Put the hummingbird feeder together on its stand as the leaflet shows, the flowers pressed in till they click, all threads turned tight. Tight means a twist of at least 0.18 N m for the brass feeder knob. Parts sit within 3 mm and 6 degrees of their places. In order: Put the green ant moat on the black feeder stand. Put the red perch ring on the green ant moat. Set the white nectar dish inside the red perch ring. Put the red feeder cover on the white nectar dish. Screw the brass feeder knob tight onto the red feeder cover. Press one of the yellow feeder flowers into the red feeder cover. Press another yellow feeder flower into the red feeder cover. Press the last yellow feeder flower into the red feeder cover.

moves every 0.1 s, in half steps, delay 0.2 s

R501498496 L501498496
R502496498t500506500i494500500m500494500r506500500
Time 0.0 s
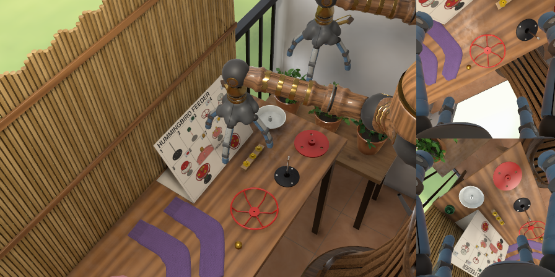C552 R577817584500600500460500409195t500390679i609500679m500609679r391500679e678757559 L501818499500600500540500591195t500610679i610500679m500390679r390500679e598755461

R502494498t500512500i489500500m500489500r511500500
R502494498t500511500i489500500m500489500r511500500
Rt500509500i489500500m500489500r511500500
Rt500506500i489500500m500489500r511500500
Rt500505500i489500500m500489500r511500500
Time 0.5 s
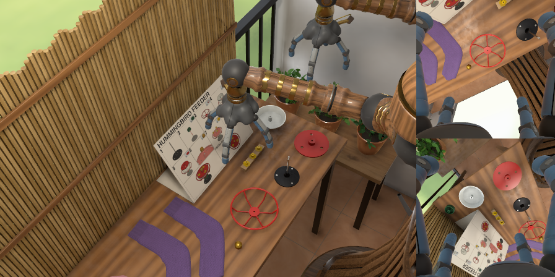C552 R577817584500600500460500409176t500402679i598500679m500598679r402500679e678757559 L501818499500600500540500591195t500610679i610500679m500390679r390500679e598755461

Rt500505500i489500500m500489500r511500500
Rt500507500i489500500m500489500r511500500
R501496496t500508500i489500500m500489500r511500500
R503496493t500508500i489500500m500489500r511500500
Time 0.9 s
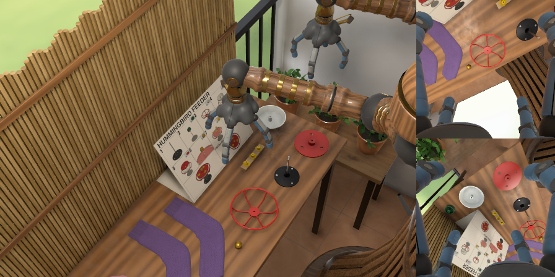C552 R577817584500600500460500409156t500409679i585500679m500585679r415500679e678757559 L501818499500600500540500591195t500610679i610500679m500390679r390500679e598755461

R503496493t500508500i489500500m500489500r511500500
Rt500509500i489500500m500489500r511500500
Rt500509500i488500500m500488500r512500500
Rt500509500i488500500m500488500r512500500
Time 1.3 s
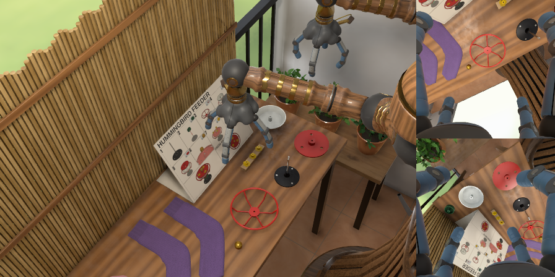C552 R577816583500600500460500409133t500419679i572500679m500572679r428500679e678757559 L501818499500600500540500591195t500610679i610500679m500390679r390500679e598755461

Rt500509500i488500500m500488500r512500500
Rt500511500i487500500m500487500r513500500
Rt500512500i487500500m500487500r513500500 B500500501
Rt500512500i488500500m500488500r512500500 B500500509
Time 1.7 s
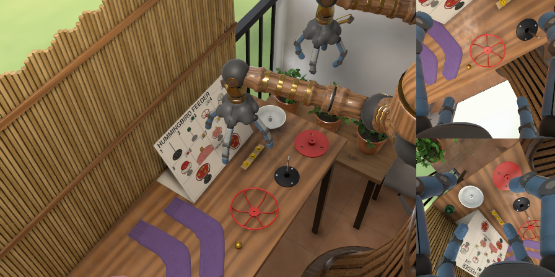C552 R577816583500600500460500409108t500431679i558500679m500558679r442500679e678757559 L501818499500600500540500591195t500610679i610500679m500390679r390500679e598755461

Rt500513500i494500500m500494500r506500500 B500500523
Rt500513500i496500500m500496500r504500500 B500500539
Rt500502499i497500499m500497499r503500499 B500500552
Rt500506497i488500496m500488496r512500496 B500500561
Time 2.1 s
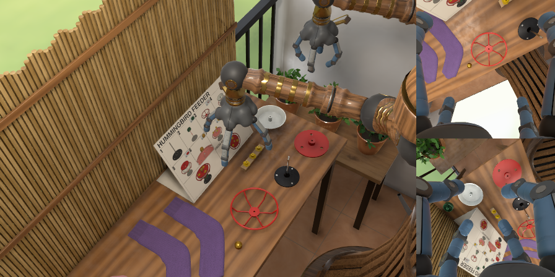C552 R570816581500600500464499407080t500446679i546500679m500546679r454500679e669757562 L498818493500600499536501593195t500610679i610500679m500390679r390500679e596755459

Rt500503500i499500500m500499500r501500500 B500500567
Rt500505500i495500499m500495499r505500499 B500500568
Rt500511497i487500495m500487495r513500495 B500500565
Rt500502501i504500501m500504501r496500501 B500500558
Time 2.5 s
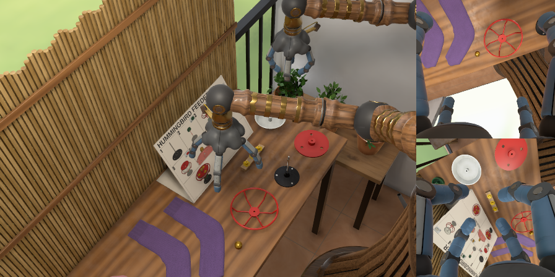C552 R542816567500600500482500402068t500453678i540500678m500540678r460500678e642757567 L487818467500600500518500598195t500610679i610500679m500390679r390500679e590755452

Rt500500501 L504498499 B500500547
B500500532
B500500516
hold
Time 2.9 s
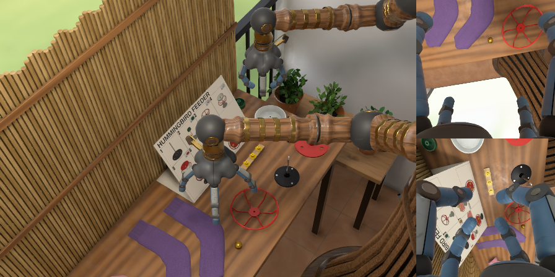C552 R521816551500600500498500400066t500456679i542500678m500542678r458500678e622757567 L483818443500600500502500600195t500610679i610500679m500390679r390500679e587755446

hold
hold
hold
hold
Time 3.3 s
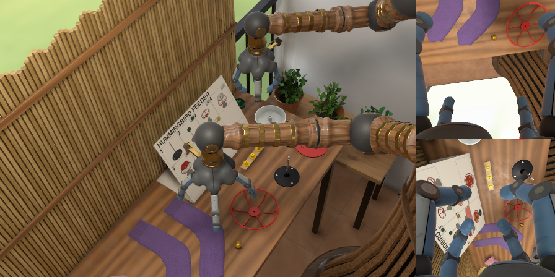C552 R519816549500600500500500400069t500456679i544500679m500544679r456500679e621757567 L483818441500600500500500600195t500610679i610500679m500390679r390500679e587755446

R501500496 L501500496
R502510498e498510500 L502510498e496510501
R504524499e498526500 L504526499e496526503
R504538499e498540500 L504540499e498538500
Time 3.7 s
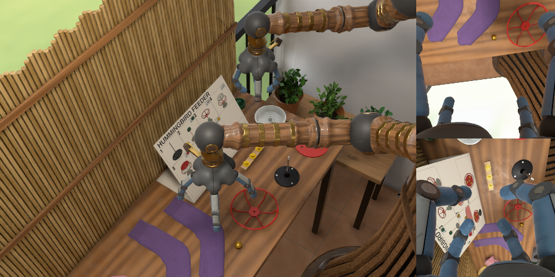C552 R519817549500600500500500400069t500456679i544500679m500544679r456500679e621757567 L483818441500600500500500600195t500610679i610500679m500390679r390500679e587756446

R504548499e498542498 L502548500e498542498
R502548498e498542498 L502546498e496540499
R501542496e496540501 L503542495e496540501
R503538495e496540501 L503538495e498540500
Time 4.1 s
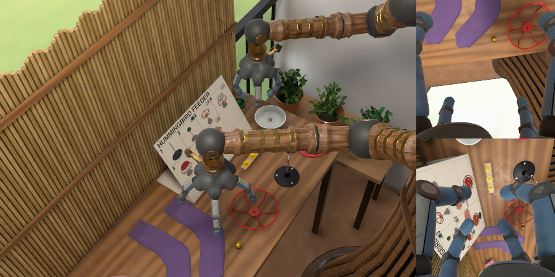C552 R519826549500600500500500400069t500456679i545500679m500544679r456500679e621766567 L483828442500600500500500600195t500610679i610500679m500390679r390500679e587765445

R504536497e498540500 L504538497e496538501
R502536498e496540501 L502536498e496536503
R502530498e494538503 L502530498e494536503
R502518498e495530505 L502518498e495528505
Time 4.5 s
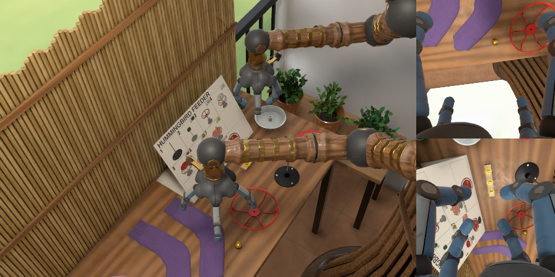C552 R519835549500600500500500400069t500456679i545500679m500544679r456500679e621775567 L483837441500600500500500600195t500610679i610500679m500390679r390500679e587774445

hold
hold
hold
R504498497 L504500497
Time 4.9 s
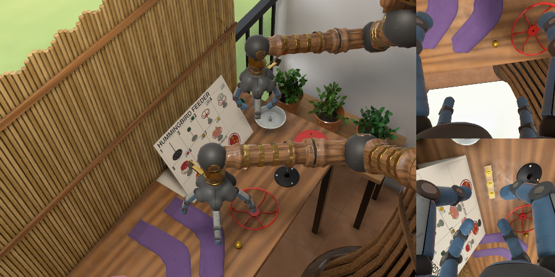C552 R519839549500600500500500400069t500456679i545500679m500544679r456500679e621779567 L483841441500600500500500600195t500610679i610500679m500390679r390500679e587778446

hold
R502500510
R499504529502498502500
R495508552503498504500
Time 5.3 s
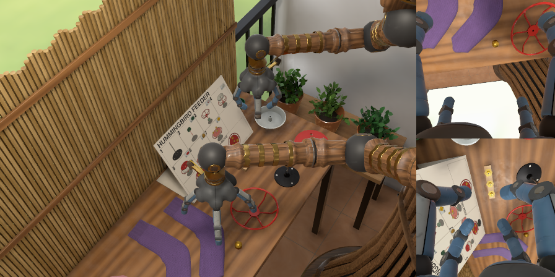C552 R519839549500600500500500400069t500456679i545500679m500544679r456500679e621779567 L483841441500600500500500600195t500610679i610500679m500390679r390500679e587778446

R493514574503498506500
R491520587503496506500
R490526593505496507500
R488532592505496507500
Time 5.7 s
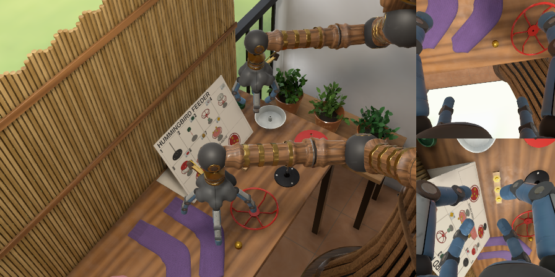C552 R517842563498600501502501400069t500456679i545500679m500544679r456500679e623775571 L483841441500600500500500600195t500610679i610500679m500390679r390500679e587778446

R487540588505496507500
R485546584507496507500e490498502
R484552582507496507500
R485560574505494507500
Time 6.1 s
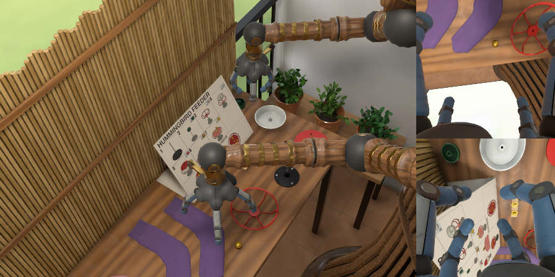C552 R514850584494600504505505400069t500456679i545500679m500544679r455500679e622773573 L483841441500600500500500600195t500610679i610500679m500390679r390500679e587778446

R486568568508496509500
R484574560508496509500
R485580551507496507500
R485584541507496507500
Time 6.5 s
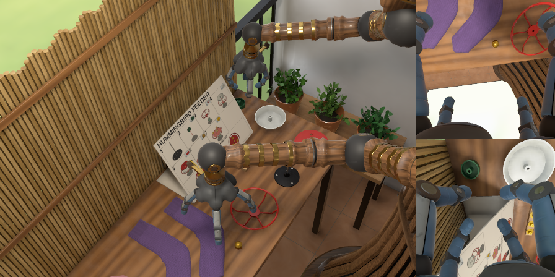C552 R510864600489599507508508401069t500456679i545500679m500544679r455500679e617773573 L483841441500600500500500600195t500610679i610500679m500390679r390500679e587778446

R483586529508496509500e462526478
R487576519507496507500e463526476
R494556509505498505500
R496532501
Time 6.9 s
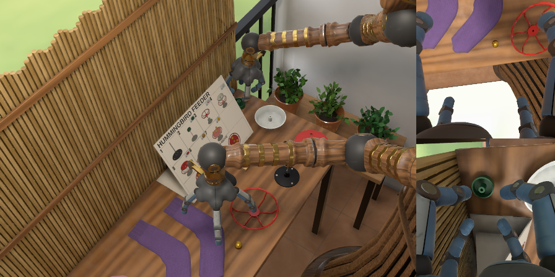C552 R506883610485598510511512401069t500456679i545500679m500544679r455500679e609777570 L483841441500600500500500600195t500610679i610500679m500390679r390500679e587778446

hold
R501500496502500502500
hold
hold
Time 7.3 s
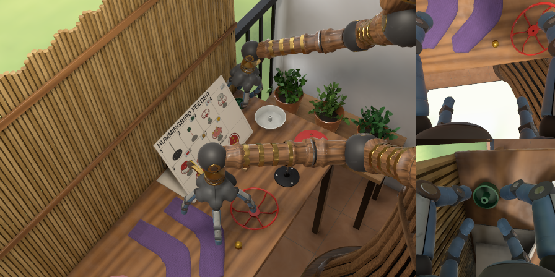C552 R505889611484598512512514402069t500456679i545500679m500544679r455500679e607779568 L483841441500600500500500600195t500610679i610500679m500390679r390500679e587778446

hold
hold
R499498496
hold
hold
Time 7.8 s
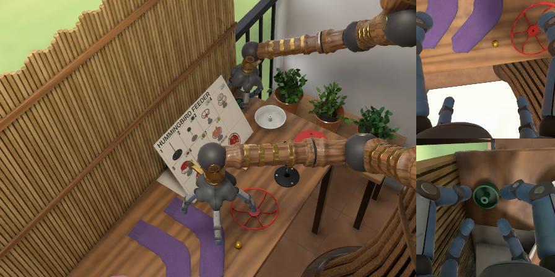C552 R505889611483598512511514402069t500456679i545500679m500544679r455500679e607779568 L483841441500600500500500600195t500610679i610500679m500390679r390500679e587778446

hold
R500514500
R498532502
R494540503
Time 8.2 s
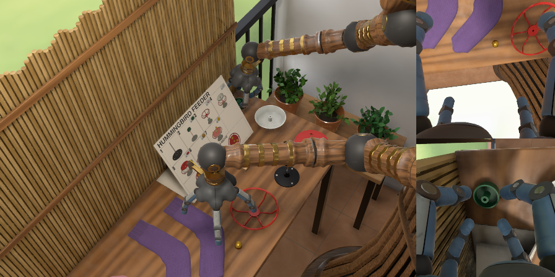C552 R504891611483598512511514402069t500456679i545500679m500544679r455500679e606779568 L483841441500600500500500600195t500610679i610500679m500390679r390500679e587778446

R492538503
R496530503
R500520502
R502508498
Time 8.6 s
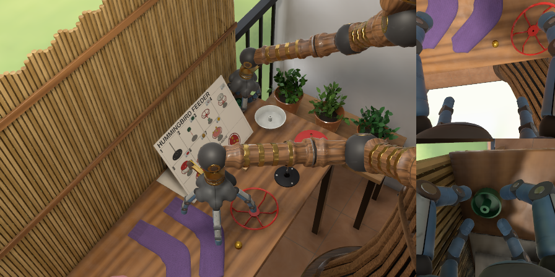C552 R503900612484598512512514402069t500456679i545500679m500544679r455500679e599780566 L483841441500600500500500600195t500610679i610500679m500390679r390500679e587778446

R504500497
hold
hold
Rt500503500i497500500m500497500r503500500
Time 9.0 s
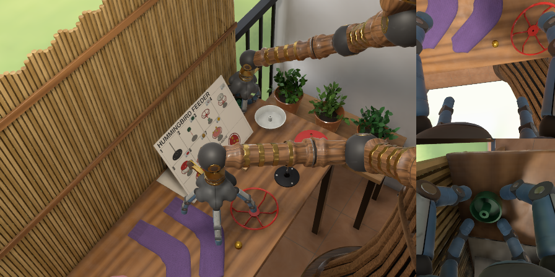C552 R503901612483598512511514402069t500456679i545500679m500544679r455500679e598781566 L483841441500600500500500600195t500610679i610500679m500390679r390500679e587778446

Rt500505500i495500500m500495500r505500500
Ri495500500m500495500r505500500
R502496498500502500500t500505500i495500500m500495500r505500500
Rt500505500i495500500m500495500r505500500
Rt500505500i495500500m500495500r505500500
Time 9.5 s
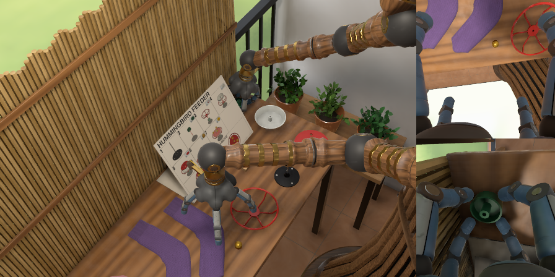C552 R503901612483598512511514402059t500461679i540500679m500540679r460500679e598781566 L483841441500600500500500600195t500610679i610500679m500390679r390500679e587778446

R502498498t500505500i495500500m500495500r505500500
R504498497500502502500t500501500i495500500m500499500r505500500
R509498492t500502499i496500498m500496498r504500498
R516498487t500506497i491500496m500490496r509500496
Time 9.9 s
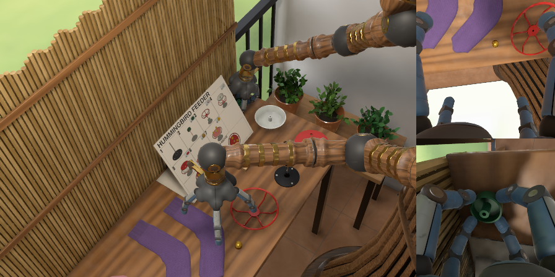C552 R503901612483598512510514402052t500465679i536500680m500536680r464500680e598781565 L483841441500600500500500600195t500610679i610500679m500390679r390500679e587778446

R520498484t500510495i486500493m500485493r514500493
R518498487t500511496i485500494m500485494r515500494
R513498492t500510496
hold
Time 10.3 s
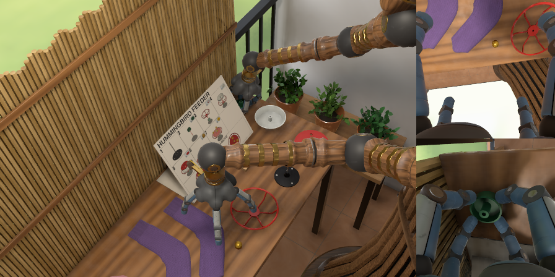C552 R506901610483598513509514401049t500466678i535500678m500535678r466500678e603782565 L483841441500600500500500600195t500610679i610500679m500390679r390500679e587778446

hold
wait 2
Rt500507497i489500496m500489496r511500496
R502498498500498498500t500502499i496500499m500496499r504500499
Rt500499500i501500500m500501500r499500500
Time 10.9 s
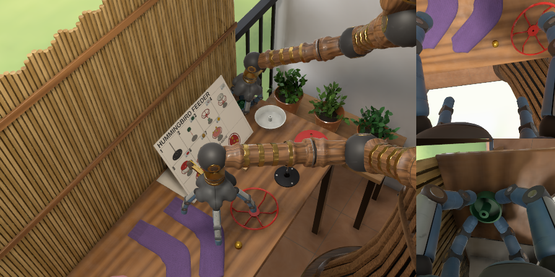C552 R506901609483598513510514401049t500466678i535500679m500535678r466500679e603782565 L483841441500600500500500600195t500610679i610500679m500390679r390500679e587778446

Rt500499500i501500500m500501500r499500500
R502498500497500496500t500498500i502500500m500502500r498500500
R502500500494500491500t500498500i502500500m500502500r498500500
R498502498489500486500t500494500i506500500m500506500r494500500
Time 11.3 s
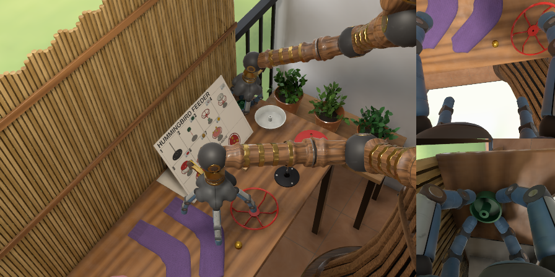C552 R506901609485598512511513401053t500464679i537500679m500537679r464500679e602781565 L483841441500600500500500600195t500610679i610500679m500390679r390500679e587778446

R498502500487500484500t500492500i507500500m500507500r492500500
R496498501489500484500i507500500
R498500498491500485500
R500502498494500491500
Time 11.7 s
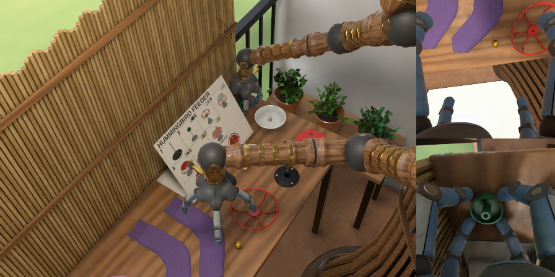C552 R506902610496600503512504401067t500456679i543500679m500543679r457500679e589778567 L483841441500600500500500600195t500610679i610500679m500390679r390500679e587778446

R502504498497500496500
Rm500501500
hold
hold
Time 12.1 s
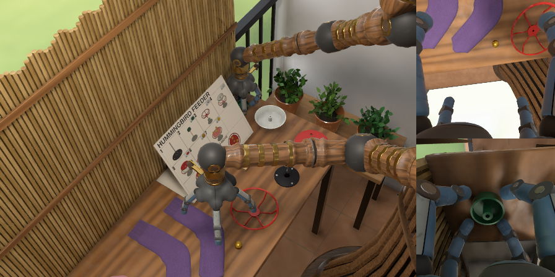C552 R505903610500600500512500401069t500455679i544500679m500544679r455500679e583776566 L483841441500600500500500600195t500610679i610500679m500390679r390500679e587778446

hold
Rt500505500i496500500m500496500r505500500
R504498497
Rm500496500
R506498497500502500500t500505500i496500500m500496500r505500500
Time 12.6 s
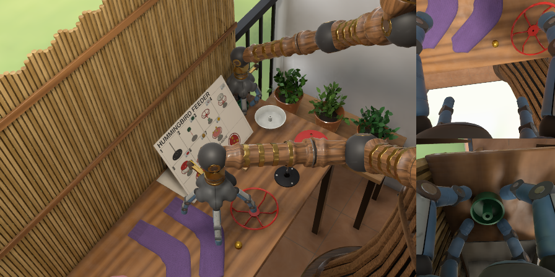C552 R505903610500600500512500401064t500459679i542500679m500542679r458500679e583776566 L483841441500600500500500600195t500610679i610500679m500390679r390500679e587778446

Ri496500500m500496500r505500500
R504498497502502500500t500504500i496500500m500496500
Rt500505500i496500500m500496500r505500500
R504496497500502500500i496500500m500496500r505500500
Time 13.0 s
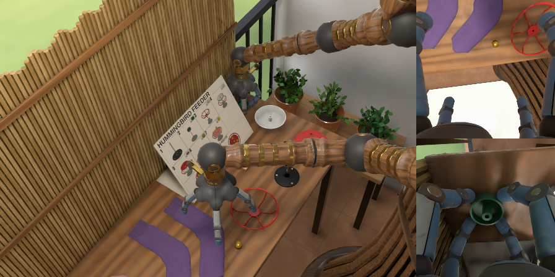C552 R506903610500600500511500401054t500464679i538500679m500538679r463500679e583776566 L483841441500600500500500600195t500610679i610500679m500390679r390500679e587778446

R504480497t500499500i500501500m500501500
R504458497t500504498i494500498m500494498r505500498
R503430495t500512495i483500493m500483493r516500493e536490520
R506410489t500519491i473500487m500473487r525500487
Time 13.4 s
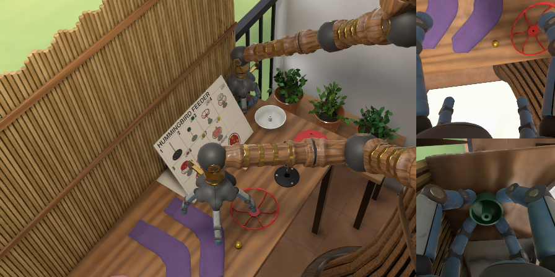C552 R506899610500600500510500400053t500465679i537500679m500537679r465500679e587776568 L483841441500600500500500600195t500610679i610500679m500390679r390500679e587778446

R507398482t500520490i471500485m500471485r528500485
R510394478
R514396467t500519491r527500486
R517400460
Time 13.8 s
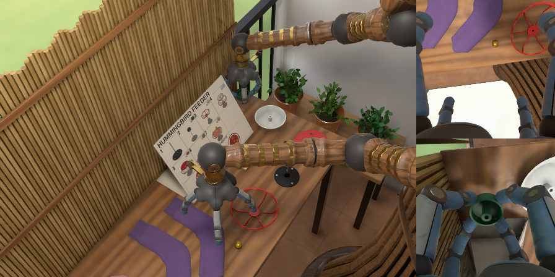C552 R507878606499600501510501400048t500467678i535500678m500535678r467500678e601772574 L483841441500600500500500600195t500610679i610500679m500390679r390500679e587778446

R521404449m501472486e543486513
R524408443e540490509
R529416434e540492505
R534424427e537494502
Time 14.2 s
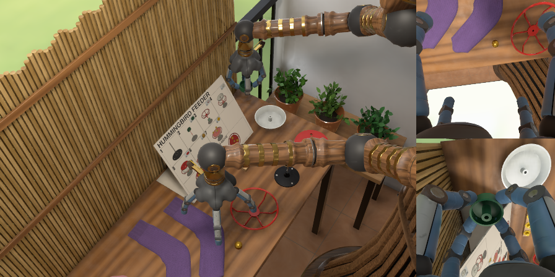C552 R511857596499600501509501400048t500467678i535500678m500535678r467500678e613769577 L483841441500600500500500600195t500610679i610500679m500390679r390500679e587778446

R536434420e534498498
R538440416e531502494
R539450410e529506491
R540460405e526510487
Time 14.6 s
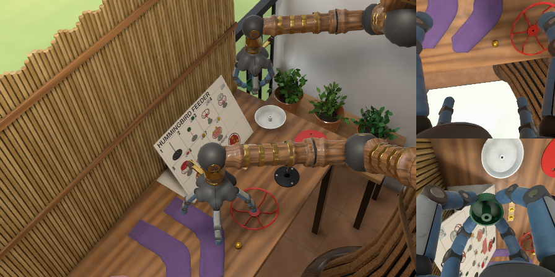C552 R519843580499600501510501400048t500467678i535500678m500535678r467500678e624769576 L483841441500600500500500600195t500610679i610500679m500390679r390500679e587778446

R541470401e523514484
R543478399e523518482
R545488398e520520478
R545498398e520522476
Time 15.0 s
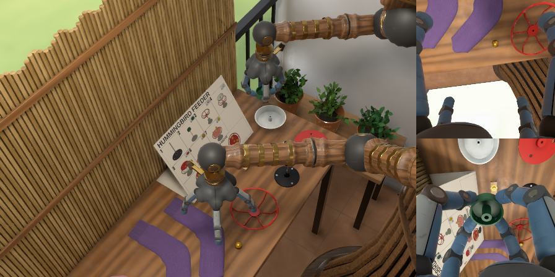C552 R527836559499600501510501400048t500467678i535500678m500535678r467500678e631772572 L483841441500600500500500600195t500610679i610500679m500390679r390500679e587778446

R543508399e517522472
R543520401i472499486r527501486
R542532403
R540544407
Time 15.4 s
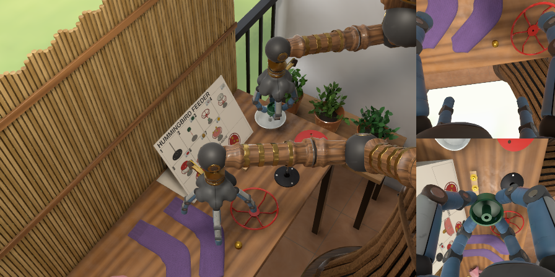C552 R536837538499600501509501400048t500467678i535500678m500535678r467500678e637776566 L483841441500600500500500600195t500610679i610500679m500390679r390500679e587777446

R538558418
R534570429
R525582445
R517584460
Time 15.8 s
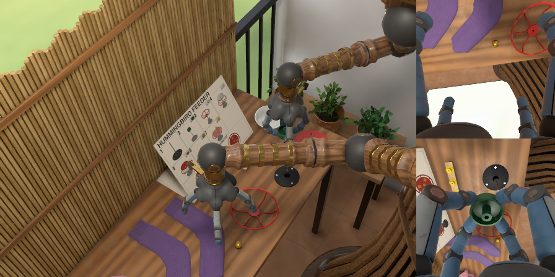C552 R544850520500600501510501400048t500467678i535500678m500535678r467500678e640781560 L483841441500600500500500600195t500610679i610500679m500390679r390500679e587777446

R510570478
R506548491
R503524495
hold
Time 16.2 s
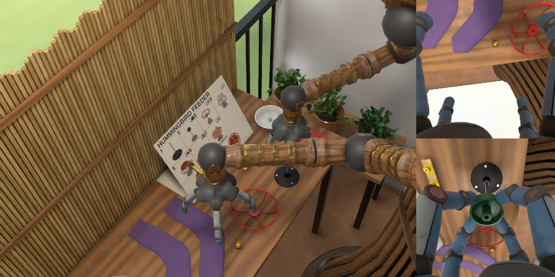C552 R546866515500600500510500400048t500467678i535500678m500535678r467500678e641783556 L483841441500600500500500600195t500610679i610500679m500390679r390500679e587777446

hold
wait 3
R504498499
hold
hold
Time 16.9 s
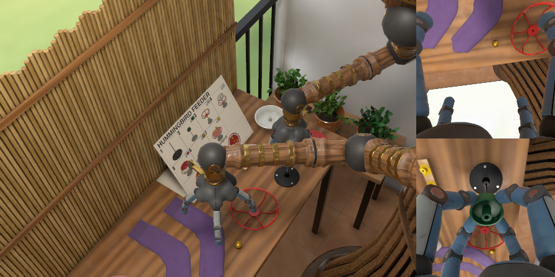C552 R546867514500600500510500400048t500467678i535500678m500535678r467500678e641783556 L483841441500600500500500600195t500610679i610500679m500390679r390500679e587777446

hold
R502506500
R502512502
R502512500
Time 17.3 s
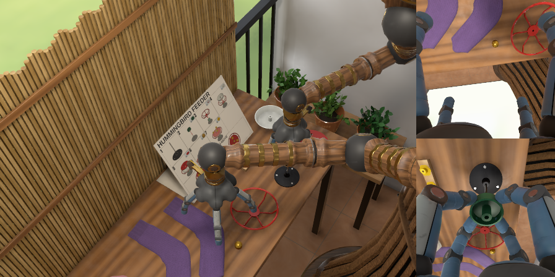C552 R547867515500600500510500400048t500467678i535500678m500535678r467500678e641783556 L483841441500600500500500600195t500610679i610500679m500390679r390500679e587777446

R502510498
R502510498
R502510498
hold
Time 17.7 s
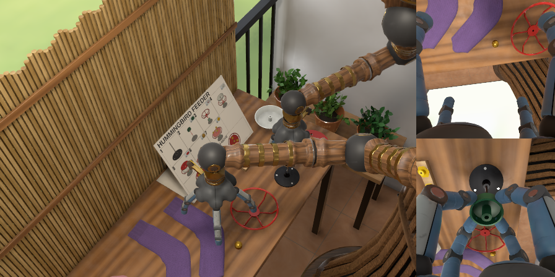C552 R547870515500600500510500400048t500467678i535500678m500535678r467500678e641784556 L483841441500600500500500600195t500610679i610500679m500390679r390500679e587777446

hold
hold
R504514499
R502534498
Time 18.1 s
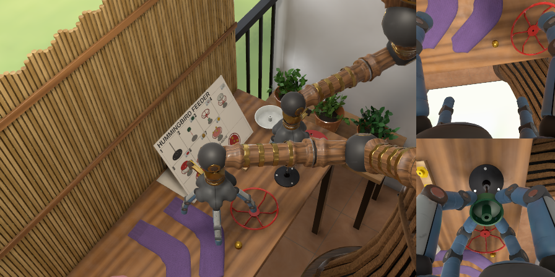C552 R546871515500600500510500400048t500467678i535500678m500535678r467500678e641784556 L483841441500600500500500600195t500610679i610500679m500390679r390500679e587777446

R502546498t500518491r526499486
R502554500
R502556500
R502556498
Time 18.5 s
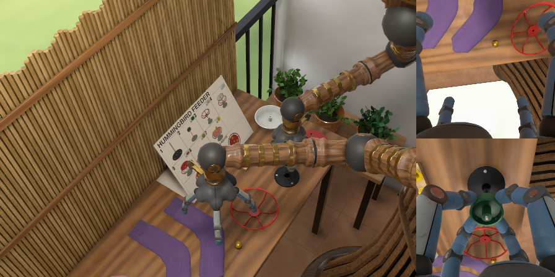C552 R547881515500600500510500400048t500467678i535500678m500535678r467500678e640786554 L483841441500600500500500600195t500610679i610500679m500390679r390500679e587777446

R504548497
R504538499
R502528500
R502518498e490502502
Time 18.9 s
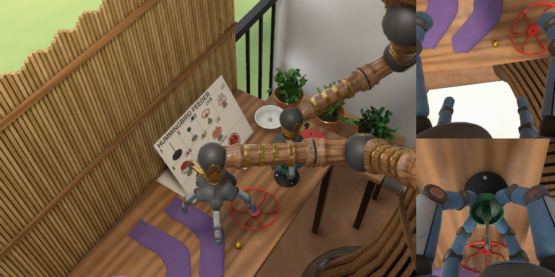C552 R547892515500600500510500400048t500467678i535500678m500535678r467500678e638788551 L483841441500600500500500600195t500610679i610500679m500390679r390500679e587777446

Re493500505
hold
hold
hold
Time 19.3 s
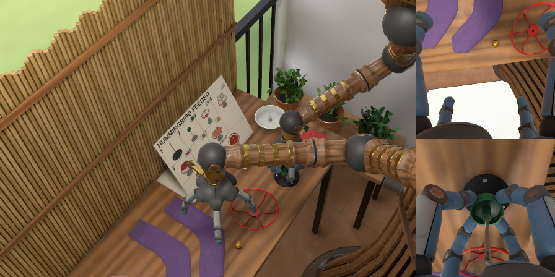C552 R547895515500600500510500400048t500467678i535500678m500535678r467500678e637789552 L483841441500600500500500600195t500610679i610500679m500390679r390500679e587778446

Rt500509496i485500494m500485494r514500494 L512512508500502500500t500499500i499500500m500501500r501500500
Rt500501500i499500500m500499500r501500500 L524528522500506500500
Rt500499500i501500500m500501500r499500500 L537548536500508500500
R502496498t500499500i501500500m500501500r499500500 L545560547500510500500
R502478498t500498499i502500499m500502499r498500499 L550568554500512500500
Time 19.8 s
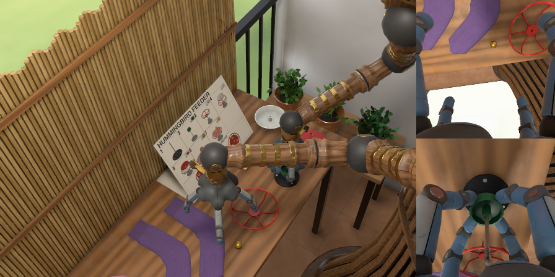C552 R547894515500600500510500400051t500466679i536500679m500536678r466500678e637788552 L486845445500600500503500600195t500609679i609500679m500391679r391500679e592780445

R502452498t500498499i502500499m500502499r498500499 L550570554502512502500
R502422500t500492500i507500500m500507500r492500500 L550570552502512502500
R501400504 L550570552502512502500
R498392513i504500501m500504501r494500501 L550570552502512500500
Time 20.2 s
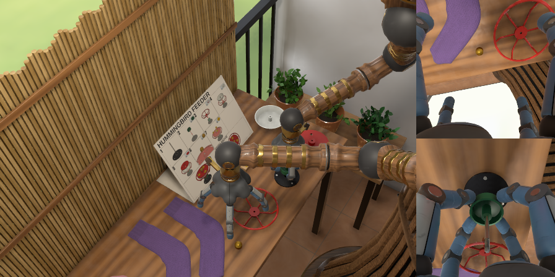C552 R547887515500600500510500400056t500463678i539500678m500539678r464500678e639786554 L497861457500600500511500599195t500609679i609500679m500391679r391500679e601784442

R498392523 L550572550502512500500
R495400540 L547572548500512500500
R492412556 L543568545502510502500e511504494
R488438579 L532552533502508502500e506502497
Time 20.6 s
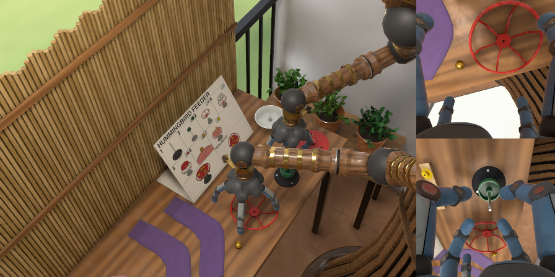C552 R546864519499600500510500400067t500457678i544500679m500544679r457500679e642781559 L507877468500600499520500598195t500609679i609500679m500391679r391500679e605787438

R485466596 L522536518502506502500
R486498604 L509518506
R486522604
R485540598 L502498498
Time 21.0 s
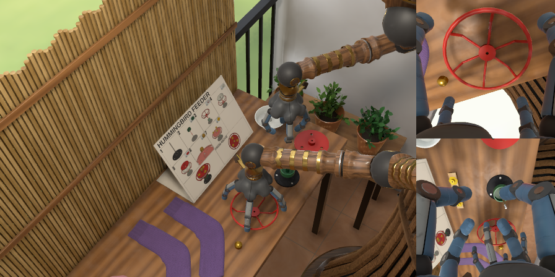C552 R543853537500600500510500400067t500457678i544500679m500544679r457500679e643775565 L513888475500600500526500597195t500609679i609500679m500391679r391500679e606788438

R486550594 L502498498
R488558592
R489564587
R489568583
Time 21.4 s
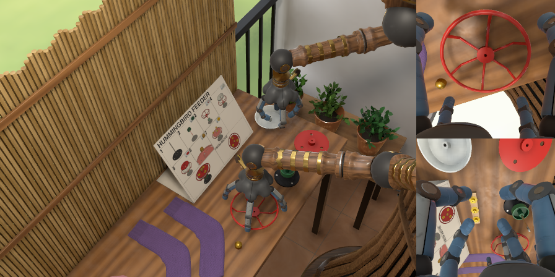C552 R540863559501600499510499400067t500457678i544500679m500544679r457500679e641773568 L513888475500600500526500597195t500609679i609500679m500391679r391500679e606788437

R488572579
R491574573
R492572567
R494558548
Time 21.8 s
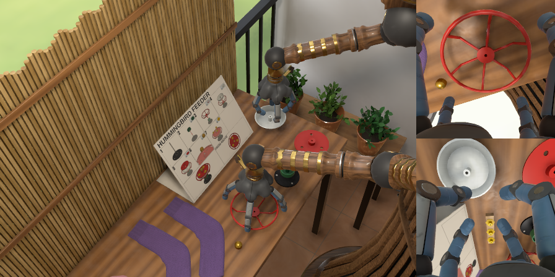C552 R537879578501600499510499400067t500457678i544500679m500544679r457500679e633775569 L513888475500600500526500597195t500609679i609500679m500391679r391500679e606788437

R497542529
R500520512
R502504502
R504498497
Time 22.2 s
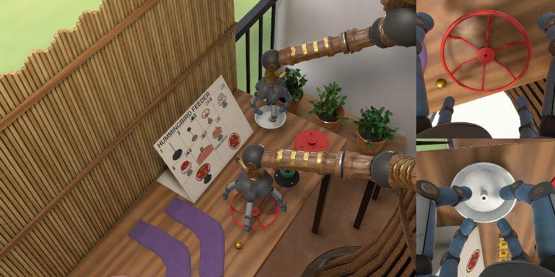C552 R535891588501600499510499400067t500457678i544500679m500544679r457500679e628776568 L513888475500600500526500597195t500609679i609500679m500391679r391500679e607788437

hold
hold
hold
L502498498
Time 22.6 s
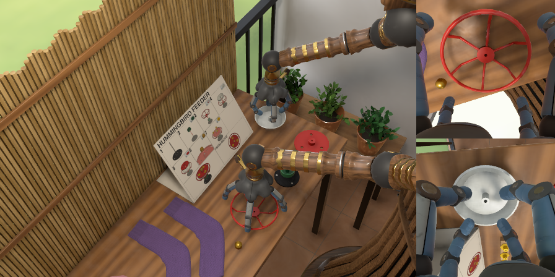C552 R535891588500600500510500400067t500457678i544500679m500544679r457500679e628777568 L513888475500600500526500597195t500609679i609500679m500391679r391500679e606788437

hold
L503498495
hold
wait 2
Le493504495
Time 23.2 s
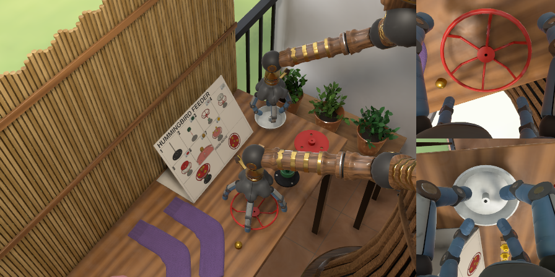C552 R535891588500600500510500400067t500457678i544500679m500544679r457500679e628777568 L513888475500600500526500597195t500609679i609500679m500391679r391500679e607788437

Le490518477
L502498498e485528464
Le483528460
Le481524461
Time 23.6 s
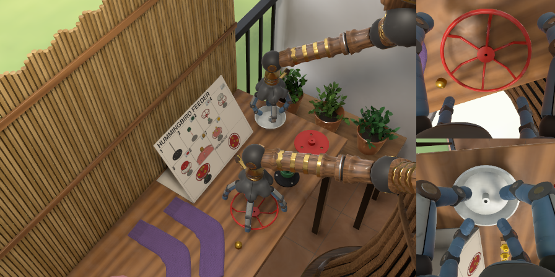C552 R535891588500600500510500400067t500457678i544500679m500544679r457500679e628777568 L513888475499600500526500597195t500609679i609500679m500391679r391500679e606792432

Le481522463
Le480522465
Le478520467
Le478516467
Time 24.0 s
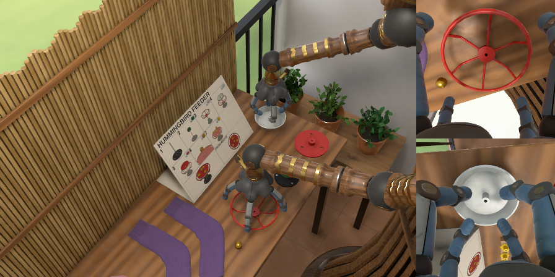C552 R535891588500600500510500400067t500457678i544500679m500544679r457500679e628777568 L513888475499600500526501597195t500609679i609500679m500391679r391500679e602797423

Le478514469
Le477512472
Le477510474
Le478508478
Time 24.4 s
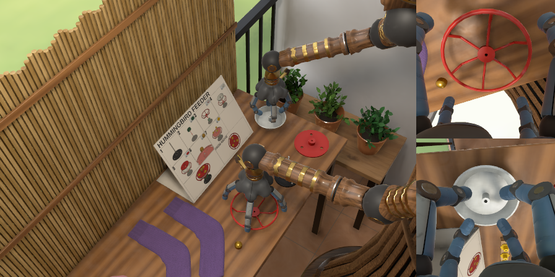C552 R535891588500600500510500400067t500457678i544500679m500544679r457500679e628777568 L513888475499600500526500597195t500609679i609500679m500391679r391500679e598801416

Le478508480
Le478508480
Le478506482
Le479504483
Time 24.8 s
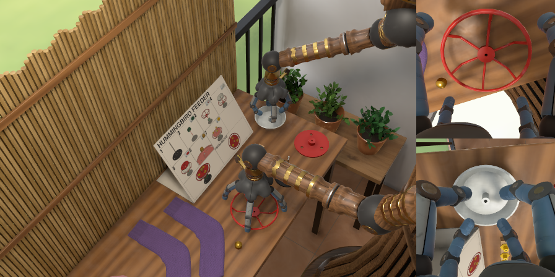C552 R535891588500600500510500400067t500457678i544500679m500544679r457500679e628777568 L513888475499600500526500597195t500609679i609500679m500391679r391500679e594803410

Le479502485
Le479502485
hold
hold
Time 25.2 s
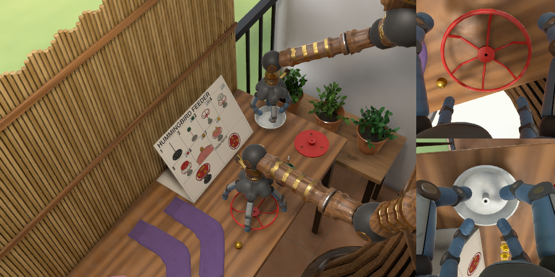C552 R535891588500600500510500400067t500457678i544500679m500544679r457500679e628777568 L513888475500600500526500597195t500609679i609500679m500391679r391500679e590804405

hold
Rt500504500i495500500m500495500r504500500 L504512499
Rt500510500i489500500m500490500r510500500 L504526501500500498500
Rt500511500i488500500m500488500r511500500 L502534500
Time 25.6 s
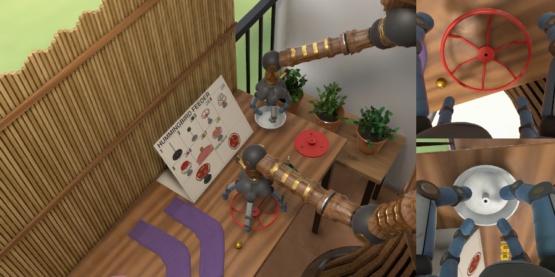C552 R535891588500600500510500400066t500457678i543500679m500543679r457500679e628777568 L513889475500600500526500597195t500609679i609500679m500391679r391500679e590804405

Rt500511500i488500500m500488500r512500500 L500532500
Rt500501500i496500499m500497499r503500499 L502526498
Rt500508497i487500495m500488495r512500495 L504516497
Rt500503500i496500500m500496500r504500500 L504508497
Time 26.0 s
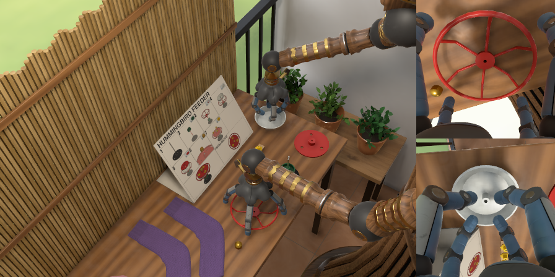C552 R535891588500600500510500400042t500469679i530500679m500531679r469500679e628777568 L513896475501600500526500597195t500609679i609500679m500391679r391500679e588803407

Rt500505499i493500498m500493498r507500498
Rt500509496i486500494m500486494r513500494
Rt500500501i502500501m500501501r499500501
Rt500503499i496500498m500496499r504500499 Lt500497500i497500500m500503500r503500500
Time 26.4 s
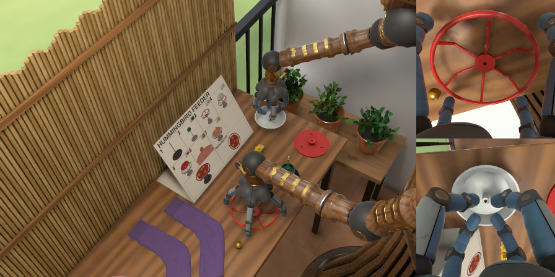C552 R535891588500600500510500400028t500475677i521500676m500522676r478500676e628777568 L513897475501600500526500597195t500609679i609500679m500391679r391500679e588803407

Rt500495503i507500504m500507504r493500504 Lt500495500i495500500m500505500r505500500
Ri506500503m500506503r495500503 L502498498500502500500i495500500m500505500r505500500
Rt500497502m500506503 Lt500496500i495500500m500504500r505500500
Lt500497500i496500500m500504500r505500500
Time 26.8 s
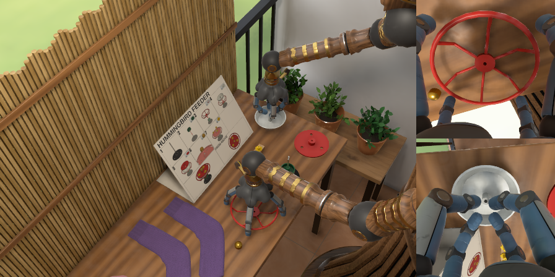C552 R535891588500600500510500400030t500474678i523500677m500523677r476500677e628777568 L513897475501600500526500596188t500604679i604500679m500396679r396500679e588803407

L502498500502502502500i496500500m500504500r504500500
Lt500498500i496500500m500504500r504500500
L502498498500502500500t500497500i496500500m500504500r504500500
Lt500497500i496500500m500504500r504500500
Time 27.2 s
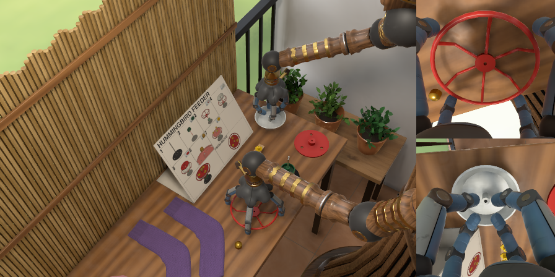C552 R535891588500600500510500400034t500473679i526500679m500526679r474500679e628777568 L513897475500600501527499596180t500601679i599500679m500401679r401500679e589804406

Lt500501500i499500500m500501500r501500500
L504496497t500495502i490500502m500510502r510500502
L504482497t500487503i480500503m500520503r520500503
L504462499t500482503i473500503m500527503r527500503
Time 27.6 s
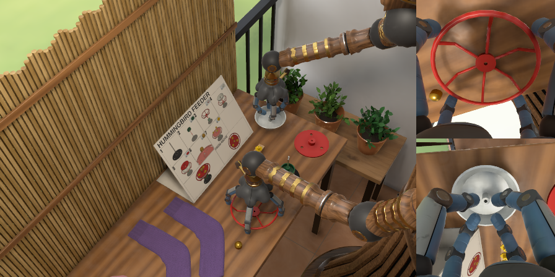C552 R535891588500600500510500400034t500473679i526500679m500526679r474500679e628777568 L513897475500600500528500596178t500600679i598500679m500402679r403500679e589804406

L507436505
L512418512
L523410524
L535410536
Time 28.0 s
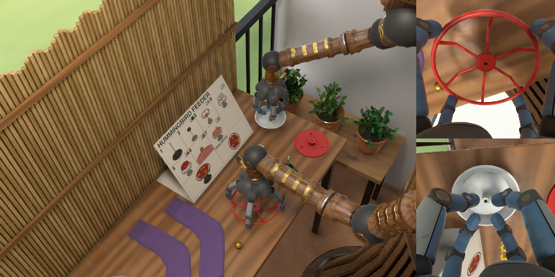C552 R535891588500600500510500400034t500473679i526500679m500526679r474500679e628777568 L515884477500600501528499596175t500599680i596500679m500404679r404500679e591804405

L543418549
L551428558
L556438565
L561448568
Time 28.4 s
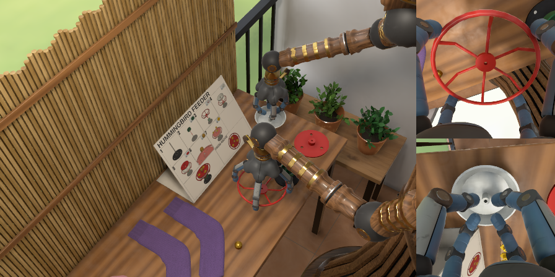C552 R535891588500600500510500400034t500473679i526500679m500526679r474500679e628777568 L523867487500600501528499596175t500599680i596500679m500404679r404500679e593804408

L564458572
L566468573500498498500
L566482573
L563496568
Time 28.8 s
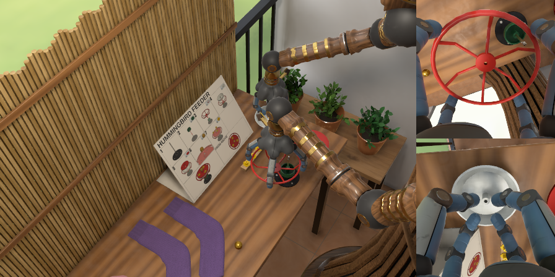C552 R535891588500600500510500400034t500473679i526500679m500526679r474500679e628777568 L537858503500600500527500596175t500599680i596500679m500404679r404500679e595800417

L546510551
L527518528
L512514508
hold
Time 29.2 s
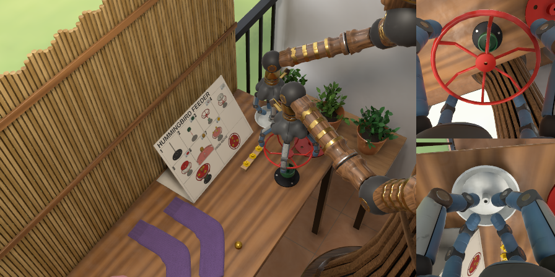C552 R535891588500600500510500400034t500473679i526500679m500526679r474500679e628777568 L547860515501600499527500596175t500599680i596500679m500404679r404500679e597797423

hold
hold
L501504496502500502500
L501508494504500501500
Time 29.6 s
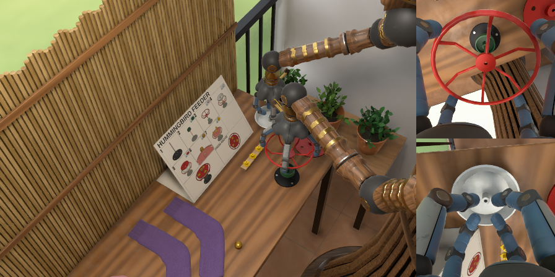C552 R535891588500600500510500400034t500473679i526500679m500526679r474500679e628777568 L547860515501600500527500596175t500599680i596500679m500404679r404500679e597797423

L501508494
L502506498502500500500
L502508498
L502508498
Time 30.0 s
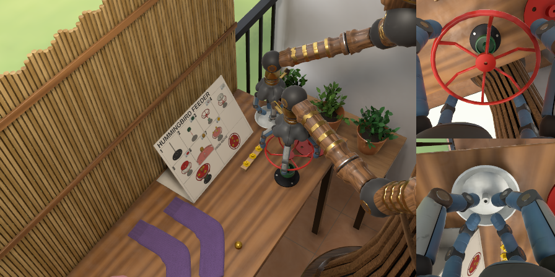C552 R535891588500600500510500400034t500473679i526500679m500526679r474500679e628777568 L547862514500600502527498596175t500599680i596500679m500404679r404500679e598798421

L502510498
L502510500
hold
hold
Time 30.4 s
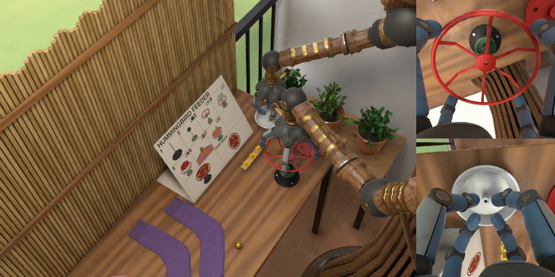C552 R535891588500600500510500400034t500473679i526500679m500526679r474500679e628777568 L547865514501600502527498596175t500599680i596500679m500404679r404500679e598798421

hold
L504514497
L504532497
L502544498
L502548498
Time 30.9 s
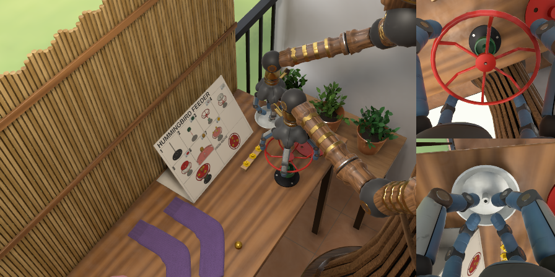C552 R535891588500600500510500400034t500473679i526500679m500526679r474500679e628777568 L547868514501600502527498596175t500599680i596500679m500404679r404500679e597798421

L502546498
L502536498
L504524497
L504516497
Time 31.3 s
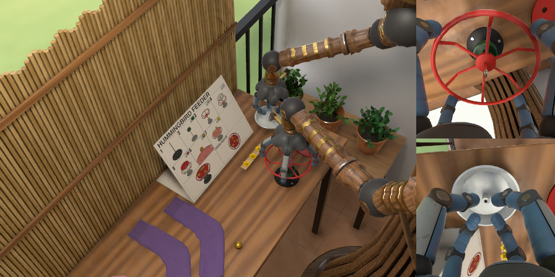C552 R535891588500600500510500400034t500473679i526500679m500526679r474500679e628777568 L547878514501600502527498596175t500599680i596500679m500404679r404500679e596798422

hold
L502500498
L502500498500498500500
hold
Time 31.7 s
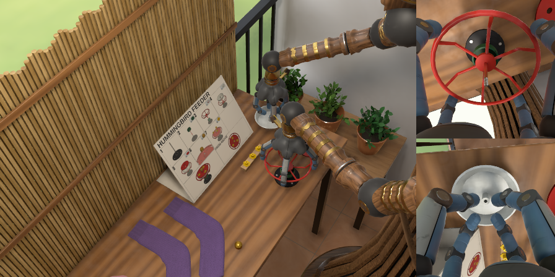C552 R535891588500600500510500400034t500473679i526500679m500526679r474500679e628777568 L547881514501600502527498596175t500599680i596500679m500404679r404500679e596798422

hold
R502512500 Lt500488501i480500502m501519502r519500502
R502528500 Lt500496500i493500501m500506501r506500501
R502534498 Lt500501500i501500500m500499500r499500500
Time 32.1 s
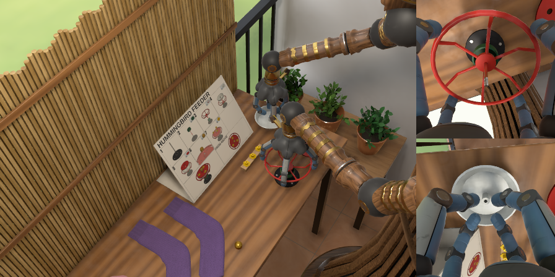C552 R535891588500600500510500400034t500473679i526500679m500526679r474500679e628777568 L547881514501600502526498597175t500599680i596500679m500404679r404500679e596798422

R504532499 L502496498i501500500m500499500r499500500
R504526497 L502480498t500502500i502500500m500498500r498500500
R502518498 L501462496t500502500i502500500m500498500r498500500
L498460490t500505500i506500500m500494500r494500500
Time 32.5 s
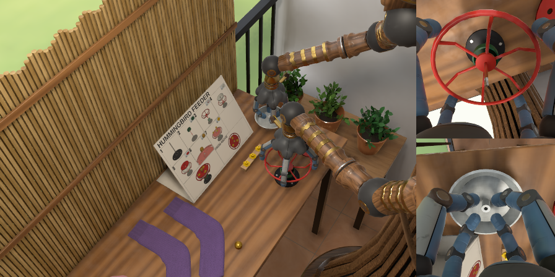C552 R535899588500600500510500400034t500473679i527500679m500527679r474500679e625779566 L547880514501600502526498597179t500601679i598501679m500402679r402500679e597798421

R502498498 L490470479t500507500i508500500m500492500r491500500
L474480456t500505500m500493500
R502498498 L457486432
L447492418
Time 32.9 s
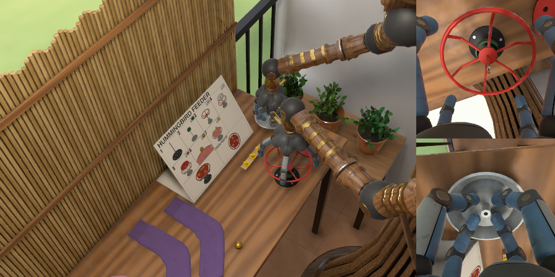C552 R535901588500600500510500400034t500473679i527500679m500527679r474500679e624780566 L545873511500600502526498596192t500607679i606501679m500395679r394500679e597800418

L444496413
L444500413498500500500
L444502413
L444504413
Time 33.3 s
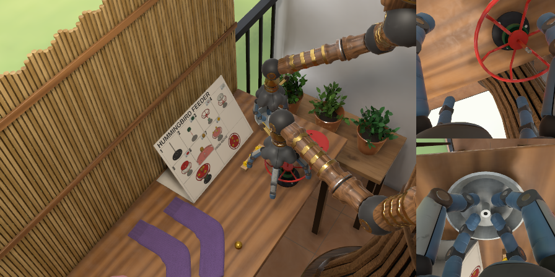C552 R535901588500600500510500400034t500473679i527500679m500527679r474500679e624780566 L533872494501600503526497596195t500608679i607501679m500392679r392500679e595804407

L446508412
L446510414498500500500
L444514413
L444518413
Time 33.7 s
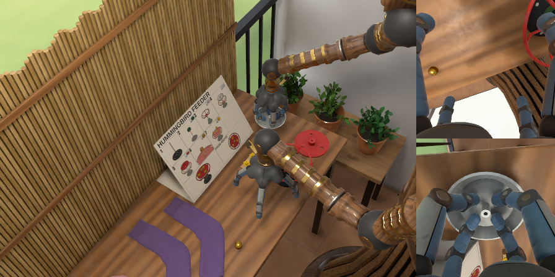C552 R535901588500600500510500400034t500473679i527500679m500527679r474500679e624780566 L520873475501600502526498596195t500608679i607501679m500392679r392500679e593807398

L446522414
L449528418
L449536420e491500494
L454550427
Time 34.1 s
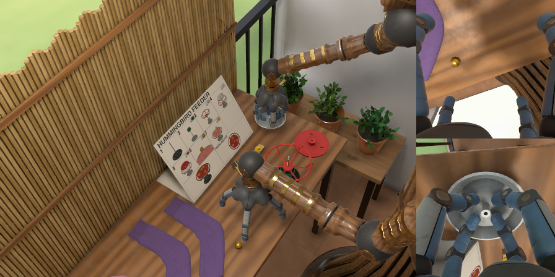C552 R535901588500600500510500400034t500473679i527500679m500527679r474500679e624780566 L508878457501600501526498596195t500608679i607501679m500392679r392500679e591808393

L465556441498500502500
L479552463
L491540483
L499520494
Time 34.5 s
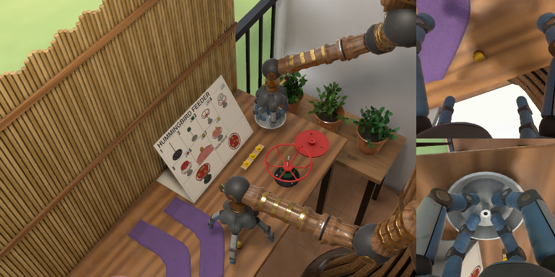C552 R535901588500600500510500400034t500473679i527500679m500527679r474500679e624780566 L498889442501600501526499596195t500608679i607501679m500392679r392500679e589808392

L502504498
hold
hold
Rt500503500i497500500m500497500r502500500 Lt500497500i497499500m500502500r502500500
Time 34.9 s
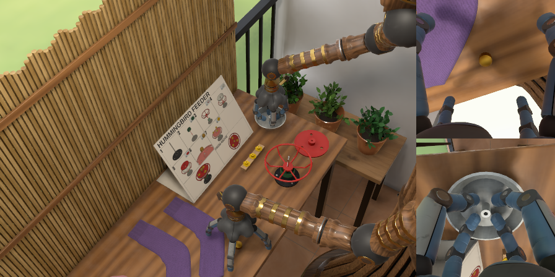C552 R535901588500600500510500400034t500473679i527500679m500527679r474500679e624780566 L497893441500600500526499596195t500608679i607501679m500392679r392500679e589808392

Rt500505500i495500500m500495500r505500500 Lt500492500i492499500m500508500r508500500
Ri495500500m500495500 Lt500489500i488500500m500511500r511500500
R502498498500502500500t500505500i495500500m500495500r505500500 Lt500490500i489500500m500511500r511500500
Rt500505500i495500500m500495500r505500500 Lt500493500i489500500m500511500r511500500
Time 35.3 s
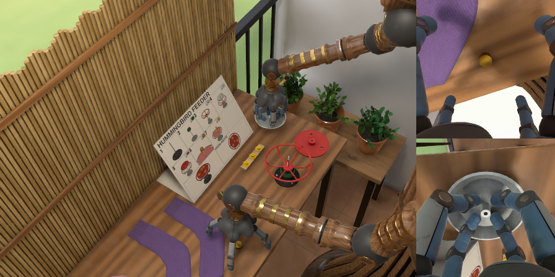C552 R535901588500600500510500400026t500477679i523500679m500523679r477500679e624780566 L497893441500600500526500596181t500601679i600500679m500400679r400500679e589808392

Rt500505500i495500500m500495500r505500500 Lt500495500i489500500m500511500r511500500
R502498500500502500500t500505500i494500500m500494500r505500500 Lt500495500i489500500m500511500r511500500
Rt500505500i494500500m500494500r506500500 Lt500494500i489500500m500511500r511500500
Rt500505500i494500500m500494500r506500500 Lt500493500i489500500m500511500r511500500
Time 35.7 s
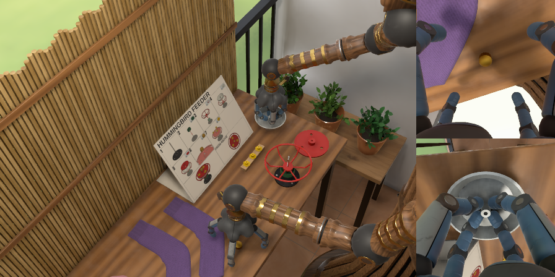C552 R535901588500600500508500400015t500483679i518500679m500518679r482500679e624780565 L497893441500600500526500596159t500592680i586500679m500413679r413500679e589808392

R504494497t500503498i494500497m500494497r505500497 Lt500492500i488500500m500511500r511500500
R503480495t500510493i483500489m500483489r516500490 Lt500491500i488500500m500511500r511500500
R504462487t500517488i474500481m500473481r526500482 Lt500491500i488500500m500511500r511500500
R508446464500502500500t500519488i471501480m499471480r528500481 Lt500491500i488500500m500512500r512500500
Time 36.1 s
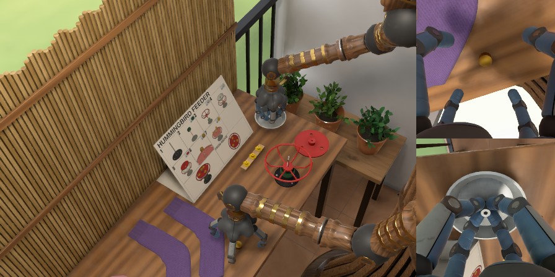C552 R535899588500600500508500400011t500485679i515499679m501515679r485500679e625780566 L497893441500600500526500596137t500583680i573500679m500426679r426500679e589808392

R511436439i473501481m499473481 Lt500491500i488500500m500512500r512500500
R514432422 L504500497500500500500t500491500i488500500m500512500r512500500
R515434414 Lt500489500i488500500m500512500r513500500
R516440410i473502482r527499482 Lt500488500i487500500m500513500r513500500
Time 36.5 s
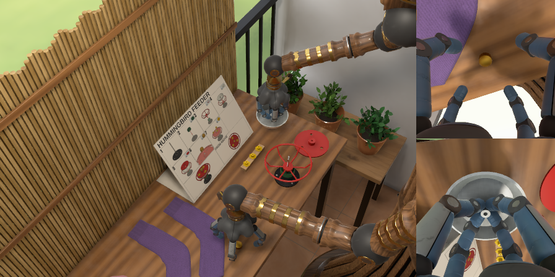C552 R537886576500600501507501400008t500486678i514499678m501514678r486500678e634777566 L497893441500600500526500596112t500571680i559500679m500440679r439500679e589808392

R516444406 L500498500t500488500i487500500m500513500r513500500
R515446404 Lt500487500i487500500m500513500r513500500
R515448404 Lt500487499i487500499m500513499r513500499
R517452401 Lt500486499i487500499m500513499r513500499
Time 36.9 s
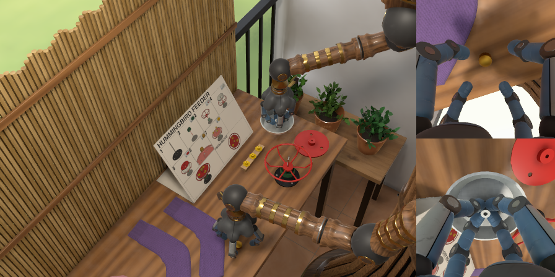C552 R540874557499600501507501400008t500486678i514499678m501514678r486500678e641777564 L497893441500600500526500596082t500557680i544500679m500454679r454500679e588808392

R518454399 Lt500487500i493500500m500512500r512500500
R518458397 Lt500488500i496500500m500505500r505500500
R518464397i473503482m498473482r527498482 Lt500488500i496500500m500505500r505500500
R516478400 Lt500498499i496500499m500504499r504500499
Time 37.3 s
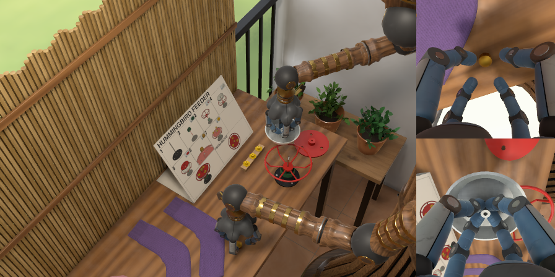C552 R544864535499600500507501400008t500486678i514499678m501514678r486500678e644779560 L497893441500600500526500596052t500540679i533500679m500468679r468500679e588808392

R516492406 L502498498t500493497i486500495m500514495r514500495
R512510433 Lt500496500i499500500m500501500r501500500
R508522464 Lt500494499i495500498m500506498r506500498
R503518485 Lt500489496i488500494m500512494r512500494
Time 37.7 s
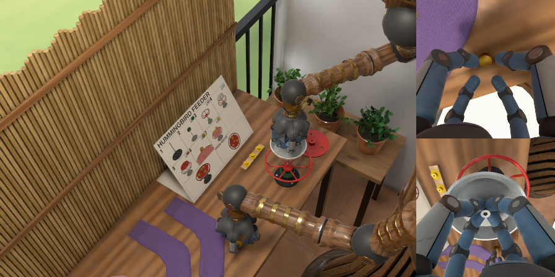C552 R547862516500600500507500400008t500486678i514499678m501514678r486500678e642783556 L497893441500600500526500596035t500532677i524500676m500476676r476500676e588808392

Lt500499501i504500502m500496502r496500502
Lt500502502r492500503
hold
R502498498
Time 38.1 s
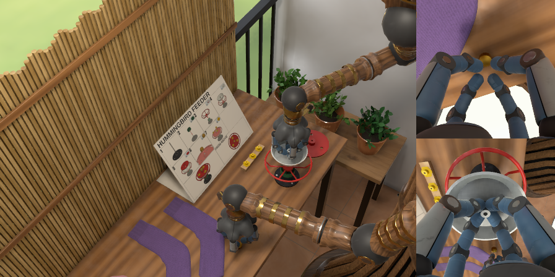C552 R547865515500600500507500400008t500486678i514499678m501514678r486500678e642784555 L497893441500600500526500596032t500528678i525500677m500476677r476500677e588808392

R502504498
R501512496 Lm500499500
R501514496m497473482r527497482
R502512498
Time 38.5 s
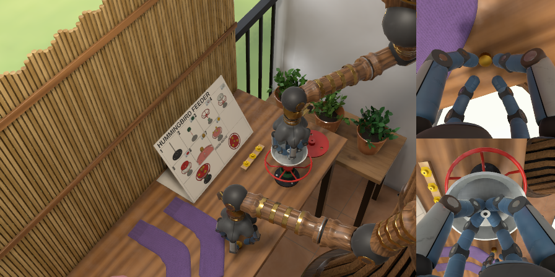C552 R547866515500600500507500400008t500486678i514499678m501514678r486500678e642784555 L497893441500600500526500596039t500530679i530500679m500471679r470500679e588808392

R504510499
R504508499
R502504498
R502500498
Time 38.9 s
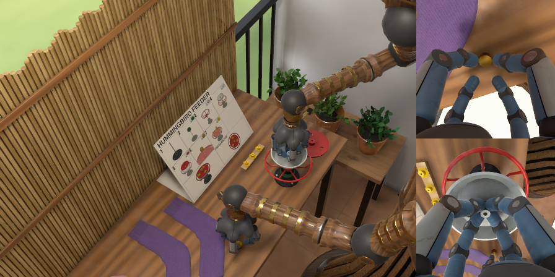C552 R547869515500600500507500400008t500486678i514499678m500514678r486500678e642784555 L497893441500600500526500596040t500530679i530500679m500470679r470500679e588808392

hold
hold
R502520498
R502542498
R502552498
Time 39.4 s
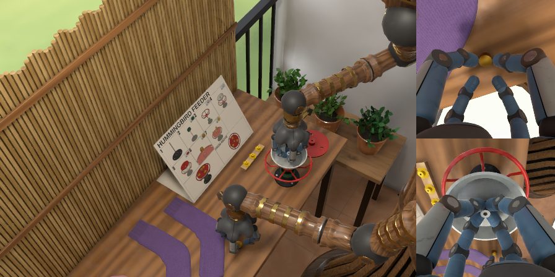C552 R547870515500600500507500400008t500486678i514499678m500514678r486500678e642785554 L497893441500600500526500596040t500530679i530500679m500470679r470500679e588808392

R502550500
R504538497
R504522497
R502508498
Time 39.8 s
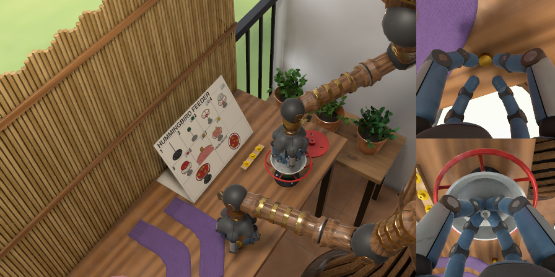C552 R547881515501600500507500400008t500486678i514499678m500514678r486499678e641787552 L497893441500600500526500596040t500530679i530500679m500470679r470500679e588808392

hold
R502500500
hold
Rt500514491i479503487m498480487r521498486
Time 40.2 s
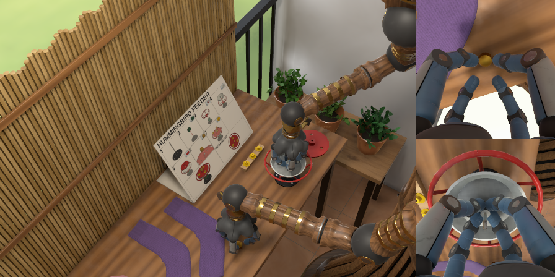C552 R547883514500600500507500400008t500486678i514499678m500514678r486499678e640787552 L497893441500600500526500596040t500530679i530500679m500470679r470500679e588808392

Rt500505497i493501496m499493496r508499496
Rt500499500i501500500m500501500r499500500
Rt500499500i501500500m500501500r499500500
Rt500498500i501500500m500501500r498500500
Rt500498500i502500500m500502500r498500500
Rt500494500i506500500m500506500r494500500
R502498498t500488500i514500499m500514499r488500499
Rt500487501i515500500m500514500r486500500
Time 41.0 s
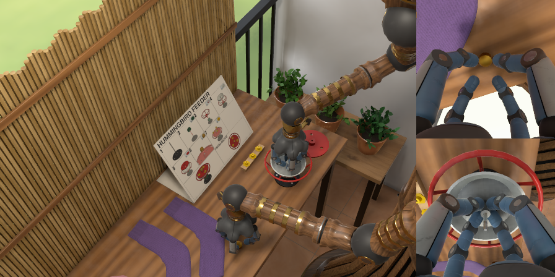C552 R547883515500600500507500400015t500483678i517499679m500517679r482500679e641787552 L497893441500600500526500596040t500530679i530500679m500470679r470500679e588808392

Ri511501500
Rr494500501
hold
hold
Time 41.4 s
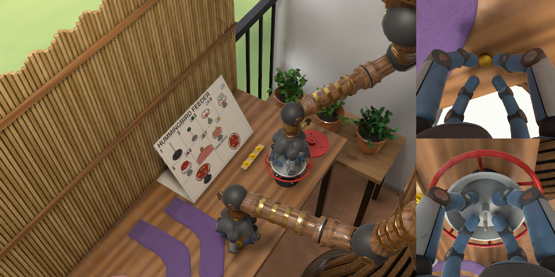C552 R547883515500600500507500400042t500469679i531500678m500531679r469500678e641787552 L497893441500600500526500596040t500530679i530500679m500470679r470500679e588808392

hold
R502494498
R502476498
R502454500
R507430503
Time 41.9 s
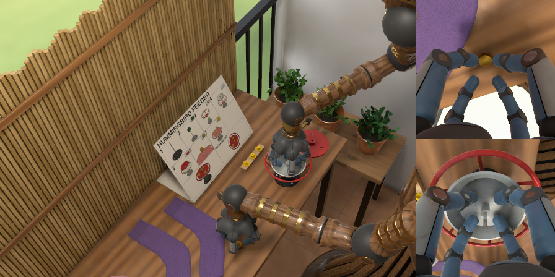C552 R547881515500600500507500400043t500469679i532500678m500532679r468500679e641787552 L497893441500600500526500596040t500530679i530500679m500470679r470500679e588808392

R512416510
R526428530
R540454552
R553492568
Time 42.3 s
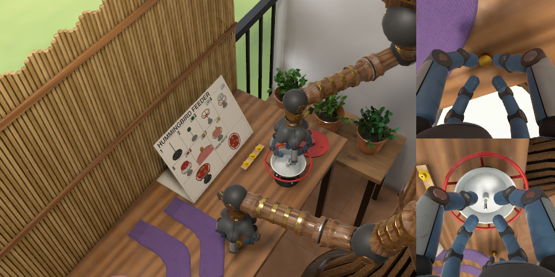C552 R549866518500600500507500400043t500469679i532500678m500532679r468500679e646782556 L497893441500600500526500596040t500530679i530500679m500470679r470500679e588808392

R557522577
R556542575e560470493
R555554571e558488473
R552560566e545488480
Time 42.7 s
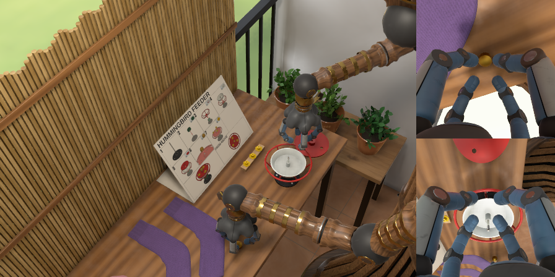C552 R561869534500600500507500400043t500469679i532500678m500532679r468500679e658772559 L497893441500600500526500596040t500530679i530500679m500470679r470500679e588808392

R550562564e537498471
R545566561e531512460
R540566552e519510472
R531554537e506504491
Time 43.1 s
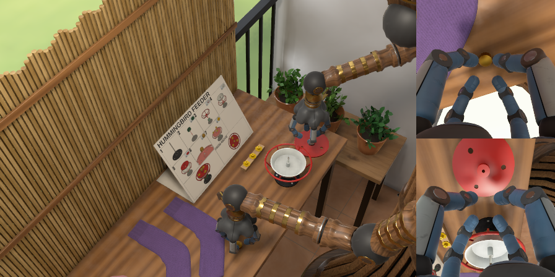C552 R571883548500600499507499400043t500469679i532500678m500532679r468500679e667772552 L497893441500600500526500596040t500530679i530500679m500470679r470500679e588808392

R520538523
R510518510
hold
hold
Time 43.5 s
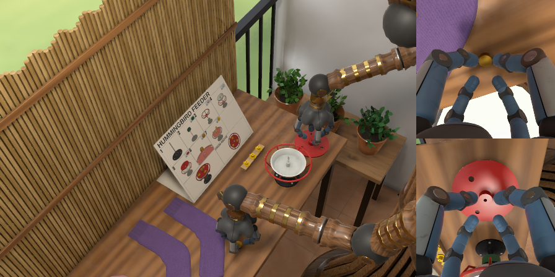C552 R576893555500600499507499400043t500469679i532500678m500532679r468500679e668773550 L497893441500600500526500596040t500530679i530500679m500470679r470500679e588808392

hold
R501512496
R501526496
R499530496
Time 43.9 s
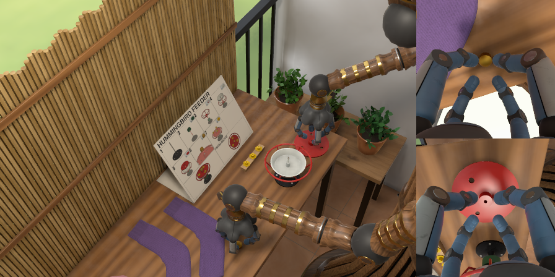C552 R576894555500600500507500400043t500469679i532500678m500532679r468500679e667774550 L497893441500600500526500596040t500530679i530500679m500470679r470500679e588808392

R502530498
R502524498
R502516498
R502506498
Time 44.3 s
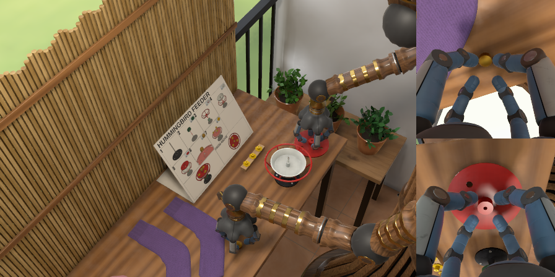C552 R576900554500600500507500400043t500469679i532500678m500532679r468500679e665776549 L497893441500600500526500596040t500530679i530500679m500470679r470500679e588808392

hold
hold
Rt500506500i496500501m500495500r505500500
hold
Rt500506500i496500500m500495500r505500500
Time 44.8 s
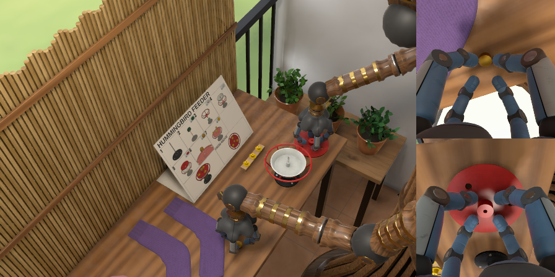C552 R576901554500600500507500400042t500470679i531500679m500531679r469500679e665777549 L497893441500600500526500596040t500530679i530500679m500470679r470500679e588808392

R502500498500502500500t500506500i494500500m500495500r505500500
Rt500506500i494500500m500495500r505500500
R502498500t500506500m500495500r505500500
R502498500502502500500t500506500i494500500m500494500r505500500
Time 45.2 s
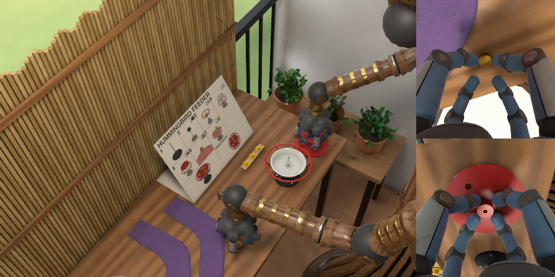C552 R576902554500600500506500400027t500478679i525500679m500525679r475500679e665777549 L497893441500600500526500596040t500530679i530500679m500470679r470500679e588808392

R502498498t500501499i494500499m500499499r505500500
Ri498500499r506500500
R502496498500502500500t500510495i489500494m500487494r511500495
R502482498500504500500t500518491i479500487m500476487r521500487
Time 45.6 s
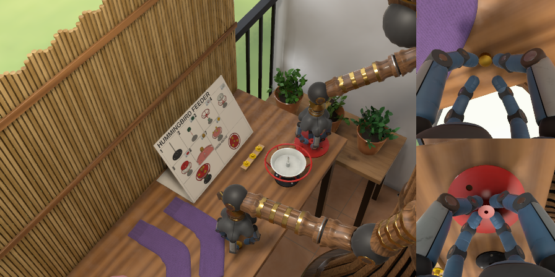C552 R576901554501600501505501400025t500479680i522500680m500524680r478500680e665777548 L497893441500600500526500596040t500530679i530500679m500470679r470500679e588808392

R502462498500508502500t500520489i474500484m499472484r525500483
R501436496500518502500t500515492i478500488m499477488r519499488
R499418494500528500500t500515492i477501487m498476487r520498488
R494408489500532500500t500517490i474501485m497474485r522498486
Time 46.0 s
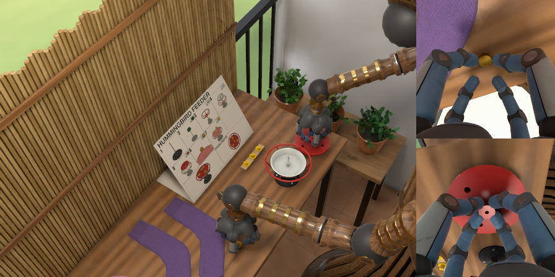C552 R576893554500600501497501400020t500483679i521500679m502522679r481501678e668775547 L497893441500600500526500596040t500530679i530500679m500470679r470500679e588808392

R491404483500536500500t500519489i472501483m497471483r525498484
R485406474498536498500t500520488i471502481m498470481r527498482
R478410465498536498500m498470482
R467420453500536500500i471502482
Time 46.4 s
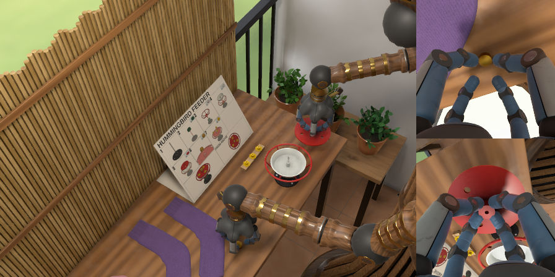C552 R573873551500600500472500404020t500483679i521500679m501522679r481501678e674775542 L497893441500600500526500596040t500530679i530500679m500470679r470500679e588808392

R459432442500536500500
R453450431500536498500
R448468424500538498500
R443490419500538500500
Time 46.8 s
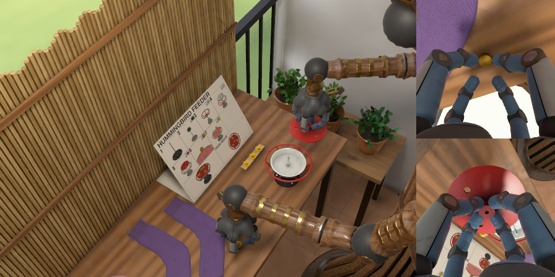C552 R565858539500600500447500415020t500483679i521500679m501522679r481501678e669784534 L497893441500600500526500596040t500530679i530500679m500470679r470500679e588808392

R445506418500536500500
R447520422500534498500
R453530429500532500500
R466532447500526500500i471503482m497470482r527497482
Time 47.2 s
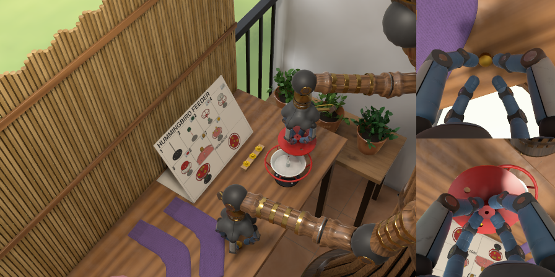C552 R552859522500600500425500434020t500483679i521500679m501522679r481501678e656796524 L497893441500600500526500596040t500530679i530500679m500470679r470500679e588808392

R482526469500518500500
R493514485
hold
hold
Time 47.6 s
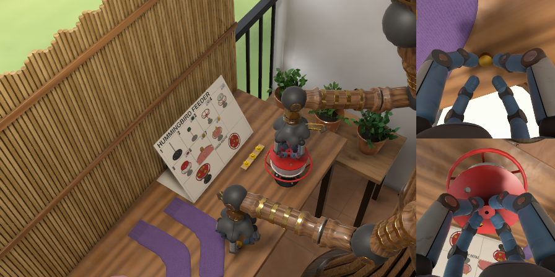C552 R547865515501600501417501445020t500483679i520500679m501522679r481500678e651800518 L497893441500600500526500596040t500530679i530500679m500470679r470500679e588808392

hold
R504504499498500500500
R504510501496500501500
R504510501
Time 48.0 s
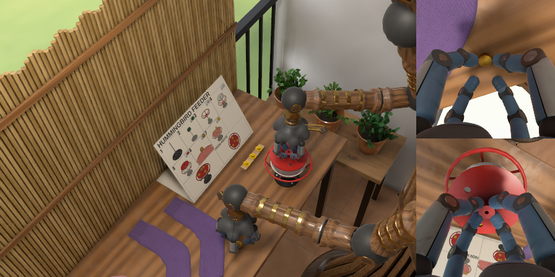C552 R547866515500600500417500445020t500483679i520500679m501522679r481500678e651800518 L497893441500600500526500596040t500530679i530500679m500470679r470500679e588808392

R504510501
R502510500
R502508498
R502504498
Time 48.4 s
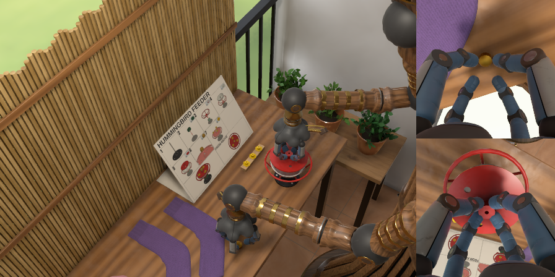C552 R547869515500600498417499445020t500483679i520500679m501522679r481500678e651800518 L497893441500600500526500596040t500530679i530500679m500470679r470500679e588808392

hold
hold
hold
R504508497500506500500t501519489r527496482
R504518497500512500500
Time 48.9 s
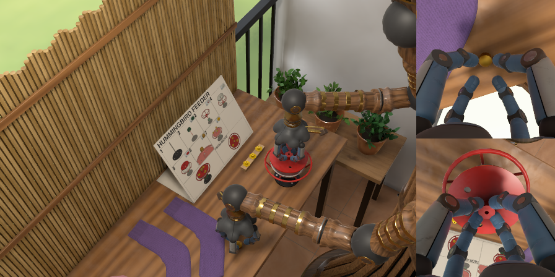C552 R547869515500600498417499445020t500483679i520500679m501522679r481500678e651800518 L497893441500600500526500596040t500530679i530500679m500470679r470500679e588808392

R502522498500514500500
R502522498500514500500
R502518498
R502514498
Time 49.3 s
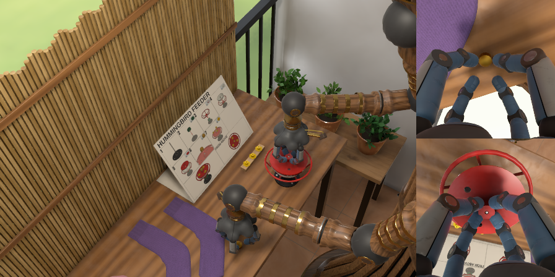C552 R547874515500600498412499453020t500482679i520500679m501522679r481500678e651801516 L497893441500600500526500596040t500530679i530500679m500470679r470500679e588808392

R502506498
hold
hold
Rt500510495i485502492m499484492r515498492 L502514498
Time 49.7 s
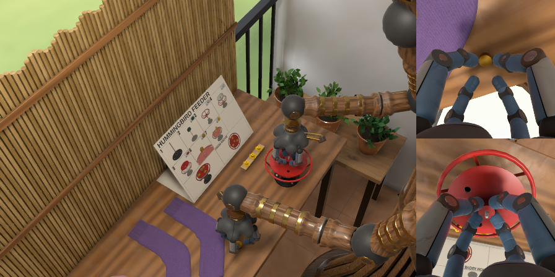C552 R547876515500600498411499454020t500482679i520500679m501522679r481500678e651801516 L497893441500600500526500596040t500530679i530500679m500470679r470500679e588808392

Rt500499500i499500500m500499500r501500500 L502530498
Ri501500500m500501500r499500500 L502536498
R502496498t500499500i501500500m500501500r499500500 L502534500
R504478497t500499499i501500499m500502499r498500499 L502528500
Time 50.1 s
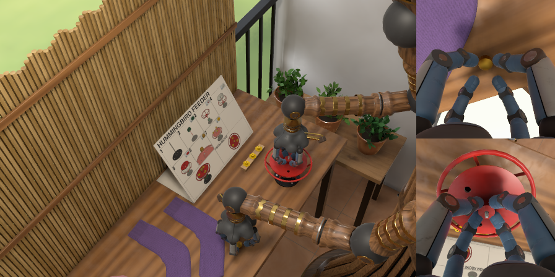C552 R547876515500600498411499454023t500480679i522500680m501524680r479500679e651801516 L497899441501600500526500597040t500530679i530500679m500470679r470500679e587807393

R500454502t500498499i502500499m500502499r498500499 L504518497
R486436515t500490499i509500499m499508499r491500499 L504508497
R471432532502500500500t500490500i508500500m499507500r492500500
R451448554502500500500t500493500i505500500m499504500
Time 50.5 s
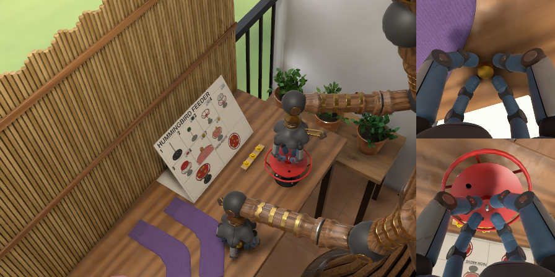C552 R546868516500600498411499454029t500477678i525500678m501526679r476500678e650801515 L497903441500600500526500597039t500530679i530500679m500471679r470500679e587807394

R433466571r498500501
R427480578502500500500m500499500
R429488578
R437494570 Lm500499500
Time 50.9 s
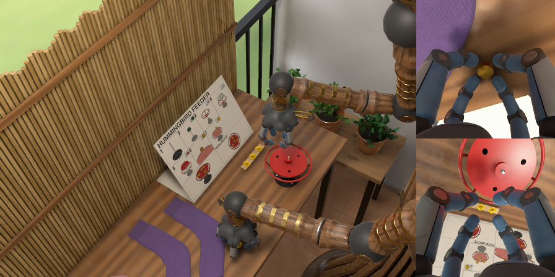C552 R533859531500600498411499454041t500470678i530500679m500531679r470500679e633808511 L497903441500600500526500596039t500530679i530500679m500471679r470500679e587807394

R444498561
R449500556
R458502546
R464504539
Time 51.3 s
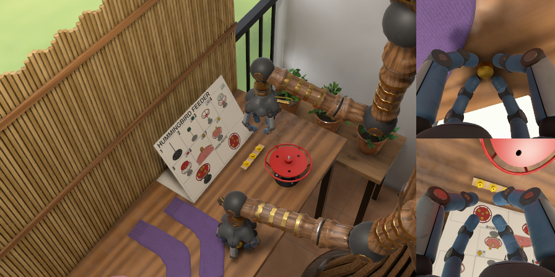C552 R520859546500600498411499454040t500470678i530500679m500530679r470500679e610812500 L497903441500600500526500596039t500530679i529500679m500470679r470500679e587807393

R466502537 Lm500499501
R466502537
R468504536506500499500 Lr500499501
R475502529
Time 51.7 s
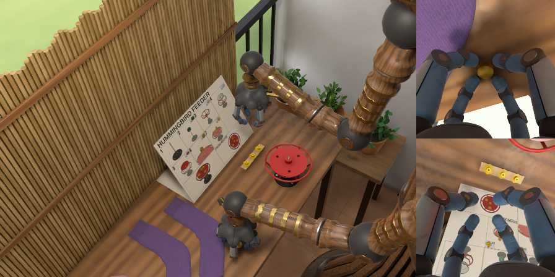C552 R512860554500600498411499454040t500470678i530500679m500530679r470500679e588811487 L497903441500600500526500596039t500530679i529500679m500470679r470500679e587807393

R488498512 Li501500501
hold
R502498498
hold
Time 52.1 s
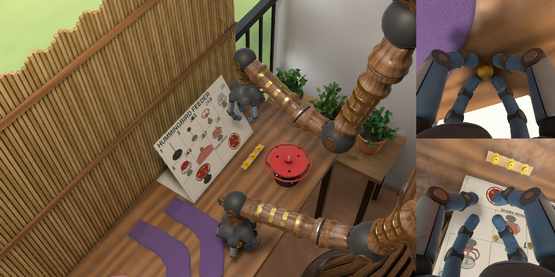C552 R509860558500600500411500454040t500470678i530500679m500530679r470500679e581809485 L497903441500600500526500596040t500530679i529500679m500470679r470500679e587807393

hold
hold
Li501501500
Lr500500499
R502498498
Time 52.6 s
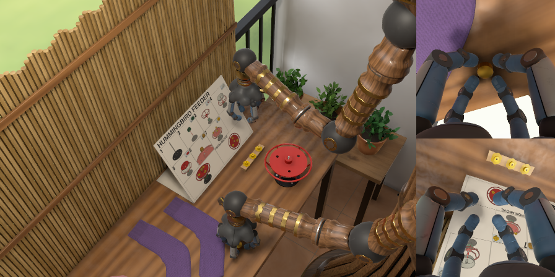C552 R509860558500600500411500454040t500470678i530500679m500530679r470500679e581809485 L497903441500600500526500596039t500530679i530500679m500470679r471500679e587807393

hold
Lr499500500
R504498497 Lt500498500i499500500m500501500r501500500
R517500503 L502502498t500495500i496500500m500505500r504500500
R535502512 L502500498
R559504524 L504500497500502500500t500495500i495500500
R579506533 Lt500495500i495500500m500505500r504500500
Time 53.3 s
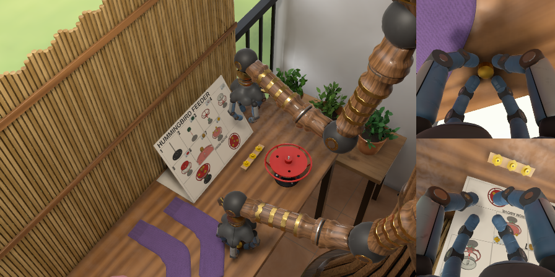C552 R512861560500600501411501454040t500470678i530500679m500530679r470500679e584810487 L497903441500600500526500596032t500526679i527500679m500474679r473500678e587807393

R590508535 Lt500495500i495500500m500505500
R592508536 L504500497500502500500t500495500i495500500m500505500r504500500
R592508538 Lt500497500i495500500m500505500r504500500
R590508537e594494548 L502500498t500501500i499500500m500500499r504500501
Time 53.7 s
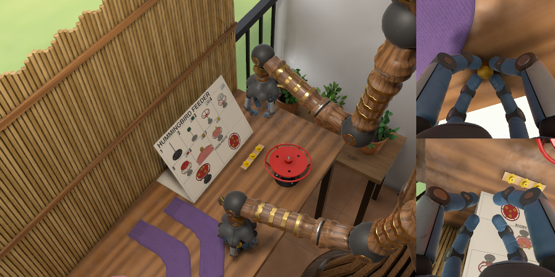C552 R530863568500600501411501454040t500470678i530500679m500530679r470500679e603812496 L497903441500600500528500596023t500521679i522500679m500478679r477500678e587807393

R590508537 L504488499m500500499r502500500
R592508536 L507474505t500491496i489500494m500511494r509500495
R590508535 L519462525t500483491i478500487m500522488r520500487
R583506532 L532456545500498500500t500482491i476500486m500524487r521500487
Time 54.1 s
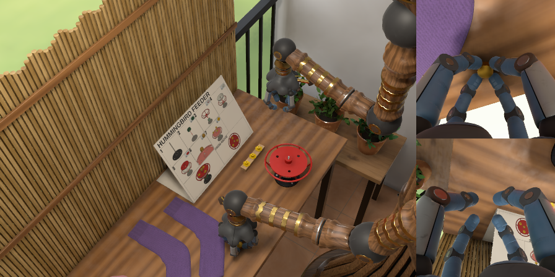C552 R549865576500600501411501454040t500470678i530500679m500530679r470500679e624810505 L498900442500600500528500596023t500521679i521500679m500478679r479500679e588807393

R565504525 L544452563500496500500t500484491i476500486m500524486r521501487
R544502517 L552452574500494498500t500483490i474499484m499526484r523501486
R522500508 L555452578500494498500t500481488i472499482m499529482r525501484
R508500501 L553452580500496500500
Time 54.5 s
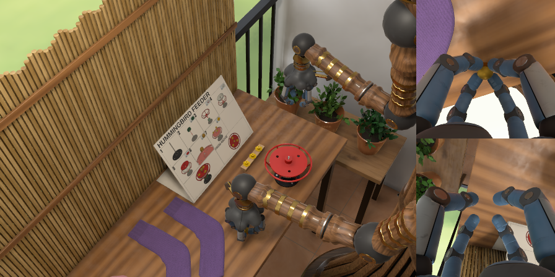C552 R563866582500600500411500454040t500470678i530500679m500530679r470500679e635808507 L507890455500600500525500597019t500519678i520500678m500480678r481499677e591808394

L555454580500496500500t500481489
L557456579500494498500
L557456579502494498500
L557456581502496500500e510488545
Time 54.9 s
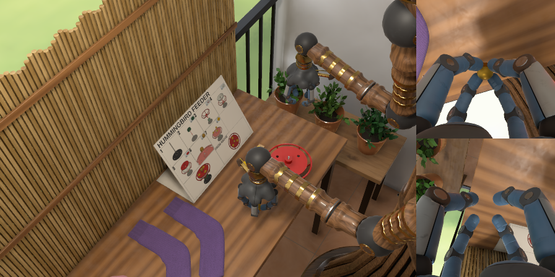C552 R564867583500600500411500454040t500470678i530500679m500530679r470500679e635808507 L519881473500600500521500598019t500518678i519500678m500480678r481499677e593807399

L557460579500496500500
L558462583500496498500
L557462581500496498500
L558462583502494500500
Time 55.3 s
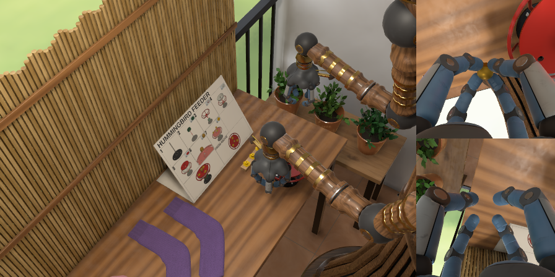C552 R564867583500600500411500454040t500470678i530500679m500530679r470500679e635808507 L531872491500600500518500598019t500518678i519500678m500480678r481499677e595804409

L557470581502494500500
L557476577
L545490559500498500500i472498482r524501485
L529502537
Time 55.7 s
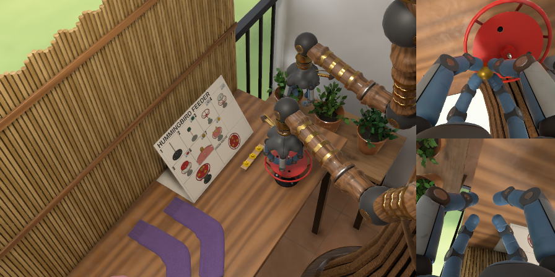C552 R564867583500600500411500454040t500470678i530500679m500530679r470500679e635808507 L543866509500600500514500599019t500518678i519500678m500480678r481499677e597799420

L513506516502498500500
hold
hold
hold
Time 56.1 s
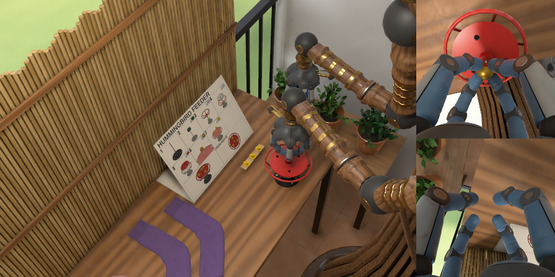C552 R564867583500600500411500454040t500470678i530500679m500530679r470500679e635808507 L547866515501600500513500599019t500518678i519500678m500480678r481499677e598797423

hold
hold
R504498499 Lm499530482r524501486
R504498499
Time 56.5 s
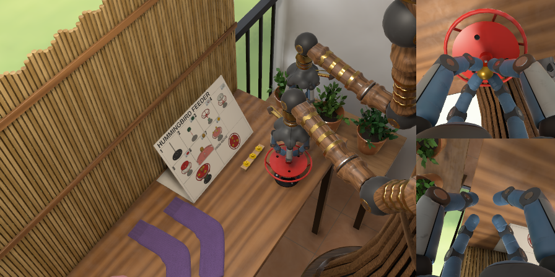C552 R564867583500600500411500454040t500470678i530500679m500530679r470500679e635808507 L547866515501600500513499599019t500518678i519500678m500480678r481499677e598797423

hold
hold
L504506499
L504512501
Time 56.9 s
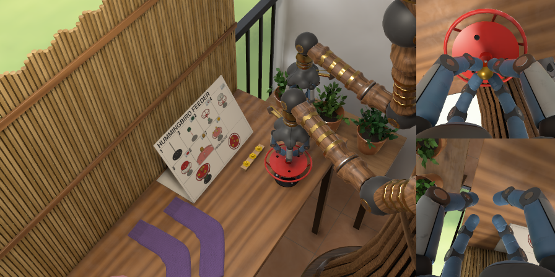C552 R564867583500600500411500454040t500470678i530500679m500530679r470500679e635808507 L547866514501600500513499599019t500518678i519500678m500480678r480499678e598797423

L502514500
L502512500
L502512498
L504510497
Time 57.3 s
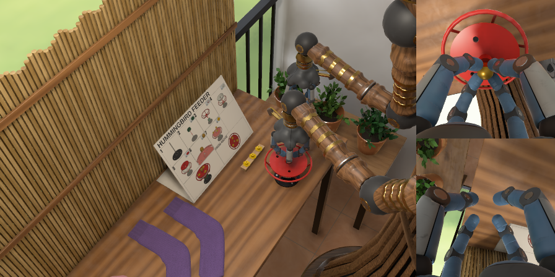C552 R564867583500600500411500454040t500470678i530500679m500530679r470500679e635808507 L547870515501600500513500599018t500518678i519500678m500480678r480499678e597797423

L504510497
L504510497i473498483m500530481r524501486
L504506497
hold
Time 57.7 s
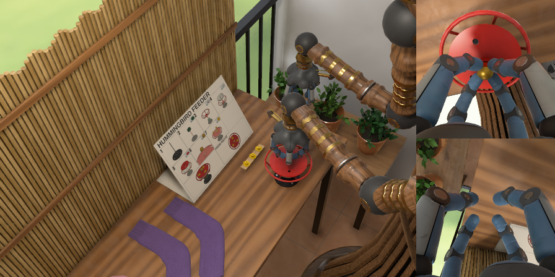C552 R564866583500600500411500454040t500470678i530500679m500530679r470500679e635808507 L547872515500600501513499599018t500518678i519500678m500480678r480499678e597797423

hold
hold
L504506497500542500500
L504506497500586500500
L504506497500602500500
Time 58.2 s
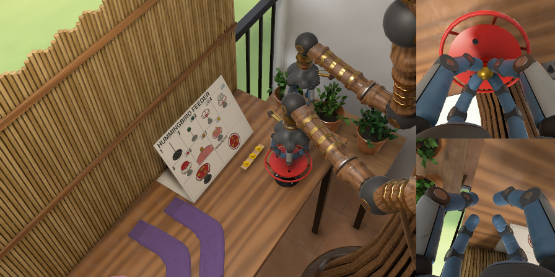C552 R564867583500600500411500454040t500470678i530500679m500530679r470500679e635808507 L547872515500600501517499599018t500518678i519499678m500480678r480499678e597797423

L504506497500602500500i473499483m500531480r523500486
L504506497500602500500
L502506498500602500500
L502506498500602500500
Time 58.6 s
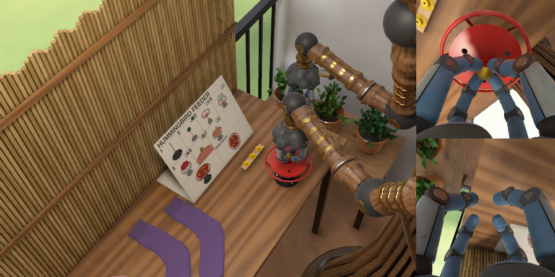C552 R564867583500600500411500454040t500470678i530500679m500530679r470500679e635808507 L547872515500600500580500560018t500518678i519499678m499480678r480500678e593798421

L502506498500602500500e490498500
L502506498500602500500
L502506498500602498500
L502506498500602498500
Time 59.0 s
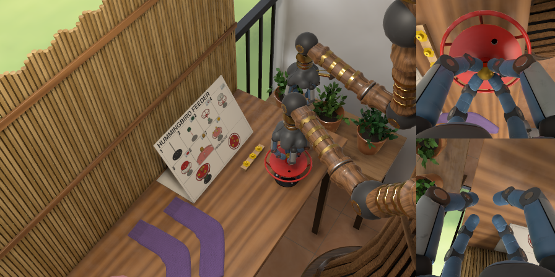C552 R565866583500600500411500454040t500470678i530500679m500530679r470500679e635808507 L547872515500600500599500488018t500518678i519499678m499480678r480500678e591798420

L502506500502602500500
L502506500502602500500
L502506500500604500500
L502506500500604500500i474499484m502531479r523499486
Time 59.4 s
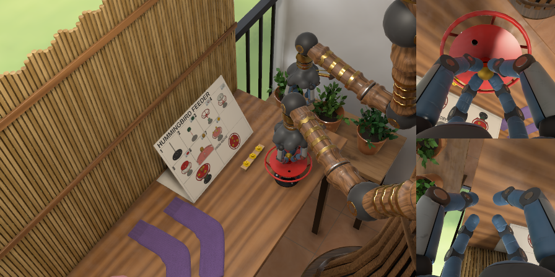C552 R564867583500600500411500454040t500470678i530500679m500530679r470500679e635808507 L547872515500600500563500422018t500518678i519500678m499480678r480500678e587798418

L502506500502602500500
L502506500502602500500
L502506500502602500500
L502506502502602500500e490498500
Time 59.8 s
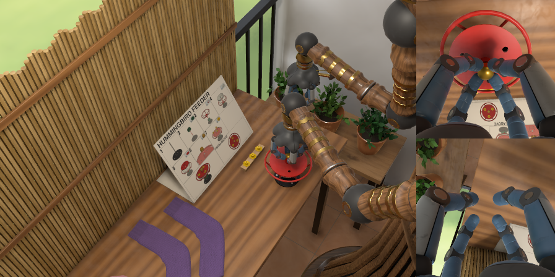C552 R564867583500600500411500454040t500470678i530500679m500530679r470500679e635808507 L547872515500600500490500401018t500518678i519500678m500480678r480500678e584798417

L504504501502602500500
L504504501500602500500
L504506499502602500500
L504506499502602500500
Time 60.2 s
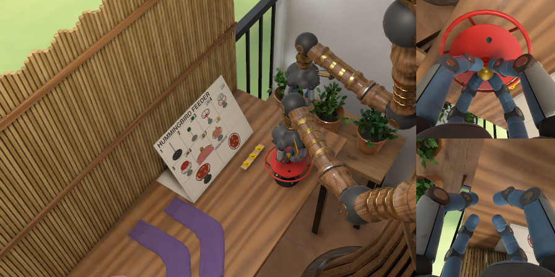C552 R564866583500600500411500454040t500470678i530500679m500530679r470500679e635808507 L547872515500600500424500435018t500519678i519500678m500480678r480500677e581797416

L504504499502602500500
L504506499502604500500t499480488m500531479r522499487
L504506499502604500500
L506504499502602500500
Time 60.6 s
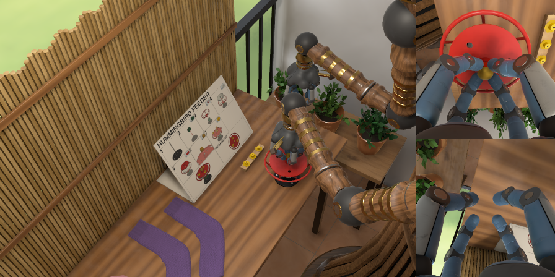C552 R564866583500600500411500454040t500470678i530500679m500530679r470500679e635808507 L547872515500600500400500507018t500518678i519500678m500480678r481499677e577797415

L506504499500602500500
L504506499500602500500e484492503
L504506499500576498500
L506504497502534498500
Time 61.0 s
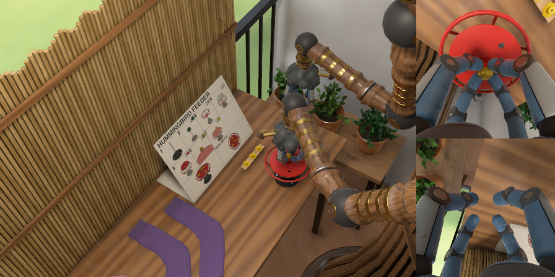C552 R564867583500600500411500454040t500470678i530500679m500530679r470500679e635808507 L547872515499600500434500575018t500518678i519500678m500480678r481499677e573796414

hold
Lt499481489i474498484m499532479r521500488
Lt499482489i475498485m499530480r520500489
Lt500491495i487499494m500515492r510500495
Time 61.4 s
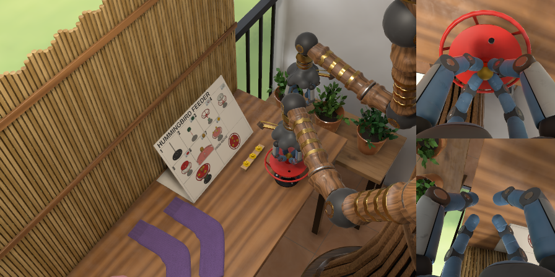C552 R564867583500600500411500454040t500470678i530500679m500530679r470500679e635808507 L547872515500600501454500589018t500518678i519500678m500480678r480499678e572796413

L506502497500502500500t500500499i500500501m501500500r501500500
Lt500501500i501500500m500499500r499500500
L506500497t500501500i501500500m500499500r499500500
L506500497500474498500t500501500i501500499m500498500r498500500
L506500497500432498500t500503500i502500499m500497500r497500500
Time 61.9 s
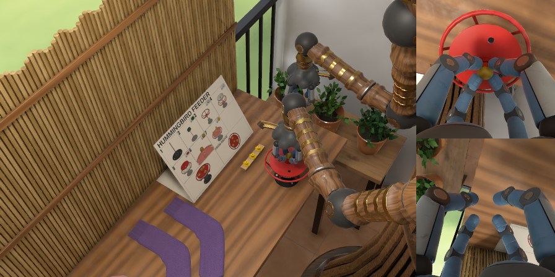C552 R564867583500600500411500454040t500470678i530500679m500530679r470500679e635808507 L547872515500600501455499589022t500520678i522500679m501478679r479499678e573796413

L503498495500406500500t500509500i508499499m499492500r491500500
L504498497498400500500t500511499i509499499r493500500
L502498498498400500500t500509500r494501501
L502498498500400500500t500502501i503500501
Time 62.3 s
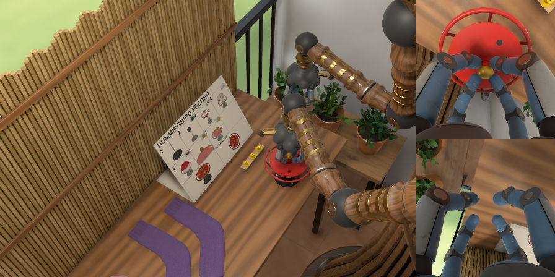C552 R564867583500600500411500454040t500470678i530500679m500530679r470500679e635808507 L547872515501600500416500554033t500526679i526500678m500474678r474499678e576797414

L502498498500400500500t500499501i500500501
L502498498500398500500t500498500
L502500500498398500500
L502500500498400500500e521500515
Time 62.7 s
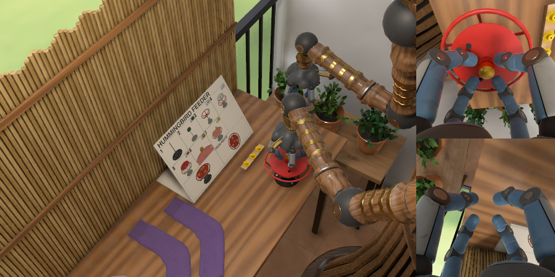C552 R564866583500600500411500454040t500470678i530500679m500530679r470500679e635808507 L547872515501600500402501480041t500531679i531500679m500470679r470500679e579797415

L502498498500400502500
L504498497500400500500
L502498498500400500500
L502498498498400500500
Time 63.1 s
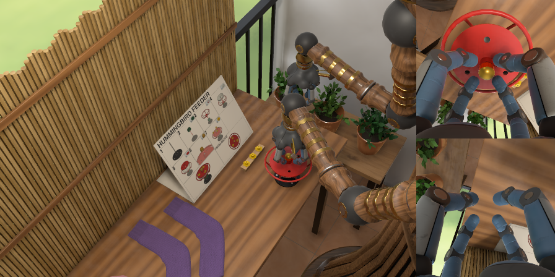C552 R564867583500600500411500454040t500470678i530500679m500530679r470500679e635808507 L547872514500600500444501417041t500530679i530500679m500470679r470500679e583798416

L502498498498400500500
L502498500500398500500
L502498500500398500500
L502498498500400500500
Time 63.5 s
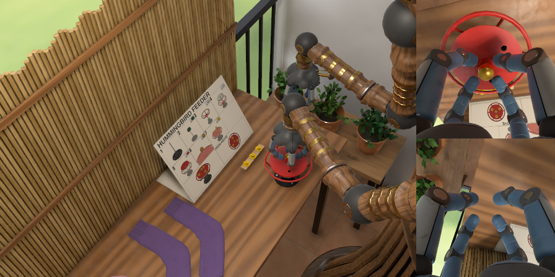C552 R564867583500600500411500454040t500470678i530500679m500530679r470500679e635808507 L547872515501600500517500402041t500530679i530500679m500470679r470500679e586798418

L502498498500400500500
L502500498500400500500
L502498498500400500500
L502498498498400500500
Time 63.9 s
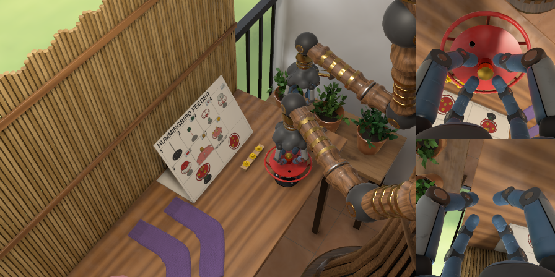C552 R564867583500600500411500454040t500470678i530500679m500530679r470500679e635808507 L547872515501600500581499442041t500530679i530500679m500470679r470500679e589798419

L502498498498400500500e519496515
L502498498500400502500
L504498499500398502500
L502498498500398500500
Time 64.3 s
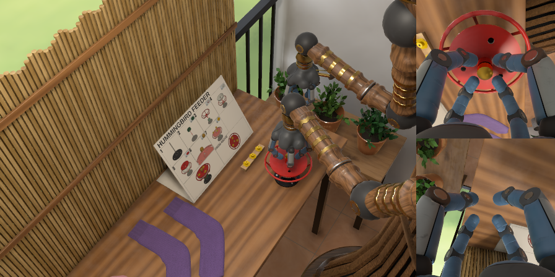C552 R564867583500600500411500454040t500470678i530500679m500530679r470500679e635808507 L547872515501600500599499515041t500530679i530500679m500470679r470500679e593798420

L502498498500400500500
L502498498500400500500
L504498497500400500500
L504498497498400500500
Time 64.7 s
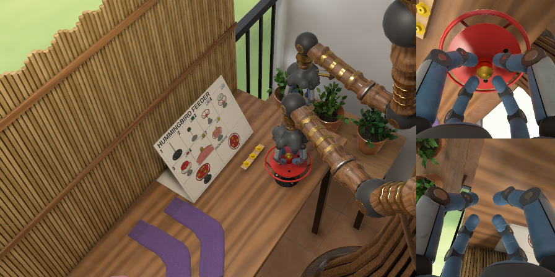C552 R564867583500600500411500454040t500470678i530500679m500530679r470500679e635808507 L547872515501600500560499580041t500530679i530500679m500470679r470500679e596798422

L502500498498400500500
L502500500500408502500
L502498498500446502500
L502498498500484500500
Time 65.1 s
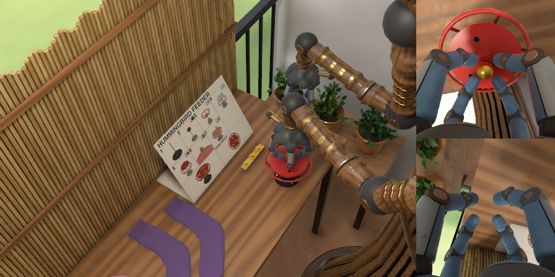C552 R564867583500600500411500454040t500470678i530500679m500530679r470500679e635808507 L547872515501600500488500599041t500530679i530500679m500470679r470500679e599797424

L504498497
hold
Lt500497500i497500500m500503500r503500500
Lt500491500i491500500m500508500r509500500
Lt500488500i488500500m500512500r512500500
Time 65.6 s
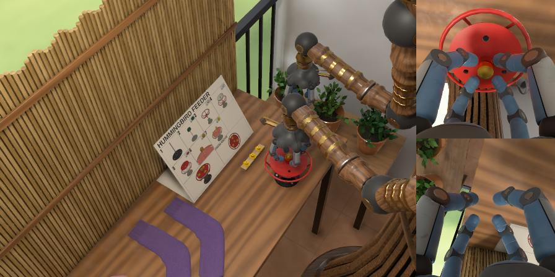C552 R564867583500600500411500454040t500470678i530500679m500530679r470500679e635808507 L547872515501600500473500596041t500530679i530500679m500470679r470500679e599797424

Lt500489500i488500500m500512500r511500500
L502498498500512500500t500496497i492500496m500508496r508500496
L502500498500548500500t500489492i482501488m500515489r516500489
L502500498500584500500t500486490i477501485m501520486r520500486
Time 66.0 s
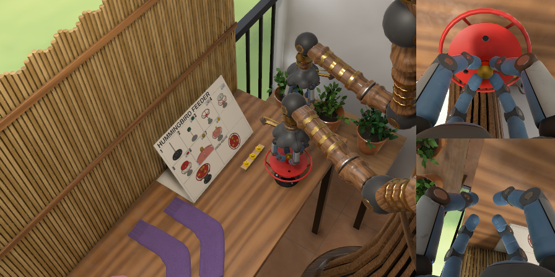C552 R564867583500600500411500454040t500470678i530500679m500530679r470500679e635808507 L547872515501600500475500597022t500521680i523499681m499479680r480500680e599797424

L502498498500598500500t500487493i479502488m501517490r518499489
L502496498502600500500t500485491i476502485m501521488r521500487e489498498
L502494498502600500500t500483490i473502483m501523486r524500485
L502496500502600500500
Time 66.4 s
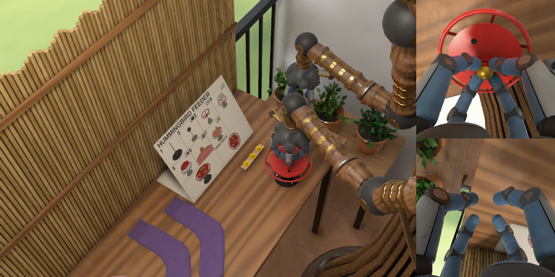C552 R564867583500600500411500454040t500470678i530500679m500530679r470500679e635808507 L547872515500600500536500593020t500520678i522499678m499480677r481500677e596798422

L502496500500600500500i473503483
L504494499500600500500
L504494499502600500500
L504494499502600500500
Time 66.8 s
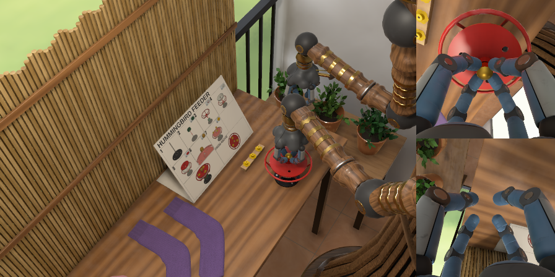C552 R564866583500600500411500454040t500470678i530500679m500530679r470500679e635808507 L547872514500600500590500543020t500520677i521499678m499480677r481500677e593798421

L504494499502602500500
L504496501500602500500
L504494501500600500500
L506494499502600500500
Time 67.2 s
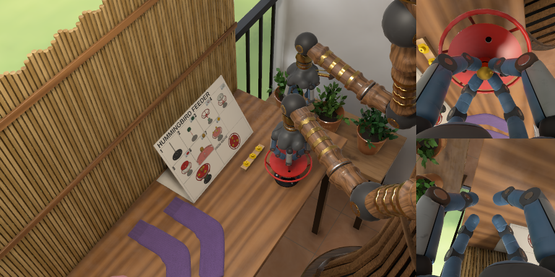C552 R564867583500600500411500454040t500470678i530500679m500530679r470500679e635808507 L547873514500600500595500467020t500520677i521499678m499480677r481500677e589798419

L506494499502600500500
L506494499500600500500i473504483m502523485
L506496499500600500500e489494504
L508496499500600500500
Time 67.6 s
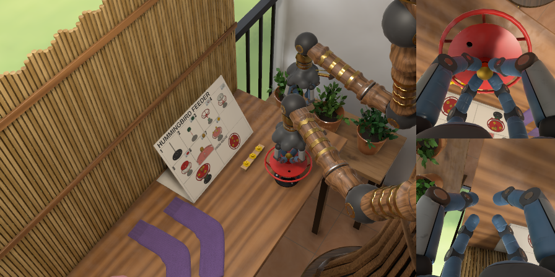C552 R564867583500600500411500454040t500470678i530500679m500530679r470500679e635808507 L547873514500600500546500411020t500520677i521499678m499480677r481500677e586798417

L508494499500600500500
L508494499500602498500
L508494497500602498500
L506494497500600500500
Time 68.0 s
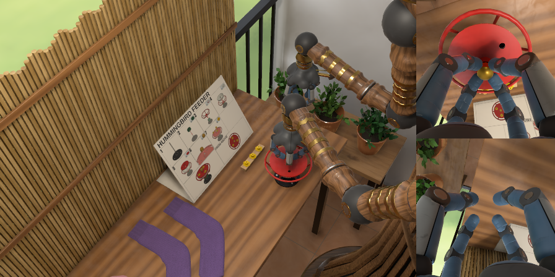C552 R564867583500600500411500454040t500470678i530500679m500530679r470500679e636808507 L547873515500600500471500404019t500520677i521500678m500481677r481500677e583798417

L508494497502600500500i474500483m500522486r524503485
L505494495502600500500
L505494495500600500500
L506494497500600500500e487494504
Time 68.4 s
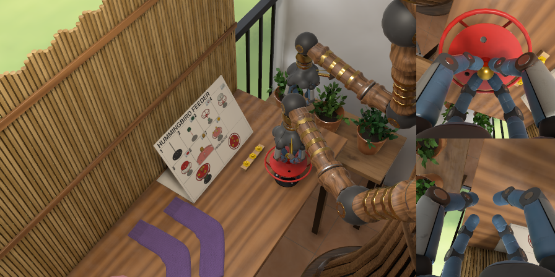C552 R564867583500600500411500454040t500470678i530500679m500530679r470500679e636808507 L547873515500600501413500451019t500520677i520501678m501481677r481499677e580798415

L506494497500600498500
L505494495500600498500
L503494495500600500500i474499483m499521487r523503485
L504494497500600500500
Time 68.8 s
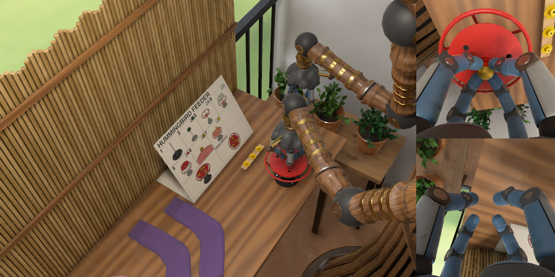C552 R564867583500600500411500454040t500470678i530500679m500530679r470500679e636808507 L547873515500600500403500525019t500520677i520501678m501481677r481499677e577797414

L504494497500600500500
L504494497500574500500
L504494497500532500500i474499483r523504486
hold
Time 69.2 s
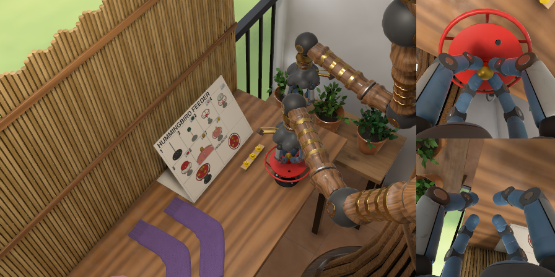C552 R564867583500600500411500454040t500470678i530500679m500530679r470500679e636808507 L547873515500600500446500584019t500520677i521501678m501481677r482499677e573796413

hold
L504494497500500498500t500488493i481499489m499515492r516503491
Lt500496498i494500497m500505498r505501498
L504494497500500500500t500501500i501500500m500499500r499500500
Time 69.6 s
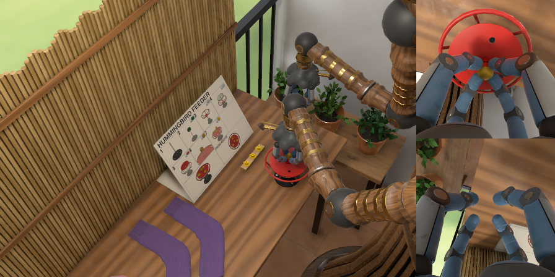C552 R564867583500600500411500454040t500470678i530500679m500530679r470500679e636808507 L547873515500600500453500588019t500520677i521501678m501481677r482500677e572796413

L504496497500492500500t500501500i501500500m500499500r499500500
L502496498500458500500t500501499i501500499m500498499r498500499
L502496498500420500500t500502499i501500499m500498499r498500499
L502498498500402500500t500506500i506499500m499493500r492500500
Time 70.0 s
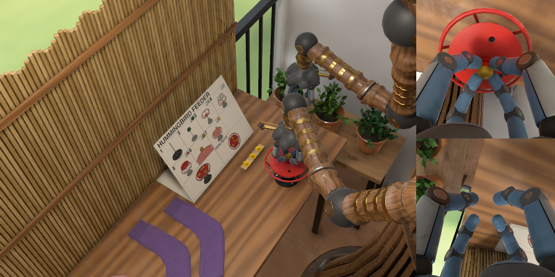C552 R564867583500600500411500454040t500470678i530500679m500530679r470500679e636808507 L547872515501600500448500585024t500523678i523501679m501479677r480500678e573796413

L502500498500400500500t500508501i507499500m499493501r491500501e522506510
L502498498500400500500t500506501i506499501m499493502
L504498497498400500500t500502501
L502498498498400500500i501500501
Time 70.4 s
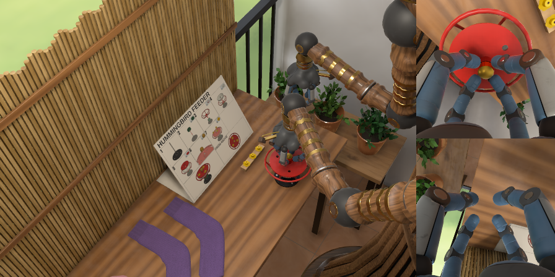C552 R564867583500600500411500454040t500470678i530500679m500530679r470500679e635808507 L547872515501600501404501528036t500529678i528501678m500473677r473499678e577797414

L502500498500400500500
L504500497500400500500
L502498498498400500500r500501501
L502496500498400500500
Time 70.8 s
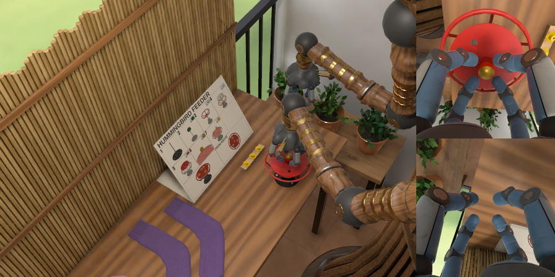C552 R564867583500600500411500454040t500470678i530500679m500530679r470500679e635808507 L547872515501600501411501454039t500530679i530500679m500471678r470499678e581798415

L502498500500400500500
L502500498500400500500
L502498498500402500500
L502498498498402500500
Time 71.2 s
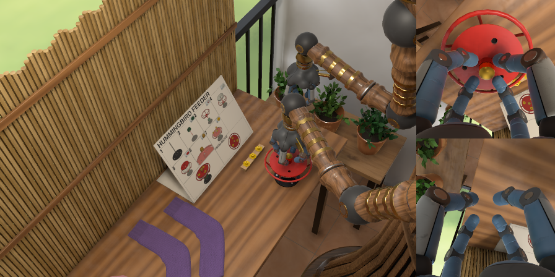C552 R564867583500600500411500454040t500470678i530500679m500530679r470500679e635808507 L547872515501600500468501405039t500530679i530500679m500471678r470500679e584798416

L504498497498400500500e519498513
L502498498500400502500
L502498498500400502500
L502498498500400500500
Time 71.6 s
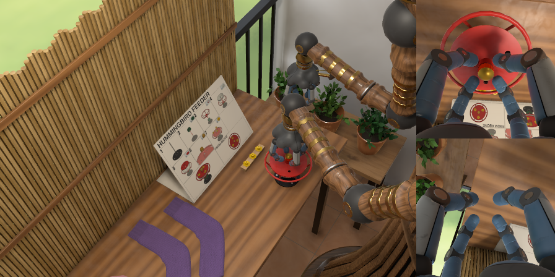C552 R564867583500600500411500454040t500470678i530500679m500530679r470500679e635808507 L547872515501600500543500410039t500530679i530500679m500471678r470500679e587798418

L502498498500400500500
L502498498500400500500
L502498500500400500500
L504498499500402500500
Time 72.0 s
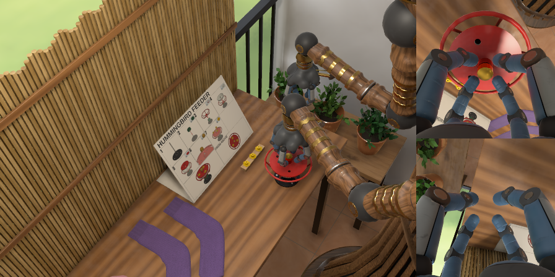C552 R564867583500600500411500454040t500470678i530500679m500530679r470500679e635808507 L547872515500600500594500465039t500530679i530500679m500471678r470500679e590798419

L504498497500402500500
L502498498500400500500
L502498498500400500500e519494515
L502498498498400500500
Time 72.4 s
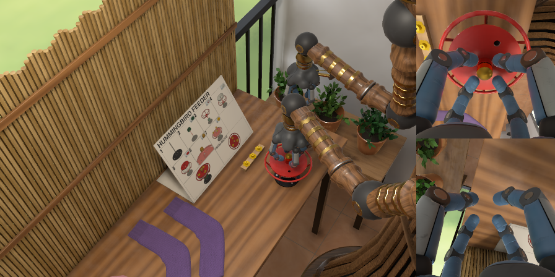C552 R564867583500600500411500454040t500470678i530500679m500530679r470500679e635808507 L547872515501600500592499539039t500530679i530500679m500471678r470500679e593798420

L504498497498400500500
L502498498500400502500
L502498498500400502500
L504498497500402500500
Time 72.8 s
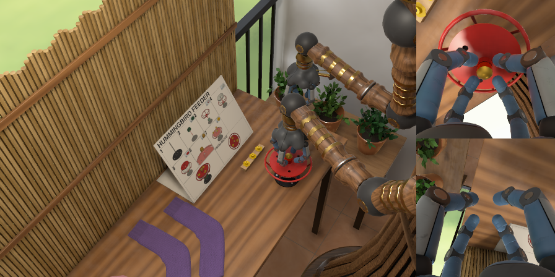C552 R564867583500600500411500454040t500470678i530500679m500530679r470500679e635808507 L547872515501600500539500592039t500530679i530500679m500470678r470500679e597797423

L502498498500424500500
L502498498498464500500
hold
hold
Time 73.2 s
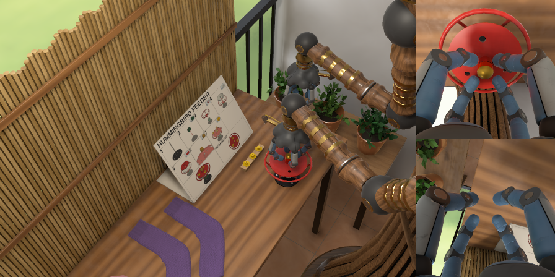C552 R564867583500600500411500454040t500470678i530500679m500530679r470500679e635808507 L547872515501600501477500597039t500530679i530500679m500470678r470500679e599797424

hold
Lt500495500i494500500m500505501r506500500
Lt500489500i488500500m500510501r512500500
Lt500488500i487500500m500512500r513500500
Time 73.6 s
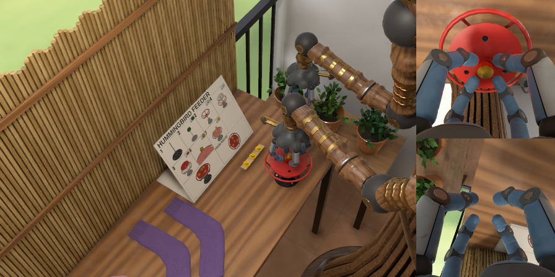C552 R564867583500600500411500454040t500470678i530500679m500530679r470500679e635808507 L547872515501600500477500597038t500529679i530500679m500471679r471500679e599797424

L502500500502508500500t500497499i495500498m500505498r505500498
L504500497502544500500t500492495i487500492m500512493r512500493
L504500497500582500500t500486490i477501484m500522485r521500485
L502498498500598500500t500484490i474501483m501523485r523499485
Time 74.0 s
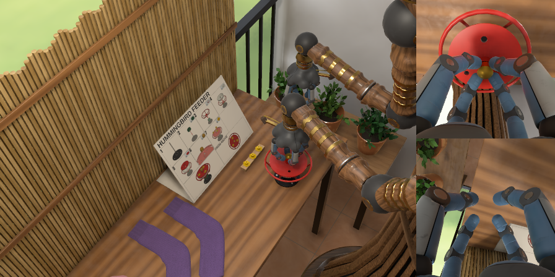C552 R564867583500600500411500454040t500470678i530500679m500530679r470500679e635808507 L547872515501600500491500600022t500521678i523499679m500479678r480501678e598797423

L502496500502600500500t500483490i473502483m502524485r523499485
L504494499502598500500i474503484
L504494499502598502500i474504484r523498486
L504494499502600500500i474505484m503524486
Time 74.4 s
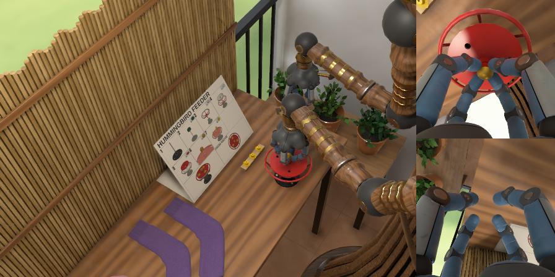C552 R564867583500600500411500454040t500470678i530500679m500530679r470500679e635808507 L547873514501600500561500579019t500519677i521498678m498481677r482501677e595798421

L504494499500600500500
L504494499500600500500e490496502
L504494499502600500500i474505484m504524485
L504494499502600500500
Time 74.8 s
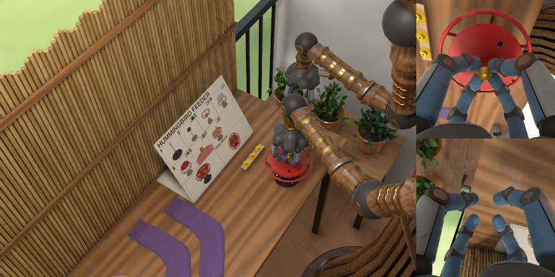C552 R564867583500600500411500454040t500470678i530500679m500530679r470500679e635808507 L547873514500600500599500515019t500519677i521498678m499480677r482501677e592798420

L504494499500600500500
L506496499500600500500i474506484
L506494499500600498500
L506494499500600498500
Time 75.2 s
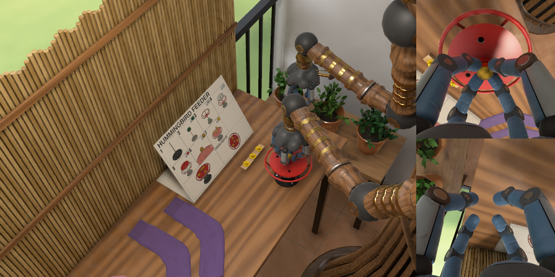C552 R564867583500600500411500454040t500470678i530500679m500530679r470500679e635808507 L547873514500600500582500442019t500519677i520498677m499480677r482500677e589798418

L506496499502600500500i474507484m505524485r523498486
L506494499502600500500
L508494499500600500500
L508496499500598498500
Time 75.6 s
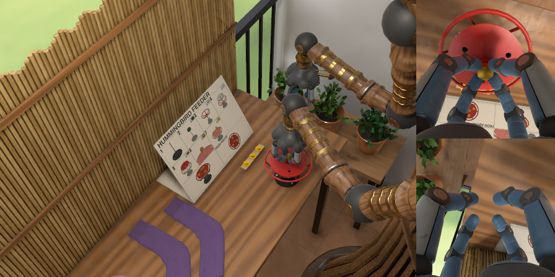C552 R564867583500600500411500454040t500470678i530500679m500530679r470500679e636808507 L547873515500600500519501402019t500519677i520499678m499481677r482500677e586798417

L506496497500598498500
L508496497500600500500e490498502
L508496497500600500500
L506496497500600500500
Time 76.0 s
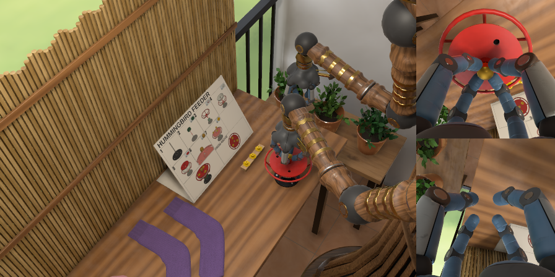C552 R564867583500600500411500454040t500470678i530500679m500530679r470500679e636808507 L547873515500600500446500416019t500520677i520499678m499481677r481500677e583798416

L505496495500600498500t500483490i474506483m506523486r523497486
L505496495500600500500
L505496495500600500500
L505496495500600500500
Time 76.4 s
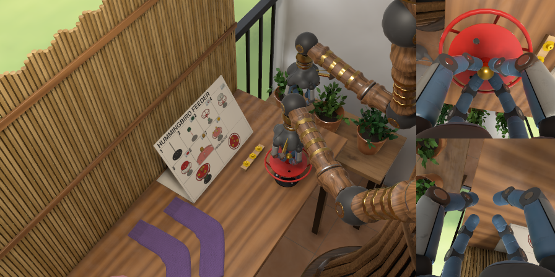C552 R564867583500600500411500454040t500470678i530500679m500530679r470500679e636808507 L547873515500600500403500477019t500520677i520500678m500481677r482501677e579797415

L503496495500598498500
L503496495500598498500
L503496495500600500500
L501496496502600500500e486494501
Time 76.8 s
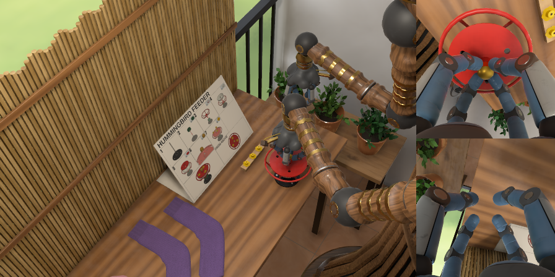C552 R564867583500600500411500454040t500470678i530500679m500530679r470500679e636808507 L547873515500600500413500550019t500520678i521501678m500482677r482501677e575797414

L502496498502576500500t500482489m504522486r521498487
L502496498500536500500
hold
Lt500484491i475505485m504518489r518498490
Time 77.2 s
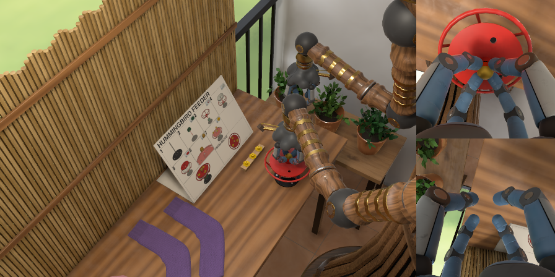C552 R564867583500600500411500454040t500470678i530500679m500530679r470500679e635808507 L547873515500600500452500588019t500520677i521501678m501481677r482500677e573796413

Lt500488493i480505488m504513492r512498493
hold
Lm504514492
L502494498r513499493
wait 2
L502494498500502500500t500493497i489503495m501507497r507500497
Lt500501500i499500500m499500500r501500500
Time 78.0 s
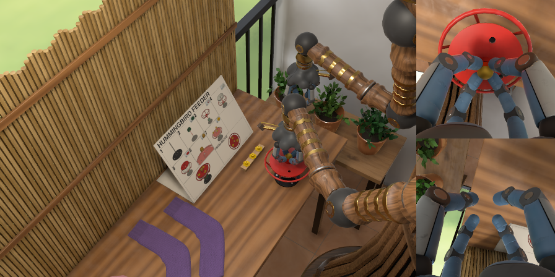C552 R564867583500600500411500454040t500470678i530500679m500530679r470500679e635808507 L547873515500600500451500587020t500520677i521501678m502481677r482500677e573796413

Li501500500m500499500r499500500
L502496498500494500500t500502499i501500499m500499499r499500499
L502496498500458500500t500502499i502500499m500498499r498500499
L504496497500420500500i502500499m500498499r498500499
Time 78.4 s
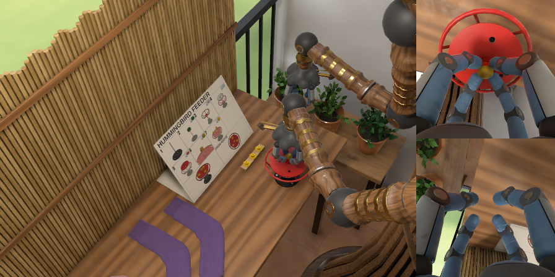C552 R564867583500600500411500454040t500470678i530500679m500530679r470500679e635808507 L547872515500600500451500587024t500522678i523501679m501479678r480500678e573796413

L504498497500404500500t500507500i507499500m499493500r492500500
L501500496500400500500t500506501m499493501r491500501
L504500497500400500500i505499501m499494502
L502498498498400500500r497500501
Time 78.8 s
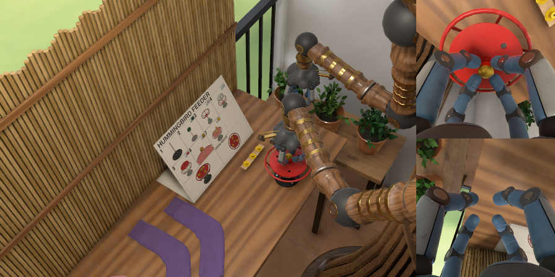C552 R564867583500600500411500454040t500470678i530500679m500530679r470500679e635808507 L547872515501600501407501537035t500528678i528501678m501473677r473500678e576797414

L502498498498400500500t500501501m500498501r499500501
L502498498500400500500
L504500497500400500500m500499500
L504498497498400500500
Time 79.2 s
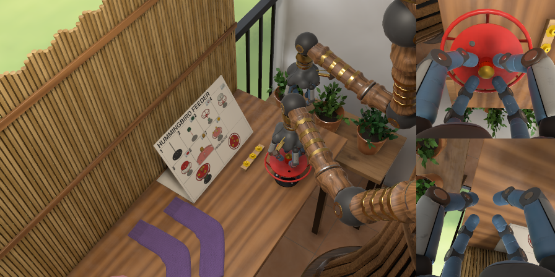C552 R564867583500600500411500454040t500470678i530500679m500530679r470500679e635808507 L547872515501600500408501462040t500530679i530500679m500470679r470500679e580797415

L502498498498400500500e519500513
L502498500500402500500
L502498500500402500500
L500498498500400502500
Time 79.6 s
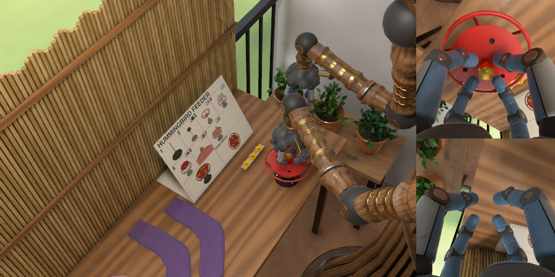C552 R564867583500600500411500454040t500470678i530500679m500530679r470500679e635808507 L548872514501600500460501409041t500530679i530500679m500470679r470500679e583798416

L502498498498400500500
L504498497500400500500
L502498500500400500500
L502500498500400500500
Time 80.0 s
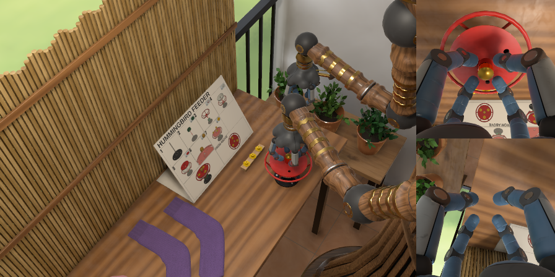C552 R564867583500600500411500454040t500470678i530500679m500530679r470500679e635808507 L547872515501600500534500406041t500530679i530500679m500470679r470500679e586798417

L502498498500400500500
L504498497500400500500
L502498498498400500500
L502498498498400500500e519496515
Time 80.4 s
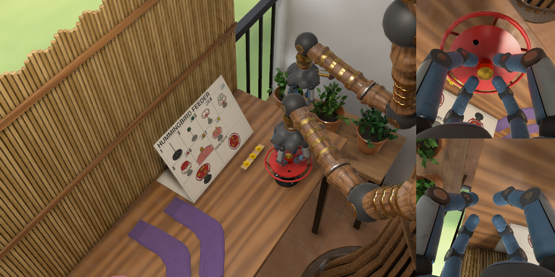C552 R564867583500600500411500454040t500470678i530500679m500530679r470500679e635808507 L547872515501600500590500456041t500530679i530500679m500470679r470500679e589798419

L502498500500402500500
L502498498500402502500
L502498498500400502500
L502498498500400500500
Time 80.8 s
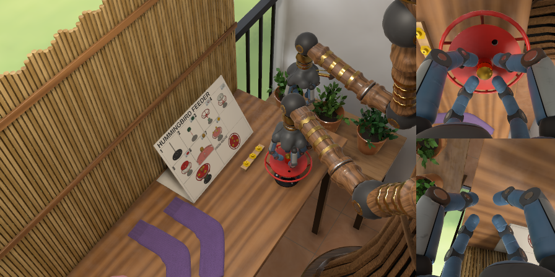C552 R564867583500600500411500454040t500470678i530500679m500530679r470500679e635808507 L547872515501600500595499530041t500530679i530500679m500470679r470500679e593798421

L502498498500400500500
L504498497500400500500
L504498497500400500500
L502498498498400500500
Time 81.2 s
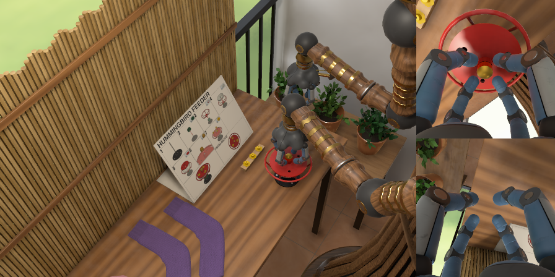C552 R564867583500600500411500454040t500470678i530500679m500530679r470500679e635808507 L547872515501600500547499588041t500530679i530500679m500470679r470500679e596798422

L502498498498400500500
L502498498500424500500
L502498498500464502500
L502498498
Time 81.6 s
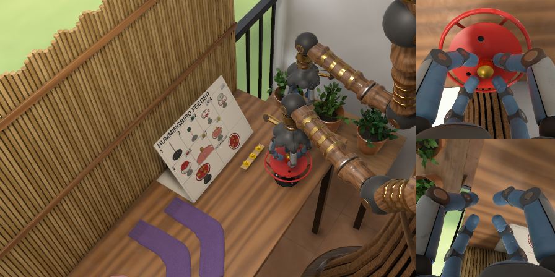C552 R564867583500600500411500454040t500470678i530500679m500530679r470500679e635808507 L547872515501600500480500598041t500530679i530500679m500470679r470500679e599797423

hold
hold
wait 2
L504500497
hold
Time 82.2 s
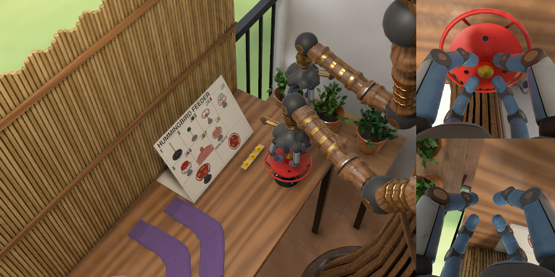C552 R564867583500600500411500454040t500470678i530500679m500530679r470500679e635808507 L547872515500600500476500597041t500530679i530500679m500470679r470500679e599797423

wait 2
Lt500494500i495500500m500505500r506500500
L502500500500502500500t500489500i489500500m500511500r512500500
Lt500488500i488500500m500512500r513500500
L502498498500508500500t500498499i497500499m500503499r503500498
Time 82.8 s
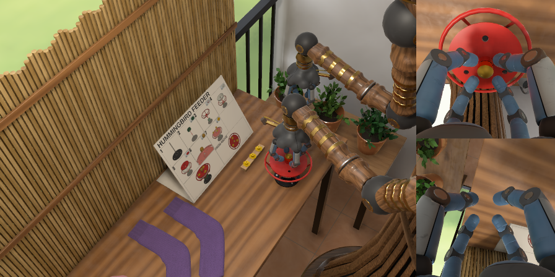C552 R564867583500600500411500454040t500470678i530500679m500530679r470500679e635808507 L547872515500600500476500597036t500528679i528500679m500471679r472500679e599797424

L502498498500544500500t500495496i492500495m500508495r508500495
L504498497500580500500t500489492i483500489m500515490r515500490
L502498498502596500500t500484492i477501487m500521488r521500488e489498498
L502496498502600500500t500482491i474501485m500523486r523500486
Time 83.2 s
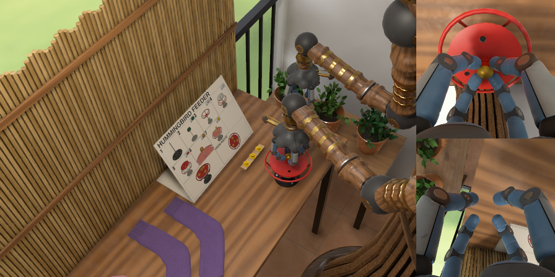C552 R564867583500600500411500454040t500470678i530500679m500530679r470500679e635808507 L547873515500600500499500600022t500521678i522499678m500479678r481500677e597797423

L504494497500600500500t500483490i474501484m500524485r524500485
L504496497500600500500t500483490
L502496500502600500500i474502484
L502494500502600500500m499525485r523502485
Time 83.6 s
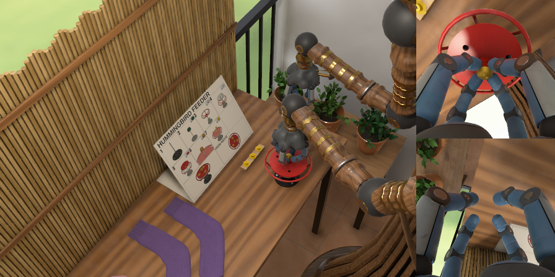C552 R564867583500600500411500454040t500470678i530500679m500530679r470500679e635808507 L547873514500600500568500573019t500519677i521499678m501480677r482499677e595798421

L504494499500600500500
L504496499500600500500
L504496499502600500500
L504494499502600500500
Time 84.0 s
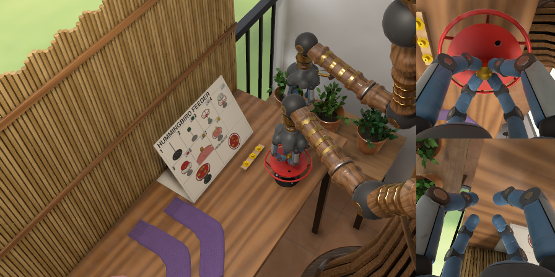C552 R564867583500600500411500454040t500470678i530500679m500530679r470500679e635808507 L547873514500600500600500505019t500519677i521499678m500480677r482499677e591798420

L504496501500600500500
L506496501500600500500
L506494499500600500500
L506496499502600500500e490498502
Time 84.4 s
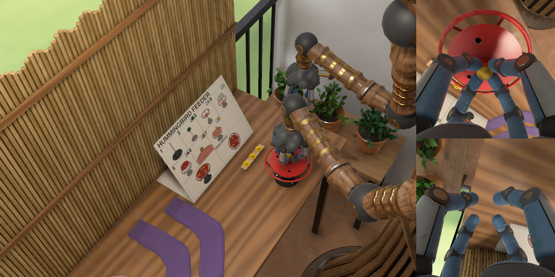C552 R564867583500600500411500454040t500470678i530500679m500530679r470500679e635808507 L547873514500600500576500435019t500519677i520499677m499480677r482500677e588798418

L506496499502600500500
L508494499500600500500m502524484r525500484
L508496499500600500500
L508496499500600498500
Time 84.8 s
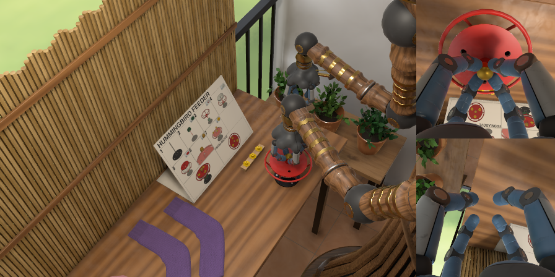C552 R564867583500600500411500454040t500470678i530500679m500530679r470500679e636808507 L547873515500600500510500400019t500519677i520499677m499480677r481500677e585798417

L508494497500600498500
L508494497500600500500
L508496497502600500500
L508496497502600500500
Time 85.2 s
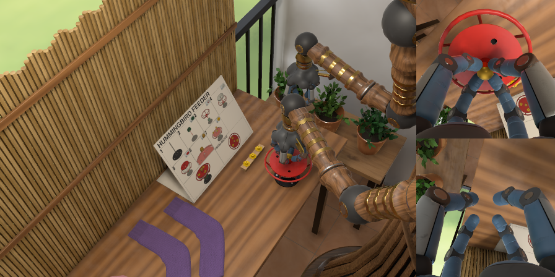C552 R564867583500600500411500454040t500470678i530500679m500530679r470500679e636808507 L547873515500600500438500421019t500519678i520499677m499481677r481500677e582798416

L508494497500600500500i476502485m502523486
L507494495500600498500e486496502
L505496495500600498500
L505496495500600500500
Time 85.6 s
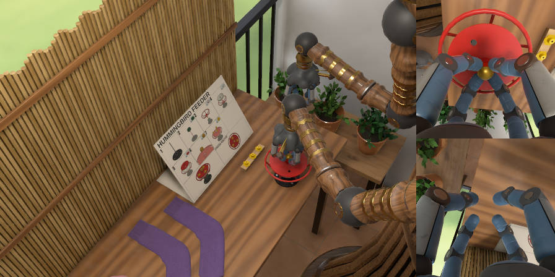C552 R564867583500600500411500454040t500470678i530500679m500530679r470500679e636808507 L547873515500600500401500486019t500520678i520500677m500481677r482500677e578797415

L505494495500600500500
L505496495500600498500
L503496495500600498500
L503496495500576500500
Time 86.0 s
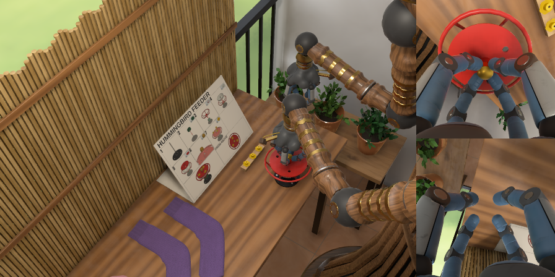C552 R564867583500600500411500454040t500470678i530500679m500530679r470500679e636808507 L547873515500600500419500559019t500520678i521501678m501481677r482500677e575797414

L503496495500536500500i474501484m499522486r524501485
hold
hold
Lt500486492i480500488m499517490r518501489
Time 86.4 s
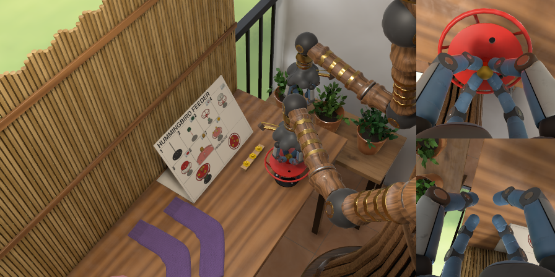C552 R564867583500600500411500454040t500470678i530500679m500530679r470500679e636808507 L547873515500600500453500588019t500520678i521501678m501481677r483500677e572796413

Lt500495498i493500497m500506497r506500497
L501494496500500498500t500501500i501500500m500499500r499500500
L501496496500494498500t500501500i501500500m500499500r499500500
L502496498500456500500t500501499i501500499m500498499r499500499
L502498498500416500500t500502499i502500499m500498499r498500499
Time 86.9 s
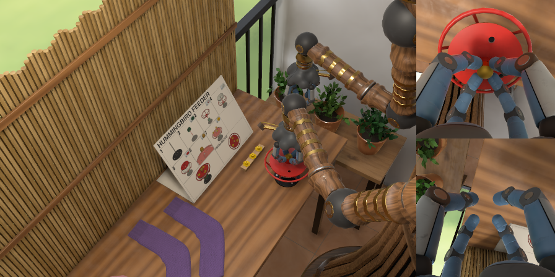C552 R564867583500600500411500454040t500470678i530500679m500530679r470500679e635808507 L547873515501600500452500588023t500522679i523501678m501480677r480500677e572796413

L502498498500400500500t500506500i506500500m500494500r494500500
L502498498498398500500t500508500i507499500m499492501r490501501e523502512
L502498498498400500500i505499501m499493502
L504500497500402500500
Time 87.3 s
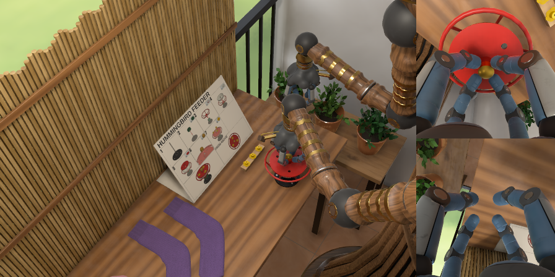C552 R564867583500600500411500454040t500470678i530500679m500530679r470500679e635808507 L547873515501600500407501536033t500528678i528501678m501475677r475500677e576797414

L502498498500404500500t500500501r498500501
L502498498498404500500m500499501
L502498498498404500500
L502498498500404500500
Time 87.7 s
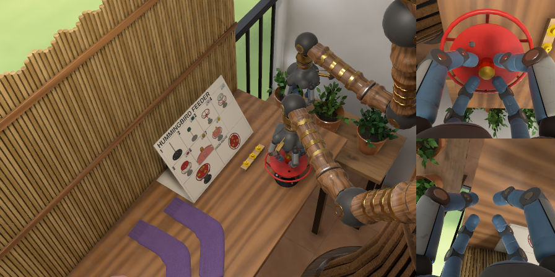C552 R564867583500600500411500454040t500470678i530500679m500530679r470500679e635808507 L547873515501600500407501463040t500531679i530500679m500471678r470500678e580798415

L504498499500404500500
L502498500498402500500
L502498498498402500500
L502498498500404502500
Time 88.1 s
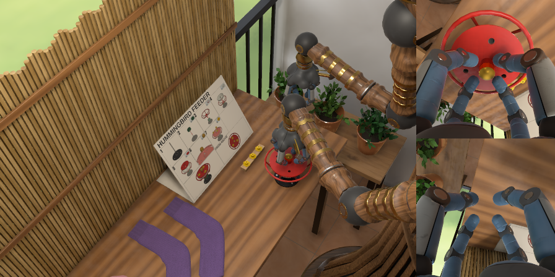C552 R564867583500600500411500454040t500470678i530500679m500530679r470500679e635808507 L547873515501600500456500410040t500530679i530500679m500470679r470500679e583798416

L502498498500404502500
L504498499500404500500
L502498498500404500500e519496513
L502498498500404500500
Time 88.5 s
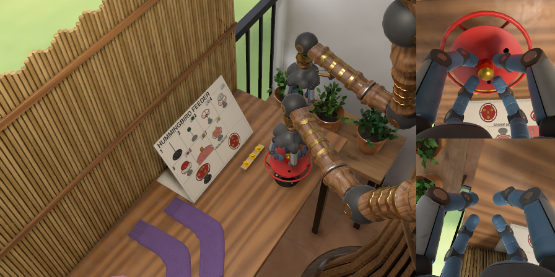C552 R564867583500600500411500454040t500470678i530500679m500530679r470500679e635808507 L547873515500600500528500404040t500530679i530500679m500470679r470500679e586798417

L504498497500404500500
L502498498500404500500
L502498498500404500500
L502498498500404500500
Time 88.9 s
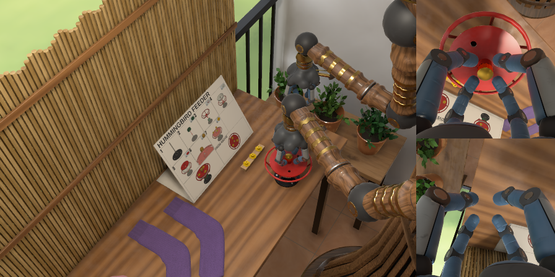C552 R564867583500600500411500454040t500470678i530500679m500530679r470500679e635808507 L547873515501600500586500448040t500530679i530500679m500470679r470500679e589798419

L502498500500404500500
L502498500498402500500
L502498498498402500500
L502498498500404502500
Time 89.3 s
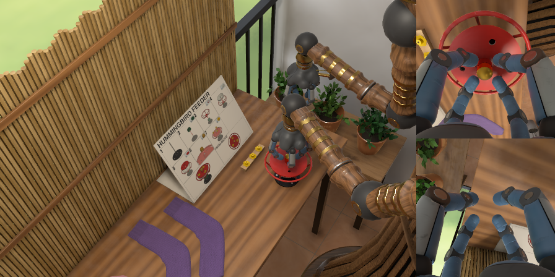C552 R564867583500600500411500454040t500470678i530500679m500530679r470500679e635808507 L547873515501600500598499520040t500530679i530500679m500470679r470500679e592798420

L502498498500408502500
L504498497500442500500
L502498498500480500500
hold
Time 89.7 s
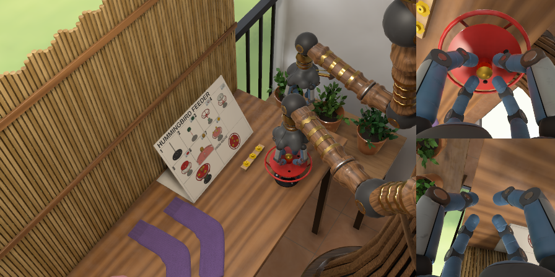C552 R564867583500600500411500454040t500470678i530500679m500530679r470500679e635808507 L547873515501600500568500573040t500530679i530500679m500470679r470500679e594797421

hold
Lt500497500i498500500m500502500r502500500
Lt500492500i493500500m500508500r507500500
Lt500487500i489500500m500512500r511500500
L504498497500508500500i488500500m500512500r512500500
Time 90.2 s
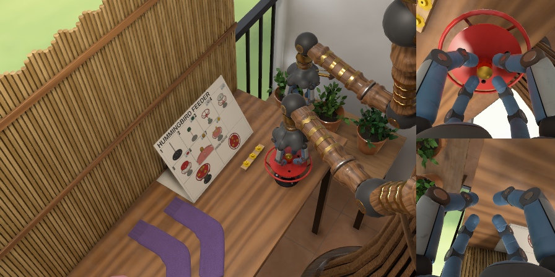C552 R564867583500600500411500454040t500470678i530500679m500530679r470500679e635808507 L547873515501600500567500574035t500527679i528500679m500472679r471500679e594797421

L504498497500544500500i495500500m500506500r505500500
L504500497500582500500t500500499i500500499m500501499r505500500
L502500498502598500500t500492496i489501494m501513493r509499495e492500499
L502500498502600500500t500486492i480501489m501522487r517499490
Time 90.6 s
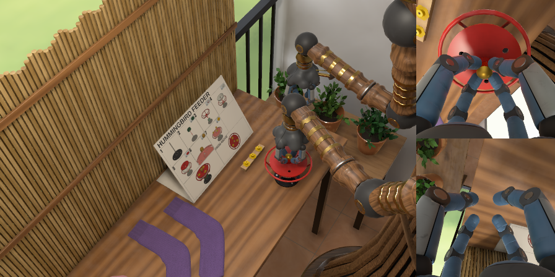C552 R564867583500600500411500454040t500470678i530500679m500530679r470500679e635808507 L547873515500600500587500549022t500519680i522499680m499478681r480500680e593798421

L502498500502600500500t500481490i474501485m502527484r522499486
L502496500500600500500t500482490i474502485m502528483r523500486
L504496499500600500500i475502485r522499485
L502496500502600500500t500483490m503527484r522499486
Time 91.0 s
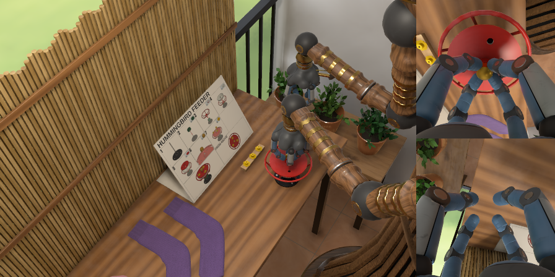C552 R564867583500600500411500454040t500470678i530500679m500530679r470500679e635808507 L547873514500600500597500475018t500517679i520499679m499479680r482500678e591798419

L504496499502600500500i476502486
L504496499500600500500
L504496501500600500500i476503486m505528483r523499486
L504496501502600500500
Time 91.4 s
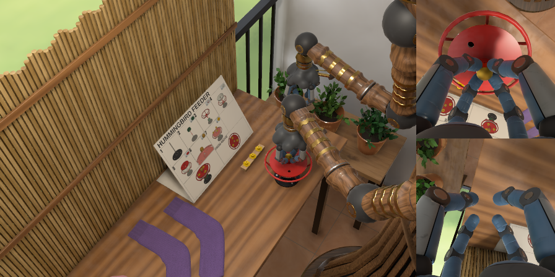C552 R564867583500600500411500454040t500470678i530500679m500530679r470500679e635808507 L547873514500600500552500415018t500517679i520498678m498479680r481501678e587798418

L504496499502600500500
L506496499500600500500i477504486m507527483r523497485
L506496501500600500500
L506496501500600500500
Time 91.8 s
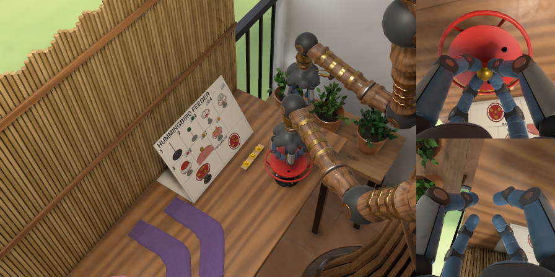C552 R564867583500600500411500454040t500470678i530500679m500530679r470500679e635808507 L547873514500600500479500402018t500518679i519498678m497480679r481502678e584798416

L506496499502602500500t500482489i477505486m508527483r524495485e490498500
L508496499502602498500
L508496499500602500500i476505485m509528482r525495484
L508496499500602500500t499480489
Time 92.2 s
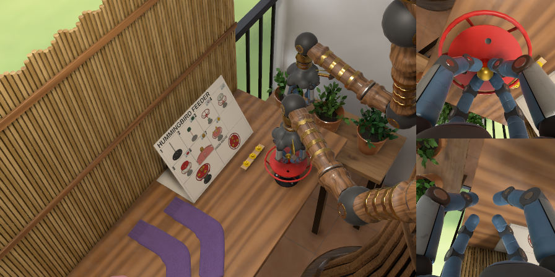C552 R564867583500600500411500454040t500470678i530500679m500530679r470500679e635808507 L547873515500600500417500444018t500518679i519499678m497480679r481502678e581798416

L508496499502594498500t499480488i474506484m509529482r526494483
L508496497502558498500t499479488m510529482
L508496499500522500500t499479488i475510485m514529482r526490483
L508496499500506500500
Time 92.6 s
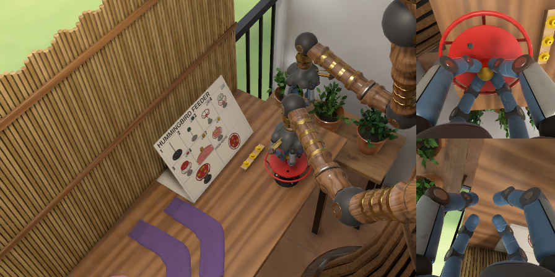C552 R564867583500600500411500454040t500470678i530500679m500530679r470500679e636808507 L547873514500600500400500502018t500519679i518496678m493481679r481505678e578797414

Lt499479488i476513485m517528482r526487484
R501498496t500502500i498500500m500498500r503500500 L508496499t499484491i481505489m509523487r520495489
R487500484500502500500t500504500i496500500m500496500r505500500 Lt500494498i493504497m504507497r507497497
R472502470500504500500i496500500m500495500 Lt500501500i501500500m500499500r499500500
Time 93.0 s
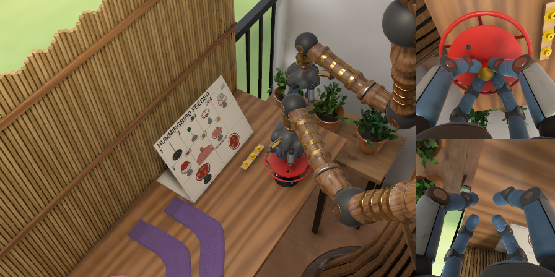C552 R564867583500600500411500454040t500471678i530500679m500530679r471500679e636808507 L547873515500600500400500503018t500519679i518495678m493481679r481505678e578797414

R453506454500508500500t500501499i498500499m500498499r503500498 L508496499500500498500r499499500
R438510440500510500500t500507497i489500495m500489495r512500494 L506494499t500501499i502500500m501498500r498499500
R431512433500508500500t500501500i498500499m500498499r503500499 L506476497t500501498i502500499m500497499r498499499
R429514432500508500500t500507498i490500496m500489496r511500496 L501452494502496500500t500504498i506501499m501494500r495498499
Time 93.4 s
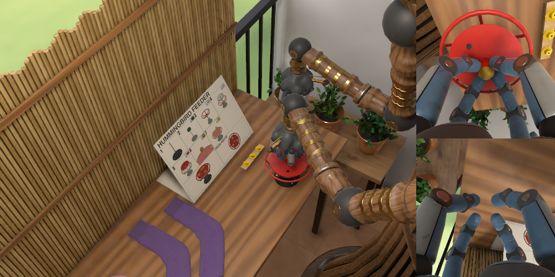C552 R554868574500600500409501459030t500475677i525500677m500525677r477500677e632809505 L547873515500600500400500504023t500523681i521495679m493480679r478506679e578797415

R429516432500510502500t500511494i484500491m500484491r516500491 L491436473500488500500t500508498i510503500m504490500r490496499
R429516432500510502500t500498502i504500503m500504503r494500503 L477434449500482500500t500507500i508504501m505492501r492496501
R431520433500510500500r489500505 L465446427500478500500m505495500r495496501
R429524432500510500500i512500507 L457464410498476498500r499498501
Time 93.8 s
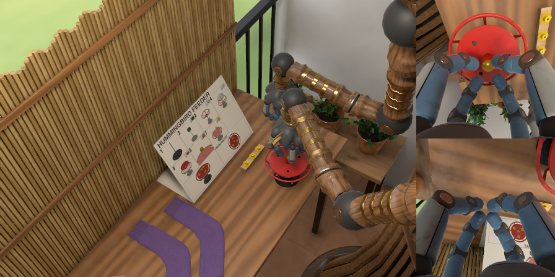C552 R538872559500600501406500465009t500484674i513500672m500513672r489500672e626811502 L545860509500600501400500496038t500530679i528498678m497472679r471503678e578799410

R431530433500510502500 L452478401498476498500
R434534437500510502500 L449486399498476500500i501501500
R441542444498510500500 L451494399498474500500m501500500
R451548452500510500500 L451498399496474501500
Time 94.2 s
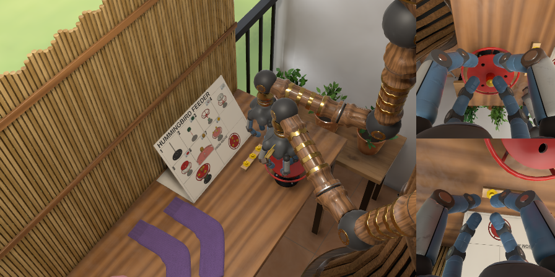C552 R523879545500600501404501473030t500475679i524500679m500524679r476500678e616812498 L534855489500600502402501479041t500531679i530499679m499470679r469501679e582805397

R468546467500506502500 L451500399496476501500
R485536484500504502500 L451502399498476500500
R499518494 L453506399498476500500
L453506399498476500500
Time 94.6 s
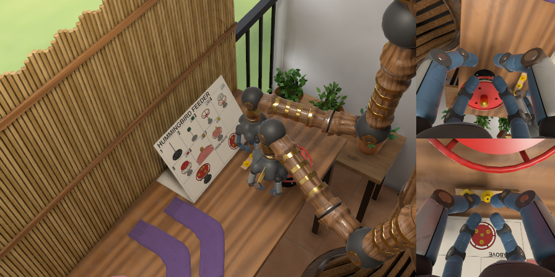C552 R514889538501600500402501478030t500475679i524500679m500525679r476500678e609812496 L523855468500600501408501462041t500531679i530500679m500470679r469501679e586808387

L451508399498476500500
R502498498 L451510399498476500500
L451510399498476500500
L454510401498476500500
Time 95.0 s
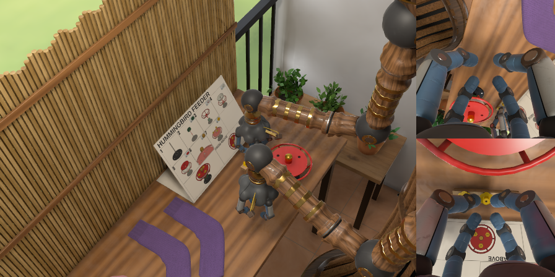C552 R515890538501600500402501479030t500475679i524500679m500525679r476500678e610812496 L512857446500600501416501446041t500531679i530500679m500470679r469501679e590810380

L454512403498476500500
L457514408498478500500
L467510429498484500500
L477506451498488502500
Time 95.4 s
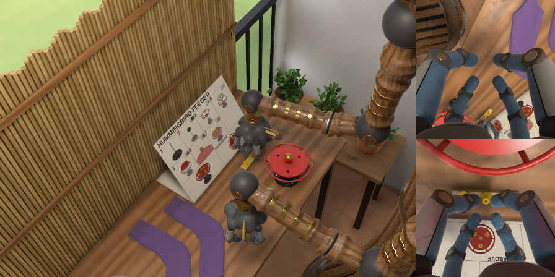C552 R515890538500600500402501479030t500475679i524500679m500525679r476500678e610812496 L502859425501600501427501432041t500531679i530500679m500470679r469501679e591811376

R502498500 L489502474
hold
L502498500500500500500
hold
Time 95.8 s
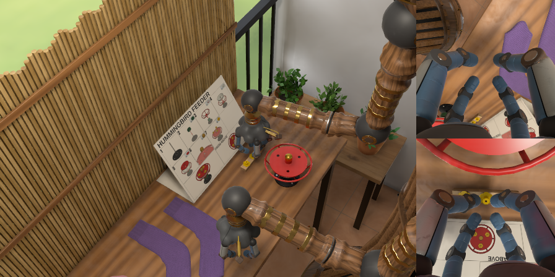C552 R515890538500600500402501479030t500475679i524500679m500525679r476500678e610812496 L498860419500600500431500428041t500531679i530500679m500470679r469501679e591811375

hold
hold
hold
R502510498
R500522498
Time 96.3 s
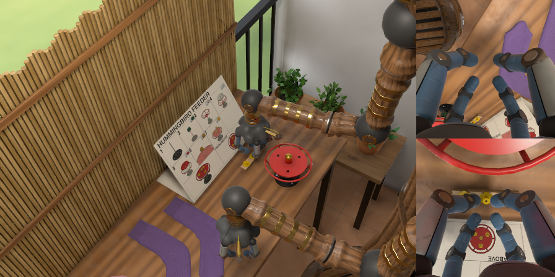C552 R515890538500600500402501479030t500475679i524500679m500525679r476500678e610812496 L498860419500600500431501428041t500531679i530500679m500470679r469501679e591811375

R500528498
R502528498
R502522498
R502514498
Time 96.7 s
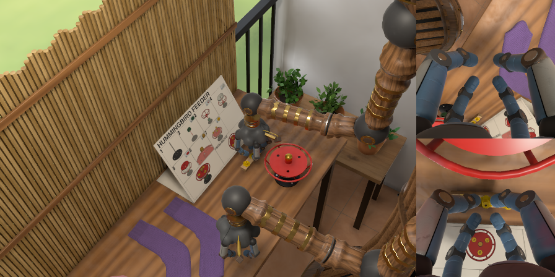C552 R514896538501600500402501479030t500475679i524500679m500525679r476500678e608812495 L498860419500600500431500428041t500531679i530500679m500470679r469501679e591811375

R502506498
hold
hold
hold
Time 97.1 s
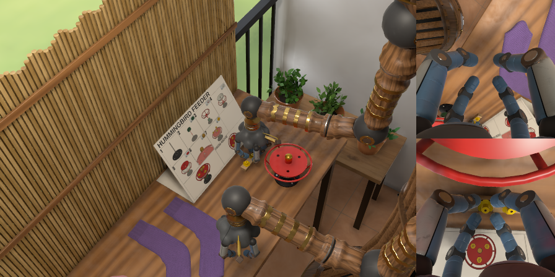C552 R514898538500600500402501479030t500475679i524500679m500525679r476500678e608812495 L498860419500600500431500428041t500531679i530500679m500470679r469501679e591811375

Rt500504500i497500500m500497500r502500500
Rt500506500i495500500m500495500r504500500
R502498500500502502500m500494500
Rt500506500i495500500m500494500r505500500
R502498498500502500500t500506500i495500500m500494500r505500500
Rt500506499i495500500m500494499r505500500
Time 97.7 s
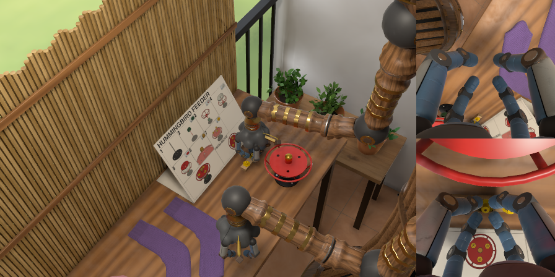C552 R514898538500600500402500479018t500481679i520500679m500519679r479500679e609812495 L498860419500600500431500428041t500531679i530500679m500470679r469501679e591811375

Rt500506499i494500500m500494499r505500500
R502498498500502500500t500501499i494500499m500498499r505500500
Ri499500499r505500500
R502496500t500505497i493500496m500492496r506500497
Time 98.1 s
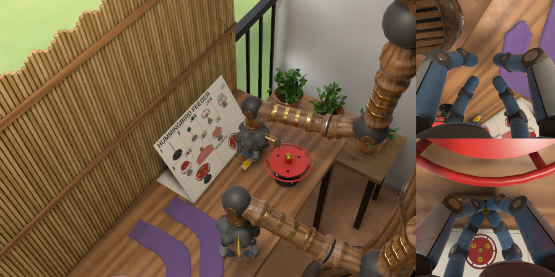C552 R514898538500600500402500481011t500486680i515500680m500516680r484500679e608812495 L498860419500600500431500428041t500531679i530500679m500470679r469501679e591811375

R502482500t500513493i483500489m500481489r516500489
R502466498500502500500t500519489i473500483m500473483r525500483
R506452497500506500500t500515491i477501486m500477486r521500486
R508438497500510500500t500515491i476500485m500475485r522500486
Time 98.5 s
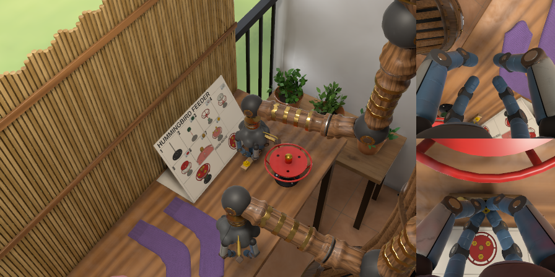C552 R514895538500600500402500481009t500487678i515500679m500516680r485500679e609812495 L498860419500600500431500428041t500531679i530500679m500470679r469501679e591811375

R519422493500516500500
R532412486500522500500t500517490i473500483m500472482r525500483
R549412479500524500500t500519489i471500481m500470480r528500481e553496521
R562422473500524498500t500520488i469500479m500469479r529500480e563492525
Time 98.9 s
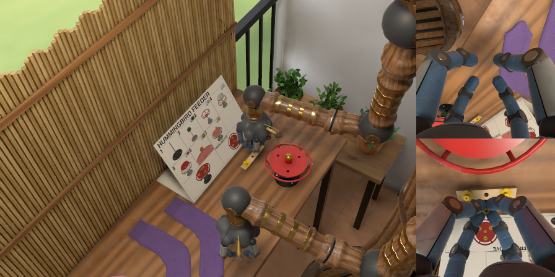C552 R518879536500600501400500493008t500488678i515500679m500516680r485500679e615812497 L498860419501600500431501428041t500531679i530500679m500470679r469501679e591811375

R576436470498522498500
R585448464498522498500
R591464461498524498500
R595478461498524498500
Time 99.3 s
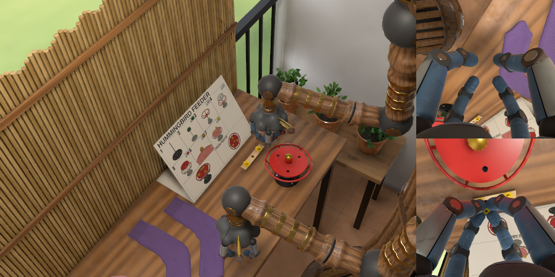C552 R533864530500600501401499511008t500488678i515500680m500516680r485501679e633809503 L499860419501600500431501428041t500531679i530500679m500470679r469501679e591811375

R595496461498524498500
R587510464498522498500
R562522475498516500500
R536526485500510500500
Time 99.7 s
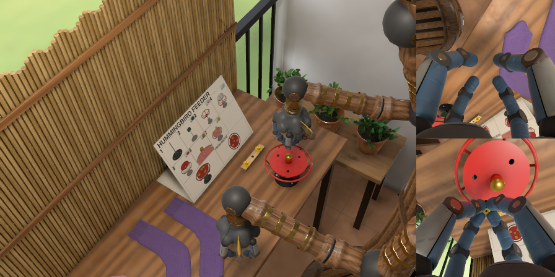C552 R552863522500600501404500528008t500488678i515500680m500516680r485501679e655802503 L499860419500600500431501428041t500531679i530500679m500470679r469501679e591811375

R517518491500506498500
hold
hold
R502498500
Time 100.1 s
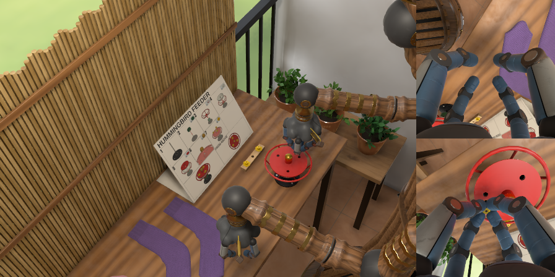C552 R557866520500600501406500533008t500488678i515500680m500516680r485501679e660800502 L498860419500600500431501428041t500531679i530500679m500470679r469501679e590811375

R504500499
R506512499501500504500
R508524497501500508500
R508528497501500508500
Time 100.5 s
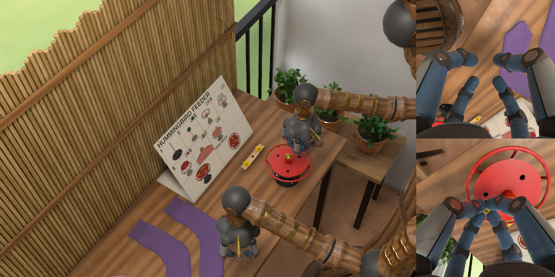C552 R557868520499600501406499533008t500488678i515500680m500516680r485501679e660799502 L498860419500600500431500428041t500531679i530500679m500470679r469501679e591811375

R506526499501500506500
R504522499
R502516498
R502514498
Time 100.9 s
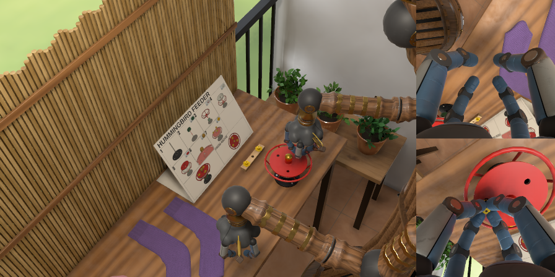C552 R558873520495600501406495533008t500488678i515500680m500516680r485501679e664798502 L499860419500600500431500428041t500531679i530500679m500470679r469501679e591811375

R502520498
hold
hold
R502510498
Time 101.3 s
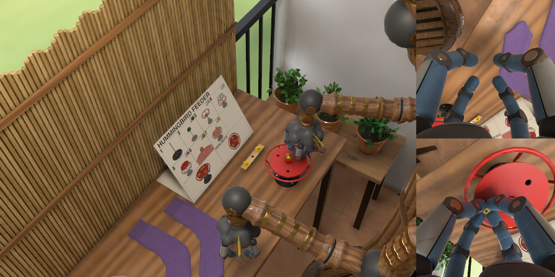C552 R558874520495600502406494533008t500488678i515500679m500516680r485501679e664797502 L499860419500600500431501428041t500531679i530500679m500470679r469501679e590811375

R502498498
R502484498 L502498500
R502470500t500517489i472500482m500471481r526499483
R502466500t500513492i477500486m500476485r521499487e501498508
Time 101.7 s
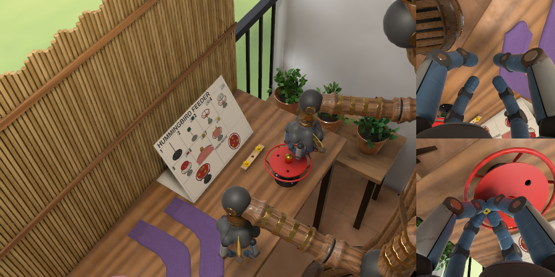C552 R558872520495600501406495533008t500488678i515500680m500516680r485501679e664798502 L498861419501600500431501428041t500531679i530500679m500470679r469501679e590811375

R504474497
R502484498
hold
hold
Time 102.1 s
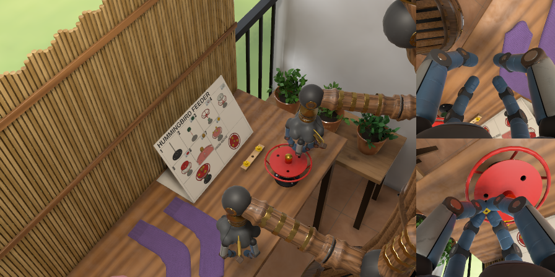C552 R558867520495600501406495533008t500488678i515500680m500516680r485501679e664797503 L499860419500600500431500428041t500531679i530500679m500470679r469501679e591811375

R502500498
R502502498
R504516497500500502500
R503530495501500504500
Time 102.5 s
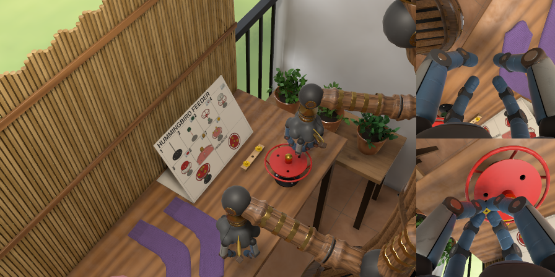C552 R558867520495600501406495533008t500488678i515500680m500516680r485501679e664797503 L498860419500600500431500428041t500531679i530500679m500470679r469501679e591811375

R501532496
R502526498t500514491i476500485m500475484r522499486
R502520498500498502500t500513492i477500486m500476485r521499487
R502518500t500514491i476500485m500475484r522499486
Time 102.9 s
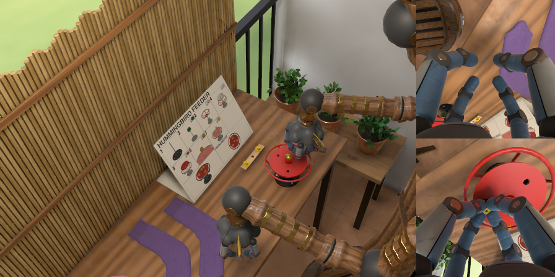C552 R558874520494600501406494533008t500488678i515500680m500516680r485501679e665797502 L499860419500600500431500428041t500531679i530500679m500470679r469501679e591811375

R502518500t500517490i473500483m500473482r525499484
R500506500t500515491i475500484m500474484r523499485
Rt500517490i473500483m500473482r525499484
Rt500519488i471500480m500470480r527499481
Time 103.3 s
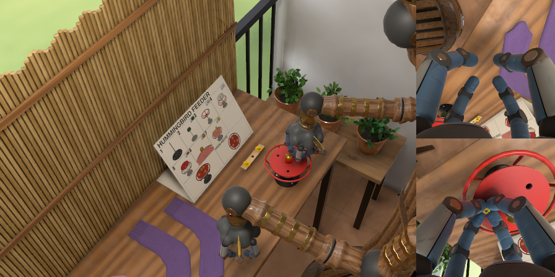C552 R558876519493600501406493532008t500488678i515500680m500516680r485501679e665797502 L499860419500600500431501428041t500531679i530500679m500470679r469501679e591811375

Ri469500479m500469479r529500480
R502504502
R502508502
R500512502
R500516502
R500518502
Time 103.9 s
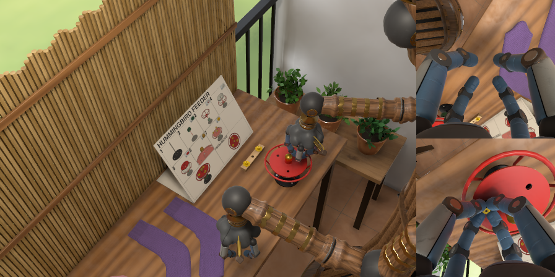C552 R558876519493600501406493532008t500488678i515500680m500516680r485501679e665797502 L499860419500600500431501428041t500531679i530500679m500470679r469501679e591811375

hold
R500512502
R502506502
R502502502
R500498502
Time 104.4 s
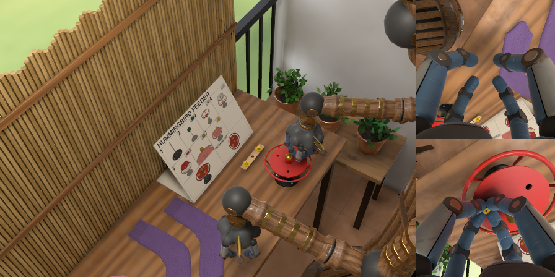C552 R558876519493600501406493532008t500488678i515500680m500516680r485501679e665797502 L499860419500600500431501428041t500531679i530500679m500470679r469501679e591811375

hold
hold
R502486502
R502474502
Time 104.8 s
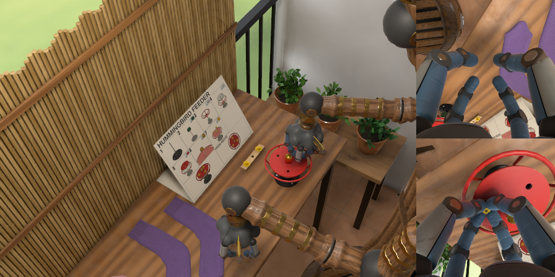C552 R558876519493600501406493532008t500488678i515500680m500516680r485501679e665797502 L499860419500600500431501428041t500531679i530500679m500470679r469501679e591811375

R500462502
R502466500
R502470498
R504476497
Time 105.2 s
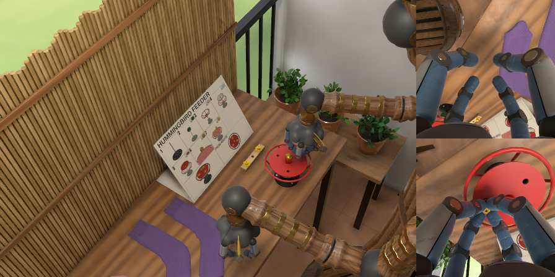C552 R558870520493600501406493532008t500488678i515500680m500516680r485501679e665797502 L499860419500600500431500428041t500531679i530500679m500470679r469501679e591811375

R502486498
hold
hold
R502516500
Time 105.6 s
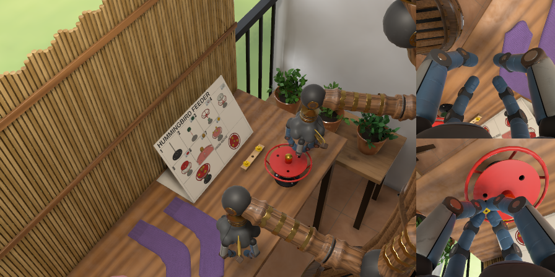C552 R558867520493600502406493532008t500488678i515500680m500516680r485501679e666797502 L499860419500600500431500428041t500531679i530500679m500470679r469501679e591811375

R502530500
R502532498
R502526498
R502520498
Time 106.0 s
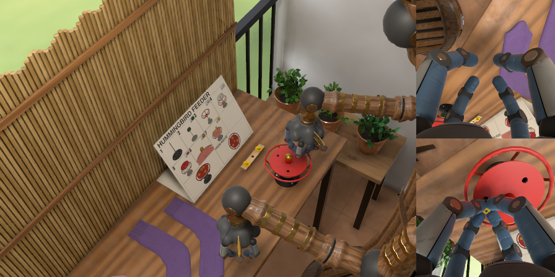C552 R558872520493600501406493532008t500488678i515500680m500516680r485501679e665797502 L499860419500600500431500428041t500531679i530500679m500470679r469501679e591811375

R502516500
R502518500
hold
hold
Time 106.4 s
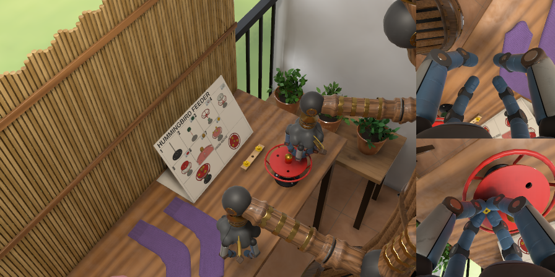C552 R558876519493600501406493532008t500488678i515500680m500516680r485501679e665797502 L499860419500600500431501428041t500531679i530500679m500470679r469501679e591811375

R502504502
R502508502
R502514502
R500518502502502500500
R500518502
hold
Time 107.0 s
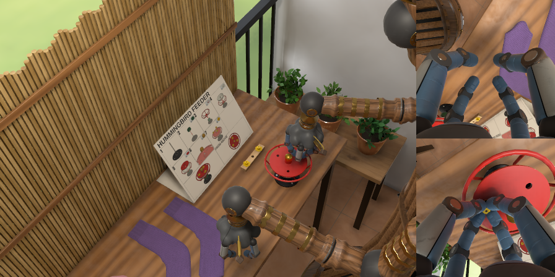C552 R558876519493600501406493532008t500488678i515500680m500516680r485501679e665797501 L499860419500600500431501428041t500531679i530500679m500470679r469501679e591811375

R501510504
R501502504
R501498504
R502496502e501498508
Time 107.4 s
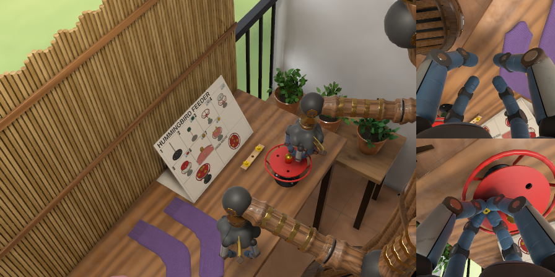C552 R558876519493600502406493533008t500488678i515500680m500516680r485501679e665797501 L499860419500600500431501428041t500531679i530500679m500470679r469501679e591811375

hold
hold
hold
hold
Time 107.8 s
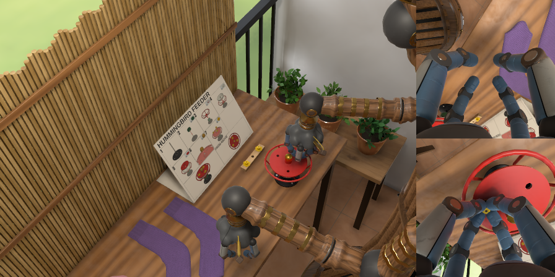C552 R558876519493600502406493533008t500488678i515500680m500516680r485501679e665797502 L499860419500600500431501428041t500531679i530500679m500470679r469501679e591811375

R500498502t500517489i473500481m500472481r526499482
R500500502502498500500t500505495i487500490m500486490r512499491
Rt500492499i503500497m500503497r496500498
R502496502t500488501i509501500m500509499r491500500
R502478502t500487502i510501501m500511500r489500501
R500456502i509501502r492500502
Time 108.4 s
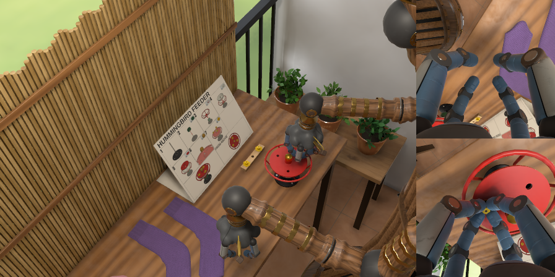C552 R558877519494600502405493532012t500485677i517499678m500516678r484500677e665797503 L499860419500600500431501428041t500531679i530500679m500470679r469501679e591811375

R493432505t500498501i504500501m500504501
R480418514500500498500t500501500i501500500m500500501
R458434528i499500500
R438462542499500496500
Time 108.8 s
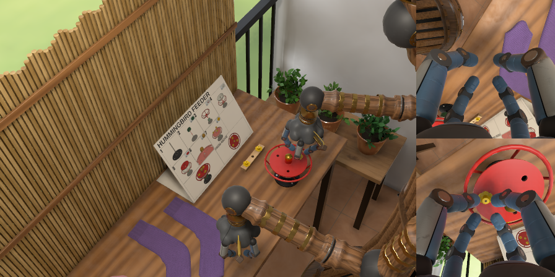C552 R556865521493600502406493532032t500474679i526500679m500526679r475500679e663798503 L499860419500600500431500428041t500531679i530500679m500470679r469501679e591811375

R428496552
R424522554499500496500
R428540554499500496500
R434552550
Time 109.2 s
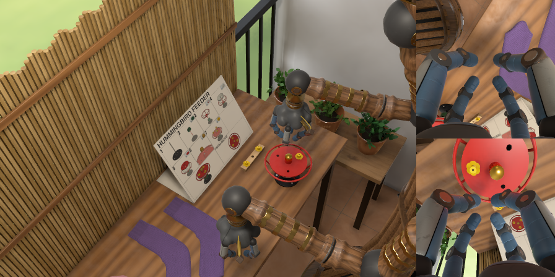C552 R543860531496600501405495532030t500475679i525500679m500525679r475500679e642807502 L498860419500600500431500428041t500531679i530500679m500470679r469501679e591811375

R439562545502502498500
R444570540
R451576535504500499500
R463576529504500499500
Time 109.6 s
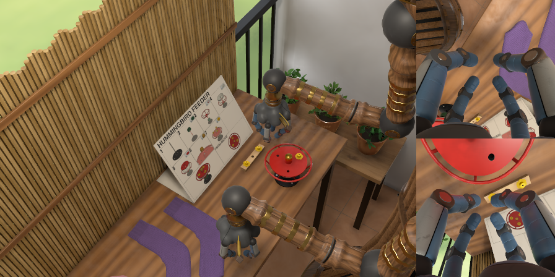C552 R528872542499600499405499533030t500475679i525500679m500525679r475500679e621812498 L499860419500600500431500428041t500531679i530500679m500470679r469501679e591811375

R477562516502500500500
R491544508
R500522502
hold
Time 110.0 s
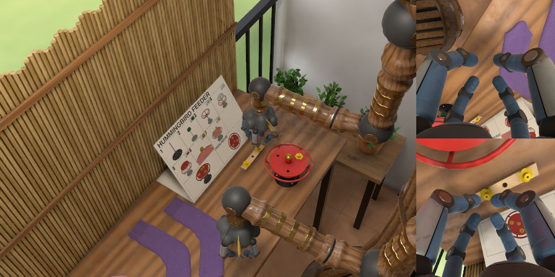C552 R521888547500600499405501532030t500475679i525500679m500525679r475500679e611812496 L498860419500600500431500428041t500531679i530500679m500470679r469501679e591811375

hold
hold
R499512496
R499524496
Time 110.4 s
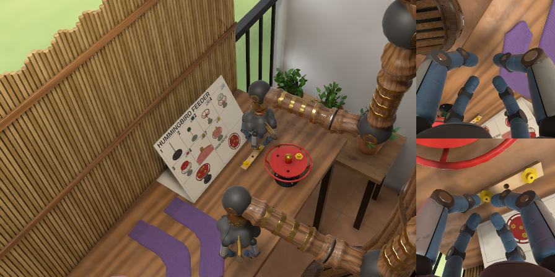C552 R521889548500600500405500532030t500475679i525500679m500525679r475500679e612812496 L499860419500600500431500428041t500531679i530500679m500470679r469501679e591811375

R501530496
R501530496
R502524498
R502516498
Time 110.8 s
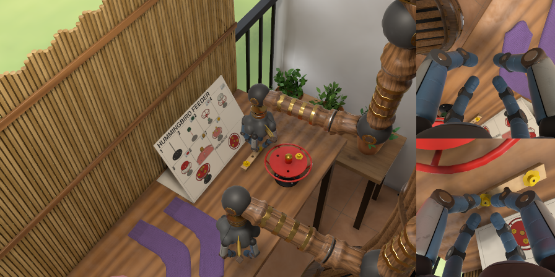C552 R521895547500600500405500532030t500475679i525500679m500525679r475500679e611812496 L498860419500600500431500428041t500531679i530500679m500470679r469501679e591811375

R502506498
hold
hold
R502498498500502500500t500505500i494500500m500494500r505500500
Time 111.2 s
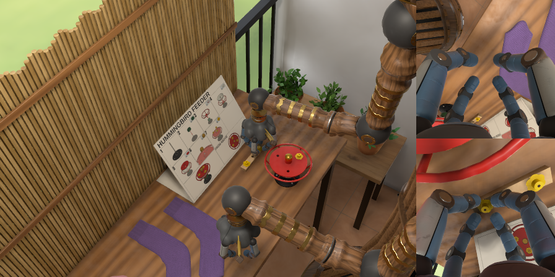C552 R520898547500600500405500532030t500475679i525500679m500525679r475500679e610812496 L499860419500600500431500428041t500531679i530500679m500470679r469501679e591811375

hold
Rt500505500i494500500m500494500r506500500
Rt500505499i494500499m500493499r506500499
R504498499500502500500t500505500i494500500m500494500r506500500
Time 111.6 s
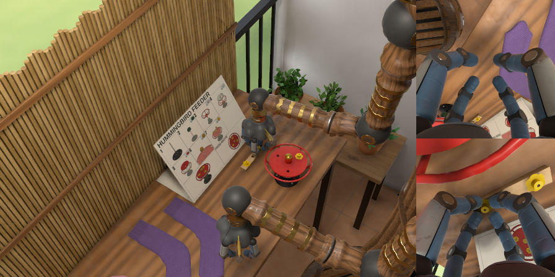C552 R520898547500600500406500533020t500480679i520500679m500520680r479500679e610812496 L499860419500600500431500428041t500531679i530500679m500470679r469501679e591811375

Rt500505500i494500500m500494500r505500500
R502498498t500504500i494500499m500494499r505500500
R502498498500502500500t500500499i499500499m500498499r506500500
Rt500505497i492500495m500491495r508500495
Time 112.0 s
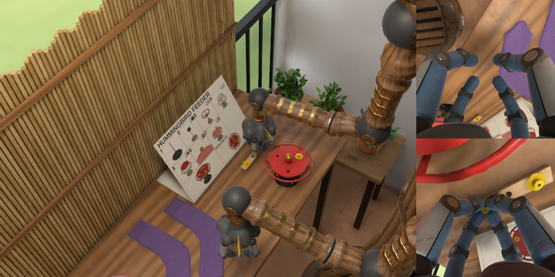C552 R521898547500600500406500534011t500484679i515500680m500515680r484500680e610812496 L499860419500600500431500428041t500531679i530500679m500470679r469501679e591811375

R502496498t500512493i481500488m500481488r518500488
R502482498t500518489i472500482m499473482r525500482
R502464498t500514492i477500486m499477486r521500486
R503446495502492500500
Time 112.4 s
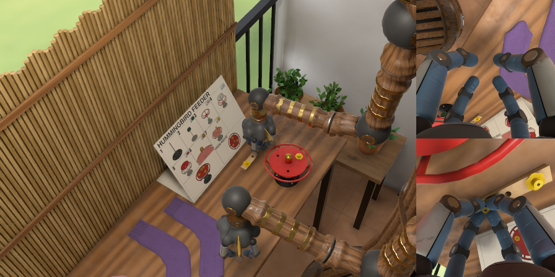C552 R520897547500600500406500535009t500486678i515500679m501514680r485500679e610812496 L499860419500600500431500428041t500531679i530500679m500470679r469501679e591811375

R508434490500482500500t500514492i475501485m499476485r523499486
R516420477500474500500t500516490i473501482m499473482r526499483
R526410463500468500500t500518489i470501480m499470480r528499481e544496519
R537416445500466498500i469500479m499469479r529499480e558492526
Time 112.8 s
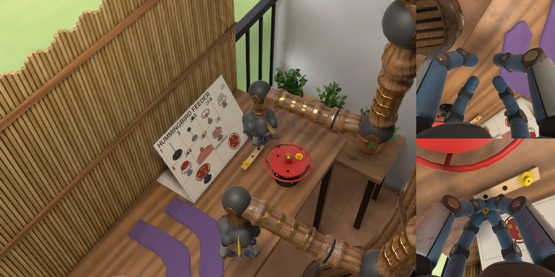C552 R522883545500600501403499524008t500486678i515500680m501514680r485501679e615812497 L499860419501600500431501428041t500531679i530500679m500470679r469501679e591811375

R545428433500466498500
R551446424498466498500t500519488m499469478
R553464421498466498500
R542486438498474498500
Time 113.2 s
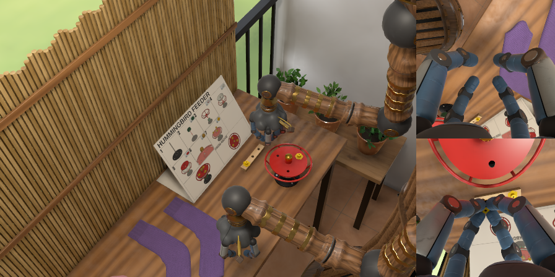C552 R531867531500600501400500498008t500486678i515499680m501514680r485501679e631809503 L499860419501600500431501428041t500531679i530500679m500470679r469501679e591811375

R527504457498482498500
R514508477
hold
R502498498498500500500
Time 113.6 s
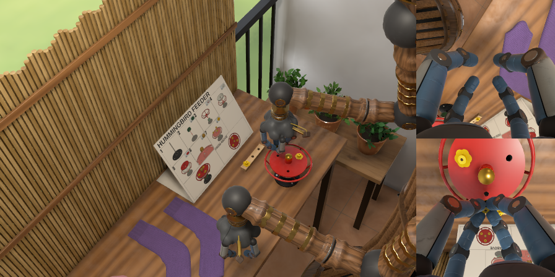C552 R537867522500600501401500484008t500486678i515499680m501514680r485501679e640807506 L499860419500600500431500428041t500531679i530500679m500470679r469501679e591811375

hold
R504500497
R504516499499500504500
R506530499497500509500
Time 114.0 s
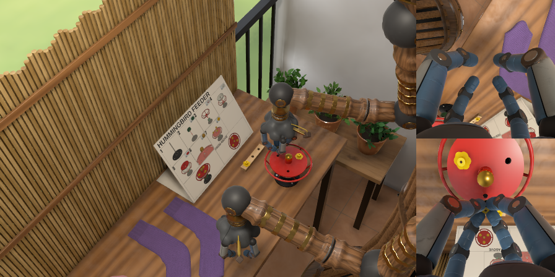C552 R537867521500600500401500484008t500486678i515499680m501514680r485501679e640807506 L499860419500600500431500428041t500531679i530500679m500470679r469501679e591811375

R506532499497500507500
R504528499
R502522498500500502500
R502516498
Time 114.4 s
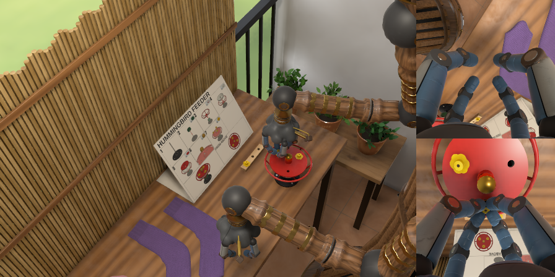C552 R538874522497600498401496484008t500486678i515499680m501514680r485501679e643806506 L499860419500600500431500428041t500531679i530500679m500470679r469501679e591811375

R504510497
hold
hold
R502504498
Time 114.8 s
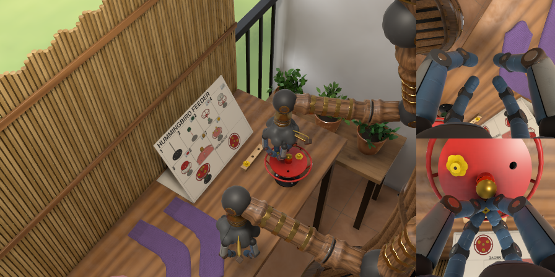C552 R538876521496600499401496484008t500486678i515499680m501514680r485501679e644806507 L499860419500600500431500428041t500531679i530500679m500470679r469501679e591811375

R502508498
R502510498
R502514500
hold
hold
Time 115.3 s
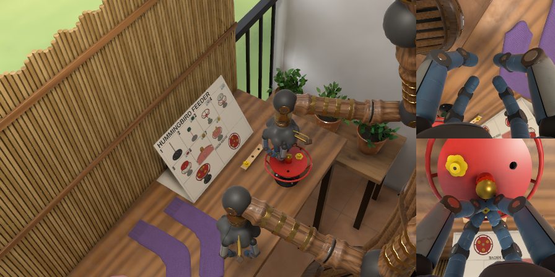C552 R538876521495600499401495484008t500486678i515499680m501514680r485501679e644806506 L499860419500600500431500428041t500531679i530500679m500470679r469501679e591811375

R504508499
R504502497
R504496497
R504494497
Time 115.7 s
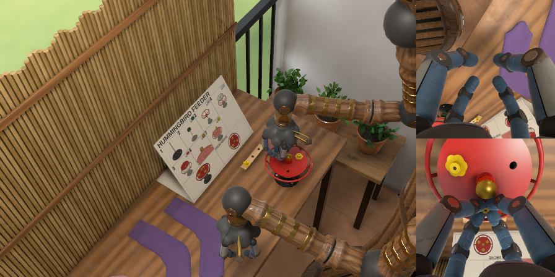C552 R538876521495600499401495484008t500486678i515499680m501514680r485501679e644806506 L499861419500600500431501428041t500531679i530500679m500470679r469501679e591811375

hold
hold
R504496497t500516489i472501481m499473481r526499482
R504498497500498500500t500506495i487501490m499487490r513499490
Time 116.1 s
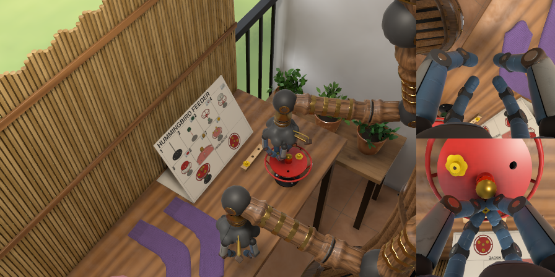C552 R538876521496600499401495484008t500486678i515499680m501514680r485501679e644806506 L498860419501600500431500428041t500531679i530500679m500470679r469501679e591811375

Rt500494499i503501497m499504497r497499497
R502496500t500489501i510501499m499510499r491499499
R502478498t500488502i511500501m499511500r490499501
R498460498t500492502
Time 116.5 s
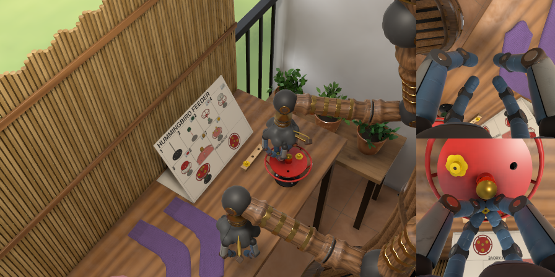C552 R538876521495600499402495483012t500484677i516500677m500516678r483500677e644806507 L499860419500600500431500428041t500531679i530500679m500470679r469501679e591811375

R474456505502500498500t500498501i503500501m500504501r497500501
R449462511t500501500
R424484516501500496500m500499500
R410508518m500499500
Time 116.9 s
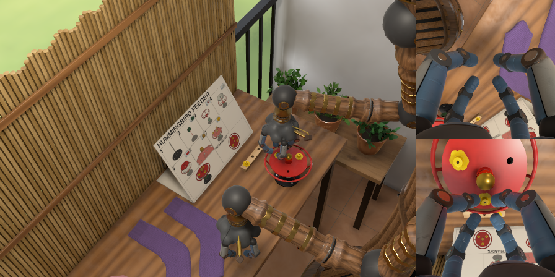C552 R534869522496600499402496483032t500474679i525500679m500526679r475500679e637808505 L499860419500600500431500428041t500531679i530500679m500470679r469501679e591811375

R412534518502500498500
R426554515
R445568512504502499500
R465574508504502499500
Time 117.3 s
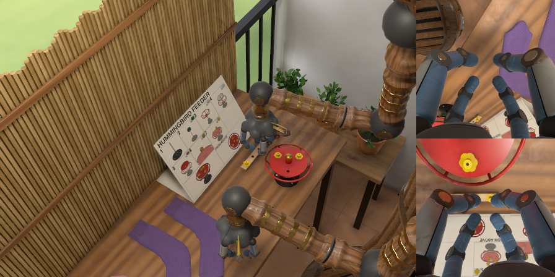C552 R515873527499600499401499483030t500475679i525500679m500525679r475500679e614812497 L498861419500600500431500428041t500531679i530500679m500470679r469501679e591811375

R482564503504500499500
R494544501
R500522500
hold
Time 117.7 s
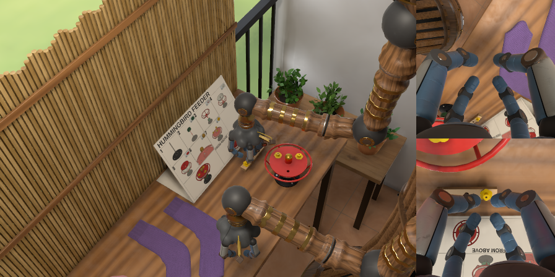C552 R508887529501600500401501484030t500475679i525500679m500525679r475500679e606812494 L499860419500600500431500428041t500531679i530500679m500470679r469501679e591811375

hold
hold
R502512498
R502526498
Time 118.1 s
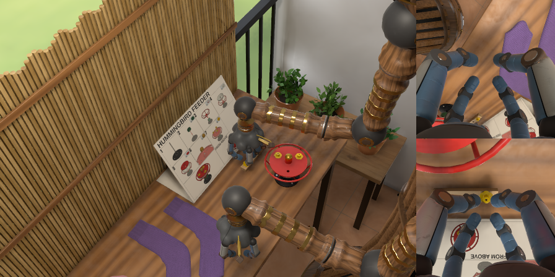C552 R508889529500600500401500484030t500475679i525500679m500525679r475500679e606812494 L499860419500600500431500428041t500531679i530500679m500470679r469501679e591811375

R502532498
R502530498
R502524498
R502516498
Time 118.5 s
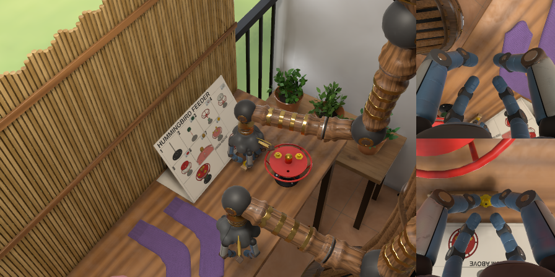C552 R508895529500600500401500484030t500475679i525500679m500525679r475500679e605812494 L499860419500600500431500428041t500531679i530500679m500470679r469501679e591811375

R502508498
hold
hold
hold
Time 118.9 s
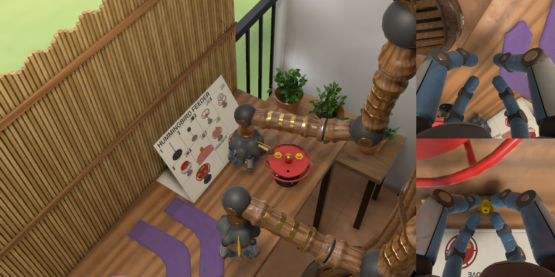C552 R508899529500600500401500484030t500475679i525500679m500525679r475500679e605812494 L499860419500600500431500428041t500531679i530500679m500470679r469501679e591811375

Rt500505500i495500500m500495500r504500500
R502498498500502500500
Rt500505500i495500500m500495500r505500500
Rt500505500i495500500m500495500r505500500
R502498500500502500500t500505500i495500500m500495500r505500500
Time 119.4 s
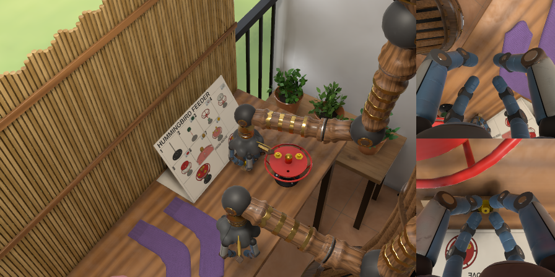C552 R508899529500600500401500484021t500480679i521500679m500521679r478500679e605812494 L499860419500600500431500428041t500531679i530500679m500470679r469501679e591811375

Rt500505500i495500500m500495500r505500500
Rt500505500i494500500m500494500r505500500
Rt500505500i494500500m500494500r505500500
R502498498500502500500t500500499i499500499m500499499r506500499
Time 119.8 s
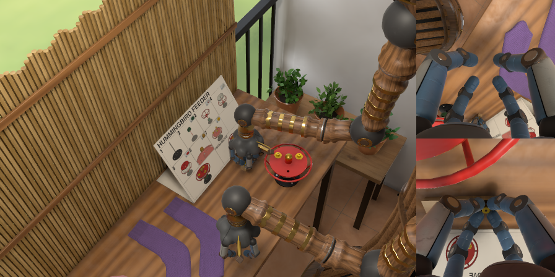C552 R508899529500600500401500485011t500485679i516500680m500516680r484500679e605812493 L499860419500600500431500428041t500531679i530500679m500470679r469501679e591811375

R502496498t500505497i493500496m500493496r506500497
R502484498t500513493i482500489m500482489r517500490
R502468498t500519489i472500482m500472482r525500483
R504452497500496500500t500515491i476500486m500476486r521500486
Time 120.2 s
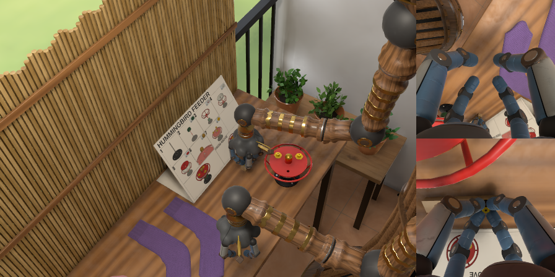C552 R508897529500600500401500486010t500486679i516500680m500516680r485500680e605812494 L499860419500600500431501428041t500531679i530500679m500470679r469501679e591811375

R507440495500490500500t500515491i475500485m500475484r523500485
R516422489500482500500
R527410483500478500500t500516490i473500482m501472482r526500483
R542412472500478500500t500518488i470499479m501469479r528500480e543498525
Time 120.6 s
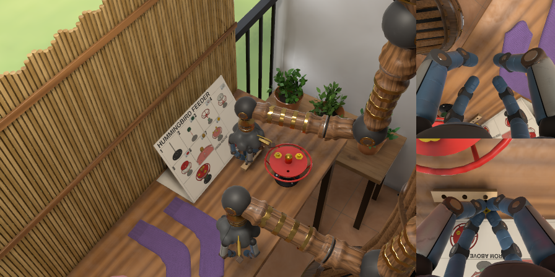C552 R509884527500600500402500479008t500488678i515501680m499516680r485500680e609812495 L499860419501600500431501428041t500531679i530500679m500470679r469501679e591811375

R556422463500476498500t500519487i469499478m501468478r529500479e557494532
R567436455500476498500
R575450452498476498500
R582464445498476498500
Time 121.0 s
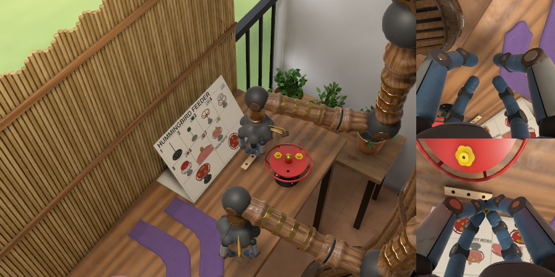C552 R520867520499600501407500462008t500488678i515500680m499516680r485500679e623811502 L499860419501600500431501428041t500531679i530500679m500470679r469501679e591811375

R585478442498476498500
R583496444500476498500
R578510449500478498500
R556522463498484498500
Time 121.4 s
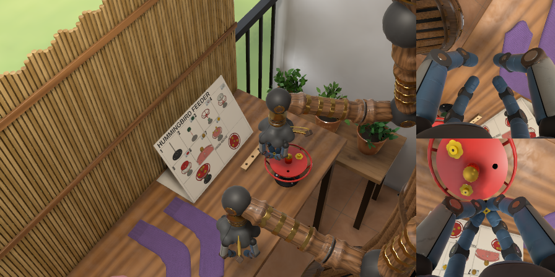C552 R538862508499600501416500446008t500488678i515500680m499516680r485500679e641806511 L499860419501600500431501428041t500531679i530500679m500470679r469501679e591811375

R531528478498490498500
R512518490498494498500
hold
R502498498
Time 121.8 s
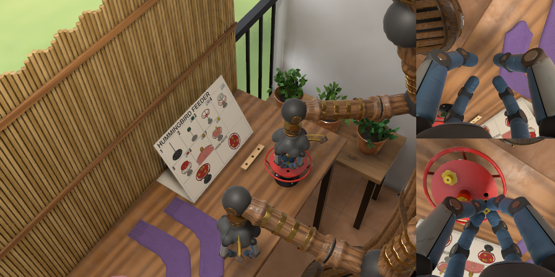C552 R546867503500600501421500439008t500488678i515500680m499516680r485500679e649802514 L499860419500600500431500428041t500531679i530500679m500470679r469501679e591811375

hold
R504502499
R506516501497500505500
R506532501493500507500
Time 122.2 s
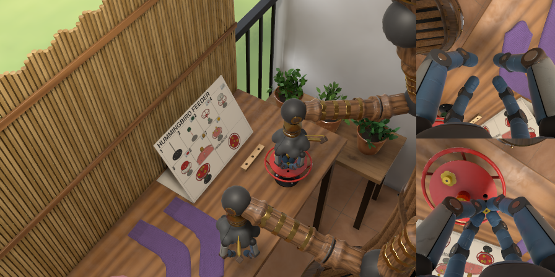C552 R546867503500600500421500439008t500488678i515500680m499516680r485500679e649802514 L499860419500600500431500428041t500531679i530500679m500470679r469501679e591811375

R506534501493500505500
R504528501
R502522498
R502518498
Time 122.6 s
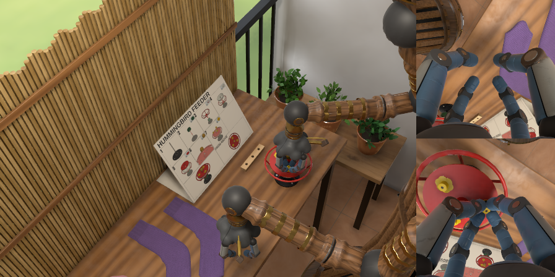C552 R546874504497600496421495439008t500488678i515501680m499516680r485500679e652801515 L499860419500600500431500428041t500531679i530500679m500470679r469501679e591811375

R502508498
hold
hold
R504506499
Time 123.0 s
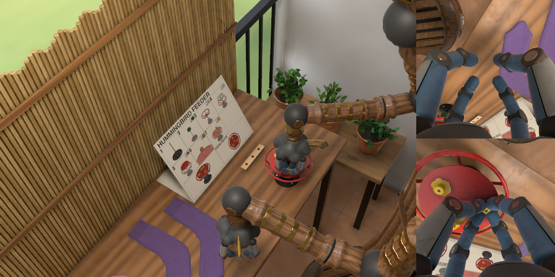C552 R546876504497600496421495439008t500488678i515500680m499516680r485500679e652801514 L499860419500600500431500428041t500531679i530500679m500470679r469501679e591811375

R504508497
R504512497
R504516499
hold
hold
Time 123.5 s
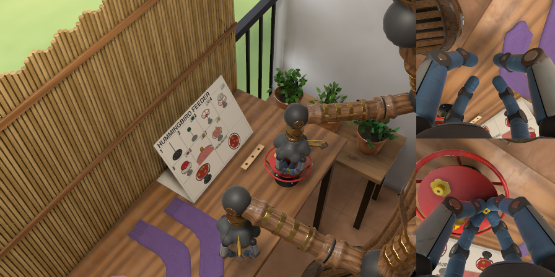C552 R546876504496600496421494439008t500488678i515500680m499516680r485500679e652801514 L499860419500600500431500428041t500531679i530500679m500470679r469501679e591811375

R504508499
R504502497
R504498497
R504496499
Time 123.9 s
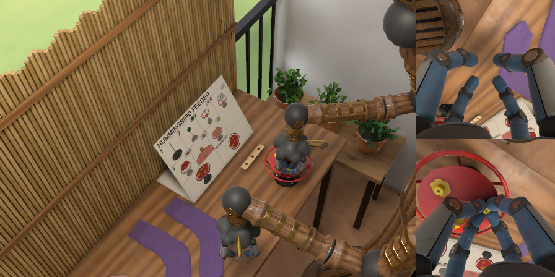C552 R546876504496600496421495439008t500488678i515500680m499516680r485500679e652801514 L499861419500600500431501428041t500531679i530500679m500470679r469501679e591811375

hold
hold
R504498497502500500500t500515490i474500482m501473481r525500483
R504500497t500495498i495500493m501495493r504500493
Rt500479501i523500501m501523501r480500499
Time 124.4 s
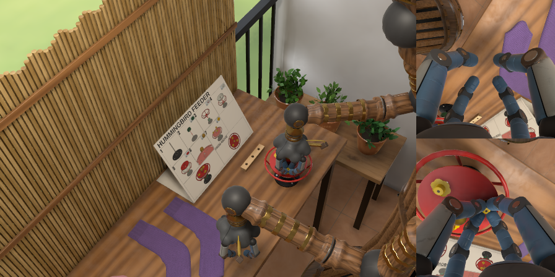C552 R546876504496600496421495439008t500488678i515500680m499516680r485500679e653801514 L499860419500600500431500428041t500531679i530500679m500470679r469501679e591811375

R504496499502498498500t500472501i525500500m501525500r470500501
R504474499t500478501i531500502m501531501r469500502
R504452499t500484500i517500500m500517499r482500501
R515428503m500507500r494500500e508494511
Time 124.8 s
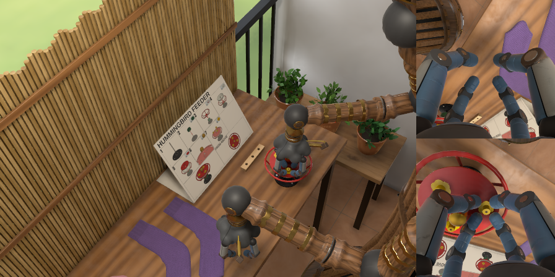C552 R546876504497600497422496438048t500466679i533500679m500534679r466500678e652801515 L499860419500600500431500428041t500531679i530500679m500470679r469501679e591811375

R530412511502500498500t500495501i502500500
R548408518504502497500r501500500
R563414523504502497500r501500500
R572424528503500495500
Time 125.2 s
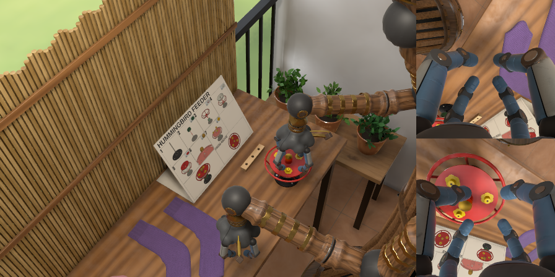C552 R551859506497600498422497438070t500455679i545500679m500545679r454500679e657798517 L499860419501600500431501428041t500531679i530500679m500470679r469501679e591811375

R572434530
R561452524502502498500
R543468515502502498500
R523484506
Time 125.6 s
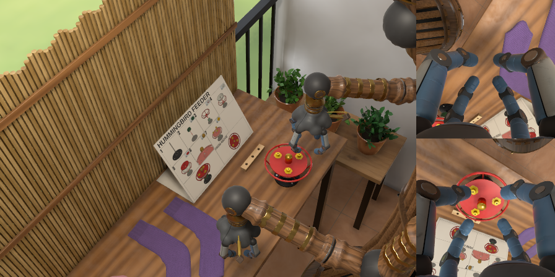C552 R565843512499600500421499438070t500455679i545500679m500545679r455500679e670790519 L499860419500600500431501428041t500531679i530500679m500470679r469501679e591811375

hold
R502500500
hold
hold
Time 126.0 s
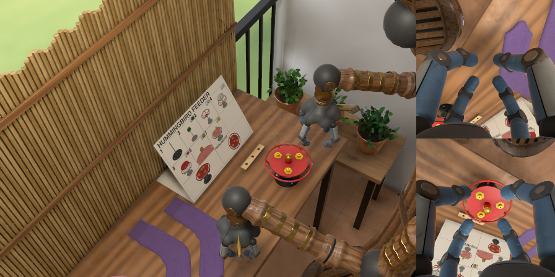C552 R569841513500600500421500439070t500455679i545500679m500545679r455500679e672788519 L498860419500600500431501428041t500531679i530500679m500470679r469501679e590811375

hold
hold
hold
hold
hold
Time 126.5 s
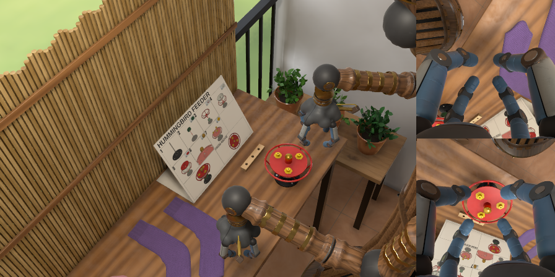C552 R569841513500600500421500439070t500455679i545500679m500545679r455500679e672788519 L499860419500600500431500428041t500531679i530500679m500470679r469501679e591811375

hold
hold
hold
hold
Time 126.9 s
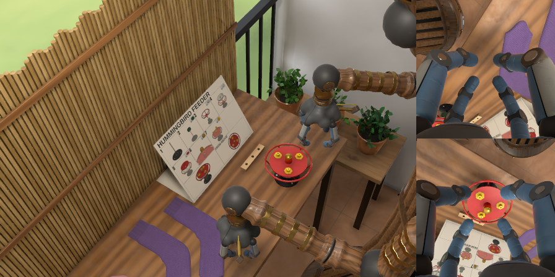C552 R569841513500600500421500439070t500455679i545500679m500545679r455500679e672788519 L499860419500600500431500428041t500531679i530500679m500470679r469501679e591811375

hold
hold
hold
hold
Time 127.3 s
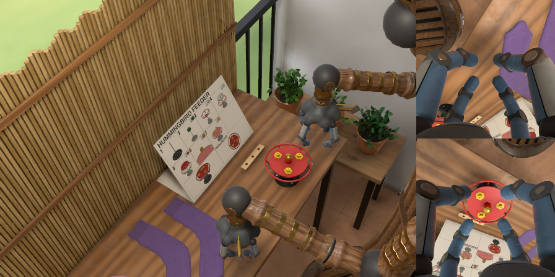C552 R569841513500600500421500439070t500455679i545500679m500545679r455500679e672788519 L499860419500600500431500428041t500531679i530500679m500470679r469501679e591811375

done
